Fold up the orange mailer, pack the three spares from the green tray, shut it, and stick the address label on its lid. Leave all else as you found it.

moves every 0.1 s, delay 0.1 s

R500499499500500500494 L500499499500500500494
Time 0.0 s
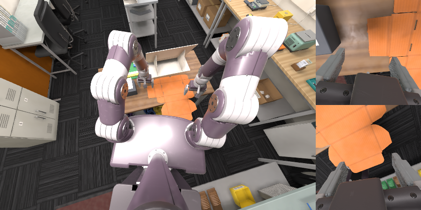C568 R559665337500600500600500494094e557544309 L476689365500600499600500493094e470568335

R497493509502493498500 L491496494
R494484524505482496493 L476491488500500500487
R490476536507474494500 L462487481
R488472541508470493493 L454484477501500500492
R488471543508468493500 L450483475
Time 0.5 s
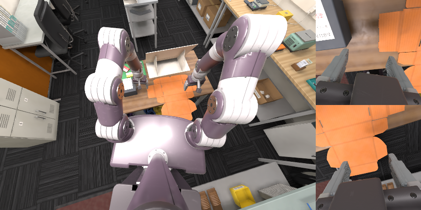C568 R556656350506599509596492527074e552541307 L463684359500600500600500493072e461562331

R490472543508467493492 L450483475500500501493
R490473543508467493500 L451483475
R490473544509468493493 L452483476499500501495
R488474545509468493500 L457485479
R486476547509468493495 L465487482
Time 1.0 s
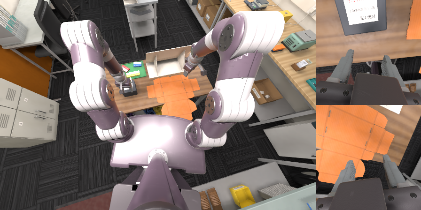C568 R550642374507596528563474573059e549540307 L439676347501600500600499493060e444553322

R483481551509468493500 L477491488
R480487555509468494495 L490496494
R477492557509468494500
R476496558509469494495 L500499499
R475500556509471494500
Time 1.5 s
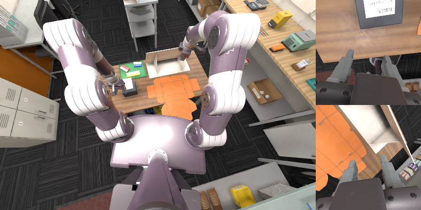C568 R538636402497590543510458590044e546548318 L433674344500600500600500493060e441551319

R476503554508473494500
R481510545506479496500
R488519532504488498500
R495519518
L501499499
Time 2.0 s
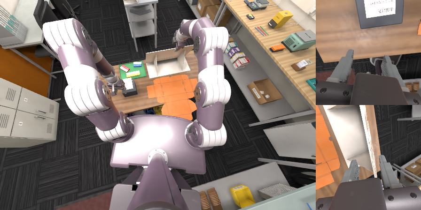C568 R529642422489587547479451585044e544565331 L433674343500600500600500494060e441551318

hold
hold
hold
hold
hold
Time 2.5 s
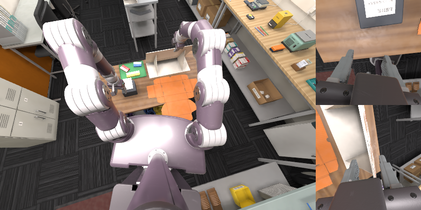C568 R529643423489587548480451584044e544565332 L433674344500600500600500494060e441551319

L501498499
R501499498
hold
hold
hold
R498509505500500500497
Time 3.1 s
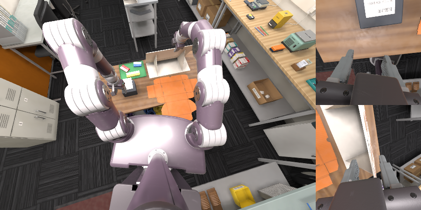C568 R529643423489587548480450585044e544565332 L433673344500600500600500493060e441551318

R496519511
R495524514501500500496
R495523515501500500493
R496521513
R497517510
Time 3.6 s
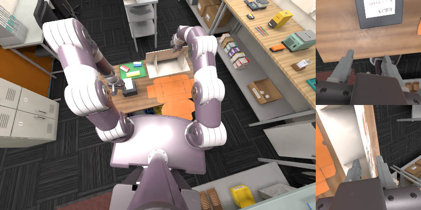C568 R527652428489587548480451585034e542575337 L433673344500600500600500493060e441551318

R498510505
hold
hold
R501498499501500501466
hold
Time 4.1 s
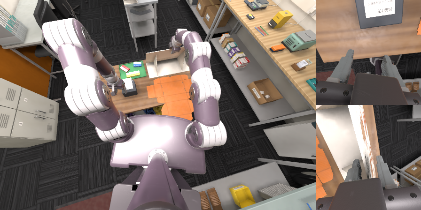C568 R526657432489587548480450584034e542582339 L433673343500600500600500494060e441551318

R501499499500500500500
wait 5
R500498498
hold
hold
hold
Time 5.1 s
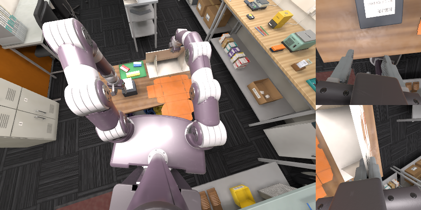C568 R526657431489587548480450584008e542582339 L433673343500600500600500494060e441551318

R501496498
R501494498
R501492499
R500491500
R500491499
R500491498
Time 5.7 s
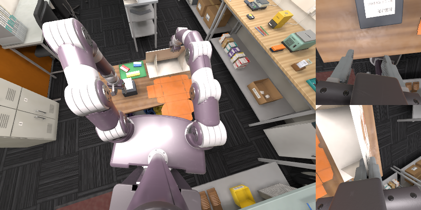C568 R526654431489587548480451585008e542580339 L433673343500600500600500494060e441551318

R501493498
R501495499
hold
hold
hold
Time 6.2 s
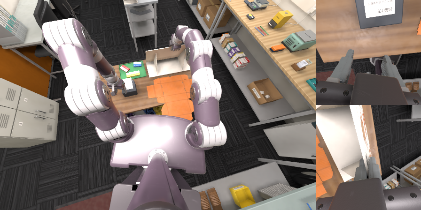C568 R526653431489587548480451585008e542580338 L433673343500600500600500494060e441551318

R500481498
R500465496
R498460485502502500500
R496469472501503500500
R493478462500504501500
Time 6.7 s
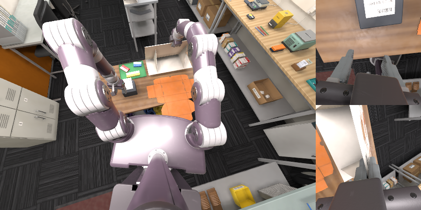C568 R525640426490586550482449584008e541566332 L433673343500600499600500494060e441551318

R492486458499505501500
R492491456499505501500
R491492455499505500500
R492493455500505500500
R491493455500505501500
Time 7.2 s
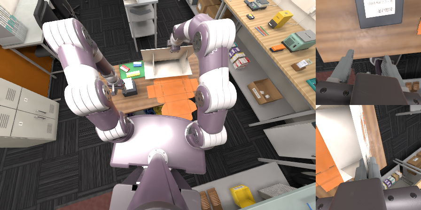C568 R521635404495586551490449585008e539549317 L433673344500600499600500494060e441551318

R491493455499505501500
R492493455499505500500
R492493455499505500500
R492493455499505501500
R492494456499506501500
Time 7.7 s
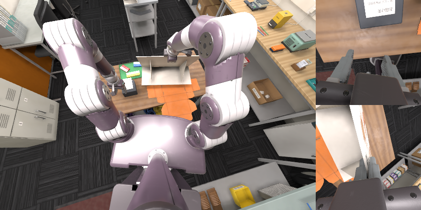C568 R518632382499586551499449586008e537539302 L433673344500600499600500494060e441551318

R493494458500505500500
R494495466500504500500
R496496475e499492487 Le500500499
R498498486499501500500
R499499495500501500500
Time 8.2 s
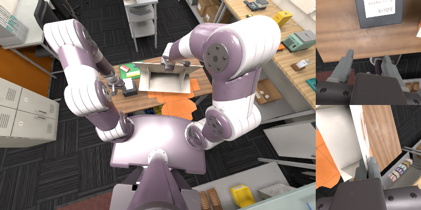C568 R515630368502586550505450586008e537536292 L433674344500600500600500494060e441552319

hold
hold
hold
B498503498
B495508495
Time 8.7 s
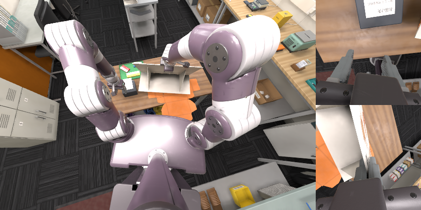C568 R515631367503587550506450586008e536535292 L433674344500600500600500494060e441552318

B491515492
B488521489
B484527485
B481533481
B478539478
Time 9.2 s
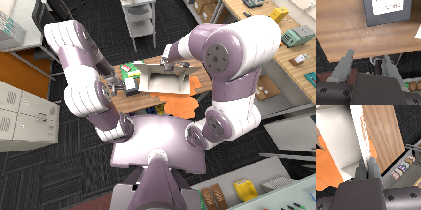C568 R515631367503587550506450586008e536535291 L433674343500600500600500494060e440552318

B476544476
B473549473
B470552471
B468556469
B467559468
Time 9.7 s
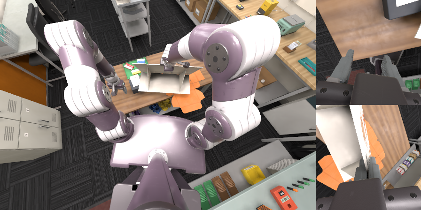C568 R515631367503587550506450586008e536535292 L433674344500600500600500493060e441552318

B466562466
B465564465
B464566463
R500498499 B463566463
B463566463
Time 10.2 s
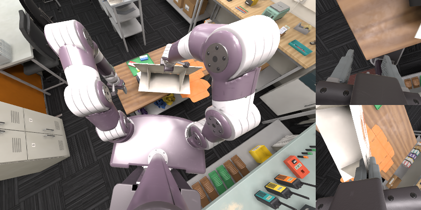C568 R515631367503587550506450586008e540535294 L433674344500600500600500493060e444552319

B464566464
B464564465
B465562466
B467560467
B469557468
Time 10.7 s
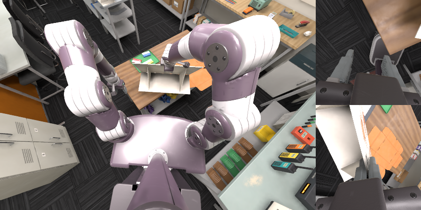C568 R515631367503587550506450586008e540535295 L433674344500600500600500493060e444552320

B471553471
B472549473
B475544475
L501499499 B478539478
B481534482
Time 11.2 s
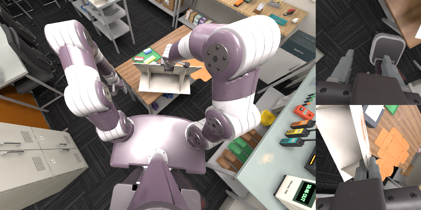C568 R515631367503587550505450586008e538535293 L434674344500600500600500493060e442552319

B483528484
B487522488
B491516491
B495509495
B498504497
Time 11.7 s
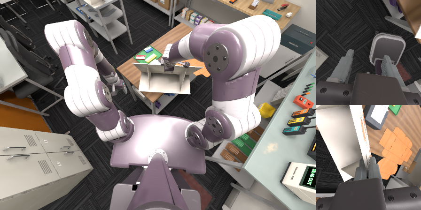C568 R516631367503587550505450586008e538535293 L434674344500600500600500493060e442552319

B500505497
B500511492
B501518487
B501526482
B502533477
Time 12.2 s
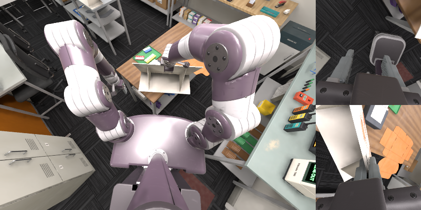C568 R515631367503587550506450586008e536535292 L432674344500600500600500494060e440552319

B502539472
B503545469
B503551465
B504556461
B504560457
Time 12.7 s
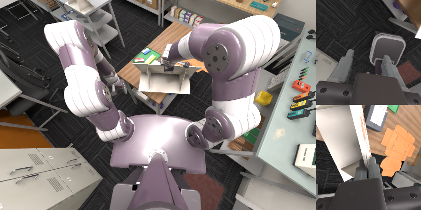C568 R515631367503587550506450586008e538535292 L433674344500600500600500494060e442552317

B504565454
B505568453
B505570451
B506571450
B506572449
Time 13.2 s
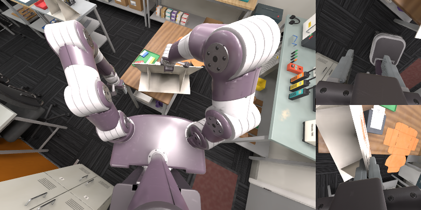C568 R515631367503587550506450586008e540535293 L433674344500600500600500493060e444552317

B506572449
B505571450
B505571451
B505569452
B505566453
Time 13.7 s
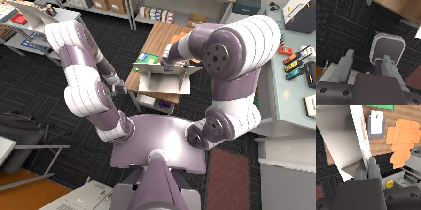C568 R515631367503587550505450586008e537535292 L433674344500600500600500494060e441552319

B504562456
B504558459
B504553463
B503548466
B502542470
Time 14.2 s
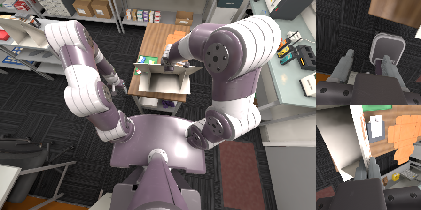C568 R515631367503587550506450586008e537535292 L433674344500600499600500493060e442552318

B502536475
B501529480
B501522485
B501514490
B500507495
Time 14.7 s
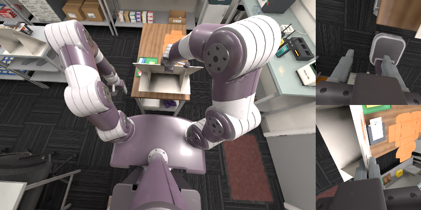C568 R516631367503587550505450586008e539535292 L434674344500600500600500493060e443552318

hold
hold
hold
hold
hold
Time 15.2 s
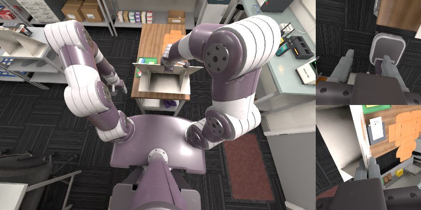C568 R515631367503587550506450586008e536535292 L433674344500600500600500494060e441552319

hold
hold
hold
R495515492
R488532485500499500500
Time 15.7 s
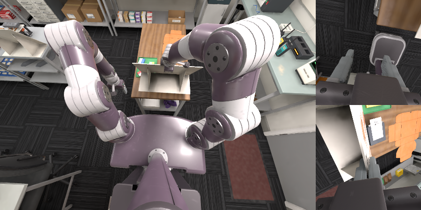C568 R514633367503586550506450586008e536536293 L433674344500600500600500494060e441552318

R486541482
R487541483499498500500
R492538488
R498532493
R501521497
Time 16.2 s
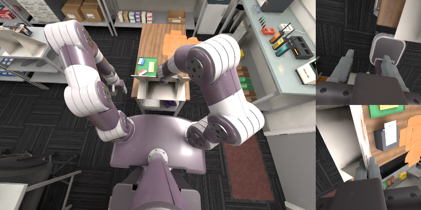C568 R509652361502587550504450587008e531546296 L433674344500600500600500493060e441552318

R501512498
R501506498
R501504498
R500502499
R501502499
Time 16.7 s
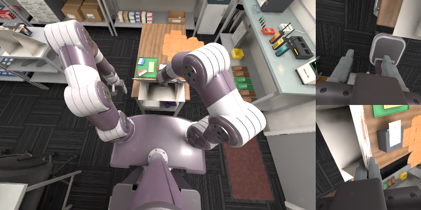C568 R509658361503586550504450586008e530552298 L433674344500600500600500494060e441552319

hold
hold
R501499499500500500500
hold
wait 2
R501499499500500500527
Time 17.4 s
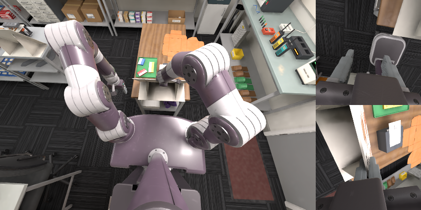C568 R509658361503586550503450586008e530552297 L433674344500600500600500493060e441552319

hold
hold
hold
R500499498
R500488491500500501500
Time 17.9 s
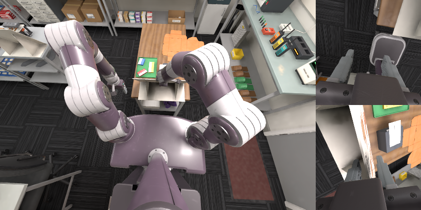C568 R509658361503586550503450586035e530552297 L433674344500600500600500493060e441552318

R501473482499501501504
R508465473496504502500
R519465467491509503500
R532475466485515504500
R541487468480519505500
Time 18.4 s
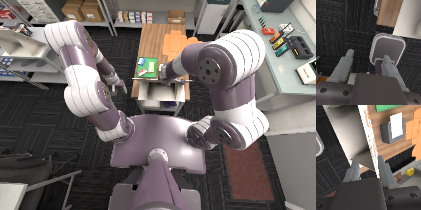C568 R516643348504592539516460590039e536536289 L433674344500600500600500494060e441552319

R545494469478521506500
R545495469478522507500
R540496471480519506500
R533496474484516505500
R520497483490510503500
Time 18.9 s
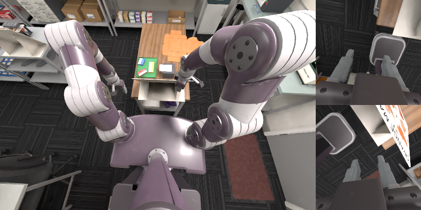C568 R536640333500600504549496587039e546530287 L433674344500600500600500494060e441552319

R509498492
R502499498498501499500
hold
hold
hold
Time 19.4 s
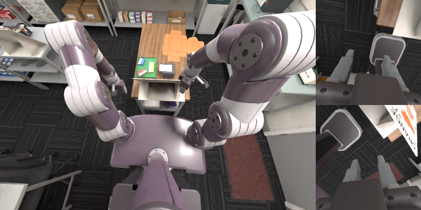C568 R539640332500600500553500585039e547530287 L433674344500600500600500493060e441552319

B500503498
B499508494
B498515488
B498523482
B498530477
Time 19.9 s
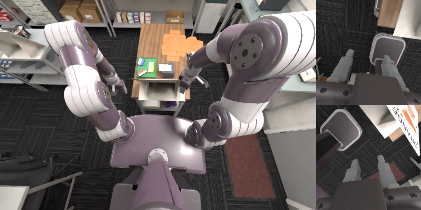C568 R538640332500600500553500585039e545530287 L432674344500600500600500494060e440552319

B497536472
B496542467
B496549462
B496554458
B496559454
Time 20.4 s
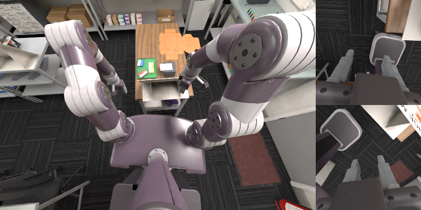C568 R538640332500600500553500585039e546530288 L433674344500600500600500494060e440552319

B496563451
B496566448
B496570445
B495572443
B495574442
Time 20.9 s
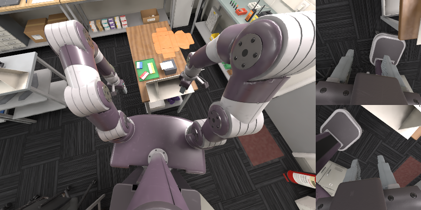C568 R538640332500600500553500585039e546530288 L433674344500600500600500494060e441552319

B496574442
B496575442
B496575442
B496573443
B496571444
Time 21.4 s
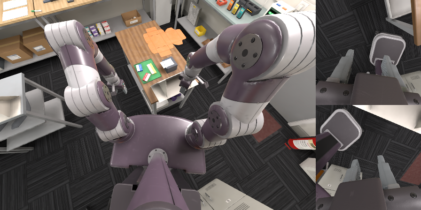C568 R539640332500600500553500585039e547530288 L433674344500600500600500493060e441552319

B495568446
B495565449
B496561452
B496556456
B496551460
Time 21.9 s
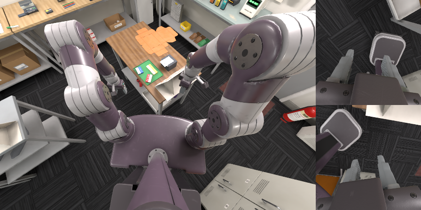C568 R539640332500600500553500585039e550530289 L433674344500600500600500493060e443552318

B497546464
R502500499 B497540469
B497533474
B497527479
B498520485
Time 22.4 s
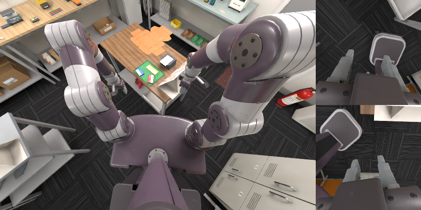C568 R539640332500600500553500585039e549530288 L434674344500600500600500493060e443552318

B499512490
hold
B501503498
B503507497
B505513494
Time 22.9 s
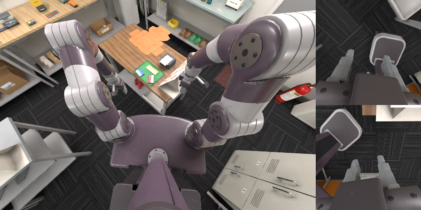C568 R538640332500600500553500585039e545530288 L432674344500600500600500493060e440552319

B506518491
B508523488
B511528486
B513533484
B515538481
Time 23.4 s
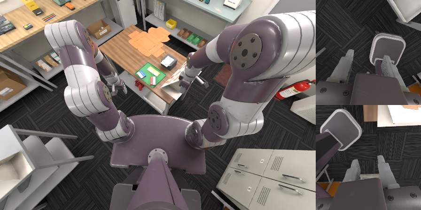C568 R538640332500600500553500585039e546530288 L433674344500600500600500494060e440552319

B517542478
B518546476
B520550475
B522554473
B523557471
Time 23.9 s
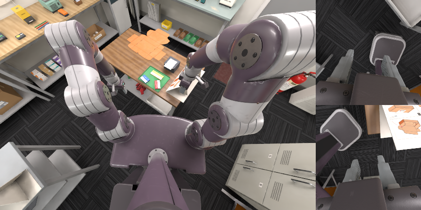C568 R538640332500600500553500585039e549530287 L433674344500600500600500494060e443552317

B524560469
B525563467
B527566466
B527568466
B528569465
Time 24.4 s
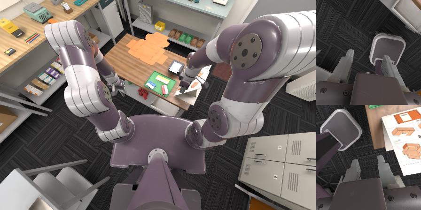C568 R539640332500600500553500585039e547530288 L433674344500600500600500493060e441552319

B529570464
B529571463
B529572463
B530572463
B530571464
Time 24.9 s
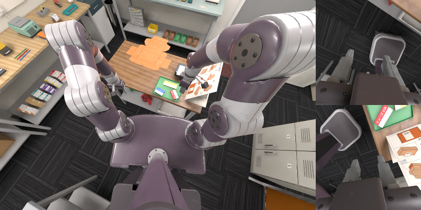C568 R539640332500600500553500585039e547530288 L433674344500600500600500493060e441552319

B529571464
B528570464
B527568465
B527566466
B526564467
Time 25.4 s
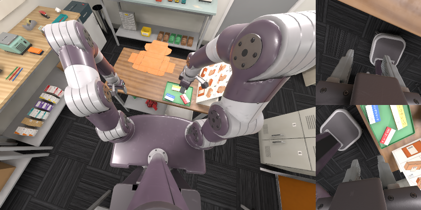C568 R539640332500600500553500585039e547530288 L433674344500600500600500493060e441552319

B525561469
B524558470
B522555472
B520552473
B519548476
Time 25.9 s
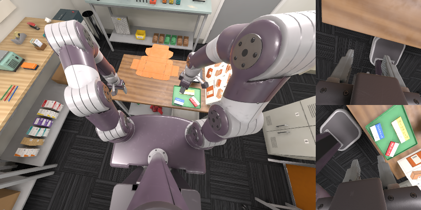C568 R539640332500600500553500585039e549530286 L433674344500600499600500493060e443552317

B518544478
B516539480
B514535482
B511530485
B509525487
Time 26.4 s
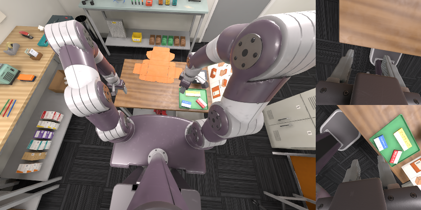C568 R539640332500600500553500585039e549530286 L433674344500600499600500493060e443552317

B507520490
B506515492
B504510495
hold
hold
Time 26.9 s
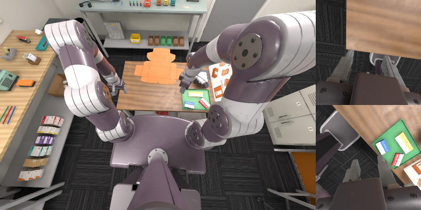C568 R539640332500600500553500585039e548530287 L433674344500600499600500493060e442552318

hold
hold
hold
hold
R500501499 L500501499
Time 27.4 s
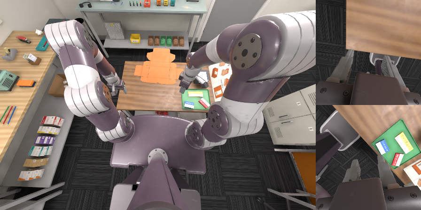C568 R539640332500600500553500585039e547530288 L433674344500600500600500494060e441552319

R501507499e500507500 L501506499e500507500
R501515498e500516499 L501514499e500516500
R501522499e500522500 L501522499e500523500
R500526499e499524503 L500526499e499526502
R500526499e499524504 L500526499e499526503
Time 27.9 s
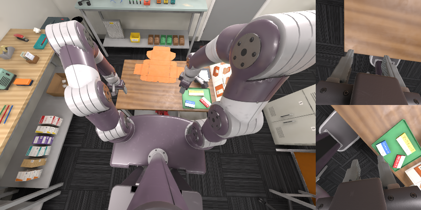C568 R539641332500600500553500585039e546531289 L433675344500600500600500493060e441553319

R500523499e500522501 L500523499e499523501
R501520498e500521499 L500519499e500520499
R501519498e500521498 L501518498e500520499
R500515499e501520495 L501515498e501517496
R500508499e501513496 L500508499e501511496
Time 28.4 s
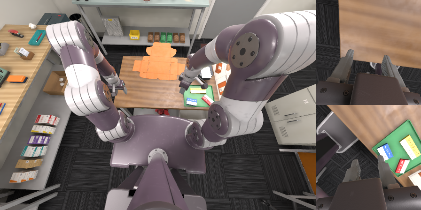C568 R539641332500600500553500585039e546530288 L433675344500600500600500494060e441552319

hold
hold
L501500499
hold
hold
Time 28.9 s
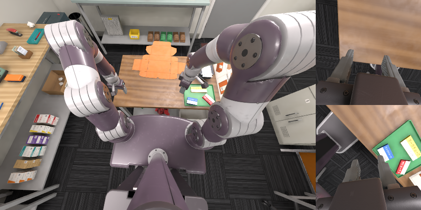C568 R539640332500600500553500585039e547530287 L433674344500600500600500493060e441552318

B507502503
B520506508
B532510513
B535511514
B527509511
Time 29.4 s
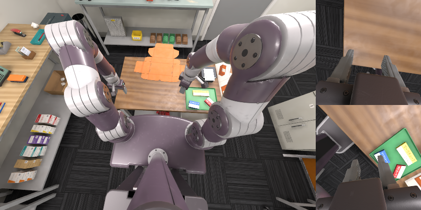C568 R539640332500600500553500585039e546530288 L433674344500600500600500493060e441552319

hold
hold
hold
hold
hold
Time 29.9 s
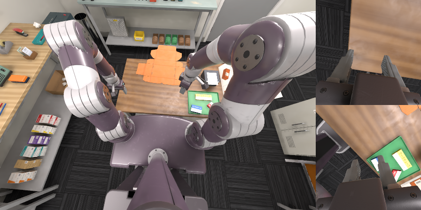C568 R538640332500600501553499585039e546530289 L433673344500600500600500494060e441552320

hold
hold
hold
hold
hold
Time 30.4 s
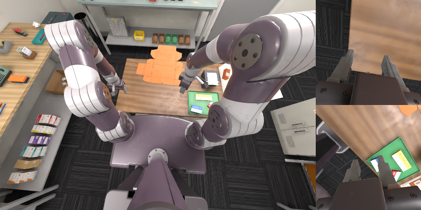C568 R539640332500600500553500585039e547530288 L433674344500600500600500494060e441552319

R498513515500501500495 L514500511500508500504
R496527532500502500487 L529501522500518500509
R494538543500502500500 L541502531500525500500
R494542548500503500492 L547502536500529500504
R493543548501503500500 L549502537500532500500
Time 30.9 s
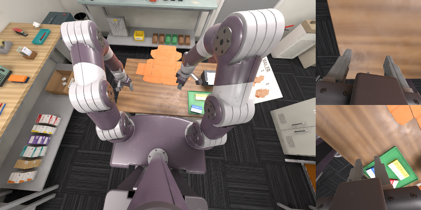C568 R536654348501600499555501583018e543541308 L448675355499600499593501462073e451555324

R493543548502503501492 L549502535500533499505
R493543548502503501500 L549501535501533499500
R493543549501503500491 L548501535501532499505
R493544547501503500500 L548502536501533499500
R493544543 L548502536500533499504
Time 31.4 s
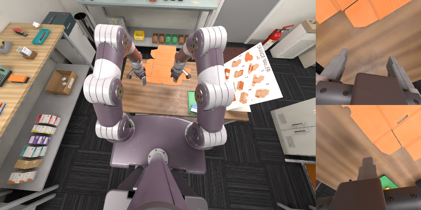C568 R531677373500600498560501580000e540566331 L472677374499600499556500417083e466563332

R496541529 L548502536500533499500
R498535515502501500500 L549501536501532499507
R499524505 L549502536501532498500
R499513500 L547504535501530496500
R500507499 L538513528501523489500
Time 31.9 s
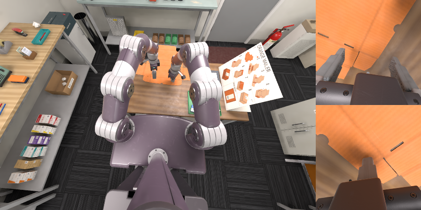C568 R530692381500600499561500579000e538582338 L496678393501600498502498400094e478580340

R500504499 L526523520501516482500
R499503500 L513529511500509484500
R499502499 L504530504501503491500
L501522500501500496500
L500513499
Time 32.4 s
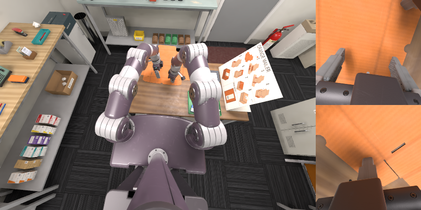C568 R530694381500600500561500579000e538583338 L504692399520598497487499401094e477596345

L500506500
L499504499
L499503499
L500503499
hold
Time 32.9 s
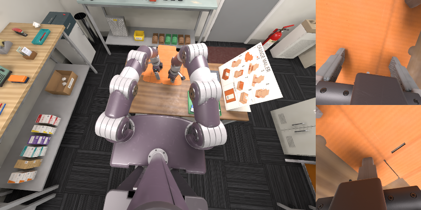C568 R530694382500600500561500579000e538583338 L504695399520598497487500401094e477598345

hold
R500502499
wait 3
L500501499
hold
L500501499
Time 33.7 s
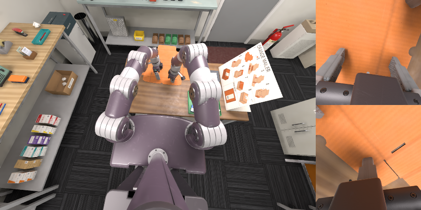C568 R530694382500600500561500579000e538583338 L504695399520598497487500401094e477599345

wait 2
L500502499
R500503498 L500503499
R500503495 L499503496
R499503491 L499503491
R499503484499499500500 L498504484500499500500
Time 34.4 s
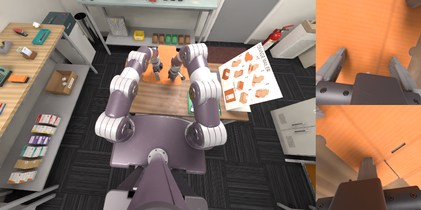C568 R530694381500600501561499579000e538582338 L503695399520598497487500401093e477598345

R498503477499498500500 L497504476500498500500
R498503472500498500500 L497504471500498500500
R498503470499498500500 L497504468501498500500
R498503469499498500500 L497505466500498500500
R498503470499498500500 L497505467500498500500
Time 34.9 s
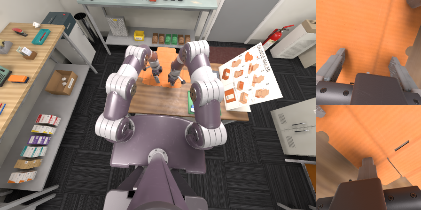C568 R529694372500600501558499581000e537577336 L502695389520598498490500401092e477589342

R498503472499498500500 L497505468499497500500
R498504476499498500500 L497506472
R499504480499498500500 L498505478
R499504485 L498505485500499499500
R500499502500500500510 L500500503500500500500
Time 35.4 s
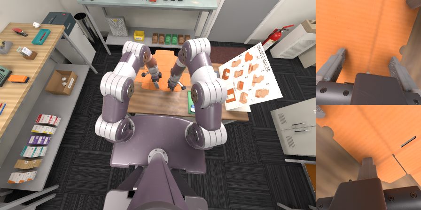C568 R529694361500600500556499583000e536573333 L501695376520598498493500400092e477581338

R500499502500500500505
hold
L500499499
R500499499501500500500
R500500499 L500500499
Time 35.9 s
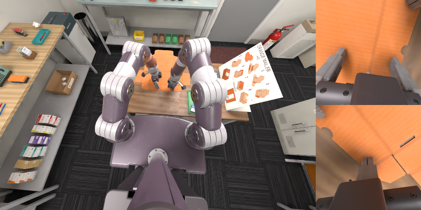C568 R529694361500600500556500583000e536573333 L501695377520598498493499400094e477581338

R499501499 L500501499
R499502499 L501502499
R499502498 L500502497
R499502495 L500502495
R499502491 L500501491
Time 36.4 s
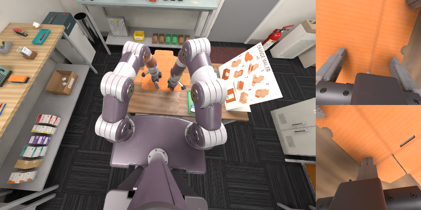C568 R529694361500600501556499583000e535573333 L501695377520598498493500400093e477581339

R499502487 L500502487
R499502485 L499502486
R499502485 L499502486
R499502486 L499502486
R499501488 L500501488
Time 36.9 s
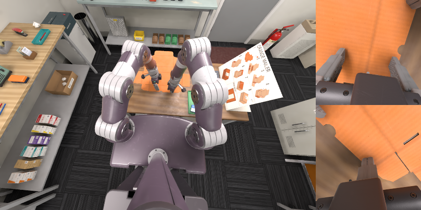C568 R528694356500600502556499583000e535571331 L501695372520598498493500400093e477579336

R499501490 L500501490
R499501494 L500501493
R500501496
hold
R500501498 L500501499
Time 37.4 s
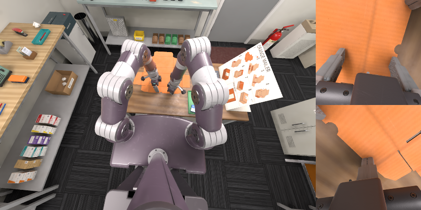C568 R528694353500600501556499583000e534571330 L501695368520598498493499400093e478578336

hold
R499497498499499500500 L500498502
R495485497499495500500 L500488511
R489475498500489500500 L501481524
R480479496500481500500 L502486539
R474489494499475500500 L502496550
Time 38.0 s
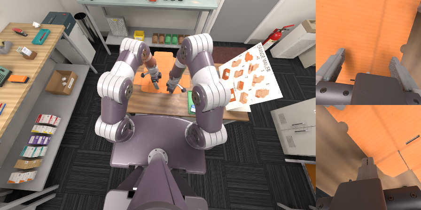C568 R523687352500600501542499591000e532565327 L501690378520598498493500400094e476578338

R471498495499472500500 L501502553
R473505495499474500500 L501503550501499499500
R483514495499482500500 L502502541
R492519497500491501500 L501502529
R498517498 L501505515
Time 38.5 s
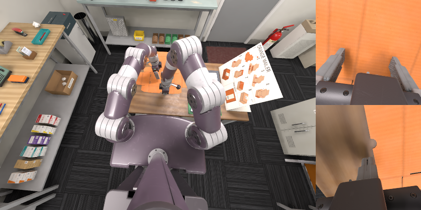C568 R513690349501600499507501600000e525567325 L502691399521598498494499400094e476593344

R500511499 L501507505
R500505499 L501506499
R500503499 L501504499
R500503499 L500503499501500500500
R500503499 L500502499
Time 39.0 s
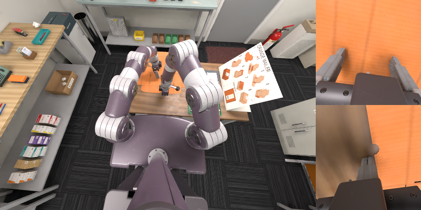C568 R513695349500600500506500600000e523572328 L502694402521598499494500400094e475600346

L500501499
hold
hold
L500501500
L500502500
hold
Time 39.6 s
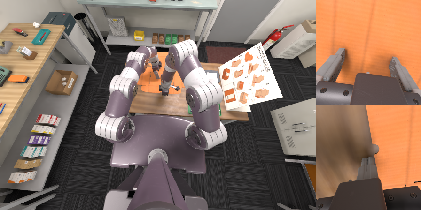C568 R513695350500600500506500600000e523572328 L502695402521598499494500400094e475601346

hold
R501502501 L500507500
R501501504 L500512500
R502501509 L500513500
R502500512
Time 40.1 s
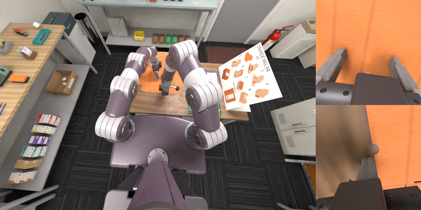C568 R513695351500600500506500600000e524573330 L502695403521598498494500400094e475603348

R502499509
R501498508
R500494506
R499489506
R499485508
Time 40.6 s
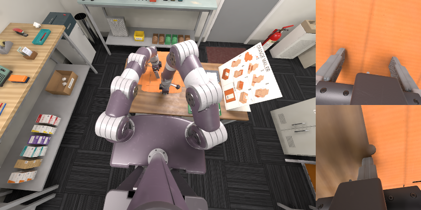C568 R513694353500600498506502600000e524572329 L502695404521598498495499400093e475603347

R500482510
R500481513
R500481517
R500483522502500501500
R500486526502501503500
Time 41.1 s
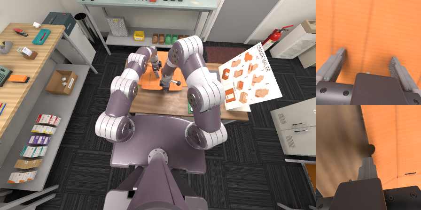C568 R514685356500600498506502600000e527567328 L502695404521598498495500400092e475603348

R501491529502501504500
R502495525501500504500
R502499524501500504500
R502502524501500504500
R502507524501500504500
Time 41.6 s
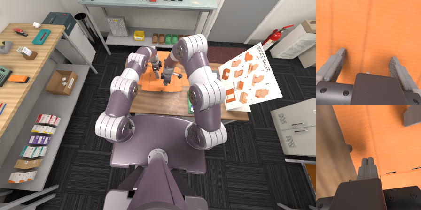C568 R514682369494600499506501600000e531570332 L502695403521598498494500400092e475603347

R502512522501500503500
R502515517
R501516514501500501500
R501515510
R501513507
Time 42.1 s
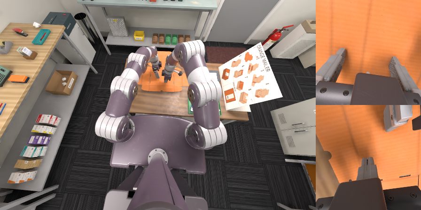C568 R515688378490599500506501600000e533578336 L502695403521598498494500400092e475603347

R500508504
hold
hold
hold
R500500500
hold
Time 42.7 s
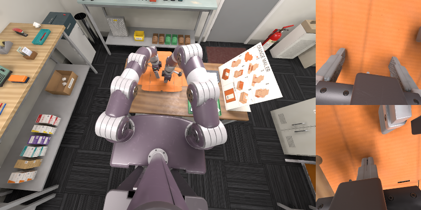C568 R515692380490599500506501600000e533582337 L502695403521598498494499400092e475603347

R500501501
hold
hold
hold
R499484492500499496500
R498469481500498493500
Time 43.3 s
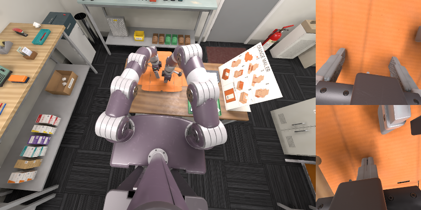C568 R515692380490600500506501600000e533583337 L502695403521598498494499400092e475603347

R497471465500498492500
R497485452499498494500
R497501446
R498513450
R499522465
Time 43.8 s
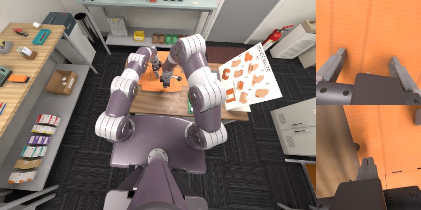C568 R514685357500600501503499600000e527567327 L502695404521598498494499400092e475603347

R499525482
R500521493
R500513498
R500506500
R500504500
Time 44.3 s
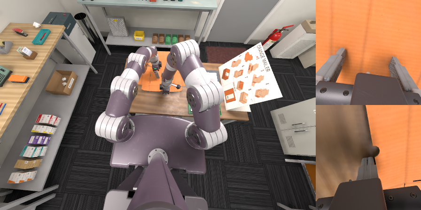C568 R514694352500600500503500600000e525572329 L502695403521598498494500400092e475603347

R500503500
R500503500
hold
hold
R500502503 L501514497
R501501506 L501515497
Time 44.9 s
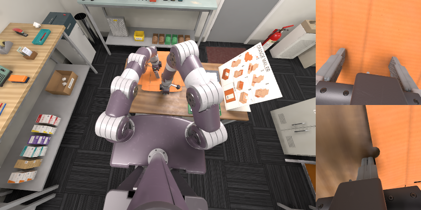C568 R514695353500600500503500600000e525573330 L502695404521598498494500400092e475603347

R501500507
R501499505
R501494506
R501488507
R501484510
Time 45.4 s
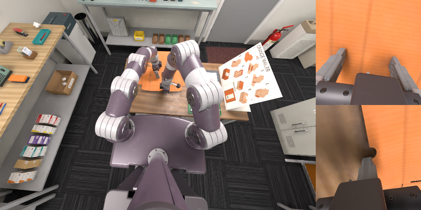C568 R514692355500600499503501600000e526572330 L502695404521598498494500400092e475603348

R501483512
R501483515
R501484517
R501486519501500501500
R502488521501500503500
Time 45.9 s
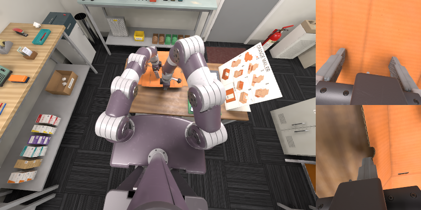C568 R514685360500600499503501600000e527568329 L502695404521598498494500400092e475603348

R502492524501500504500
R502496526501501503500
R502500527501501503500
R502504526500500504500
R503509525500500504500
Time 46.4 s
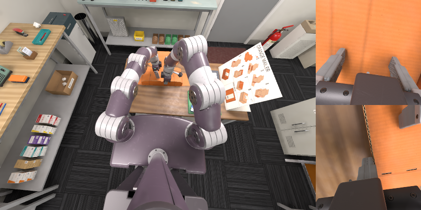C568 R514682372493600499503501600000e532571332 L502695404520598498494500400092e475603348

R503513524501500503500
R503517520
R502518516
R502518512
R502519512
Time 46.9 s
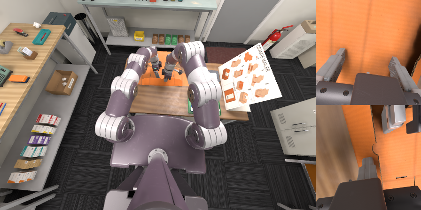C568 R515687381490599499503501600000e533580338 L502695405521598499494500400091e475604349

R502518510
R502517509
hold
R502516508
hold
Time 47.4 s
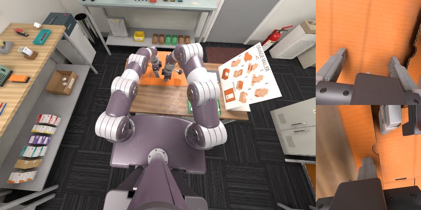C568 R515689382490599499503501600000e533581339 L502695405521598499494500400091e475604349

hold
hold
hold
R502514505
R502518505
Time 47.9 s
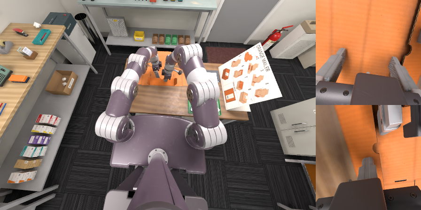C568 R515690382490600499503501600000e533583339 L502695405521598499494500400092e475604348

R502518505
R502518504
hold
hold
R503500497
R505483489500499499500
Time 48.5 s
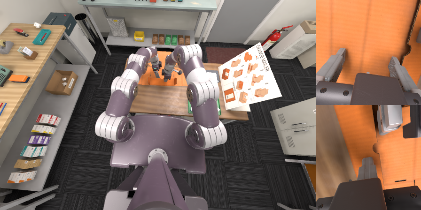C568 R515690383491600500503500600000e533583339 L502695405521598499494500400091e476604349

R510477481
R513479475500500499500 L500515497
R517489470502500498500
R520497468504500496500
R524506470505500495500
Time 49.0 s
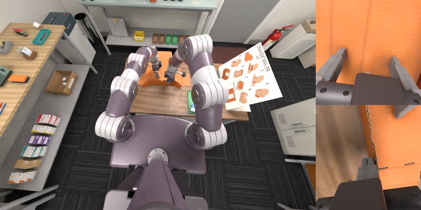C568 R522682368494600504503496600000e535567330 L502695404520598498494499400092e475603347

R526512474504500495500
R525516480503500496500
R524517488503500497500
R526516497
R526513506
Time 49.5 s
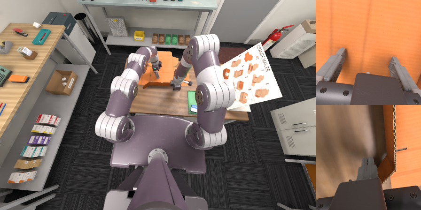C568 R536690360500599510503490599000e541568330 L502695404520598498494500400092e475603347

R523507513
R518502517500500499500
R512500518
R507500516500500499509
R504500511
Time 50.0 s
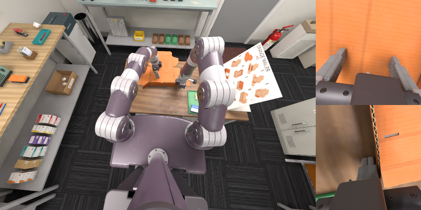C568 R544692367500600510503490599008e546572333 L502695404520598498494500400092e475603347

R502500507
hold
R500500502
hold
hold
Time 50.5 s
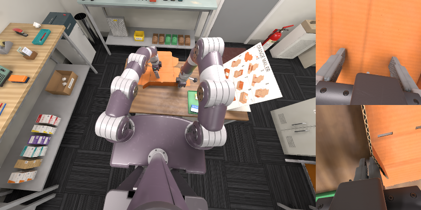C568 R544692369501599510503490599008e547572334 L502695404520598498494499400092e475603347

hold
R499499505500501500505 L500512497
R498499509500501500521 L500510497
R493499512
R488499511500500500515
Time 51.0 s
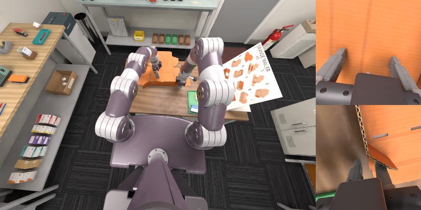C568 R543691372501600510503490599029e546573334 L502695403520598498494500400092e475602347

R481498510498500500500
R476498508495500501506
R474496505494500501500
R475496502495499500494
R478497499496499500500
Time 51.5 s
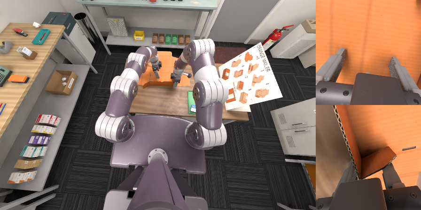C568 R532690375500600503503497600043e539576335 L502695403521598498494500400093e475602347

R482499497497500500489
R486499497
R489499498500500501491
R493500498
R496500498
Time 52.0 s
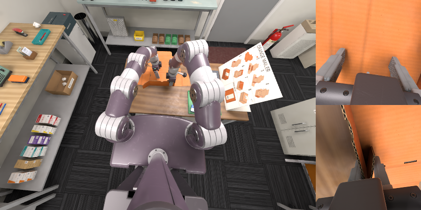C568 R525690374500600500503500600024e535576335 L502695403521598498494500400093e475602347

hold
hold
R499500500500500500496
hold
hold
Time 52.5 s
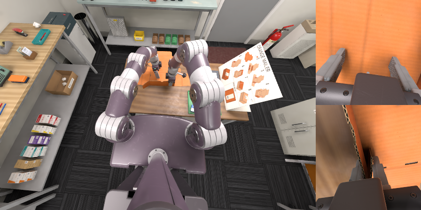C568 R524690374500600500503500600020e535576335 L502695403521598498494500400093e475602347

hold
R504496502500500500505
R509491503500500500520
R517483504502500500500
R523478502503500499508
R526472500504500499500
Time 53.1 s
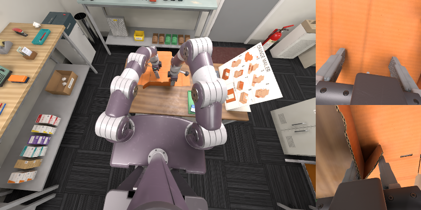C568 R529685375500600502503498600049e537573334 L502695403521598498494500400093e475602347

R526471501504502500482
R524476513501514501500
R522485527496526501481
R519495532496533502500
R516502531500535503494
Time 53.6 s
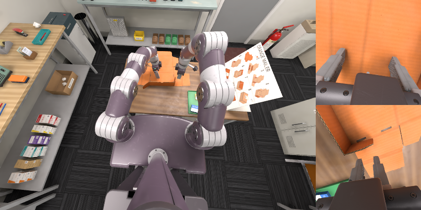C568 R542674383499600503528498596022e546566332 L502695403521598498494500400093e475603347

R513506527503534503500
R512509526504534503495
R512510525505534503500
R512510525506534503497
R511510525506534503500
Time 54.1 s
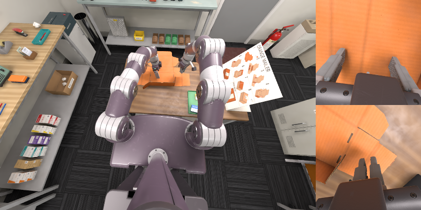C568 R549678398497599510582497557006e551578338 L502695403521598498494500400093e475602347

R511511525506534503494
R511513525506534503500
R511516524506533503500
R508522519505525502500
R505527512503515501500
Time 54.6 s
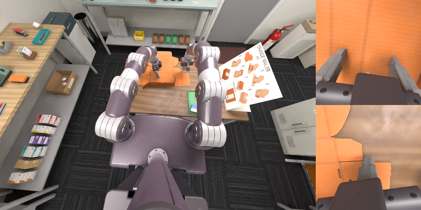C568 R554686410500598519600500503000e554591342 L502695403521598498494500400093e475602347

R502522506502507500500
R500513502
R499507500501500500500
R499505499
R500504499
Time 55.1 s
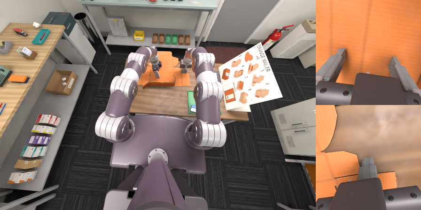C568 R555693412501598520600500497000e554598343 L502695403521598498494500400093e475602347

R499503499
hold
R499501500
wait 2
R496501500
R493501501
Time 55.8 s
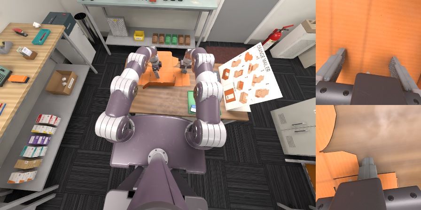C568 R555694412501598521600500497000e554599343 L502695403521598498494500400093e475602347

R491501501
R492501501
R494500500
R497498500
R498494500
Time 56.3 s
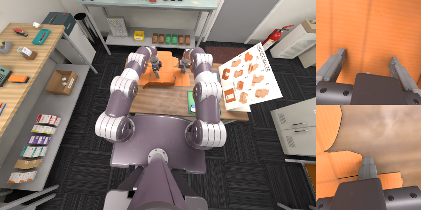C568 R552694412501598521600500497000e552599343 L501695403520598498494500400093e475602347

R498489500
R496485500
R494482500
R490481500
R486481501
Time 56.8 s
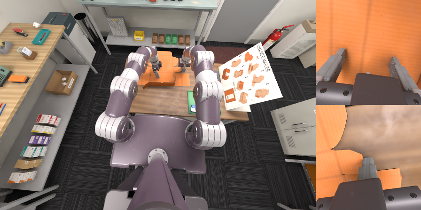C568 R551687412501598521600500497000e551592342 L501695403520598498494500400093e475602347

R481483501
R477487501
R474495502
R472502501
R474503501
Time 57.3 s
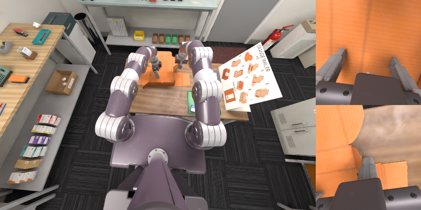C568 R541681413501598520600500497000e545590342 L502695403521598498494500400093e475602347

R475504501
R477507501
R480511500
R483513500
R487514500
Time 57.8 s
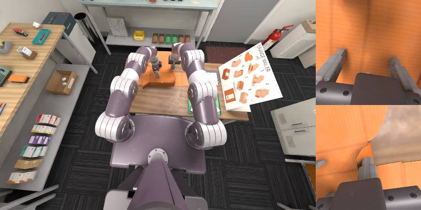C568 R529685413501598520600500497000e538595342 L502695403521598498494500400093e475602347

R491515501
R494514500
R497509500
hold
R500500500
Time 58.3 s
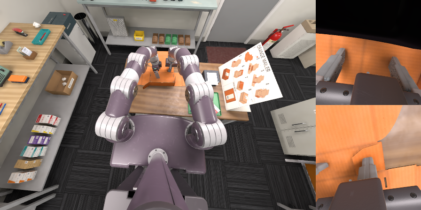C568 R525691413501598520600500497000e537601342 L502695403521598498494500400093e475602347

hold
R500500499
hold
hold
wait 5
R505487499
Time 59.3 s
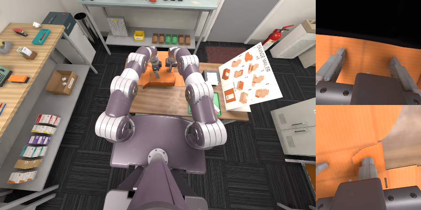C568 R525691413501598521600500497000e537601342 L502695403521598498494500400093e475602347

R511475498500499500500
R517473499
R521478499
R521475499
R516470496500500500518
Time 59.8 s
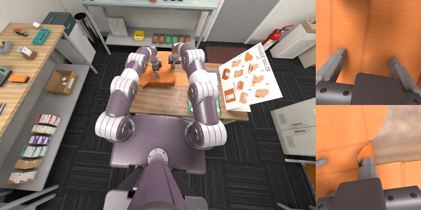C568 R533681413500598521600500498000e542589341 L502695403521598498494500400093e475602347

R500473483
R483482469499500500540 L499506497501500500487
R473492462498500500527 L496491496502499501500
R471499462497500500530e483476489 L491473494504497502471e500485498
R472505464 L484458489505497503500
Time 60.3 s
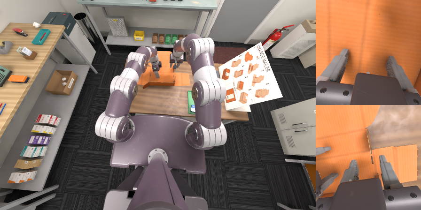C568 R530671402500598521600500498045e540574335 L501694402520598498494499400080e475600346

R474510466498500500506 L475456476505498505476
R480525472 L469463465504499506500
R487538483 L466471459502499506482
R494541491 L469480452501499507500
R498534496 L474487447501499507492
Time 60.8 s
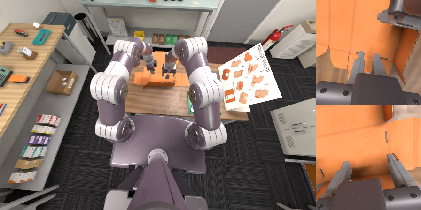C568 R519685387501598517600500498077e531577334 L487675388511599507498508400014e469570330

R500522498 L483496442502500507500
R501512499 L491506441502500506495
R501506500 L497524453501500504500
R500505499 L499539469500500503500
R500504500 L500543486
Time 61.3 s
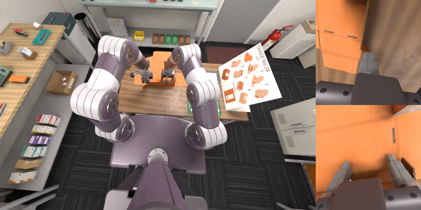C568 R519693387501598518600500498077e531583336 L481680362502599512498512401000e470565320

R500503501 L499538496
R501504500500500500500 L490526503
R501506499 L480515508
L478506514
R501507499 L483502518
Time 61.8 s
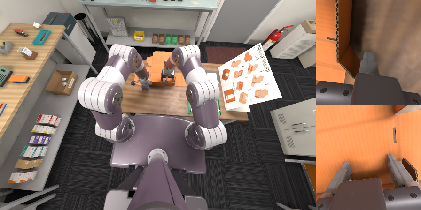C568 R518694387500598518600500498077e531583337 L476695362501599511497511401000e468575327

L490499519
L494499516500500501510
L497499512500499501509
L499499507
L500499503501500500500
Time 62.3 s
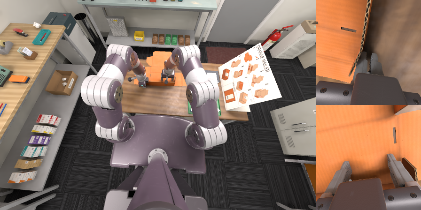C568 R518694387500598517600500498077e531583337 L471695370500599510498510401008e466577330

hold
hold
hold
hold
L501498504499500500505
L503497508499500500521
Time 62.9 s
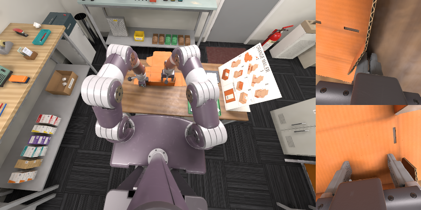C568 R519694387500598517600500498077e531583337 L471695371500599511498511401009e466577330

L508498511
L513499510500500500515
L519498508498500500500
L525496506495500500506
L527495503494500500500
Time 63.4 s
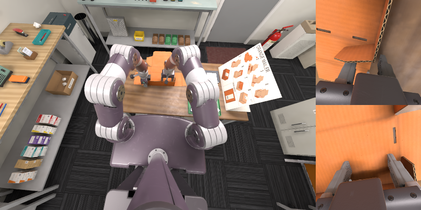C568 R519694387500599517600500498077e531583337 L476694375500600509498509400044e468579332

L526495500495500500494
L522496498496500500500
L518498497497500500484
L514499496
L510499495500500499491
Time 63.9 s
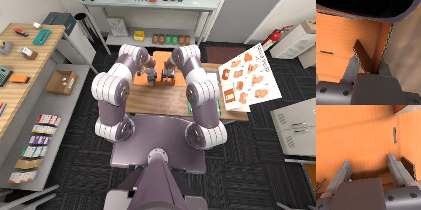C568 R519694387500599517600500498077e531583337 L489692375500600500498500400032e476581333

L507500496
L504500498
L502500499
hold
L500500499500500500496
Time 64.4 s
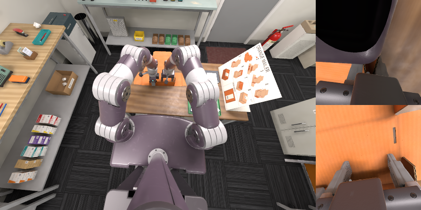C568 R518694387500598517600500498077e531583337 L491692374500600501498501400023e477580332

hold
hold
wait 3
L496495502499500501505
L491491504500500501520
L484484506502500500500
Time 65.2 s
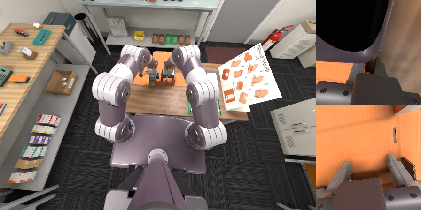C568 R518694387500598517600500498076e531583337 L490691375500600500498500400037e476579332

L478479504503501500508
L475472503504500500500
L475470503504498500482
L478475515501487500500
L480484528496474499475
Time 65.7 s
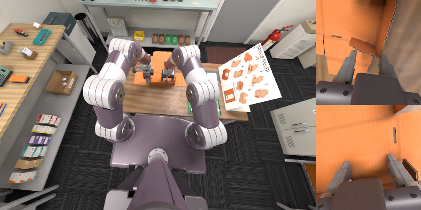C568 R518694388500598517600500498076e531583337 L479679377501600506501506400032e468569329

R501508499 L484495534496467498500
L487502533500466497494
L489506529503466496500
L490507527504466496495
L491509526505465496500
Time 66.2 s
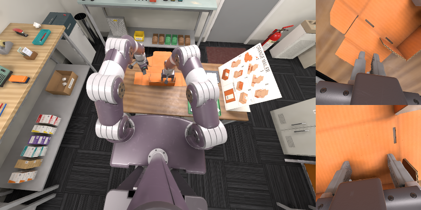C568 R518694387500599517600500498076e531583337 L471678393503600505556502417011e463577337

L491509526505465496497
L491510526505466496500
L491510527506466497495
L490513527506466497500
L491515526505467496500
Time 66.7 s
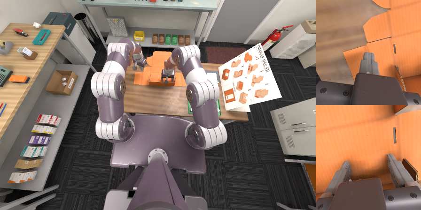C568 R519694387500599517600500498076e531583337 L466683405503599514592503460000e461585341

L493522520504475497500
L496527513503485498500
L499522506502493499500
L501513502
L501507500
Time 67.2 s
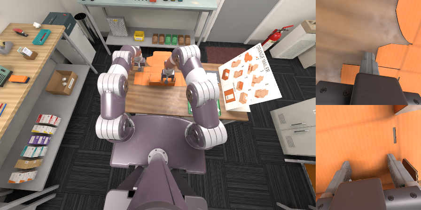C568 R519694387500599517600500498076e531583336 L463694414501598520600500498000e460599345

L501505500
L501503500
L501503500
hold
hold
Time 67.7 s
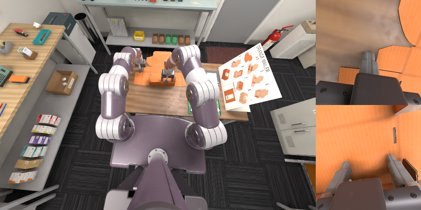C568 R519694387500599517600500498076e531583337 L463697414501598520600500498000e460600345

hold
L500501500
L500502500
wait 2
L504501499
L508501499
L510501499
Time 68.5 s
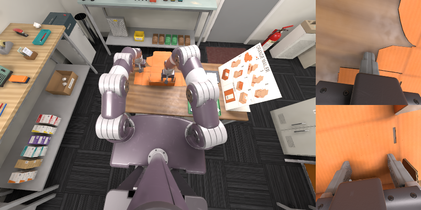C568 R519694388500598517600500498076e531583337 L463697414501598520600500498000e460600346

L509501499
L506500500
L504498500500500500500
L504494499
L505489499
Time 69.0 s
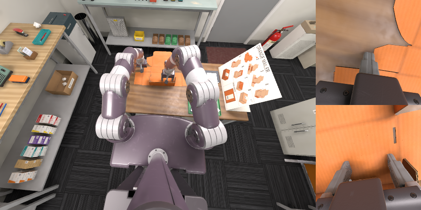C568 R519694387500599517600500497076e532583337 L466696414500598520600501498000e462599345

L507485499
L509482499
L512481499
L515482498
L520485498
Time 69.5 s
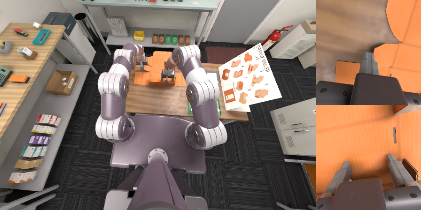C568 R519694387500598517600500497076e531583337 L469688414500598521600501498000e464592344

L524490498
L527497498
L527502499
L526502499
L525503499
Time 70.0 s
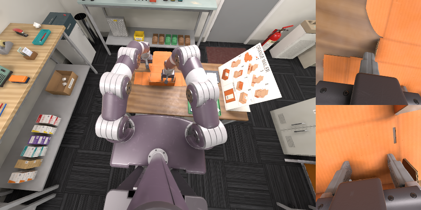C568 R518694387500599517600500497076e531583337 L480684414500598520600501498000e470592343

L523507499
L521511499
L516513499
L513514500
L509515500
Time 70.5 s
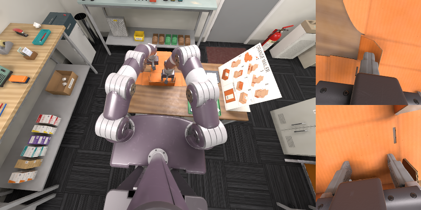C568 R518694387500598517600500497076e531583336 L490688413500598520600500498000e475597344

L506515500
L503509500
hold
hold
L496487499
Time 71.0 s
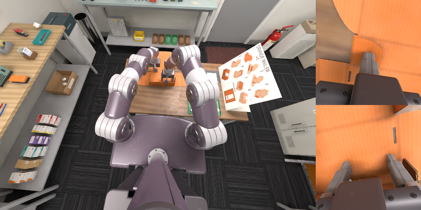C568 R518694387500598517600500497076e531583337 L493694413500598520600500498000e477602344

L490476499
L483474500
L478478501500500500520
L477474506
L480472510500500500517
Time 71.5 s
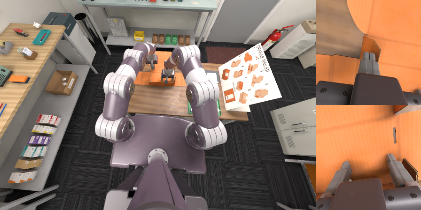C568 R518694387500598517600500497076e531583337 L487685413501598521600500497015e473593343

L491493512
L501518512
L505533510
L503532506
L501521502
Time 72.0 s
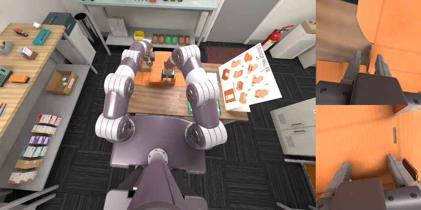C568 R518694387500599517600500497076e531583336 L483687419501598520600500497032e471602346

L501508501501500500497
L501501500501500500497
hold
hold
hold
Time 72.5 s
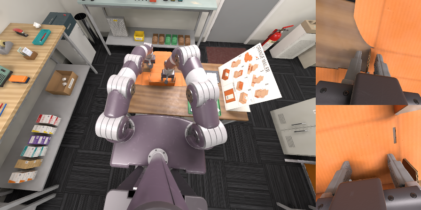C568 R518694387500598517600500497076e531583337 L483691420501598521600500497029e471603346

R500509499 L501499501499500500471
R500510499 L502499501
L501496498
L500493495
L499489488
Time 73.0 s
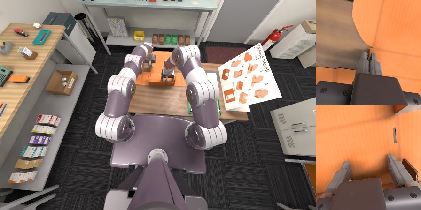C568 R518694387500599517600500498076e531583336 L483690419501598521600500497006e471602346

R501511499 L499485481
L500486475
L500490472e500473487
L500495470e500478485
L500499469
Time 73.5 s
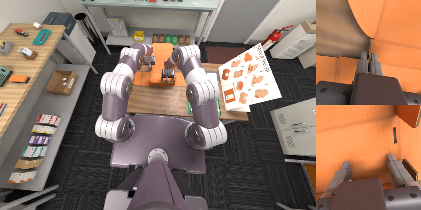C568 R518694387500599517600500499076e531583336 L483686409501597523600500498007e471588340

L500503470
R502511500 L501507471498502501500
L501510475
L501513480
L500515485
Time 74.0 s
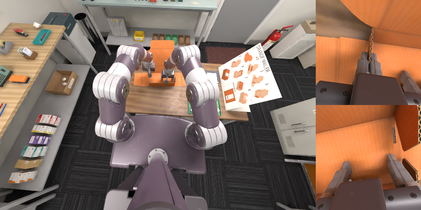C568 R518694387500599517600500499077e531584337 L483689397500597522600500497007e472583336

L500516489
L500515493
L500513497
hold
L500509502
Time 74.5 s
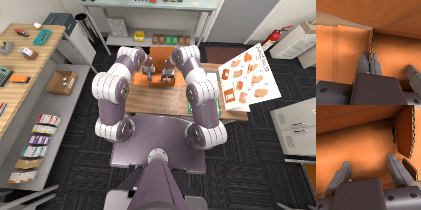C568 R518694388500598518600500499076e531584338 L483692393500597522600500497006e472584336

hold
hold
R502491499498501500485
R504471498497500500462
R508451501498499500500
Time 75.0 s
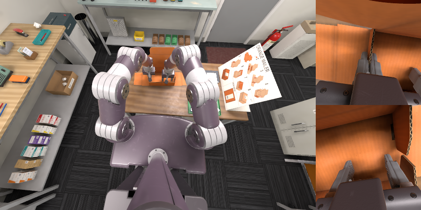C568 R518692387500599516600500499050e531583337 L483692393500598522600500497006e472584335

R517447498497499500477
R535460498495499500500
R552479499494499500485
R561496501493500499500
R562506501494500499500
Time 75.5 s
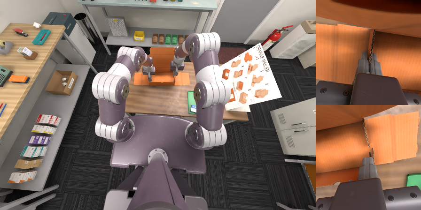C568 R538673387500600508600500501000e544568333 L483692393500598522600500497006e472584335

R560515501495500499500
R558521501496500500500
R555526502497500500500
R550528502498500499500
R534530501498500499500
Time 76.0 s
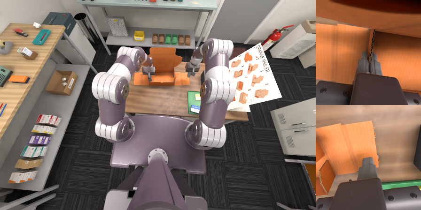C568 R565683388499600501600501501000e558577337 L483693393500598522600500497006e471584335

R517530500
R506522500
R501513500
R500507499
R499504500
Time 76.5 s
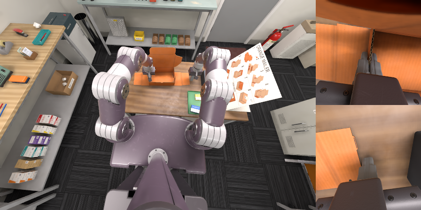C568 R571695389500600499600500501000e564589340 L483693393500598522600500497006e471584335

R500503500
R499503500
hold
hold
R498501503 L499508498
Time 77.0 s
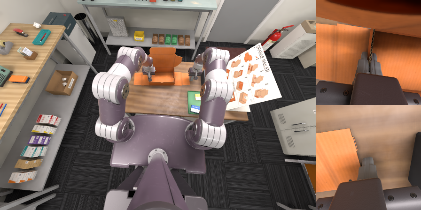C568 R572695389500600500600500501000e564590340 L483693393500598522600500497006e471584335

R496501505 L499510498
R494501505
R494500503
R495498501
R497495500
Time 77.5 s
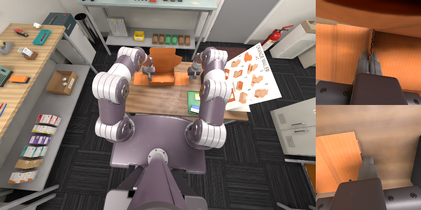C568 R569695391500600500600500501000e563591341 L483693393500598522600501497006e471584335

R498490500
R498487501
R497485501
R495483501
R493482500
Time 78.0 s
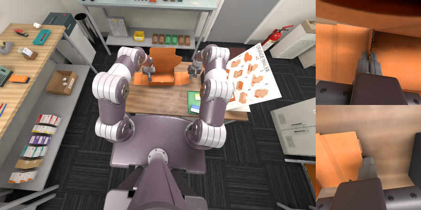C568 R569689391500600500600500501000e562586340 L483693393500598522600501497006e471584335

R490483500
R487485500
R485487501 L498510498
R481493501
R477498501
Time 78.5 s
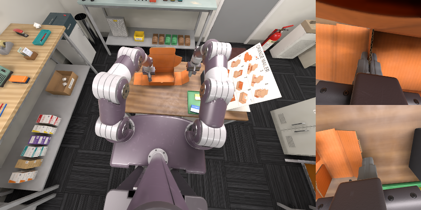C568 R563682391500600500600500501000e558580339 L482693393500598522600501497006e471585335

R475505500
R474509500
R478501500
R481489500500500500510
R484482500500500500507
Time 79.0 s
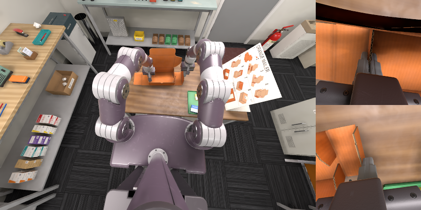C568 R552681391500600500600500501005e552579338 L483693393500598522600500497006e471585335

R486480500500500500519
R485483500
R482488500501500501535
R479494500
R478499500500500500518
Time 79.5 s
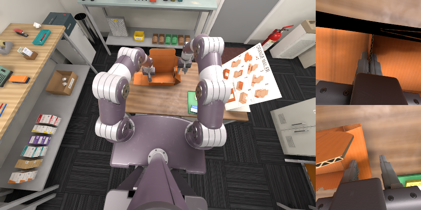C568 R544674390500600500600500501046e547574336 L482693393500598522600500497006e471585335

R477504500
R478508500500500500507
R482512500
R486514500
R491515500
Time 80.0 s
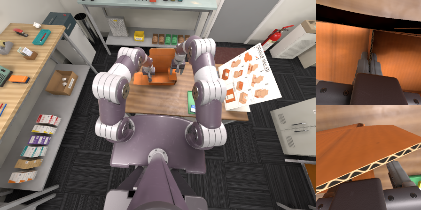C568 R534678390500600500600500500070e542577337 L483693393500598522600500497006e471585335

R494516500500500500490
R494520499
R494524499500500499480
R498530498
R503537498499500498497
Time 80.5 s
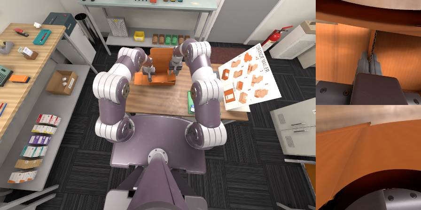C568 R530681392497600501600503501048e541581340 L483694394501597522600500497006e472586337

R502502503500500500500 L501501502500500500500
R501501502500500500500
R501502502
hold
hold
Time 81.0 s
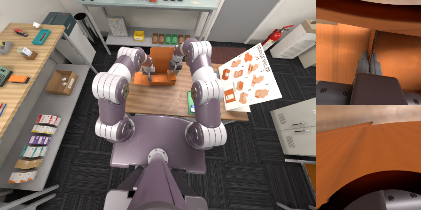C568 R529681391495600501600505501045e541580338 L483693393501597523600500497006e471585335

R501502498500500499503
L500502498
R502504499500500497500 L500504498
R504506500499499494500 L500506498
R504508501499499495500
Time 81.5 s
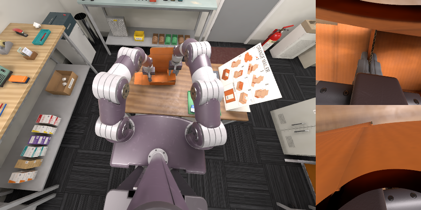C568 R530681392499600500600501502049e540581338 L483693394501597523600500497006e472585335

R503510501500500497497
R503513500
R504515500500500499500
R504517500
R501500501 L501500501500500500500
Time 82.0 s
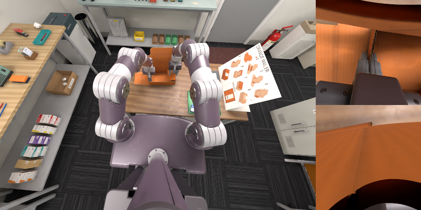C568 R530682393499600500600501503047e540582340 L483693395501597523600500497006e472586336

hold
hold
L500501498
hold
hold
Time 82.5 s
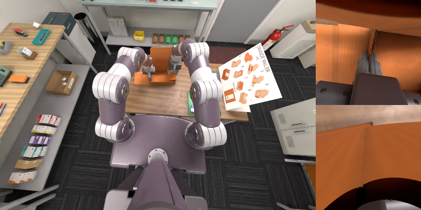C568 R530681392500600500600500502046e539581338 L483693394501597524600500496006e472585335

hold
hold
R503498497500500506500
R503496497500500513497
R504494498500500516500
R503494499500500517500
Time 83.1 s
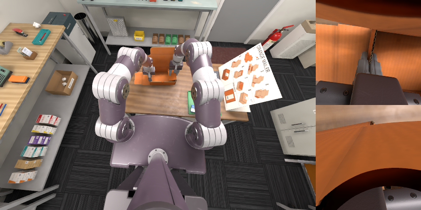C568 R530681391489599500599511502044e544580338 L483693394501597523600500496006e472585334

R503494499500500517500
R502495499500500516500
R501496499500500510500
hold
R500499499
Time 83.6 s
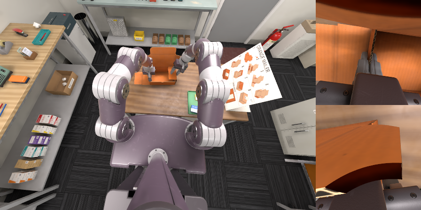C568 R531678391466594499594534502044e552580338 L483693394501597523600500496006e471585334

hold
R500500499
R499502500500500498500
R498504500500500496500
R498505500500500494500
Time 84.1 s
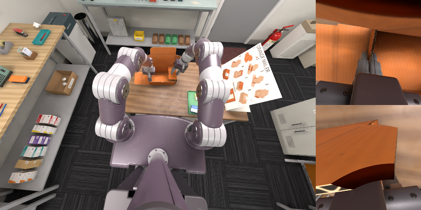C568 R531679391467594499594533502044e551581338 L483693394501597523600500496006e471585334

R499506500501500493500
R499506500501500492500
R499505499500500492500
R499505499500500493500
R500506499500500493500
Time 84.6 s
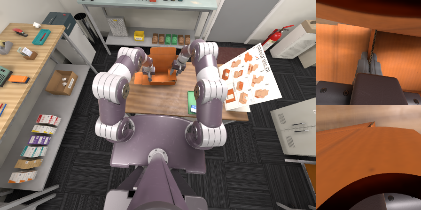C568 R531682392479598500598521502043e546582338 L483693394501597523600500496006e471585334

R500506499500500494500
R500506499500500494500
R500506499500500494500
R500506499501500493500
R500506499501500493500
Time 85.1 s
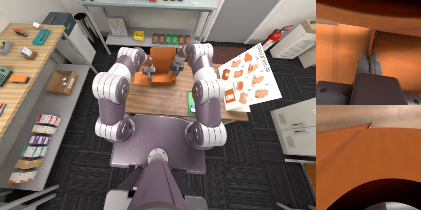C568 R531685392489599500599511502044e544583339 L483693394501597523600500496006e471585334

R500505499500500494500
R501503499
hold
hold
hold
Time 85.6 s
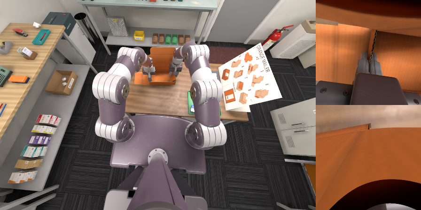C568 R531687392496600500600504502044e541585339 L483693394501597524600500496006e472585334

R501508498500500497500 L500503499
R502514498500500496503 L500505499
R504516498500500497500
R507514499500500498488
R509512499
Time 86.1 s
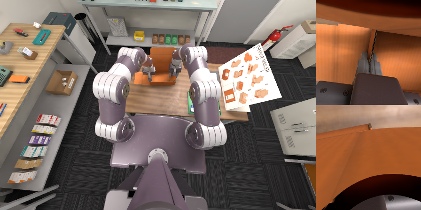C568 R531689393499600501600501502048e541588340 L483693395501597524600500496006e472585336

R510510499499500499490
R511508498499500498483
R511506498500500498490
R507505497500500498490
R504503497499500497490
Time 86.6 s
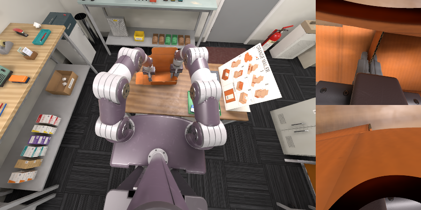C568 R534691393498600501600502502037e543588341 L483693395501597524600500496006e472585335

R504502497499500497490
R504501497
hold
hold
hold
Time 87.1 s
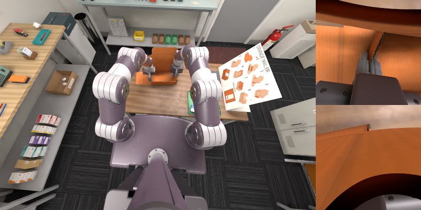C568 R534691392499600501600501502035e542588340 L483693394501597524600500496006e472585335

R503501498499500498490
hold
R502501498500500498490
R502501498500500498490
R502501498499500498490
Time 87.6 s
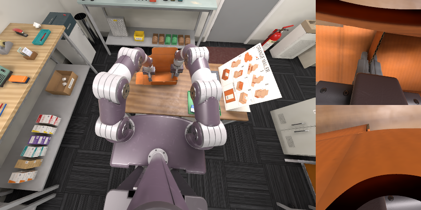C568 R534691392499600501600501502032e542588340 L483693394501597524600500496006e471585335

hold
hold
hold
R501500498500499498490
hold
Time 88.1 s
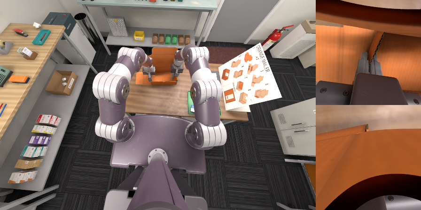C568 R535691392499600500600501502029e542588340 L483693394501597524600500496006e471585335

R500501499500500498490
R500501499499500498490
R499501499499500499490
hold
hold
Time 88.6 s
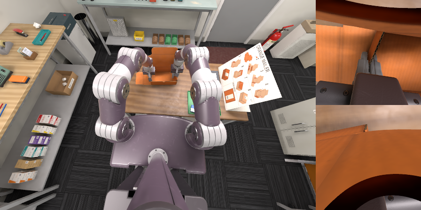C568 R535691392499600500600501502026e542588340 L483693394501597524600500496006e471585335

hold
hold
R499500499500500498490
hold
R498501499500499498490
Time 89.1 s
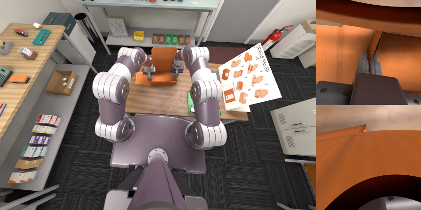C568 R535691392499600500600501502022e542588340 L483693394501597524600500496006e471585335

R498501499500499499490
R498500499500500499491
R498500499500500499491
R497500499500500499492
R497500499500500499493
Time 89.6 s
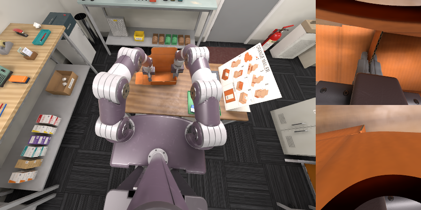C568 R535691392500600500600500502015e542588340 L483693394501597524600500496006e471585335

R497500499500500499493
R496500499500500499510 L500505498496498501500
R494500500 L501505497491495501500
R494500501500499499520 L502504497489494500500
R496499501 L503504498489496500500
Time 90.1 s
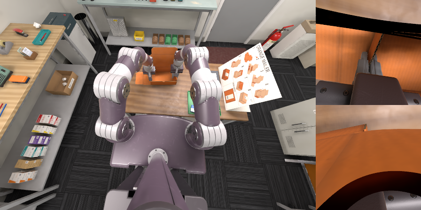C568 R535691392500600500600500502026e542588340 L483693394500598519600500499007e472586336

R499499500500500500500 L504504498490499500500
L504504498490500500500
R501501499500500500497 L503504497491500500500
R503504499
R505505499500500500490 L501505497
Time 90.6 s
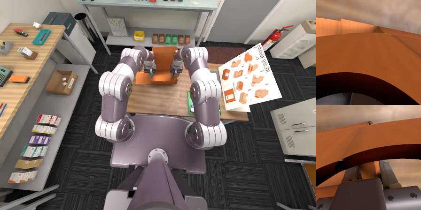C568 R534691392500600500600500502041e542588340 L485693394500600504600500502007e473590340

R506504499500500500490
R507503499500501499490
R506502499500501499490
R505501499500500499490
R503500499500500498490
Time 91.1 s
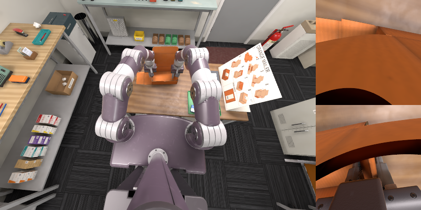C568 R536692392499600500600501502032e543589341 L485693394500600503600500502006e473591340

R502500499500500498490
R502500499500501498490
R502500499500501498490
R501499499
R501499499500500499500
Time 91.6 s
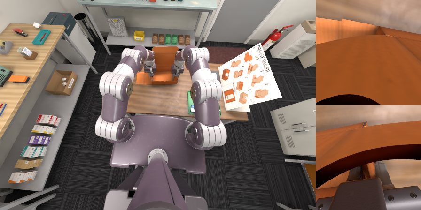C568 R536692392500600500600500502028e543589341 L485693394500600503600500502006e473591340

R501499499500500499490
hold
R500499500500500499490
R499500500500500499490
R498500500500500499490
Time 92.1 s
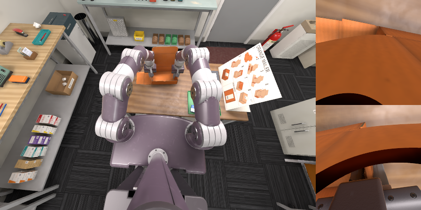C568 R537692392500600500600500502020e543589341 L485693394500600504600500502006e472591340

R497500500500500499491
R497499500500500499492
R497499500500500499492
R497499500500500500492
hold
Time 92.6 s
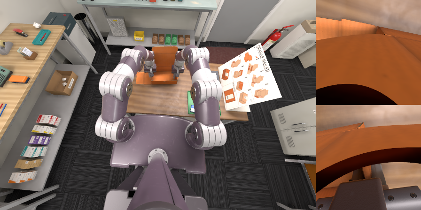C568 R537692392500600500600500502015e543589341 L485693394500600504600500502006e472590340

hold
R497496503501499499513 L499506497
R498493505501500499523 L499507497
R498489504501503500500 L498507497
R498487502503509501506
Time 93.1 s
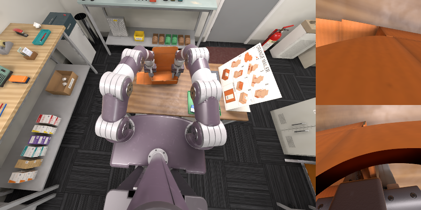C568 R537690393501600500600499502038e543588340 L485693394500600503600500502007e473591340

R499481501507519501500
R500478500510529502508
R502479500511538504500
R505485499511544506504
R508489499511547509500
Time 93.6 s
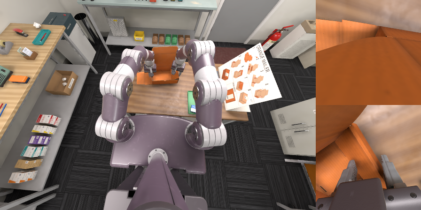C568 R536682394500599513593505463053e543577337 L485694394500600503600500502006e473591340

R509492500509546510503
R509496500505543510500
R509499500502537510500
R506502501500524506500
R501506500
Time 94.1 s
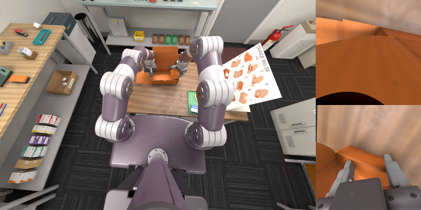C568 R541679394499596527540525412062e546571333 L485693394500600503600500502007e473592341

R498508499499500499500
R497511499499494498500
R496513499498491497500
R496514498498490497500
R496514497497490497500
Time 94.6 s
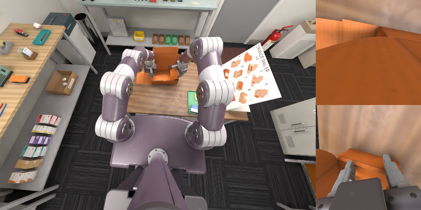C568 R541680395500596529541526412060e545572334 L485694395499600503600500502007e473592341

R497514497496492497500
R498514497496495498500
hold
hold
R496509498495490497500 L499507497
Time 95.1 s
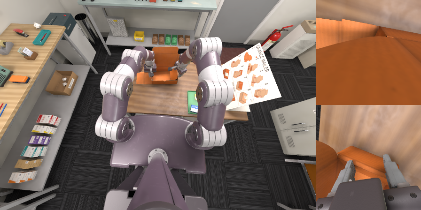C568 R540680396499595530548527417060e545573334 L485694395500600503600500502007e472592341

R495505499494481494500 L499509497
R493503499492474493500
R492502499491470492495
R492505499489465492500
R493507500488461492492
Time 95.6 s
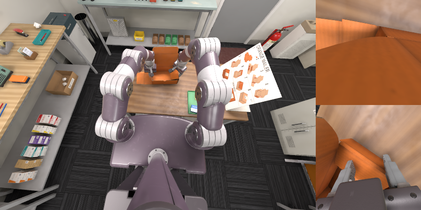C568 R538680395499597523574516435058e544574335 L485694394499600503600501502007e473592341

R494510499487460494500
R495513499488462496497
R497520499490469498500
R500526499493478499500
R503524499496488499500
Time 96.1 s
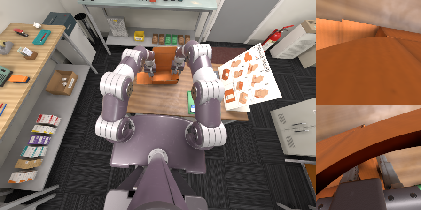C568 R536687395500600502600500497047e543588341 L485694394500600503600500502007e473592341

R505514500499496499488
R507506500
R508501500501500500488
R507500500
R507498500500500500489
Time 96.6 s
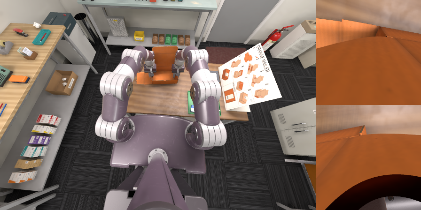C568 R538693395500600500600500504025e544592341 L485694394500600503600500502006e473591340

R504497500
R502497499500500499492
R502497499500500499492
R502497499500500500493
R502498499500500500493
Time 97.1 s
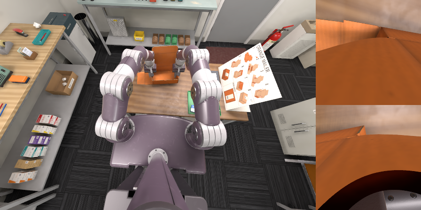C568 R539692395501600500600499505014e544591341 L485694394500600503600500502007e473592340

R502498499500501500493
hold
R502499499500500501500
hold
hold
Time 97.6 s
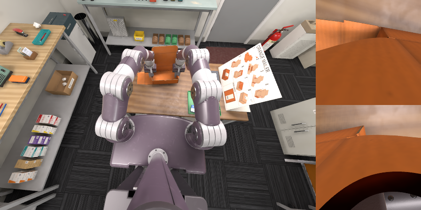C568 R539692395501600500600499504014e544591341 L485694394500600503600500502007e473592340

R501498500
L498507497
R501500500 L498503498
R501503500 L498499500
R501505499 L498498500
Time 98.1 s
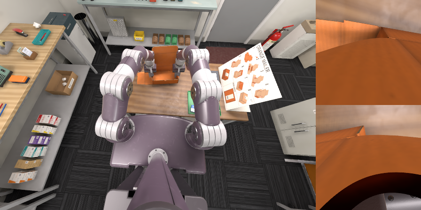C568 R539693394501600500600499505013e544591341 L485694394500600502600500502007e473592340

R501506498
R501506498
R501506498
R501507498
R502509498
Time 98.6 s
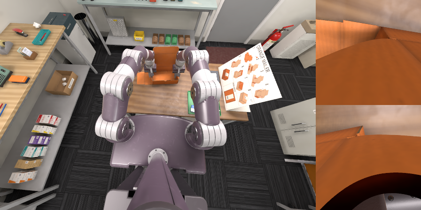C568 R539694395500600500600500505013e545593341 L485694394499600501600501502007e473592340

hold
hold
R501504498
R501500498
R501499498
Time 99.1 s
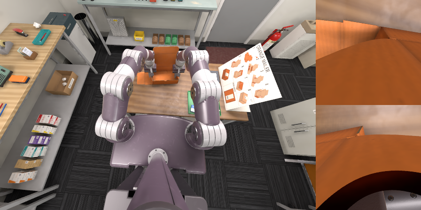C568 R539694395500600501600500505013e545593341 L485694394499600501600501502007e473592340

hold
hold
L500498499502497499515
L502496499504495499500
L505493498
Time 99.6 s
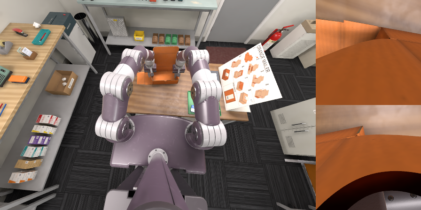C568 R539694394500600500600500505013e545592341 L485693393500600503600500505022e473590339

L507491496
L506492495
L505493495
hold
L501498497500500500497
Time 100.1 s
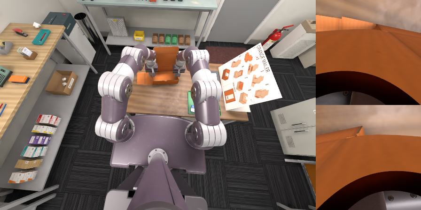C568 R539694394500600500600500505013e545592341 L488690392500600505600500506022e474587338

L500499498500500500497
L500499498500500500495
hold
L500500499500500500496
hold
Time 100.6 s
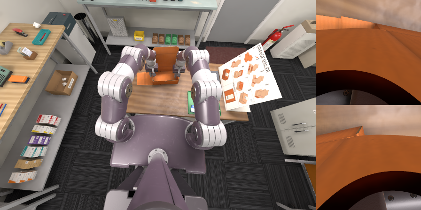C568 R539694394500600501600500505013e545592341 L488690392500600505600500506010e474587337

L500500499500500500497
hold
L500500499500500500497
hold
L499500499
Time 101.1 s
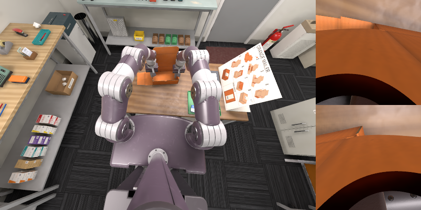C568 R539694394500600501600500505013e545592341 L488690392500600504600500505003e474587338

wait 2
L499502499500499500505
L499505499
L499508499
L499512499
L499515499
L498518499
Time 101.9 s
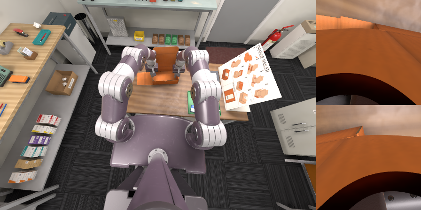C568 R539694395501600501600499505013e544593342 L488690393500600505600500506003e474588339

L498520498
L497522498
hold
hold
hold
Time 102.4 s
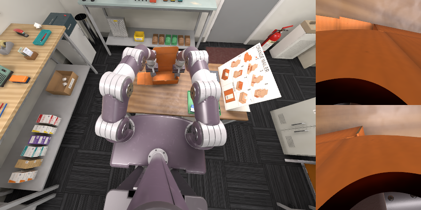C568 R539694396501600500600499505013e544593343 L488690394500600505600500506003e474589340

R501499499500499500510 L497516497500500501490
R501496499500498500506 L497511497
R502489501 L498510497
R503483502
R503486502
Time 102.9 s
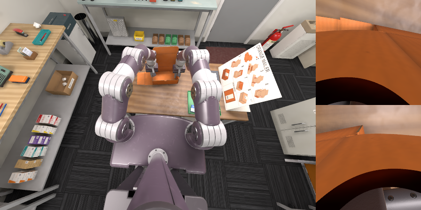C568 R540691395501600500600499507020e545590341 L488690393500600505600499506003e474588339

R502493501
hold
R502497501500500500480
hold
hold
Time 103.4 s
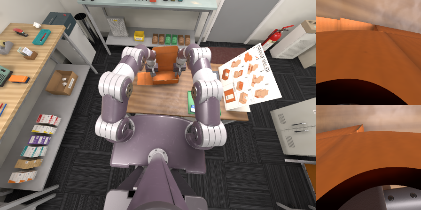C568 R540689395501600500600499506013e545589341 L489690393501600505600499505003e474588339

hold
hold
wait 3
R502500500
R502503500
R501505500
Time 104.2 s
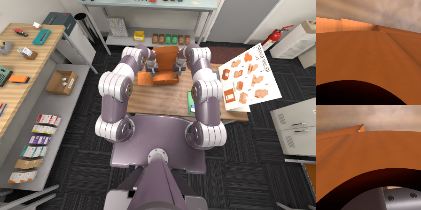C568 R540690395501600500600499507013e545590341 L489690393500600505600499505003e475588339

R501507500
R501507500
R501508500
R500511500
R500513500
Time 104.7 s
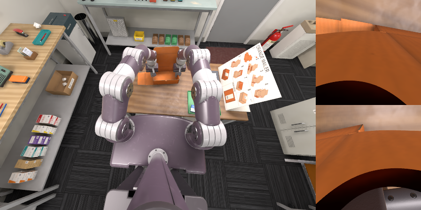C568 R540691396500600500600500507013e545591342 L489690394499600505600501505003e475588339

R500514500
hold
R500508499
R500503499
R500502499
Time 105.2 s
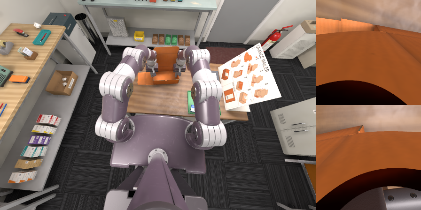C568 R540692396500600501600500507013e545591342 L488690394499600506600500505003e475588339

hold
hold
L497504496
L497500496
R500503498 L498499497
R501505498
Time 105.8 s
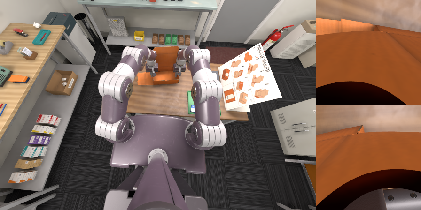C568 R540692395500600501600500507013e545591341 L488690392499600505600500505003e475587338

R501508498
R501511498
R501513498 L499499499
R501516498
R501517497
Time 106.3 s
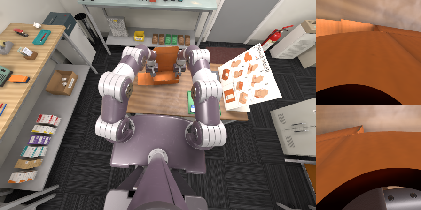C568 R540692396500600501600500507014e546592342 L488690392499600505600501505003e475587339

R501516497
hold
hold
hold
R501507497499499500500 L499499500501496499513
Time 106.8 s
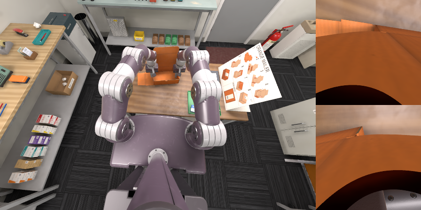C568 R540694396500600501600500507013e546593342 L488690392499600505600501505003e475587339

R501502498499497500500 L500500500502494499500
L501502503504496500500
R501501499 L503504506506498501500
L502508506505499501500
L501512506503500500500
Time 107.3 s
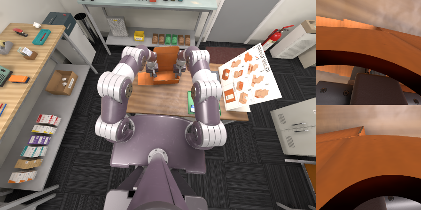C568 R541694396500600501600500509013e546593342 L489690394499599512599500511016e475586337

hold
L499512502500500501497
hold
L498512501498500501487
L498512500498500500500
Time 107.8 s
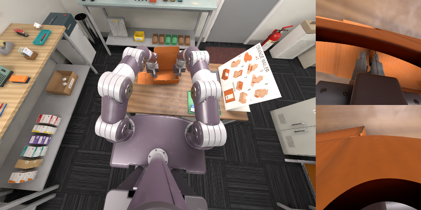C568 R541694396500600501600500508013e545594343 L489691396499599515599500510006e475587338

hold
hold
R499499500499498499510 L498510501
R499497500499498499507 L498510502
R501492502 L499508503
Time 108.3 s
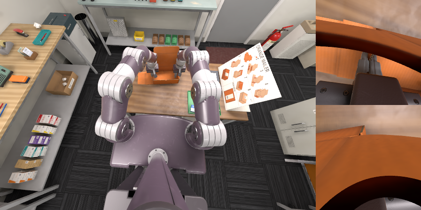C568 R540693396501600500600499509023e545594343 L489691396499599515600500510006e475587338

R503488502500499500500 L499508502
R503490502
L499507498
hold
hold
R501499500500500500497
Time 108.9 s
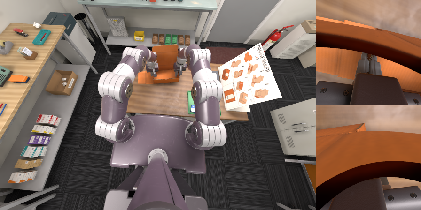C568 R541690396501600500599499510021e546591341 L489691396499599515599499510006e475587338

hold
R501499499500500500481
hold
hold
hold
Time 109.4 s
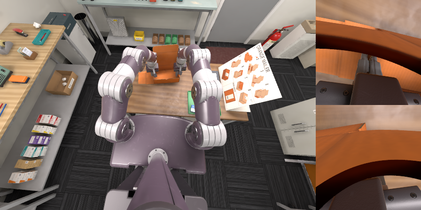C568 R541690396502600500600498509014e546591341 L489691396500599515600499510006e475587337

hold
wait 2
R500502499 L498504498
R500505498 L498501497
R499504494500499502500 L498501495499500501500
R498501488500501501500 L497501491499501500500
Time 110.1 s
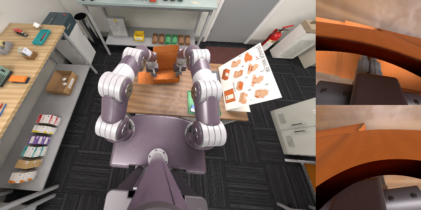C568 R541692396501600500600499509013e545591341 L489691395499599514600500510006e475587337

R496499480500503501500 L495501487499503500500
R494499474500504501500 L494501484499505500500
R494499472500504501500 L494501483499505500500
R494499473500504501500 L495501483500505500500
R495499477499503501500 L496501486500504500500
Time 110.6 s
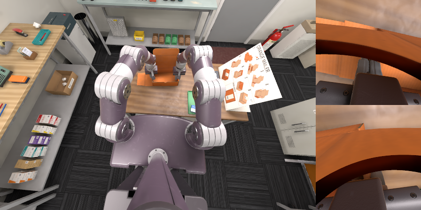C568 R539692385501600501600499501013e544583337 L487691389500599514600500502006e474582334

R496500483499502501500 L497502490
R498501491 L498505495499501500500
R499501496 L499507498
L499508499
hold
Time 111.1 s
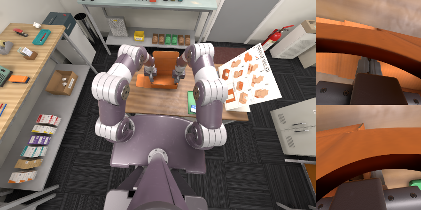C568 R538692380501600501600499497013e543581337 L486691386500599514600500498006e473581334

hold
R497500502499500501504
R495499504499501501519
R492498505
R492496503500501500509
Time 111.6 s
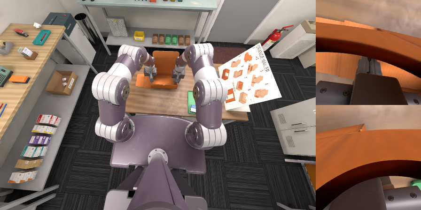C568 R537692382501600500600499495032e542582338 L486691387500599514600500498006e473581334

R495491501
R498486500500500500500
R501484500
R502484500500500500493
R504489500
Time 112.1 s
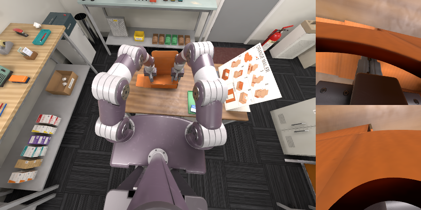C568 R536686382501600500600499495041e542577336 L486691387501599514600500498006e473581334

R506496500500500500488
R507499500
R506499500500500500490
R505500500500500500487
R505500500
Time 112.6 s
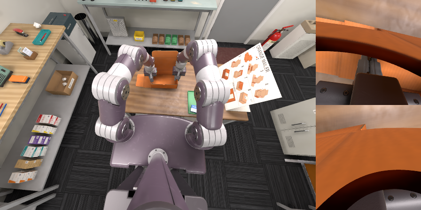C568 R538685382500600501600500495014e544576336 L486691387501599514600499498006e473581334

R504500499499500499493
R503499499499500499486
hold
hold
hold
hold
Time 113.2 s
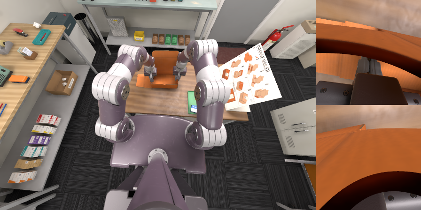C568 R539685382500600500600500495013e544576336 L486691386501599514600499498006e474581334

R501499499500500500510
R499499500500500500506
R499497500
R499496500
R500497500
R501498500500500499481
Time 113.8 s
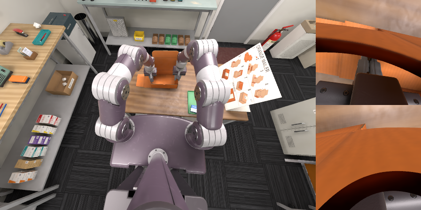C568 R538684382500600500600500495019e544575335 L486691387501599514600499498006e473581334

R503499500
R504499500
R504499500500500500500
hold
R503499499 L499507497499499501500
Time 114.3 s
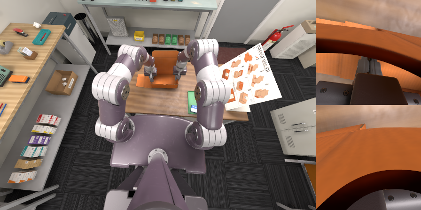C568 R539684382500600500600500496013e544575335 L486691387501599514600499497006e474581334

hold
hold
R500500500503500499504
R496502502507500499515
R495503504512500501500
R495505506517500502504
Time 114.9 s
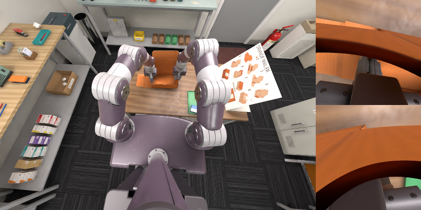C568 R537685382500600507600500496028e543574334 L486691386500599514600500498006e473581334

R497506509519499503500
R497506510519499504500
R500505510517499502500
R501505508515500499500
R501505508514500499500
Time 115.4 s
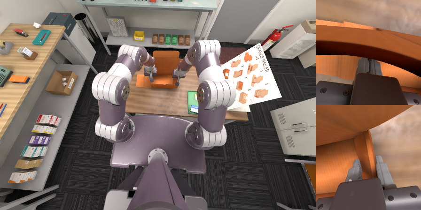C568 R536687387495593537600506498032e544575330 L486691387500599515600500498006e473581334

R502505507515500498500
R503504508516501496497
R504504506514503494500
R504503505512504494492
R504502503
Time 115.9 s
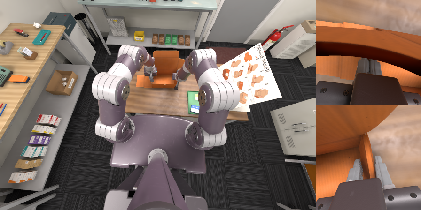C568 R538690391501581559600501496023e542581328 L486691387500599515600500498006e473581334

R504502501503501499490
R503501500501500500489
R503501499
hold
hold
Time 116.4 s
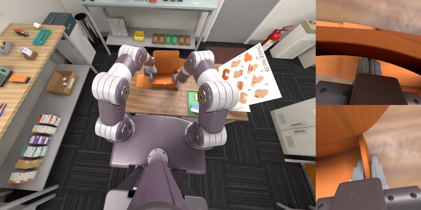C568 R539690392502578563600500496016e543582328 L486691387500599515600500498006e474581334

R502500499500501499492
R502500499500501499492
R502501500500502499493
hold
R502500500
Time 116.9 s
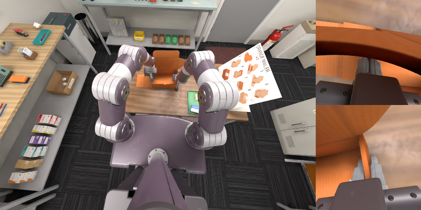C568 R539690392502578563600500497014e543582328 L486691387500599515600500498006e474581334

hold
hold
hold
hold
L499505497
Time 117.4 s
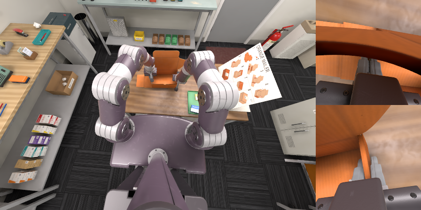C568 R539690392502578563600500497014e543582328 L486691387500599515600500498006e474581334

L499502497
hold
hold
R502500500
R502503500
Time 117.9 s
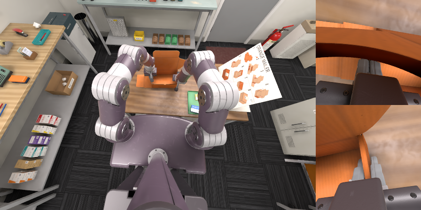C568 R539690391502578562600500497014e543582328 L486691386500599514600500498006e474581333

R502505500
R502508500
R502511500
R502513499
R502513499
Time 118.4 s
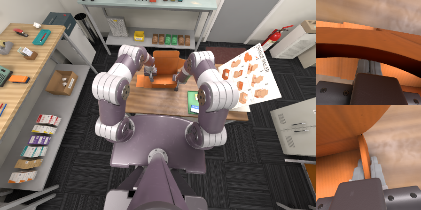C568 R539691392502577563600500497014e543583329 L486691387500599514600500498006e474582334

R502513499
R502513499
R502513499
R502514499
hold
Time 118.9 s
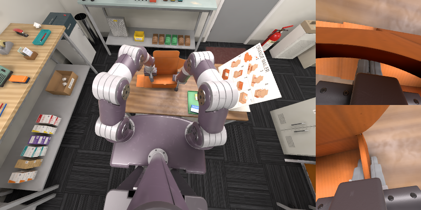C568 R539691392502578563600500497014e543583329 L486691387500599514600500498006e474582335

hold
R502509499501500499500
R501505499501498499500 L499502499
R501504499
hold
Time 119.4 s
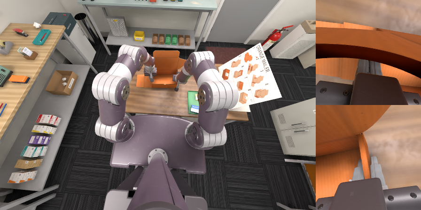C568 R539691392501578562600500499013e543583329 L486691387500599514600500498006e474581334

hold
R501506499501500499506
R501508499
R501511499
R502513499
R502514499
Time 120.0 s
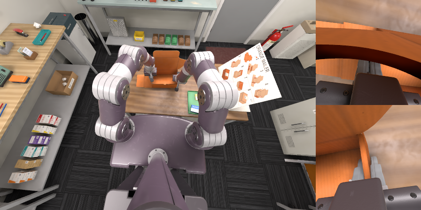C568 R539691392501578562600499499014e543583329 L486691387500599514600500498006e474582335

R502514499501500500506
hold
R502514500
hold
R502514500
L500502499
hold
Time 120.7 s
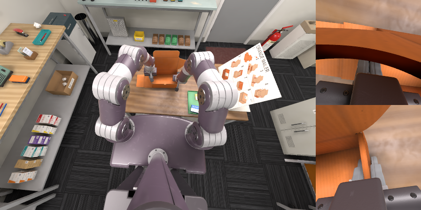C568 R539692392500579561600500499014e544584330 L486691387500599514600500498006e474582335

R502514500
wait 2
R502506500503501499490
R501499500503501499510
R500498500503501499505 L500500500497500500500
R499498500 L500498500495500500500
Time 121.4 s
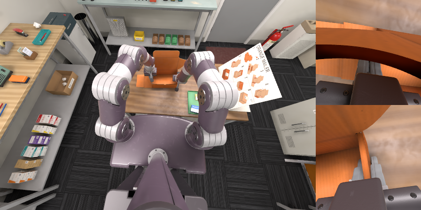C568 R539692391501579561600500499014e543583328 L486691386500599514600500498006e474581334

L500497501495500499500
L500497501496499499500
hold
R500501499501500500481
R501501498 L499500499500500500500
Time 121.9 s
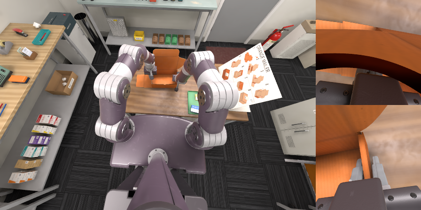C568 R539691391501578563600499499014e543582328 L486690387500600507600500498006e473582335

R502501499
hold
R502501499
hold
hold
R502503499501501499505 L500500499
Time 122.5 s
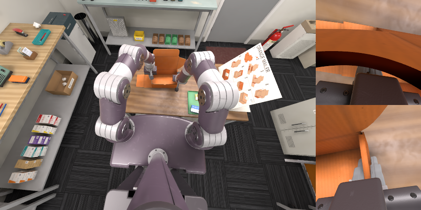C568 R539691391500578563600500499013e543582328 L486690387500600507600500498006e473582335

R502506499
R502508499
R502510499
R502511499500501500500
R502511499
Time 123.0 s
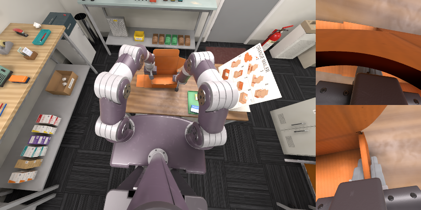C568 R539691392501578563600500499014e543583329 L486690387500600507600500498006e474583336

R502511499
hold
hold
hold
hold
hold
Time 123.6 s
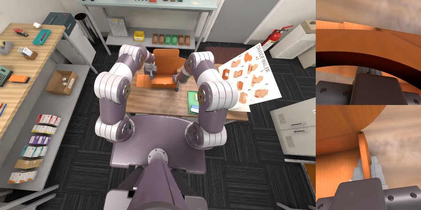C568 R539692392501578563600500499014e543583329 L486690387500600507600500498006e474583336

L499488499504498499516
L494475498506497500507
L478467496501498500500
L461471495493499500487
L446486495490500500500
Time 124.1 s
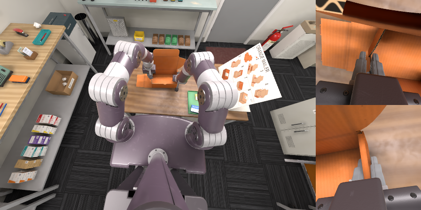C568 R539692392501578562600500499014e543584330 L482682387500599511600500500013e471575333

L439504495491500500500
L441522496
L450533498498500501500
L468537500
L484535500
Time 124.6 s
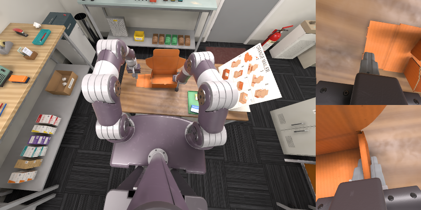C568 R540692392501578562600500499014e544583329 L452688384501600500600499501000e453580337

L495525500500500501500
L499514500
L501507500
L501505500
L501503501
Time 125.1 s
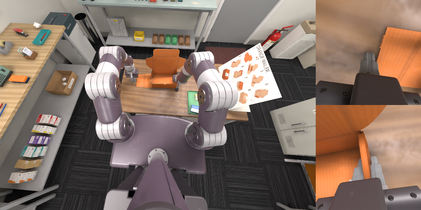C568 R539692392501578562600500499014e544584329 L450697384500600500600500501000e452586339

L501505500
hold
hold
L504503500
L507502499
L509501499
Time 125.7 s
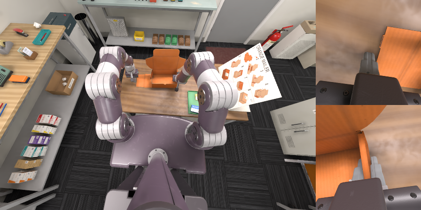C568 R540692392501578562600500499014e544584329 L451697384500600500600500501000e453586339

L508501499
L506498501
L504495501
L503491501
L503488500
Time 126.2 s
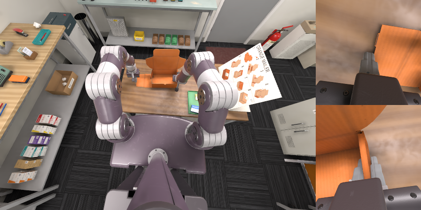C568 R540692392501578562600500499014e544583329 L452695384500600500600500501000e454585339

L504485500
L506483500
L508482500
L511483500
L513485500
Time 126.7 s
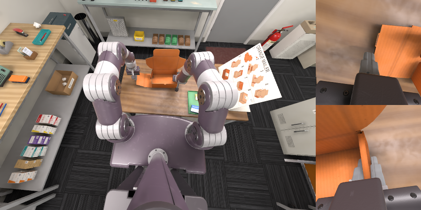C568 R540692392501578562600500499014e544584329 L455687384500600500600500501000e456578337

L516488500
L520493500
L523498500
L525504500
L526508500
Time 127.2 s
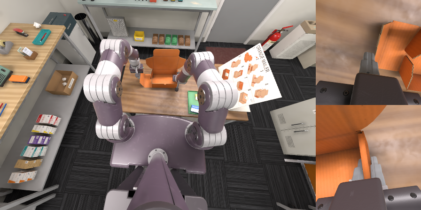C568 R540692392501578562600500499014e544584329 L462683384500600500600500501000e460576336

L523500500
L519488500500500499510
L516482500500500499507
L515482500500500497515
L516486501500500492500
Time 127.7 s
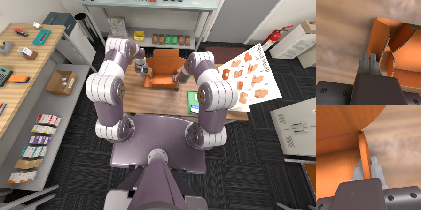C568 R539692392501578562600500499014e544583329 L472680384500600500600500500003e465574335

L518491501500500488538
L518499500500500485500
L517506500500500483517
L516509500500500484500
L515509501500500485496
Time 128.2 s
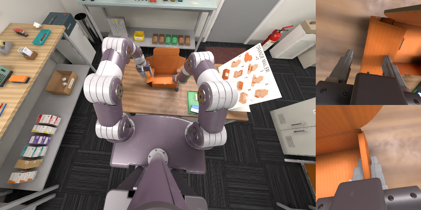C568 R540692392501579562600500499014e543583329 L481679384526596500596474501062e462574334

L516507501500500487500
L516505500500500490467
L515502500500500494500
L512502500
L508504500
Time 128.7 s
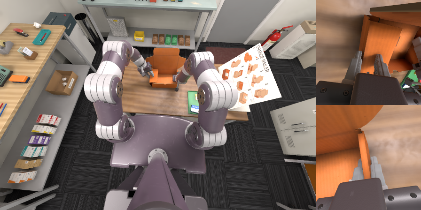C568 R540692392501579562600500499014e544584330 L488680384540591500591460500029e461578336

hold
hold
hold
L501507501500500500528
L501508502500500500524
L504508502
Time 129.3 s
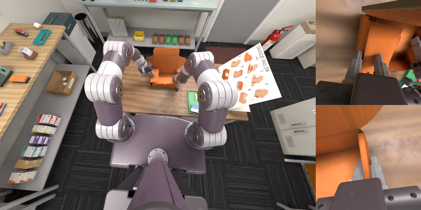C568 R540692392501579562600500499014e543584330 L489679384541591499591459500029e461578336

L509505502501500500491
R502509499 L510500501501500501500
L509499500500500502500
L506500500500500502500
hold
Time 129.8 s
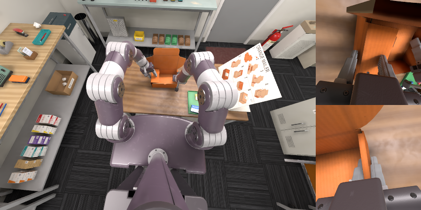C568 R540692392501579562600500499014e543583329 L492681384539592499592461500044e464579336

L501500500
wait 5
L501501500
hold
hold
L501504500500500508500
L502507500500500516500
L502510500500500519500
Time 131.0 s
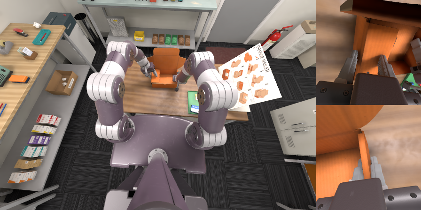C568 R540692392501579562600500499014e544583329 L492682384533595500595467500044e467578336

L502511500500500520500
L501512500500500519500
L500513500500500517500
L500517500500500511500
L500519500
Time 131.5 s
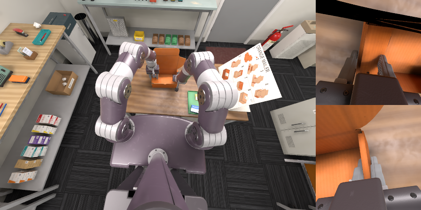C568 R539692392501579562600500499014e543583329 L492688384502600499600498500044e477583337

L498517499
L495511499501500500490
L494505500
L494501500500500500487
L494499500
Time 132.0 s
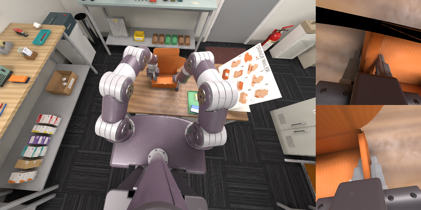C568 R539692392501579562600500499014e543583329 L490694384500600500600500500027e476586338

L494498500500500501490
L495497500500500501488
L497496500500499501490
L498496500500499501491
L498496500500500500492
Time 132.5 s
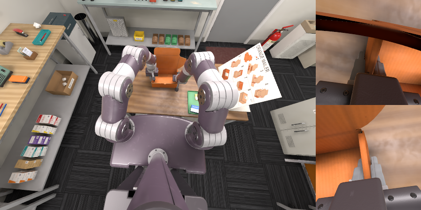C568 R539692392500579562600501499014e543583329 L489694384500600499600500500016e475586338

L498496500500500500492
hold
hold
hold
L498498501
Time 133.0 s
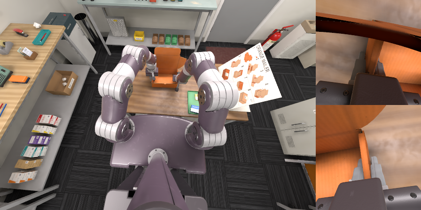C568 R539692392499579562600501500014e543583329 L489693384500600499600500499015e475585338

hold
hold
hold
hold
hold
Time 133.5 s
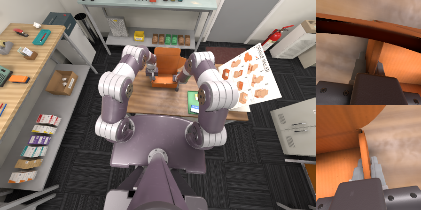C568 R539692392500579562600501500014e543583329 L488693384499600499600501499014e475586338

hold
hold
hold
hold
L499499500
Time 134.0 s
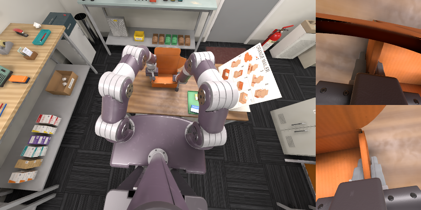C568 R539692392500579562600501499014e543583329 L488693384499600499600501499014e475586338

L499502500
L499504500
L499506500
L500506500
L500506500
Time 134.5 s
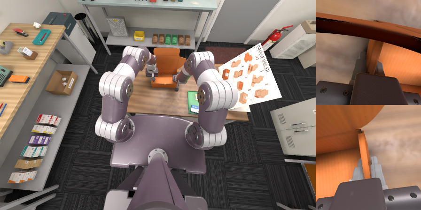C568 R539692392501579562600500499014e543584329 L488696384500600499600500499013e476587339

L500507500
L500508500
L500509500
L500508500
L500503500
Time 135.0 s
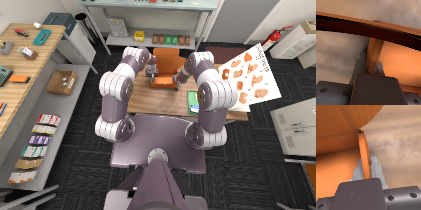C568 R539692392501579562600500499014e543584330 L488696385500600500600500499013e476588340

L500499499
L501498499
hold
hold
hold
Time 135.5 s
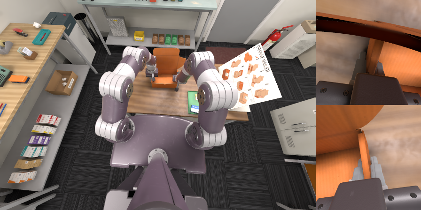C568 R539692392501579562600500499014e543583329 L488696384499600500600501499013e476587339

L501498501507499497511
L501496503514500495513
L501494506518500495500
L501495508518500495500
L502495510519501495500
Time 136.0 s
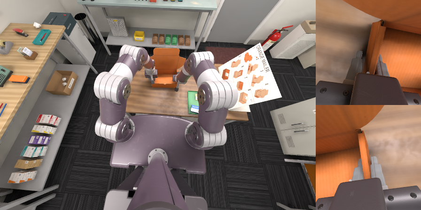C568 R539692392501579562600500499014e543584329 L489694387506597522600494499026e474582335

L501495510519502495500
L501496509519502496500
L501496509518502496500
L501496508516500499500
L500496507514498503496
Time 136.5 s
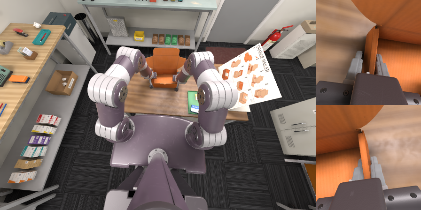C568 R539692392501579562600500499014e543584329 L489692391514586550599488493026e473581331

L498497506511495507500
Re500509502 L497499504508493509500e515506496
L498500502505495507500
hold
L499500500500499501500
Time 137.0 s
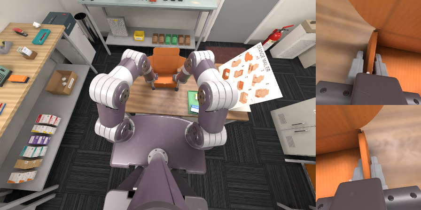C568 R539691392501579561600500498014e543582329 L488690393500578563600500500023e477582329

L500500500500500500477
L500500500500500500500
hold
hold
hold
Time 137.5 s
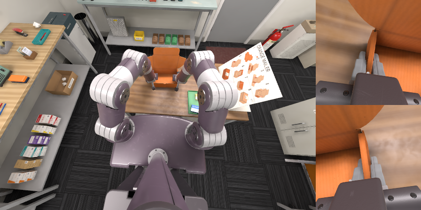C568 R539691392501579562600500499014e543583329 L488690393500578563600500500014e478582329

hold
hold
hold
hold
hold
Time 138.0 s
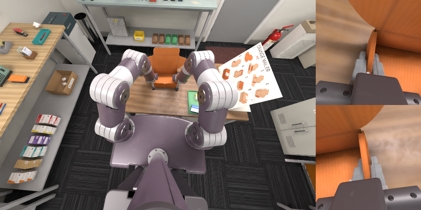C568 R539691392501579562600500499014e543583329 L488690393500578563600500499013e478582329

hold
hold
hold
hold
hold
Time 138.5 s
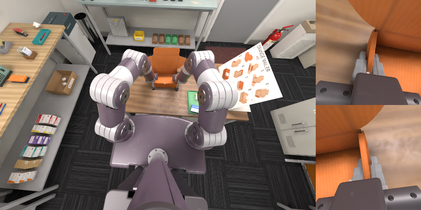C568 R539691392501579562600500499014e543583329 L488690393500578563600500499013e478582329

hold
L499500500500499500504
L499502500
L499505500
L499507500
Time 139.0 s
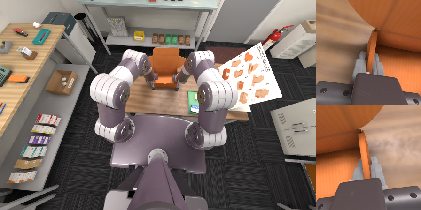C568 R539691392501579561600500499014e543583329 L488691393500578563600500499013e478583329

L499510500
L499512500
hold
L499512500
hold
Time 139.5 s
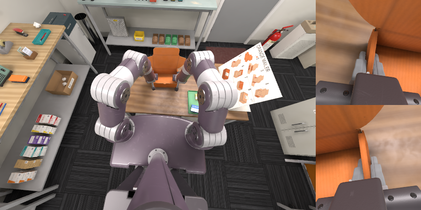C568 R539691393501579562600500499014e543583330 L488691394500578563600500499013e478583330

hold
L499507500500499500490
L499504500
hold
hold
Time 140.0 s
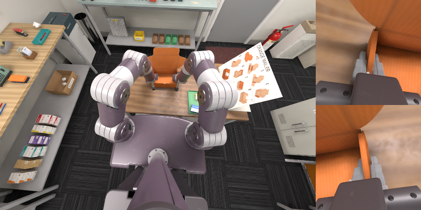C568 R539691392501579562600500499014e543583329 L488691393500578563600500499013e478583329

hold
L500505500500499500506
L500508500
L500511500
L500513500
L500514500
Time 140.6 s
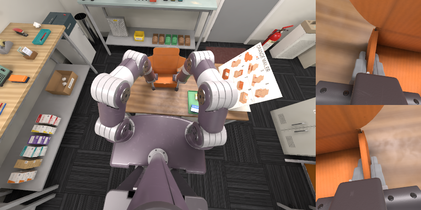C568 R539691393501579562600500499014e543583330 L488692394500578562600500500014e478584330

L500514500501500500506
L500514500501500500500
L499514500
hold
L499515500
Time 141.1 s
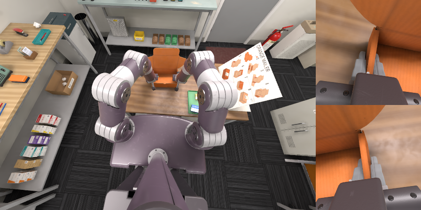C568 R539691393501579562600500499014e543583330 L488693394500579561600500500014e478584331

hold
L500515501
hold
L499515501
hold
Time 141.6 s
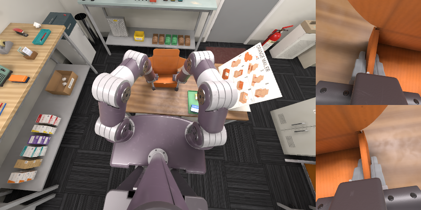C568 R539691393501579562600500499014e543583330 L488693393500580561600500500014e478584331

hold
R502503499 L499504501
R502498499 L499495501
R502497497 L500493500
R502498494502501499500 L500495498503501500500
R502500488500503499500 L500497494501502500500
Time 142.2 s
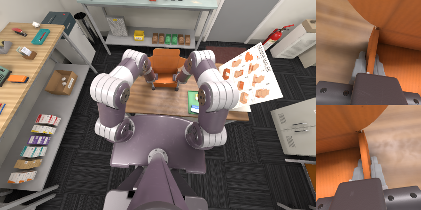C568 R539690391501578563600500499014e543582327 L488691392500579562600500499014e478582328

R502501486500503499500 L500499494500502500500
R502501489500503499500 L500500495500502499500
R501501491 L499500497
L499500498500500500500
hold
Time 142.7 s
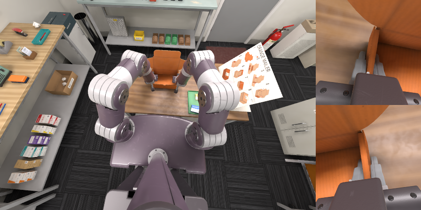C568 R540690386504577563600500494014e541581326 L489691390503578562600500495014e477582327

hold
R501503498 L499502500
R501504498499500500520 L499503499500500499520
R500501497499498502500 L500498499499502497500
R499493495500497504505 L500490496498504494522
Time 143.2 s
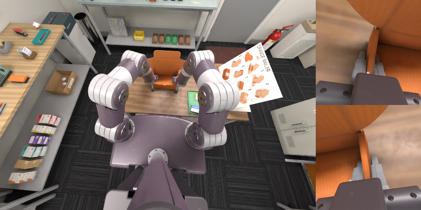C568 R540690387504578562600500494034e542580327 L489692390504578562600499494014e476582327

R499473489500496505500 L500471489498506493500
R499456482498494505503 L497456481495506493514
R504461476489491499500 L491459478488506500500
R511475475479489491500 L483472479480506508500
R519485475474484487507e508471499 L479483485477510514500e497482500
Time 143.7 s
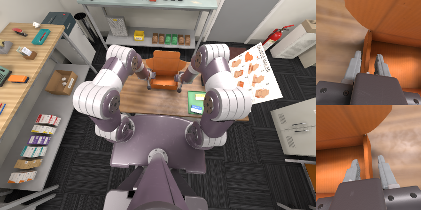C568 R541676379495584554600502505039e547563319 L486676383514585551599493485030e469565320

R526488472473477487500 L476490491478517516500
R536492467474472488505 L476494494480524514496
R543495464476468490500 L475499496483529513500
R546496465481465493505 L477501498486532511500
R548499466486463495500 L479504499488533508500
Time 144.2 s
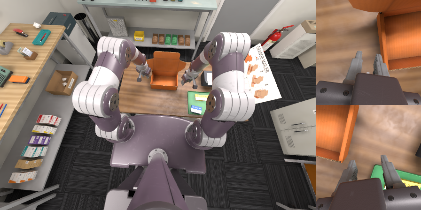C568 R558673363500599514586493551056e557557318 L475674379504599516585505448026e465566324

R548501467491462496504 L481506500490533506500
R548502468494461497500 L482507500492534504500
R548504469495460498504 L487506499494527502497
R548507468496460499500 L493502499497513501500
R540515473497468500500 L498500499
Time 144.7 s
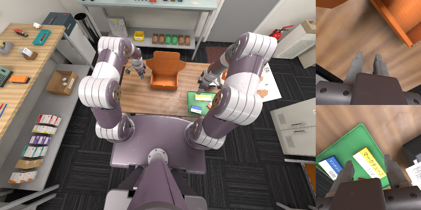C568 R580674349500600502539498592064e569557314 L467677379501600500548500413023e461570329

R525525483498480500500
R511525491498491499500
R503514497499497499500
hold
hold
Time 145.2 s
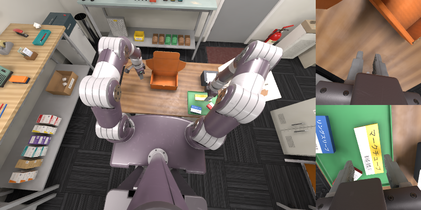C568 R592684342500600499507501600064e578564315 L466677379500600500546500411023e461570330

hold
hold
hold
L499499499
hold
hold
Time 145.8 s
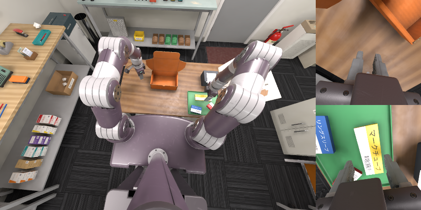C568 R592684342500600499507501600064e578564315 L466677379500600500546500411023e461570330

hold
R498513503 L499499499
R496525506501500500500
R496529505
R498524501
R499515499
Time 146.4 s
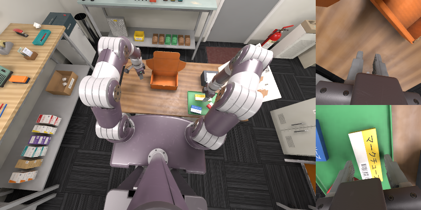C568 R591693344500600500507500600064e580573320 L466677379500600500546500411023e461570329

R499506499
R499502499500500499460
R499502499500500500460
R499502499500500500460
R499502498500500500490
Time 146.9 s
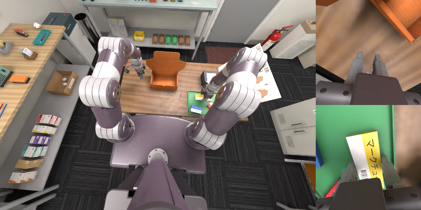C568 R591695345500600500507500600049e580574321 L466677379500600500546500411023e461570330

R499502498500500500490
R499502498500500500490
hold
hold
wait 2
R499481499
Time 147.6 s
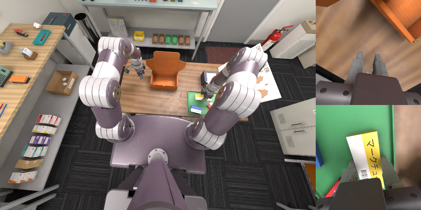C568 R591695345500600500507500600049e580574321 L466677379500600500546500411023e461570330

R495461501
R478454508
R459461513
R447470519
R442479522
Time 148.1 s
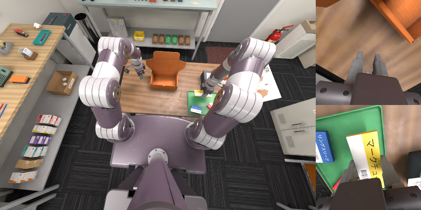C568 R580678349501600500507500600049e567559317 L466677379500600500546500411023e461570330

R439484524
R439487524
R440490525
R439494526
R439496528501501501500
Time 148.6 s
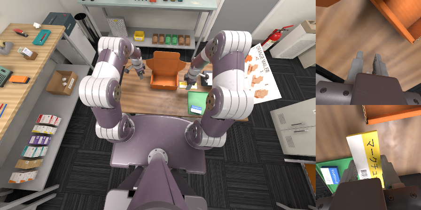C568 R549672361501600500507500600049e548559321 L466677379500600500546500411023e461570330

R440498528
R440499528
R442501528
R454508525
R469515521
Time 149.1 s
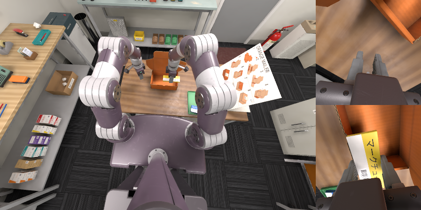C568 R521672373502600500508500600049e534566326 L466677379500600500546500411023e461570329

R484512512
hold
hold
R500498499
R500502500
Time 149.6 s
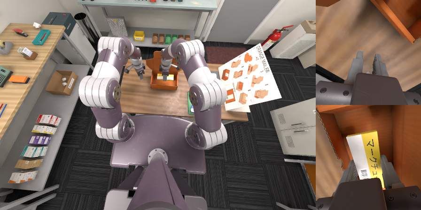C568 R513676379501600500508500600049e530573329 L466677379500600500546500411023e461570329

R500519500
R500537500500500501500
R501542499
R501535499
R500521499
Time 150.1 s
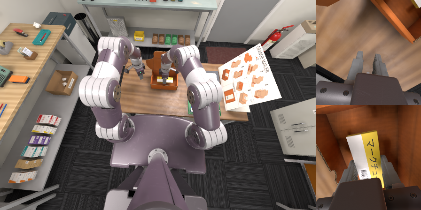C568 R513690379500600499508501600049e529585333 L466677379500600500546500411023e461570329

R500510499
R500504499
R501503499
hold
hold
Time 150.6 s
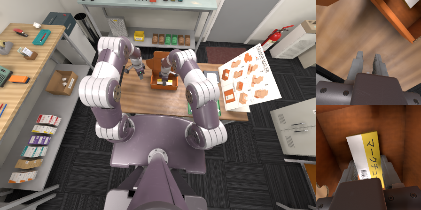C568 R513695379500600500508500600049e528588334 L466677379500600500546500411023e462570329

R500499499
hold
hold
hold
hold
R501498499
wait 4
R500498499500500500511
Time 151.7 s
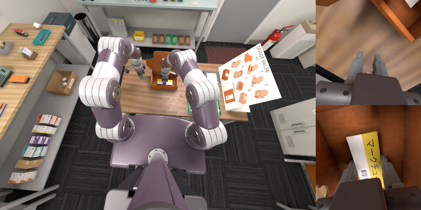C568 R513695379500600500508500600049e529587334 L466677379500600500546500411023e461570329

R500493499
R500486499
R500474499
R501462497
R503453489500501500500
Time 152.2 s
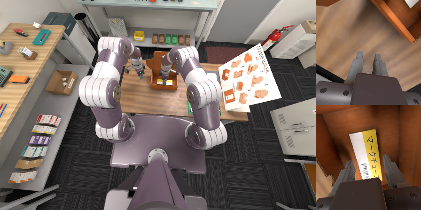C568 R513685379500600500508500600060e529579332 L466677379500600500546500411023e461570329

R509452481499503500500
R526467472499506500503
R544485467499509500504
R553496465499511500500
R555498465499512499500
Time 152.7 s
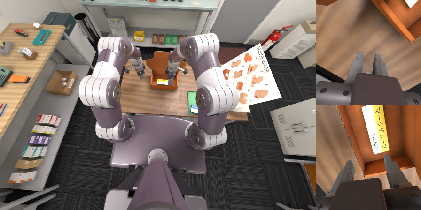C568 R526671368499600501518499598064e536563324 L466677379501600500546500411023e462570330

R556499466499513499500
R555499466499513499504
R555500465499512499500
R555500466499512499500
R555501466499514499500
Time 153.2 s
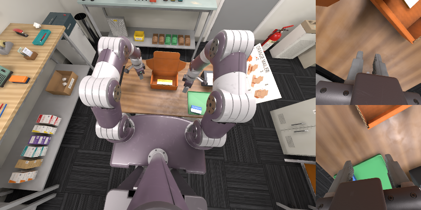C568 R557671350499600500541500591068e555554314 L466677379500600500546500411023e461570330

R555502466499515499500
R555502466499516499500
R555503465499517499500
R555504465499518499500
R555504465500518499500
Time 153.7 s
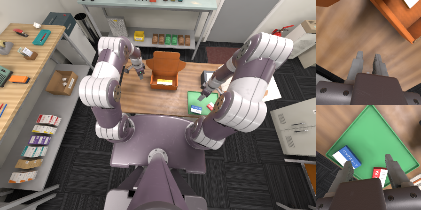C568 R583673335499600500563501578068e569553308 L466677379500600500546500411023e461570330

R553506466500518499500
R549511469499517498500
R535521478499512498500
R518527487499506499500
R506520494
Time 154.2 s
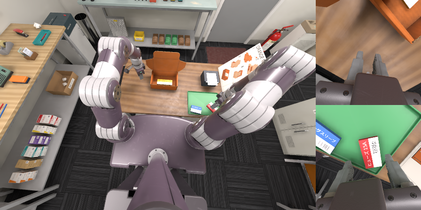C568 R606680322499600501581500558068e587557302 L466677379500600500546500411023e461570330

hold
hold
hold
hold
hold
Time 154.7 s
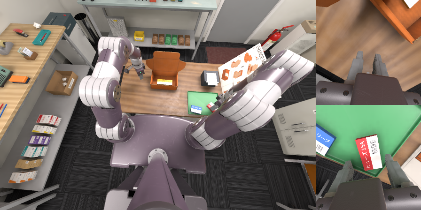C568 R607683321500600500582500558068e590561303 L466677379500600500546500411023e461570330

hold
R499499500
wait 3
R499513504500499500497
R499527508500497499500
R499530507
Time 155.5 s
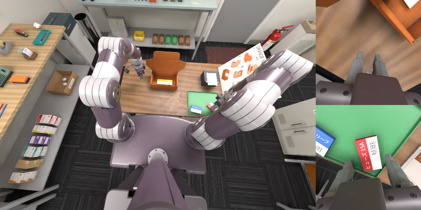C568 R607685322500600500581501558065e590563304 L466677379500600500546500411023e461570330

R500525503
R500515500501500500500
R499506498
R499502498500500500460
R499502499500500500460
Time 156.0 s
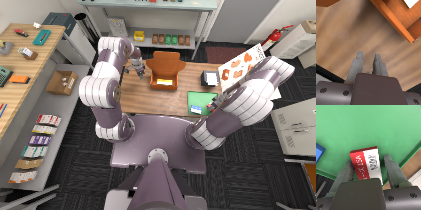C568 R607695324500600500580500560064e593572308 L466677379500600500546500411023e461570330

R499502499500500500460
R499502498500500500490
R499502498500500500490
R499502498500500500490
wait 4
R498481499
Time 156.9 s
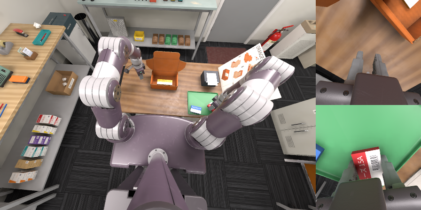C568 R607695324500600500580500560049e593572308 L466677379500600500546500411023e461570330

R495462501500498500500
R481455510500493499500
R462463519500488500500
R450473528500485500500
R446482531500483501500
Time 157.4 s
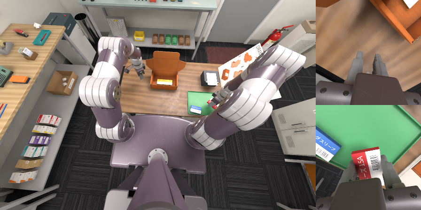C568 R599680328501600500575499567049e583559307 L466677379500600500546500411023e461570330

R444486531500482501500
R444487530500483502500
R443488531500483502500
R443490532500484501500
R443493532501485501500
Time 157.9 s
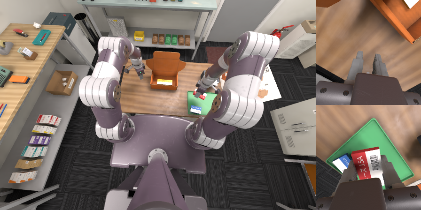C568 R571673344501600499551500586049e563554313 L466677379500600500546500411023e461570330

R443496532501487501500
R443498532500488501500
R443498533500488501500
R443498533501488502500
R443498533501489502500
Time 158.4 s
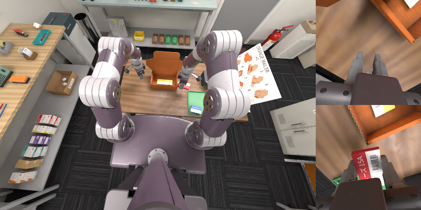C568 R538671362502600499528500596049e542560321 L466677379500600500546500411023e461570329

R444499532501489501500
R446501532501489501500
R457509529501491501500
R471515523501494501500
R486512513501497501500
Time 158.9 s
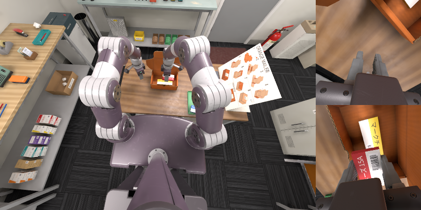C568 R513674377501600499510501599049e529572329 L466677379500600500546500411023e462570329

R495504504
hold
hold
hold
hold
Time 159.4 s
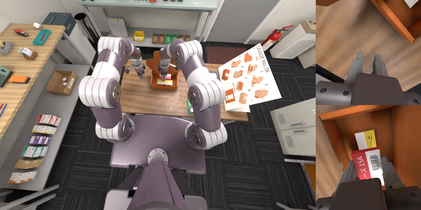C568 R510676380500600500508500600049e528574330 L466677379500600500546500411023e461570329

R501499500
hold
hold
R501499499
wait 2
R500515499
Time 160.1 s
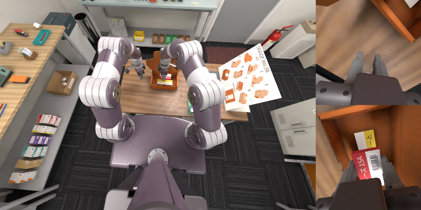C568 R510676380500600500508500600049e529574330 L466677379500600500546500411023e461570329

R499531499500499500500
R500536499
R500529499
R500518498
R500509498
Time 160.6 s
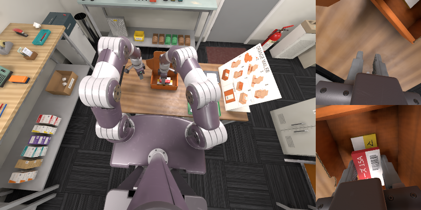C568 R510689380500600499508501600049e527584333 L466677379500600500546500411023e462570329

R501504499
R501503499
hold
hold
hold
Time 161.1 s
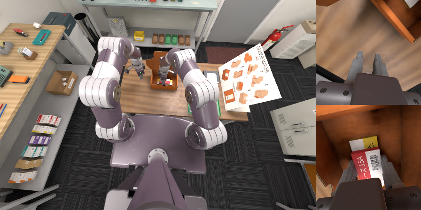C568 R510692380500600500508500600049e527586333 L466677379500600500546500411023e461570329

hold
hold
hold
R500499498
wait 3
R501498499
R501497499500500500511
R501493499
R500486499
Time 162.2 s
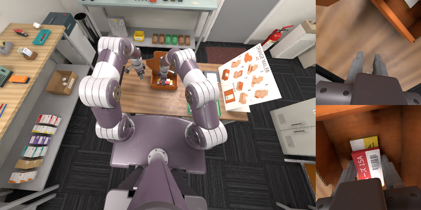C568 R510692380500600500508500600061e527586333 L466677379500600500546500411023e461570329

R500470498
R502456495
R510456481500501500500
R521464466500502500506
R535479456499503500500
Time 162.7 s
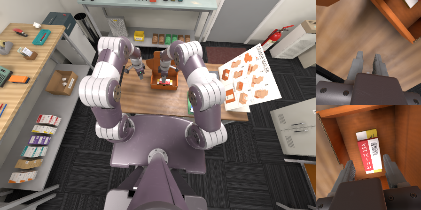C568 R512677376500600500508500600060e529572328 L466677379501600500546499411023e462570329

R545491453499503500504
R550498452499503499500
R551499453499504499500
R551500452499504500500
R550501451499504500500
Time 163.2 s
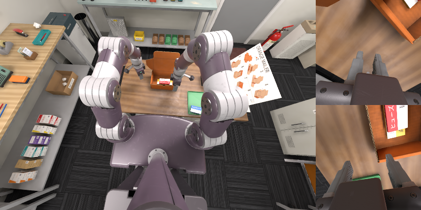C568 R537671352500600501515499599071e545554314 L466677379500600500546500411023e461570330

R549503451499505499500
R548505451499505499503
R547508451499505499500
R544512454499505499500
R532521466499504499500
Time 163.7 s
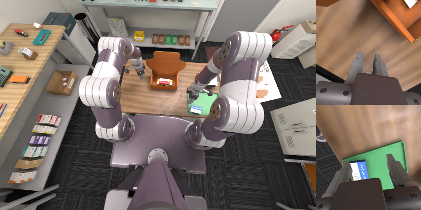C568 R562674329499600501523499597074e561551306 L466677379500600500546500411023e461570330

R517528481
R506521492
R502508497
hold
hold
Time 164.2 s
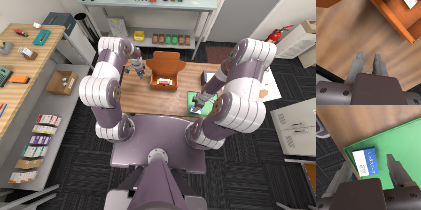C568 R569684321500600500525500597074e566558310 L466677379500600500546500411023e461570329

R503501499500523500505e502503497
R506503499500544500510e503505496 Le501498503
R507503499500554500500e504505497
R507502499500554500505e506503500
R507503498500554500500e506504500
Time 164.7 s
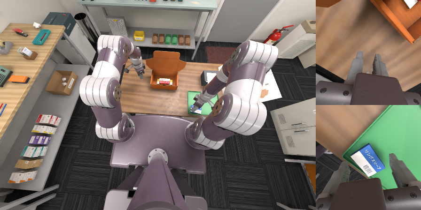C568 R571684321500600500576500565089e568559309 L466676379500600500546500411023e461569330

R507502498500554499506e505504500
R506503498500554499500e504504499 Le500500500
R506503498500551500500e504504498 Le500499501
R504502499500532500500
R501500499501512500500
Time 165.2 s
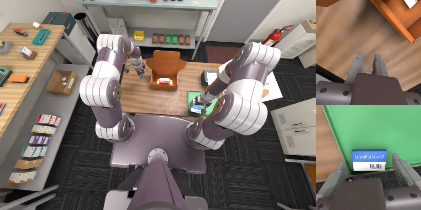C568 R575685321500600500597500478094e570560308 L466675379500600500546500411023e461568330

R500499499
hold
hold
R502510500499499500497
R504520501
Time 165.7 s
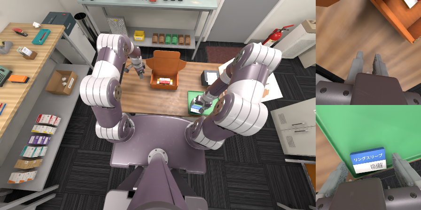C568 R575685321500600500596500474094e571561309 L466675379500600500546500411023e461568330

R504521501
R501516500
R499510498
R499504498501500500460
R499501500501500500460
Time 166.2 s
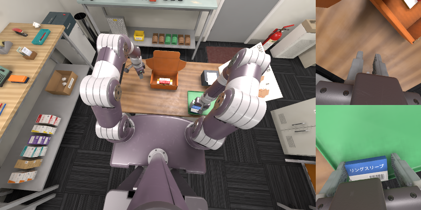C568 R576694321500600499597500474091e573568312 L466676379500600500546500411023e461568330

R498501500500500500490
R498501500500500500490
R499501499500500500490
hold
hold
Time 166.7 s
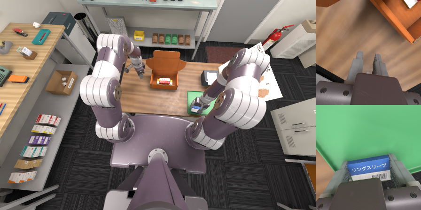C568 R576694322500600500597500474080e573568313 L466676379500600500546500411023e461568331

hold
hold
R499480500
R495460503
R482454515500498500500
R467461527500496500500
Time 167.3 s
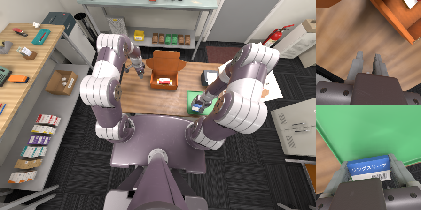C568 R573682324500600500597500475080e567557308 L466675379500600500546500411023e461568330

R456472538500495500500
R452480542500495501500
R450485544500495501500
R450487545500496501500
R451491545500496502500
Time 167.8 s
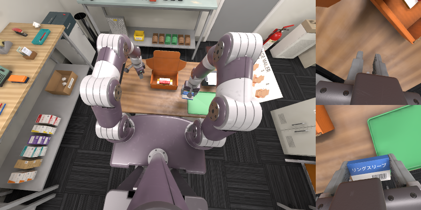C568 R549671345502600499599498483080e549553312 L466676379500600500546500411023e461568330

R451495546501496502500
R452498547501496501500
R452499548501497501500
R452500547501497501500
R454502546501497501500
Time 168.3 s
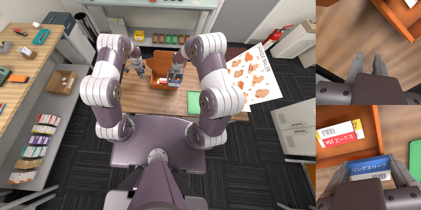C568 R524670369501600499599499489080e536563323 L466676379500600500546500411023e461568330

R464509540501497501500
R476515531
R487512518
hold
hold
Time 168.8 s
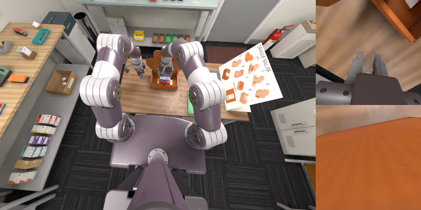C568 R512675382500600499600499492080e530575330 L466676379500600500546500411023e462568330

hold
R502512499
R503524499500499500500
R502527499
R501521499
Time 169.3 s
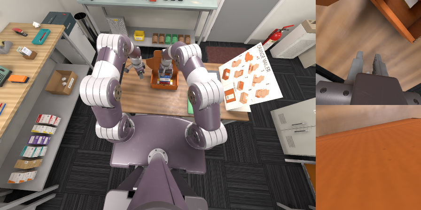C568 R513683382500600499600500493080e530581332 L466676379500600500546500411023e462568330

R501514498
R501507498
R500503499
R500502499
R500501499
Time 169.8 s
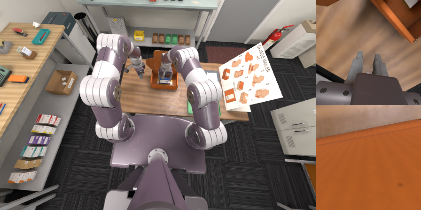C568 R513687382500600500600500493080e529584333 L466675379500600500546500411023e461568330

hold
hold
R500499499
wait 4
R501500499
hold
hold
R501498499501500500511
R501494499
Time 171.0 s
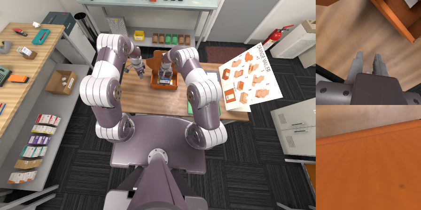C568 R513687382500600500600500493080e530584333 L466676379500600500546500411023e462568330

R500484498
R500467496
R504459493500496500494
R515465487499486499500
R527479484499475499482
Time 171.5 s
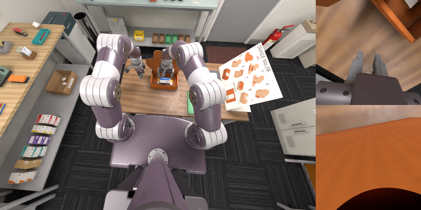C568 R514675380500600501600500497085e532571328 L466676379501600500546500411023e462568330

R534491488499468500500
R537498492499466500487
R538500494499465499500
R537501495500464499486
R537501495500464500500
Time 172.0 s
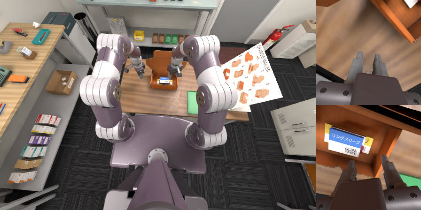C568 R532671376500600500585500553041e542566326 L466676379500600500546500411023e461568330

R537501494500465500487
R538501495500466499500
R532501495500471499500
R517500497500484499500
R505499498500495499500
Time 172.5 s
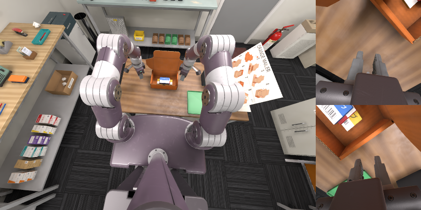C568 R549672374499600500543500590026e551565326 L466675379500600500546500411023e461568330

hold
hold
R500500500500500500500
R500499500
R500497499 L500497499
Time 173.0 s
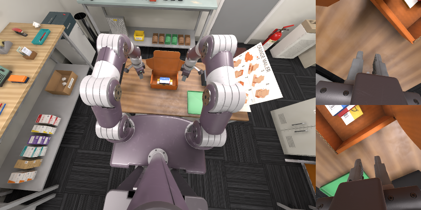C568 R550672374500600500541500591026e551565326 L466675379500600500546500411023e461568330

R500491499e500493500 L500491499e500493500
R500484499e500486501 L500484499e500485501
R500477499e500480501 L500477499e500479501
R500474498e500477499 L500473499e500477499
R500475499e500478500 L500475499e500478499
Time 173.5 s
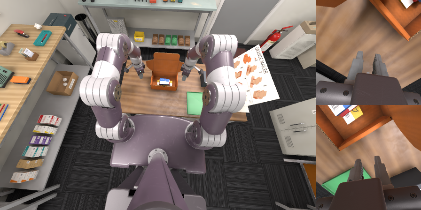C568 R550671374500600500541500591026e551563325 L466675379500600500546500411023e461566329

R500476499e500479500 L500477499e500479500
R500479499e500481501 L500479499e500480501
R500479499e500481501 L500479499e500480501
R500479499e500480501 L500479499e500480501
R500478499e500480501 L500478499e500480501
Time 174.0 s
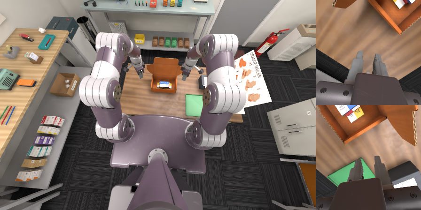C568 R550671374500600500541500591026e551563325 L466674379500600500546500411023e461565329

R500478499e500480501 L500478499e500480501
R500479499e500481501 L500479499e500481501
R500479499e500481501 L500479499e500481501
R500479499e500481501 L500480499e500481501
R500479499e500481501 L500479499e500481501
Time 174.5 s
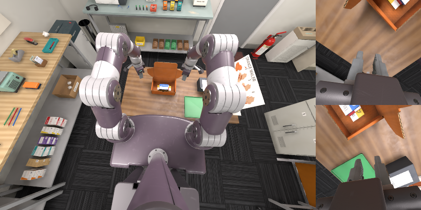C568 R550671374500600500541500591026e551563325 L466674379500600500546500411023e461565329

R500481499e500482502 L500480499e500482501
R499485499e500484503 L500484499e500484502
R499491499e500491503 L500492499e500491503
L500497499
hold
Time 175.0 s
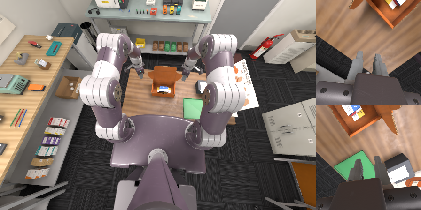C568 R550672375500600500541500591026e551565326 L466676379500600500546500411023e461568330

hold
hold
R501499501500499500500 L501499501500503500500
R502505513500492500500 L508503513500513500500
R503511527500484500500 L516507527501525501503
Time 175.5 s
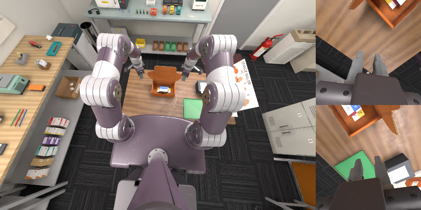C568 R550672376500600500540500592026e551567328 L467675380500600500543500410023e462569332

R504516538500479500500 L521511536501531501500
R504519541501479500500 L523513539500532500500
R500520534501485500500 L521516534500525500500
R496518523501492500500 L517518526501516500500
R496510511501496500500 L510512513502507500500
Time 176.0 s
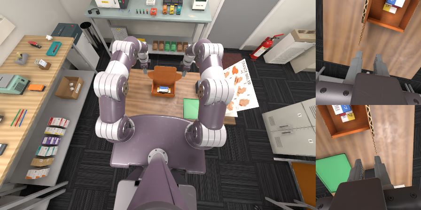C569 R550682393500600499510501600026e551585337 L477683397500600499496499400026e468587341

hold
hold
hold
R499509501 L500509502
R499518503501501500492 L500518504500500500492
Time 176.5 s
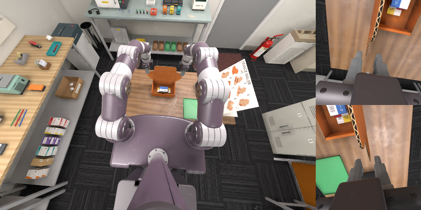C568 R550684396500600500507500600026e551588339 L479685400500600501492501400026e469590343

R499519502 L500519502
R499513500501502500487 L500513499500498499484
R498506494500512500500 L500506493500488499500
R497501488500525500500 L500501488501475500500
R494498483501539500500 L503499483501461500500
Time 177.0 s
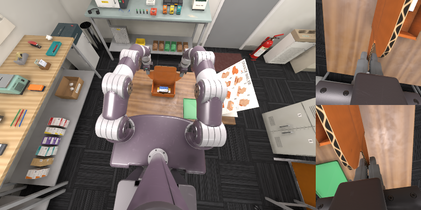C569 R549691395500600500515500599008e551593339 L479693400500600500499500400008e469595343

R491499481501549500500 L506499480500451499500
R486499482500555501500 L511499480499445499500
R482499485499558501500 L516499481499442499500
R478499489500560501500 L520499485500441499500
R476499493500560501504 L522500488500440499504
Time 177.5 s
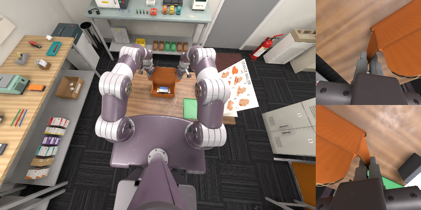C568 R543691387500600501591500542009e546586336 L484693391500600501583500444009e473588339

R477499498500557501500 L522500493499443499500
R480499501499552501503 L521500497499448499500
R484500503499540501500 L516499500500460499500
R491499502500522500500 L509498501500477499500
R503499498500490500500 L496499499500510500500
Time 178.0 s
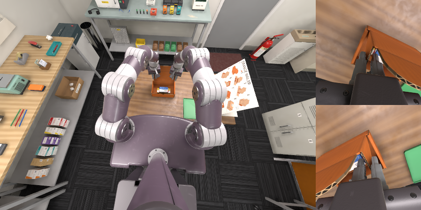C568 R533691387500600500590500457015e541587336 L493693389500600501596500528013e478589338

R514499494500462500500 L484499497500539500503
R521497495500447500500 L478497499500553500500
R523493499500443500505 L478492503500556500504
R522484501500446500500 L479485505500554501500
R521479502501450500503 L480479506501551501500
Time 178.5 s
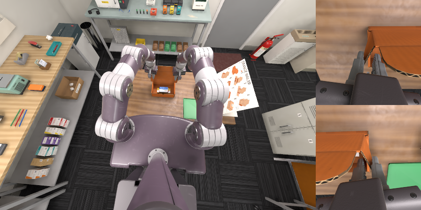C568 R541690386500600500596500529020e547583336 L485691390501600500590499456020e472585339

R518483507505452502500 L482483510505548498500
R516493511509453504503 L487493514508547494505
R514500514512453506500 L489499517510547492500
R513503515512455506500 L490502517511545492500
R508511512510462505500 L493511513509537494500
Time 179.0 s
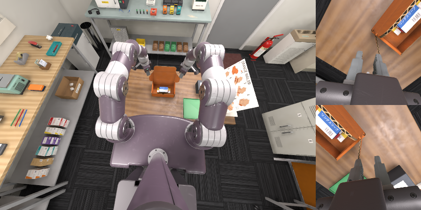C568 R549685391491599509547496588026e554581335 L478686396510599507532503405025e465583340

R503517508507473503500 L498517509507527495500
R500513504504485502500 L501513504504515497500
hold
hold
L500498498
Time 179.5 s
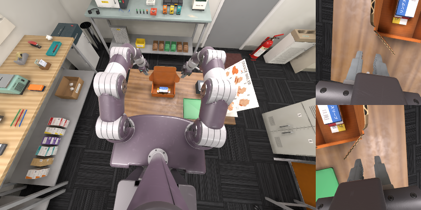C569 R551690395480597513507488599026e559588335 L477692400522597510492512401025e460590341

hold
hold
hold
hold
R499499499
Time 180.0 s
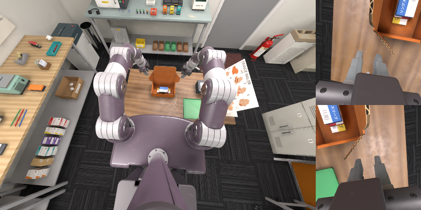C568 R551690395480597514508488599026e559588336 L477692400522597510492512401025e460590341

hold
hold
hold
R487499500501499501500 L511499495500500499500
R475499500501498502504 L521499492500499497505
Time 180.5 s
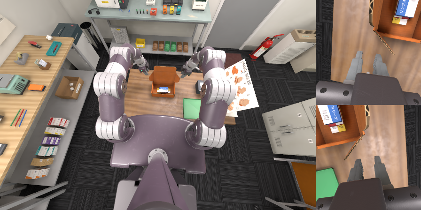C568 R551690396480597514508488599026e559588336 L477691400522597510492512401025e460590341

R475498498502498505500 L521499492501499494500
R481497497503498509506 L517499493501501490511
R484498496503498511500 L514498494502502488500
R486498496503498512500 L514498493502502488500
R486498493503499512500 L513499491501502489500
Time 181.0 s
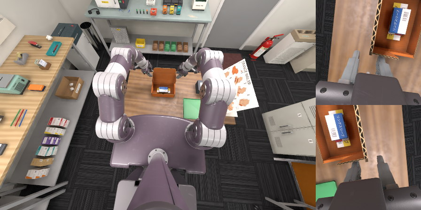C568 R540690395467593516506485599036e556588335 L487691397535593512494516401036e462589340

R487499492503499511487 L512499491501502489487
R488500492502499508500 L511499491501501492500
R488501493501499504491 L510500493500500496482
R488501498 L511500497500501498500
R493500503500500500497 L508500502
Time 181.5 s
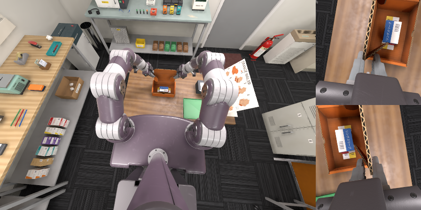C568 R533690392454587519506482598018e557589334 L492691394548587512494517402019e461591338

R497499503 L505499502
R499499501
hold
R499499499500500500497 L500499499500500500494
R499499499500500500496
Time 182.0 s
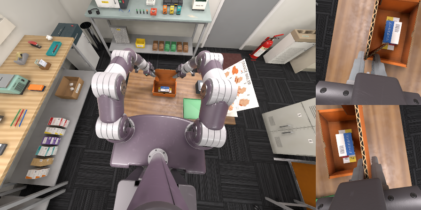C568 R533690393454587519506482598014e557590334 L494691395548587512493518402019e461591338

hold
R500499500 L500500499500499500493
R500499500500500500494
L500500498501500500497
L500499498
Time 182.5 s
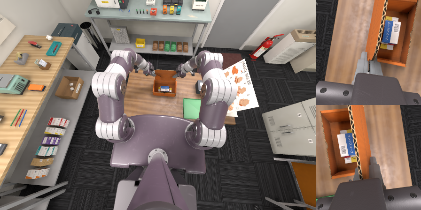C568 R533690393454587517505483598009e557590334 L494691395548587513494518402004e461591338

hold
R500498500501501500497
R500499500501501500497
R500499500501502500497 L500500498499500500509
R500499500501502500497
R500499500501501500497
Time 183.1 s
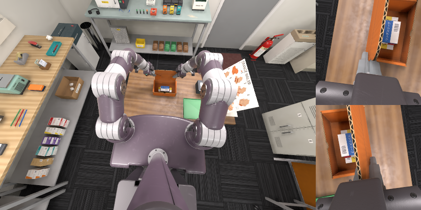C568 R532690393454587517505483598009e557590334 L494691395548587512494517402005e461591338

R500498500501501500497
R500498500501501500497
R500498500501502500497
R500499500501502500497
hold
R500499501501501500513 L500499499500500501517
R500499503 L500499501499500502500
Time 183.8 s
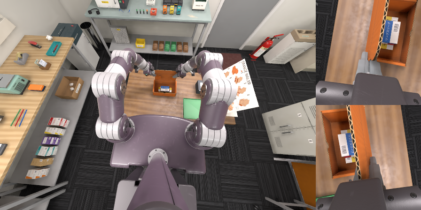C568 R532690393454587517505484599009e557590334 L494691395548587512494517402013e461591338

R500499504500502498540 L500498502499499502539
R501499500498502497540 L499498499498499503500
R502497495498501495540 L497497495498499505525
R506496493498501493532 L492496494498499507500
R514493494497503492514 L487490497499498509506
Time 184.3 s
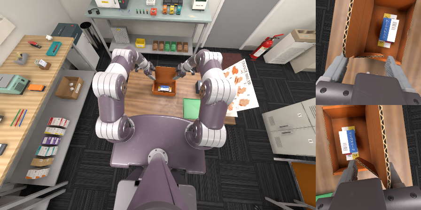C568 R534689393460591515506486599076e555588334 L492691394541591510494514401076e463589338

R530491491496509496500 L478477504500495511500
R543489489495517499475 L473462513502490513504
R539495483493525503500 L480450518503483513500
R524503479491530505485 L495445520503478512500
R511509477490532506500 L513447522503474510500
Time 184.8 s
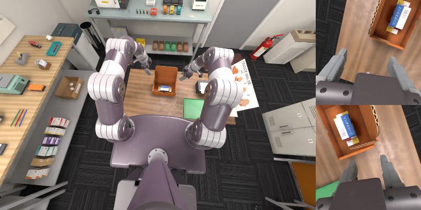C568 R550687387466592517539498592035e563582331 L483671401518596519513517402086e465573335

R503511478490533506486 L528455522502473508500
R499514478490533506500 L542471520502477505500
R497515478490532506486 L550488515502483502503
R495516478490532506500 L543505510502489501500
R493518478490532506495 L529515506501493500500
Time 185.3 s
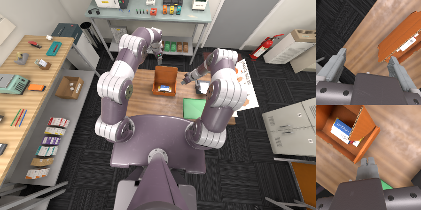C568 R550694377466592520579517558003e564582329 L501659410503597525544522413089e477573335

R488524479490532507500 L513513502
R483529481491531507500
R479532486492525505500 L499500498
R479530491494518504500
R486519495497510502500
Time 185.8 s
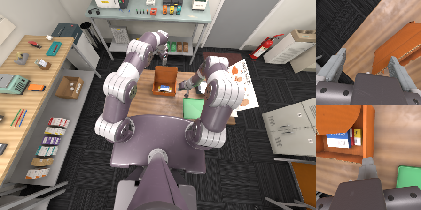C568 R543708369467592521594532507000e561590329 L506663411501597526548522415089e482579337

R495506498
hold
hold
hold
hold
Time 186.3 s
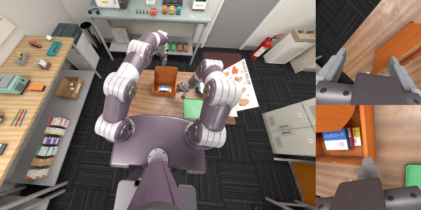C568 R541712368467592522594533501000e558594329 L506663411502597526548522415089e482579337

R499502499500502500500 L500501497500502500500
R499505499500504500500 L501503494500504500500
R499505499 L501504494
R499504499 L500503497
L500502499
hold
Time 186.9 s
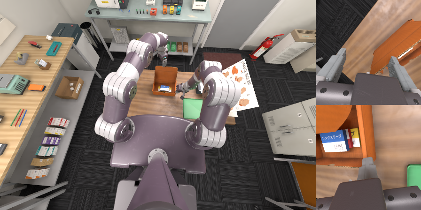C568 R541714368468592523594533498000e558597329 L507665410502597526544522413089e482579337

hold
R500503499 L498502492
R500505499 L497504484
R500505499 L497507477
L497509475
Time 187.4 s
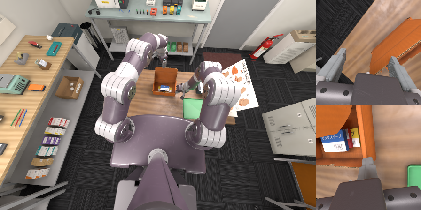C568 R541714369468592524594534498000e558597330 L507666406503596526545522413088e482576335

R500505499499500500500 L497511475
L497513477
L497515480
L498517482
L498521483
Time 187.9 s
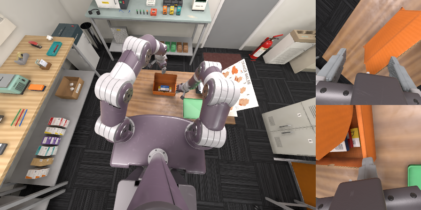C568 R541714370467591523594534498000e559598331 L506670395503597525545521413088e482571331

L498525485
L499527488
L499524491
L499515494
L500506497
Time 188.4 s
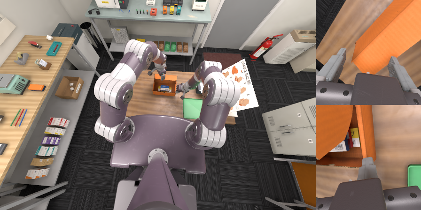C568 R541714369467592523594535498000e559597330 L505680388503597525545521413089e483574329

L500501499501500500500
R499504499
hold
L500502500
L500511498
L500520495501499500500
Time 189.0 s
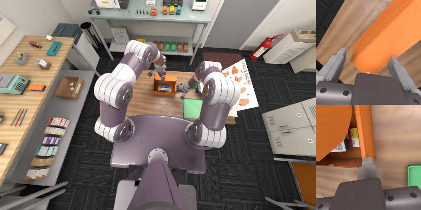C568 R541715369467592523594534498000e558597330 L505681387503597525544522413089e483575330

L500523494
L500522495
L500520497
L500518498
L500516499
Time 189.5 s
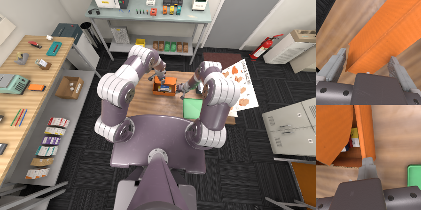C568 R541715369467592523594534498000e558597330 L505692385503597526545522413089e485582331

L499515498500500500496
L499513496
L499512494500499500492
L498513492
L498515491500500500495
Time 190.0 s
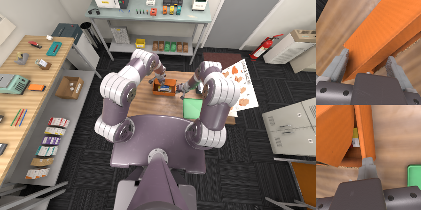C568 R541715369467592523594534498000e558597330 L505698383503597526545522414077e485586331

L498517491
L499517493
L499517494500499500500
L499516496
L499514496
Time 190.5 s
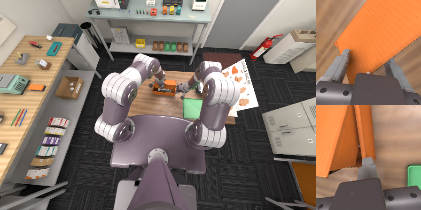C568 R541715369467592523594534498000e558597330 L504706380502596526545523413075e486592331

L499512497500499499494
L499510498
L500507499
L500505499
L500504498498500498506
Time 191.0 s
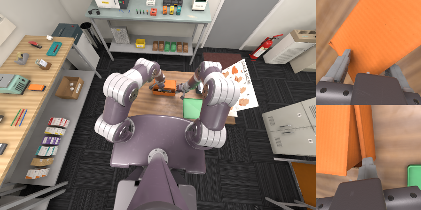C568 R541715369467592523594534498000e558598331 L504710379501596527545524414071e486595331

L499507490
R501502498500499498510 L498510482498499498515
R510490494499493494509 L498511483
R520478490498486489511 L499510490
R527470487496480484500 L499510494
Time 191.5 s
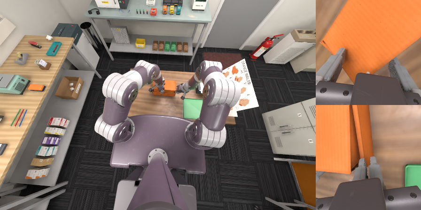C568 R543713367469593521595531501009e559595330 L504713374502596526545523414092e486597327

R526472484495478481500 L499510496
R516483489497484487500 L499509497
R506493495499493494500 L499508498500500500500
L499506498
L499505498
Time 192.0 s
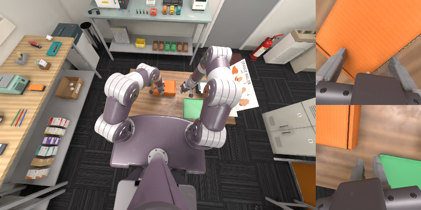C568 R553703362486599511596510527021e559581333 L504718373502596526545522414092e486602327

hold
hold
L499502499
hold
hold
R514497497506490493500 L499482498
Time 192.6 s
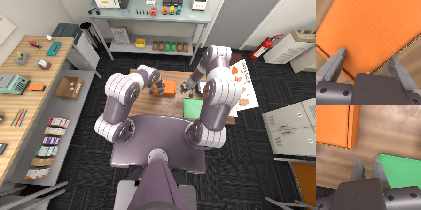C568 R553703362487599510596510527021e559581333 L504719373502596527545523414092e486603327

R529494494511480485503 L498464499499501499485
R536492490514476482500 L494460504498505499500
R536492489514477482503 L489469508497510500471
R527494492511483485500 L489482509497510500500
R518496497507490489500 L492493508498508500500
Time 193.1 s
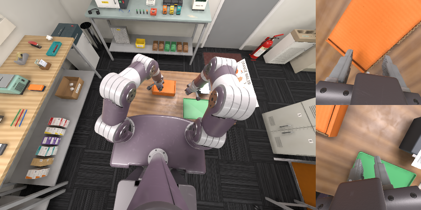C568 R566701360502596527583483554026e560582316 L501705375504597524539520410048e484588331

R513498500505493492500 L493499508498506501500
R513498500504494493500 L493499507498506501500
R514497498504495493500e503503491 L494499506498506500500
R511496498505495495500e503501495 L494499505498506500500
R509496500506495496500e505498501 L494498505499506500500e497502502
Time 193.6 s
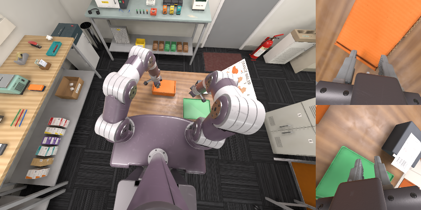C568 R576700359513592538569464563026e561586305 L498704379507598519527516405047e481586337

R515495502508493492503e508500502 L491499508498509500471e491505505
R532493504512489485500e515503502 L484499516496515500500e484509510
R544492505517485479500e524508502 L480499521494520500460e480513513
R548493504519482478500e535516503 L481498520495519500482e482513512
R545499500519480480500e545526500 L486498514497514500500e491507507
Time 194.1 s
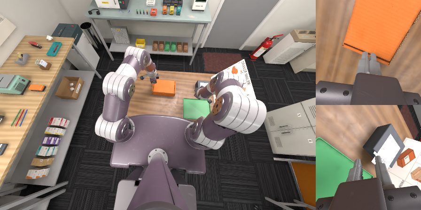C568 R591697362523577560545437563029e572589306 L491704387511599509502509400000e474591342

R540508493519477483500 L492499507499507500500
R530516485517476487500
R518523478513479492500
R508522478509485496500 L500499498500500501500
R502512487e518521490
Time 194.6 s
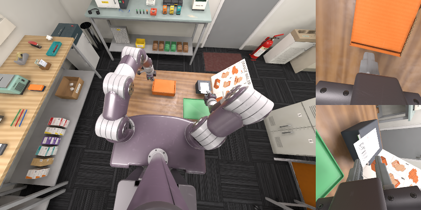C568 R606704357508552585506415552029e593608297 L488703390511599507493507401000e471591343

R500503495
hold
R499499499500500500500
hold
hold
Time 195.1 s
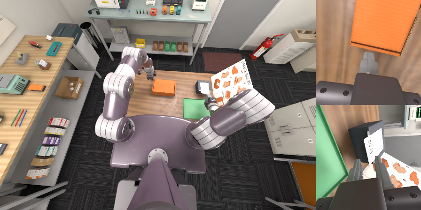C568 R607706355506550586504413550029e595610296 L488704390511599506493507400000e472592343

R501509512
R502518525500499499500
R502516531
R502507527499500500471
R501500516
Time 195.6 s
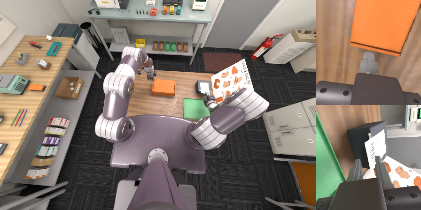C568 R608712365505550587503413550024e593617302 L488704390511599506493507400000e472592343

R500497504
R500498502
hold
hold
hold
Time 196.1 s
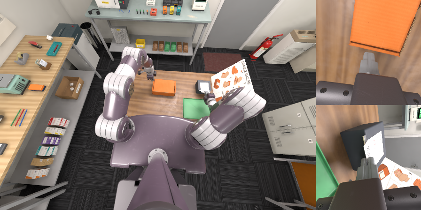C568 R609711368505550587503413549002e593616304 L488704390511599506493507400000e472592344

R500492502
R500481502
R499474500
R499469499
R499468498
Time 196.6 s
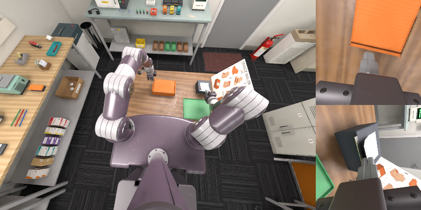C569 R608705367505551586503414551000e592609302 L488704389511599506493507400000e472592343

R499468499
R499469500
R499471500 L499499500
R499481500
hold
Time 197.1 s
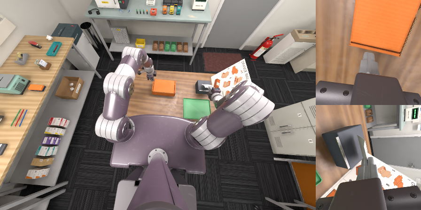C568 R608688367505551586503414550000e590593301 L488704390511599506493507400000e472591343

hold
hold
R482499509 L499501503500502499500
R464500518 L498502506
R451501524501501499500 L497501505500502500500
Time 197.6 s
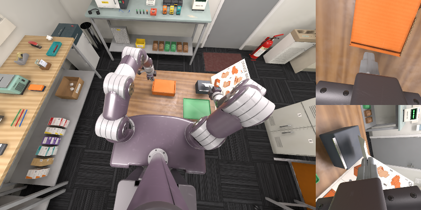C568 R603688370505550586503414550000e585593305 L488704391511599506492507401000e471593344

R447501525 L498500502500501500500
R444501521
R443502515500500500500
R442502508
R441502503500500500500e457502514 L499499498
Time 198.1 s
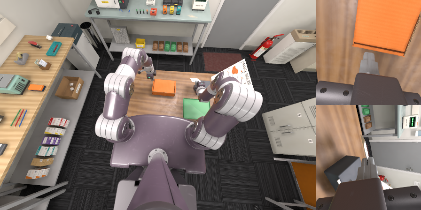C568 R576690380506550586503413550000e565594313 L488704392511599506490507401000e472593344

R440502499500501500500e455501513 Le500501500
R440503497
R440503496
R441502497501500500500
R442502499
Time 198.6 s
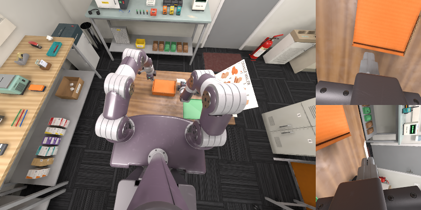C568 R548692380508550586504413550000e545596316 L488705391511599506491507401000e472594344

R445502501500500500500
R452502501
R462501501500500500500
R478500500
hold
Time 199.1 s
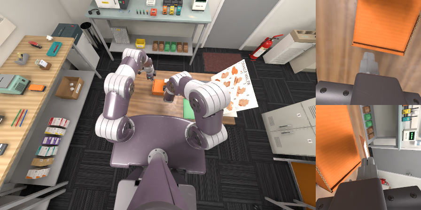C568 R520694380508550586504413549000e524599314 L488705391511599506491507401000e472594344

hold
hold
hold
hold
hold
R501499499
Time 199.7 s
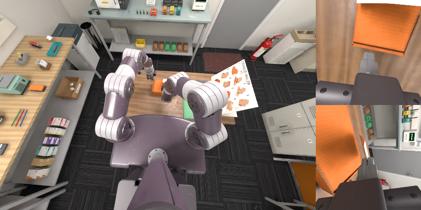C568 R519694380508550586504413549000e523599314 L488705391511599506491507401000e472594344

hold
hold
hold
R500506500
R500512501
R501513500
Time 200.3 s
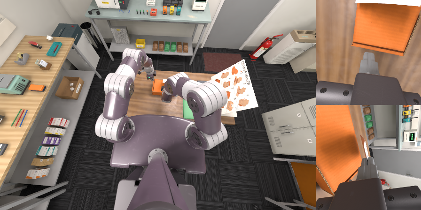C568 R519696380508550586504413550000e523599314 L488705392511599506491507401000e472594344

R501511498 L503499499500501500500
R500513494 L517499497502507501500
R499515490 L534500494505513503500
R499517488 L547501491507518504500
R500518488 L553502490507520504500
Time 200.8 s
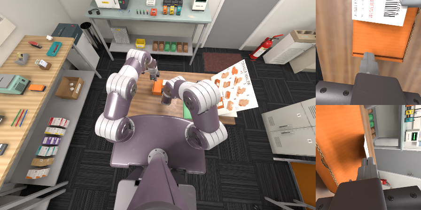C568 R519704377508550586504413549000e522608314 L500706390509599510474512404000e481595341

R500519490 L552507489507519503500
R499518493 L546513489506515502500
R499515496 L533519489503509501500
R499511498 L520522490
R499506498 L509518493
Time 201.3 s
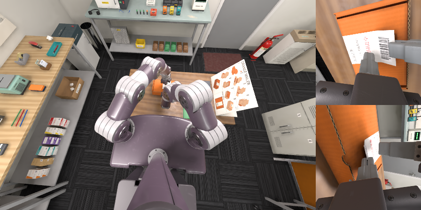C568 R519713375508549587504413549000e521616314 L519712385508599515453517413000e492601337

R499503498 L502511497
L500506499
L499504500
L499503500
L499503500
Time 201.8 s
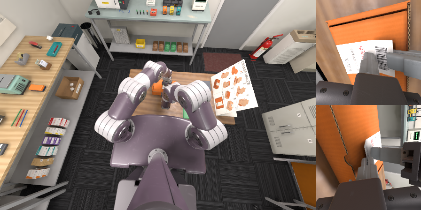C568 R519713375508548587505412548001e521618314 L521717385508599515453517413000e494607337

hold
hold
L499502499
L499501498
L499501500
L499501503
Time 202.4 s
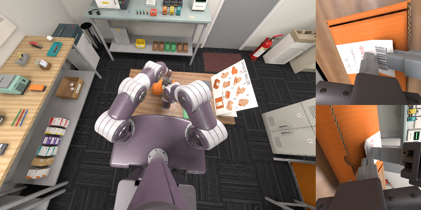C568 R519713375508548587505413548001e521618314 L521717385508598515453517413000e494607337

L499500509
L500500516
L501499519
L501499519
L501499518
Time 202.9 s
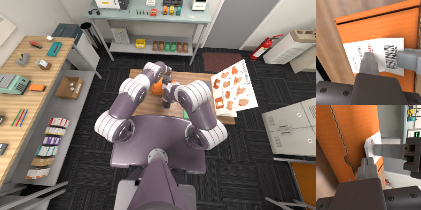C568 R519713375508548587505413548001e521618314 L521717391508599515453517413000e493612339

L501498515
L501499512
L501498508
L500499504
hold
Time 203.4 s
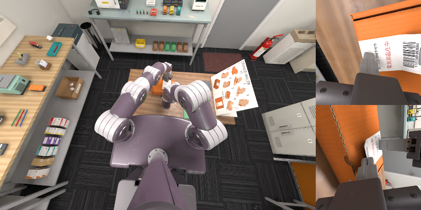C568 R519713375508548587505413548001e521618314 L522717397508599515453517413000e492618339

hold
hold
R500499499500500500500
hold
hold
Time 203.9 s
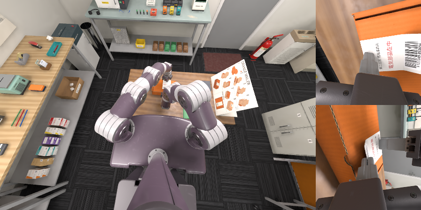C568 R519713375508548588505412547000e521618314 L522717398508599515453517413000e492619339

hold
R500499499500500500500
hold
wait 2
R500499499500500500510
hold
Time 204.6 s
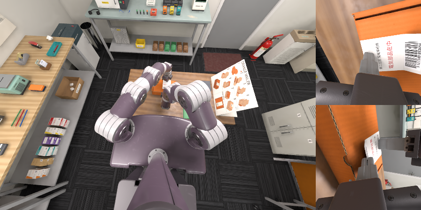C568 R519713375508547588506412547000e521618313 L522717398508599515453517413000e492618339

hold
hold
R500500497
R499501492498500499500
R499500485497499499500
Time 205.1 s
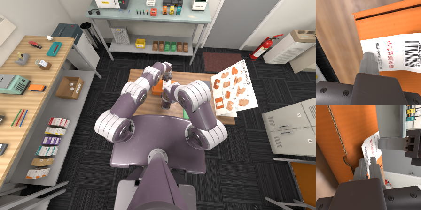C568 R519713375508547588506412547010e521618313 L522717398508599515453517413000e492618339

R498497482
R498494484500500500490
R499488492
R500483507499500500500
R503490530496500500500
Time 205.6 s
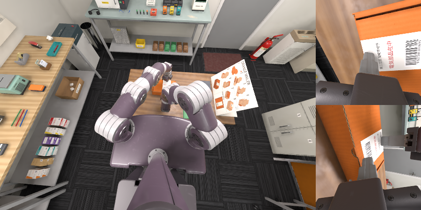C568 R518710368508550586504413550000e519612312 L522717398508599515453517413000e492619339

R505500545495501501500
R505510536
R502514518499500500500
R500512504 L500499498
R500507500
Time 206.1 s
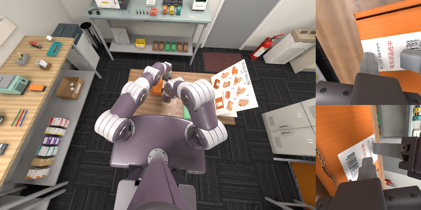C568 R519713384508554584505416554000e523616318 L522717397508599515453517413000e491618338

R500505498
R500504499
R500503499
R500504499
hold
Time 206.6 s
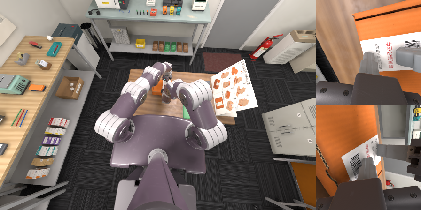C568 R520714384508553584505415553000e524617319 L522717398508598515453517413000e492619339

hold
L500501500
R500503498 L500503500
R499503496 L499503499
R499504493 L499504499
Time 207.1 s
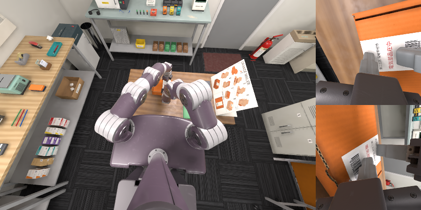C568 R520714385508553584505415553000e524618319 L522717398508599515453517413000e492619339

R498504487
R498505480
R498505476
R499505476
R499505479
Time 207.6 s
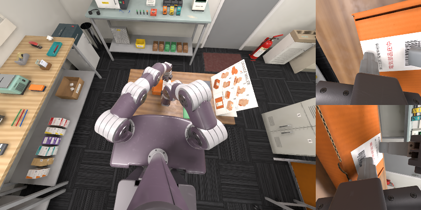C568 R519715378508552585506415552000e521617316 L522717398508599515453517413000e492619339

R500505483
R500505488
hold
hold
hold
L499503496
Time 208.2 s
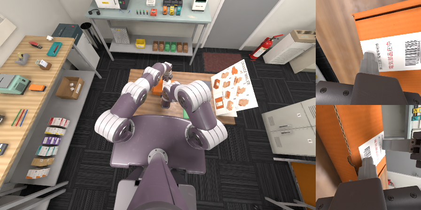C568 R518715375508552585505415552000e520617315 L522717398508599515453517413000e492619339

L499503492
L498504484
L497504478
L497505476
R501504496 L498505478
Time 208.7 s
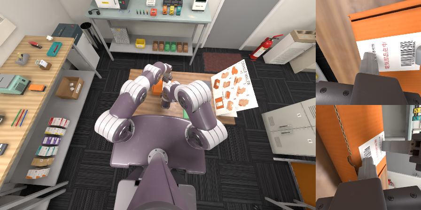C568 R518715374508553585505415552000e520617315 L522717393509598517453519414000e493612338

L498505484
hold
hold
hold
R502504502 L499504498
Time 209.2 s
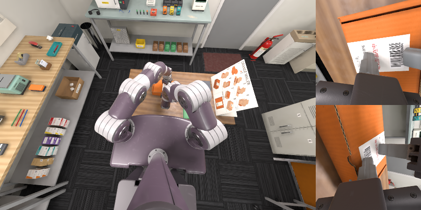C568 R518715373508553584505415553000e520617315 L522717390509598517453519414000e493610338

R502504507 L500504503
R503503515 L500504511
R504504522 L501504519
R504503522 L501504520
R503503517 L501504515
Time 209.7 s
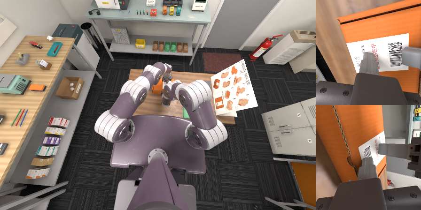C568 R519715381508553584505415553000e523617318 L522717397508598515453517413000e492618340

R502503509 L500503507
hold
hold
hold
R506486499 L492484497499499501500
R513470496499500500517 L481466495497499502511
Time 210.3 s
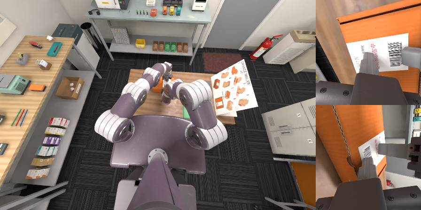C568 R520714383508554584505416553000e524615319 L522717399508599515453517413000e491617340

R525459491 L465455493496499505500
R535459484500500500529 L450457488493499507508
R541460482e532460491 L442458486492498508500e486472504
R541463483500501500509 L439462486491498509507
R538468485 L437465484491498509500
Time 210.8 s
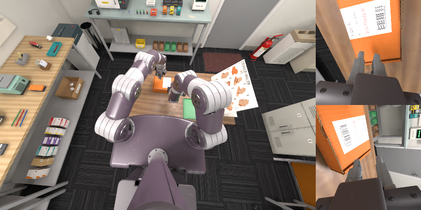C568 R536694377507555584505416554040e537593315 L500696394498600506454504411026e481592340

R531473488 L436469481491498509505
R518485493 L437474476491498509500
R506494497 L437479472492498508500
L437484466492498508500
L437489463493499507504
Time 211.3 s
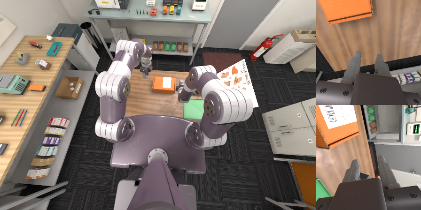C568 R546685373508555583505416554040e544586313 L468682383485599492458486410031e466576337

L438491461493499507500
L439491460493499507500
L440491460493498507500
L440492460493498507504
L439492461494499507500
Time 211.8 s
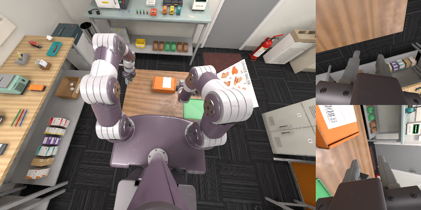C568 R546685373508554584505416554040e544586313 L437678363476595480462472412039e452567331

L439492461494499507500
L440491461493499507500
L440491460493499508504
L441491461494499508500
L444491462494498507500
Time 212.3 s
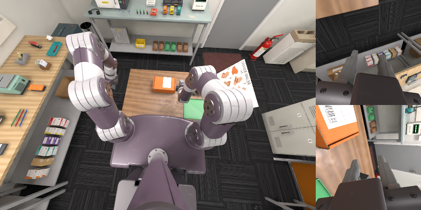C568 R546685373508554584505416554040e544586313 L409674346467590471467460414043e440564326

L451492467494499506500
L461493474496499505500
L478495484
L493497493499500502500
hold
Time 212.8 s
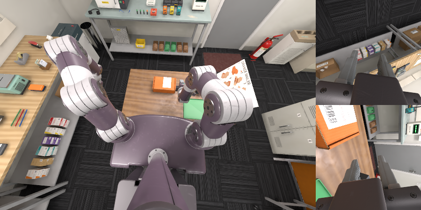C568 R546685373508554584505416554040e544586314 L387671331462585464472452417043e428563320

hold
Le495494513
hold
hold
hold
R501497499 L502497499
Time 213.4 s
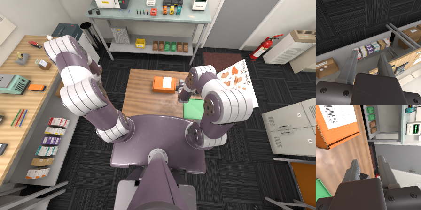C568 R546685373508554584505416554040e544586314 L387671331461584463472451417043e428563320

R501491499e501492500 L502491499e501493501
R501483499e501484500 L501483499e500484501
R501476499e501477500 L500475499e500478500
R501473499e501475499 L500473498e501476499
R501473499e501475499 L501473499e501476499
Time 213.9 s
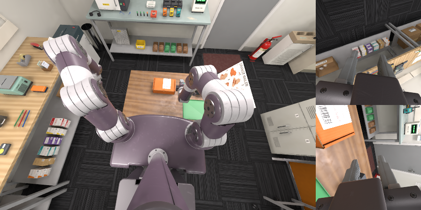C568 R546684373508554584505416554040e544585313 L387670331461584463473451417043e429562319

R501475499e500476500 L501475499e501477501
R501477499e500478501 L501476499e500477501
R501479499e500480502 L501478499e500479502
R500484499e500484503 L501483499e499483503
R500492499 Le498490503
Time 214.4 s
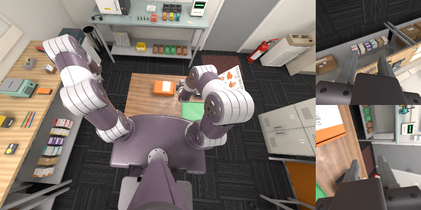C568 R546685373508554583505416554040e544586314 L387670331461584463473451417043e429563320

R501497499
hold
hold
hold
hold
B499498495
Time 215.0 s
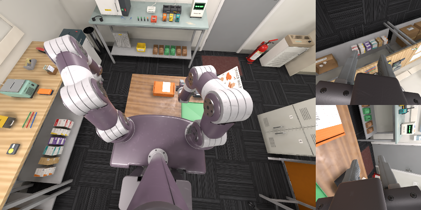C568 R547685373508554584505416554040e544586314 L387671331461584463473451417043e428563320

B497495484
B495491471
B493486459
B491482448
L503497498 B489480439
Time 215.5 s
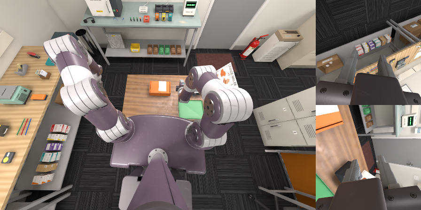C568 R547685373508554583505416554040e548586312 L388671331461584463472451417043e432563321

B487478431
B486476425
B485474421
B485474420
B485474420
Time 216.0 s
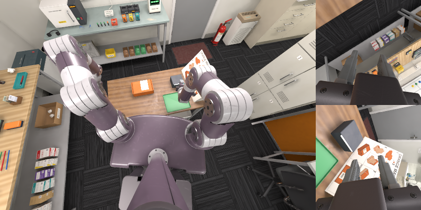C568 R547685373508554583505416554040e548586311 L387671331461584463472451417043e432563321

B485475423
B486476428
B488479435
B490482444
B492485454
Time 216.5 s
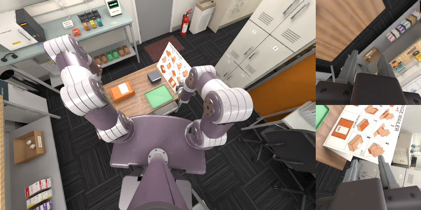C568 R546685373508554584505416554040e545586313 L387671331460584463473451417043e429563321

B494489465
B496493478
B499496490
B504497494
B512495491
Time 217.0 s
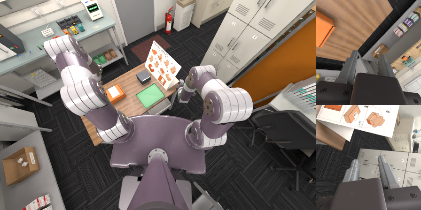C568 R546685374508554584505416554040e544586315 L387671331460584463473451417043e428563321

B521491483
B530487475
B538483468
B545479463
B551475457
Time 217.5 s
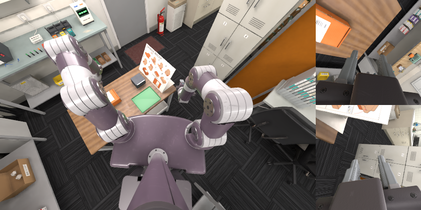C568 R547685374508554584505416554040e546586315 L388671332461584463472451417043e430563321

B556473452
B560471449
B563469446
B564468445
B564469445
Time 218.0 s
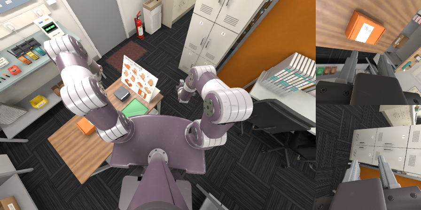C568 R547685374508554584505416554040e545586314 L388671331461584463472451417043e429563320

B564469445
B562470447
B558471450
B553474454
B548477459
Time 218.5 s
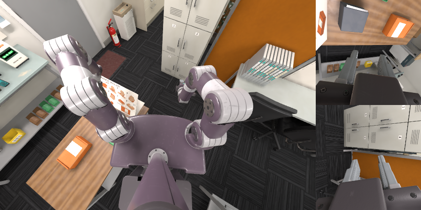C569 R547686373508555583505416554040e547586314 L387671330461584463473451417043e431563322

R500498497 B542481465
B534484471
L499499498500500500500 B526488478
B517492485
B508497493
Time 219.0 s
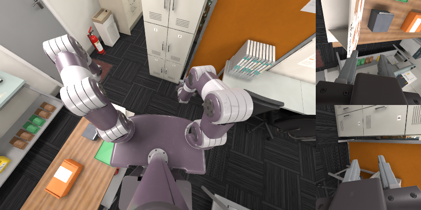C569 R546686372508555583505416554040e544586312 L387671330460584463473450418043e428563319

hold
hold
L499500498
hold
hold
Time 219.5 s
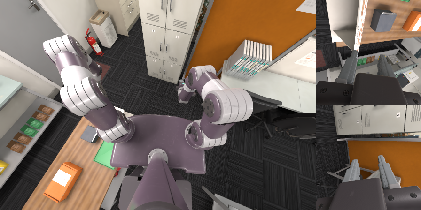C568 R547685374508554584505416554040e545586315 L387671331461584463473451417043e429563321

hold
hold
hold
L506515499500501500500
L512531501500502500500
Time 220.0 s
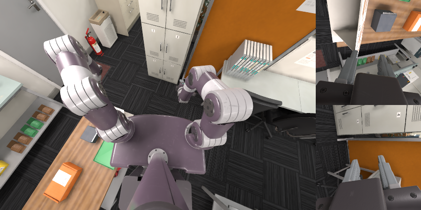C568 R546685373508554584505416554040e544586314 L387671331460584463473451417043e428565321

L510537500500502500500
L504534497500502500495
L497530492
L492527488
L490523488
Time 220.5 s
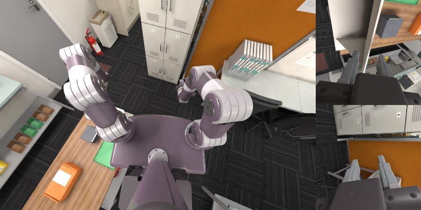C568 R546686373508554583505416554040e544586313 L389689329460584463470450419038e425578325

L491519490501500500490
L494512494
L497506497
L500502498
hold
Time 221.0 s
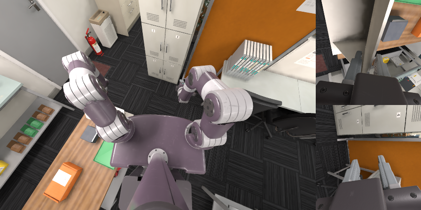C568 R547685373508554583505416554040e544586314 L385697326460584464470450418028e422584326

hold
L501498498500500501472
hold
hold
hold
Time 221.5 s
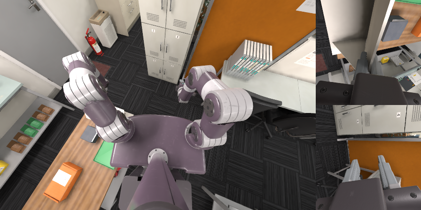C568 R546685373508554584505416554040e544586314 L385697326459584463470450419007e423584326

hold
hold
L501483499
L501467499
L500454499
L501450498
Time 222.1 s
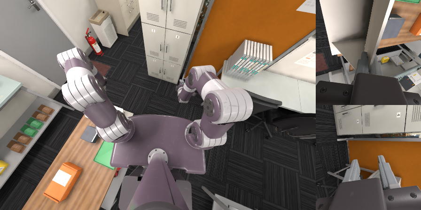C568 R547685373508554584505416554040e544586313 L386687326460584464470451418007e424574322

L501451499
L500457499
L500473499
hold
L500497499
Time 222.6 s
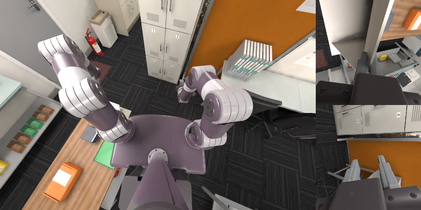C568 R546685373508554584505416554040e544586314 L385670326459584464470450418007e427561318

hold
hold
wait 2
L502497499
hold
hold
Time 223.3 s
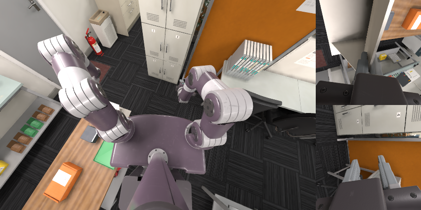C568 R546685373508554584505416554040e544586314 L385670326459584464470450418007e428561317

hold
L497498484499493500500
L492498468499485500500
L487499455499479501500
L486499449499476501500
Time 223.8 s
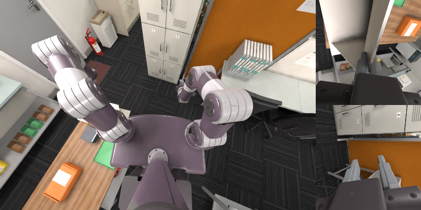C568 R546685373508554584505416554040e544586313 L382670316467584457486450414007e423561313

L487498446499474500500
L489498447499474501500
L492498448499475501500
L496498448499475501500
L501498448499474501500
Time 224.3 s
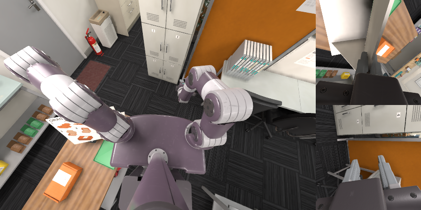C568 R547685373508554584505416554040e544586314 L377670292488584447523451416007e413561304

L504498448499474501500
L507498449499474500500
L509498450499475500500
L513499452499475500500
L516498454499474500500
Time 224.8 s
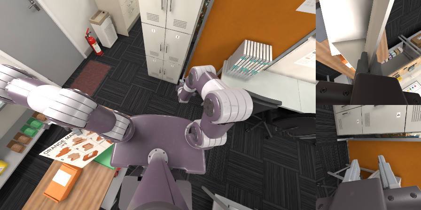C568 R547685374508554584505416554040e545586314 L380670266513584448559451436007e405560288

L519498455499474500500
L522498457499475500500
L524499459499475499500
L524498461499475499500
L520498467498479499500
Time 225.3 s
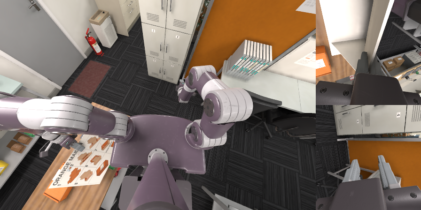C568 R547685374508554584505416554040e544586314 L390670244536584460582451470007e402560270

L516498475498485500500
L509499487499492499500
L504499496
hold
L501498500
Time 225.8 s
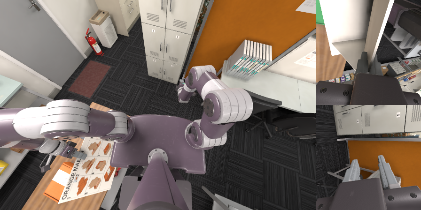C568 R547685374508554584505416554040e544586314 L395671236544584466586450487007e402560261

hold
B495501498
B487503496
B477506493
L500499496501500499500 B468509490
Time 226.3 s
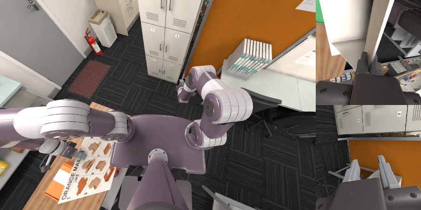C569 R546686373508555583505416554040e543586312 L395670234543583466586450487007e401560258

L499500495 B458511487
B451513485
L500499498 B444515482
B439516480
B435517479
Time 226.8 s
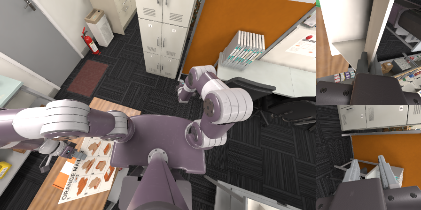C568 R546685373508554583505416554040e544586314 L395670235544584467585450486007e402560260

B433518479
B431518479
B430519478
B433518479
B436517480
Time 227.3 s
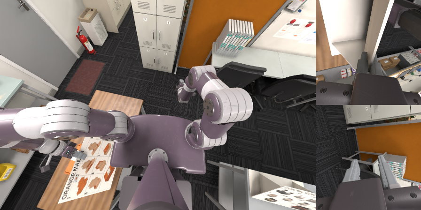C568 R547685374508554584505416554040e544586315 L395670236544584467585450486007e402560261

B441516482
B446515483
B453512485
B461510487
B470508490
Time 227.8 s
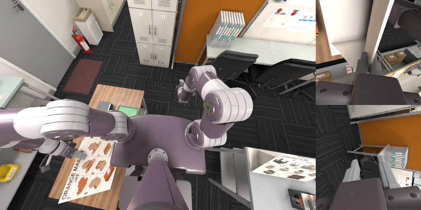C568 R547685374508554584505416554040e545586318 L396671236544584467585450486007e403560263

B480505494
B489502497
hold
hold
hold
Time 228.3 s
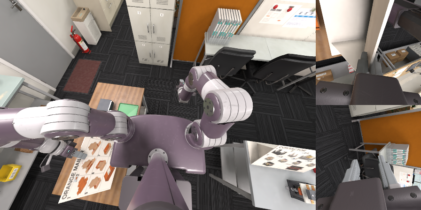C568 R547685374508554584505416554040e545586315 L396670236544584467585450486007e402560261

hold
hold
hold
hold
hold
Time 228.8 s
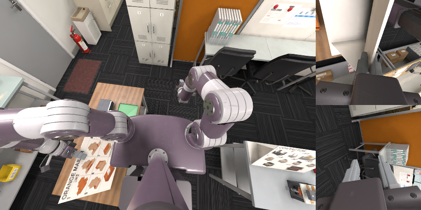C568 R547685374508554584505416554040e545586315 L395671236544584467585450486007e402560261

L501501500
L501514499
L500529497
L500539496
L500542497
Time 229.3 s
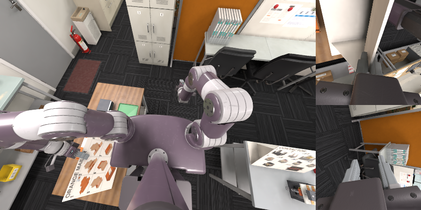C568 R546685374508554584505416554040e544586314 L395681234544583467585449487007e396569259

L501538499
L502531501
L502520501
L501511500
L501506500
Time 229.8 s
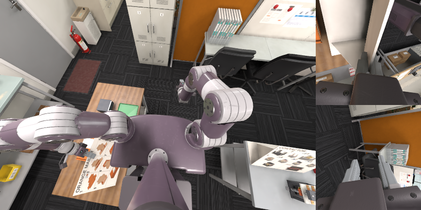C568 R547685374508554584505416554040e545586314 L395696234544583467585450486007e392581258

L501505500
hold
hold
L501501500500499501533
L500498501500499501535
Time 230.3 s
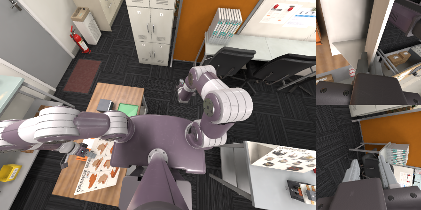C568 R546685374508554584505416554040e544586314 L395697234544584467585450486018e391583258

L494486505
L488473510
L485464514501500502500
L484460518503500504511
L486459522507500509500
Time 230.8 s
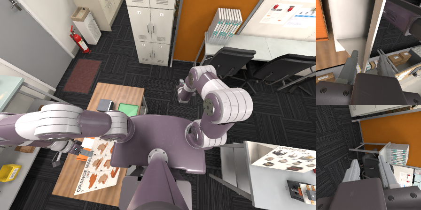C568 R547685374508554584505416554040e545586314 L390686239542585468587452486053e393575261

L489461525511500514507
L492466523513500515500
L495472519512500514500
L498483511507500508500
L499493504503500503500
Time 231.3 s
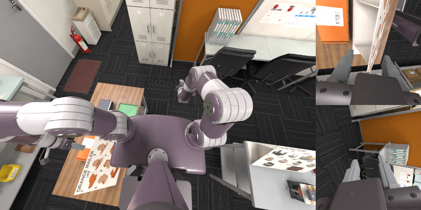C568 R546685374508554584505416554040e544586314 L384669250520597484595477479060e407553264

hold
L500500500
hold
hold
L502499500
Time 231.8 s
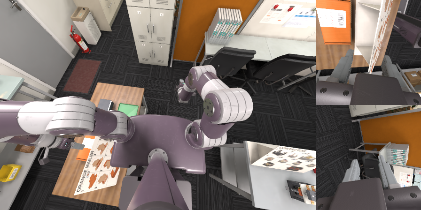C568 R547685374508554584505416554040e544586314 L384669251520597485595477479060e408553264

L502500501
hold
hold
hold
hold
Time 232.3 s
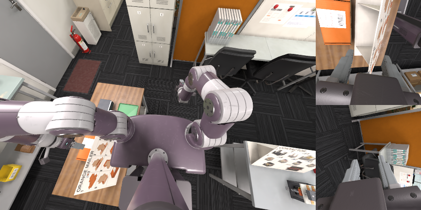C568 R547685374508554584505416554040e544586314 L384669251520597485595477479060e408553264

hold
hold
hold
hold
hold
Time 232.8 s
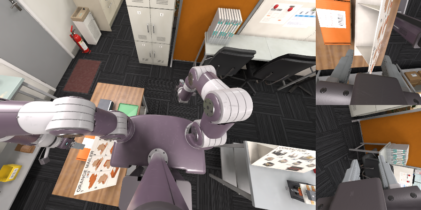C568 R547685374508554584505416554040e544586314 L384669251520597485595477479060e408553264

hold
hold
hold
hold
hold
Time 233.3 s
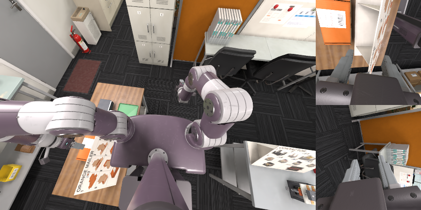C568 R547685374508554584505416554040e544586314 L384669251520597485595477479060e408553264

done
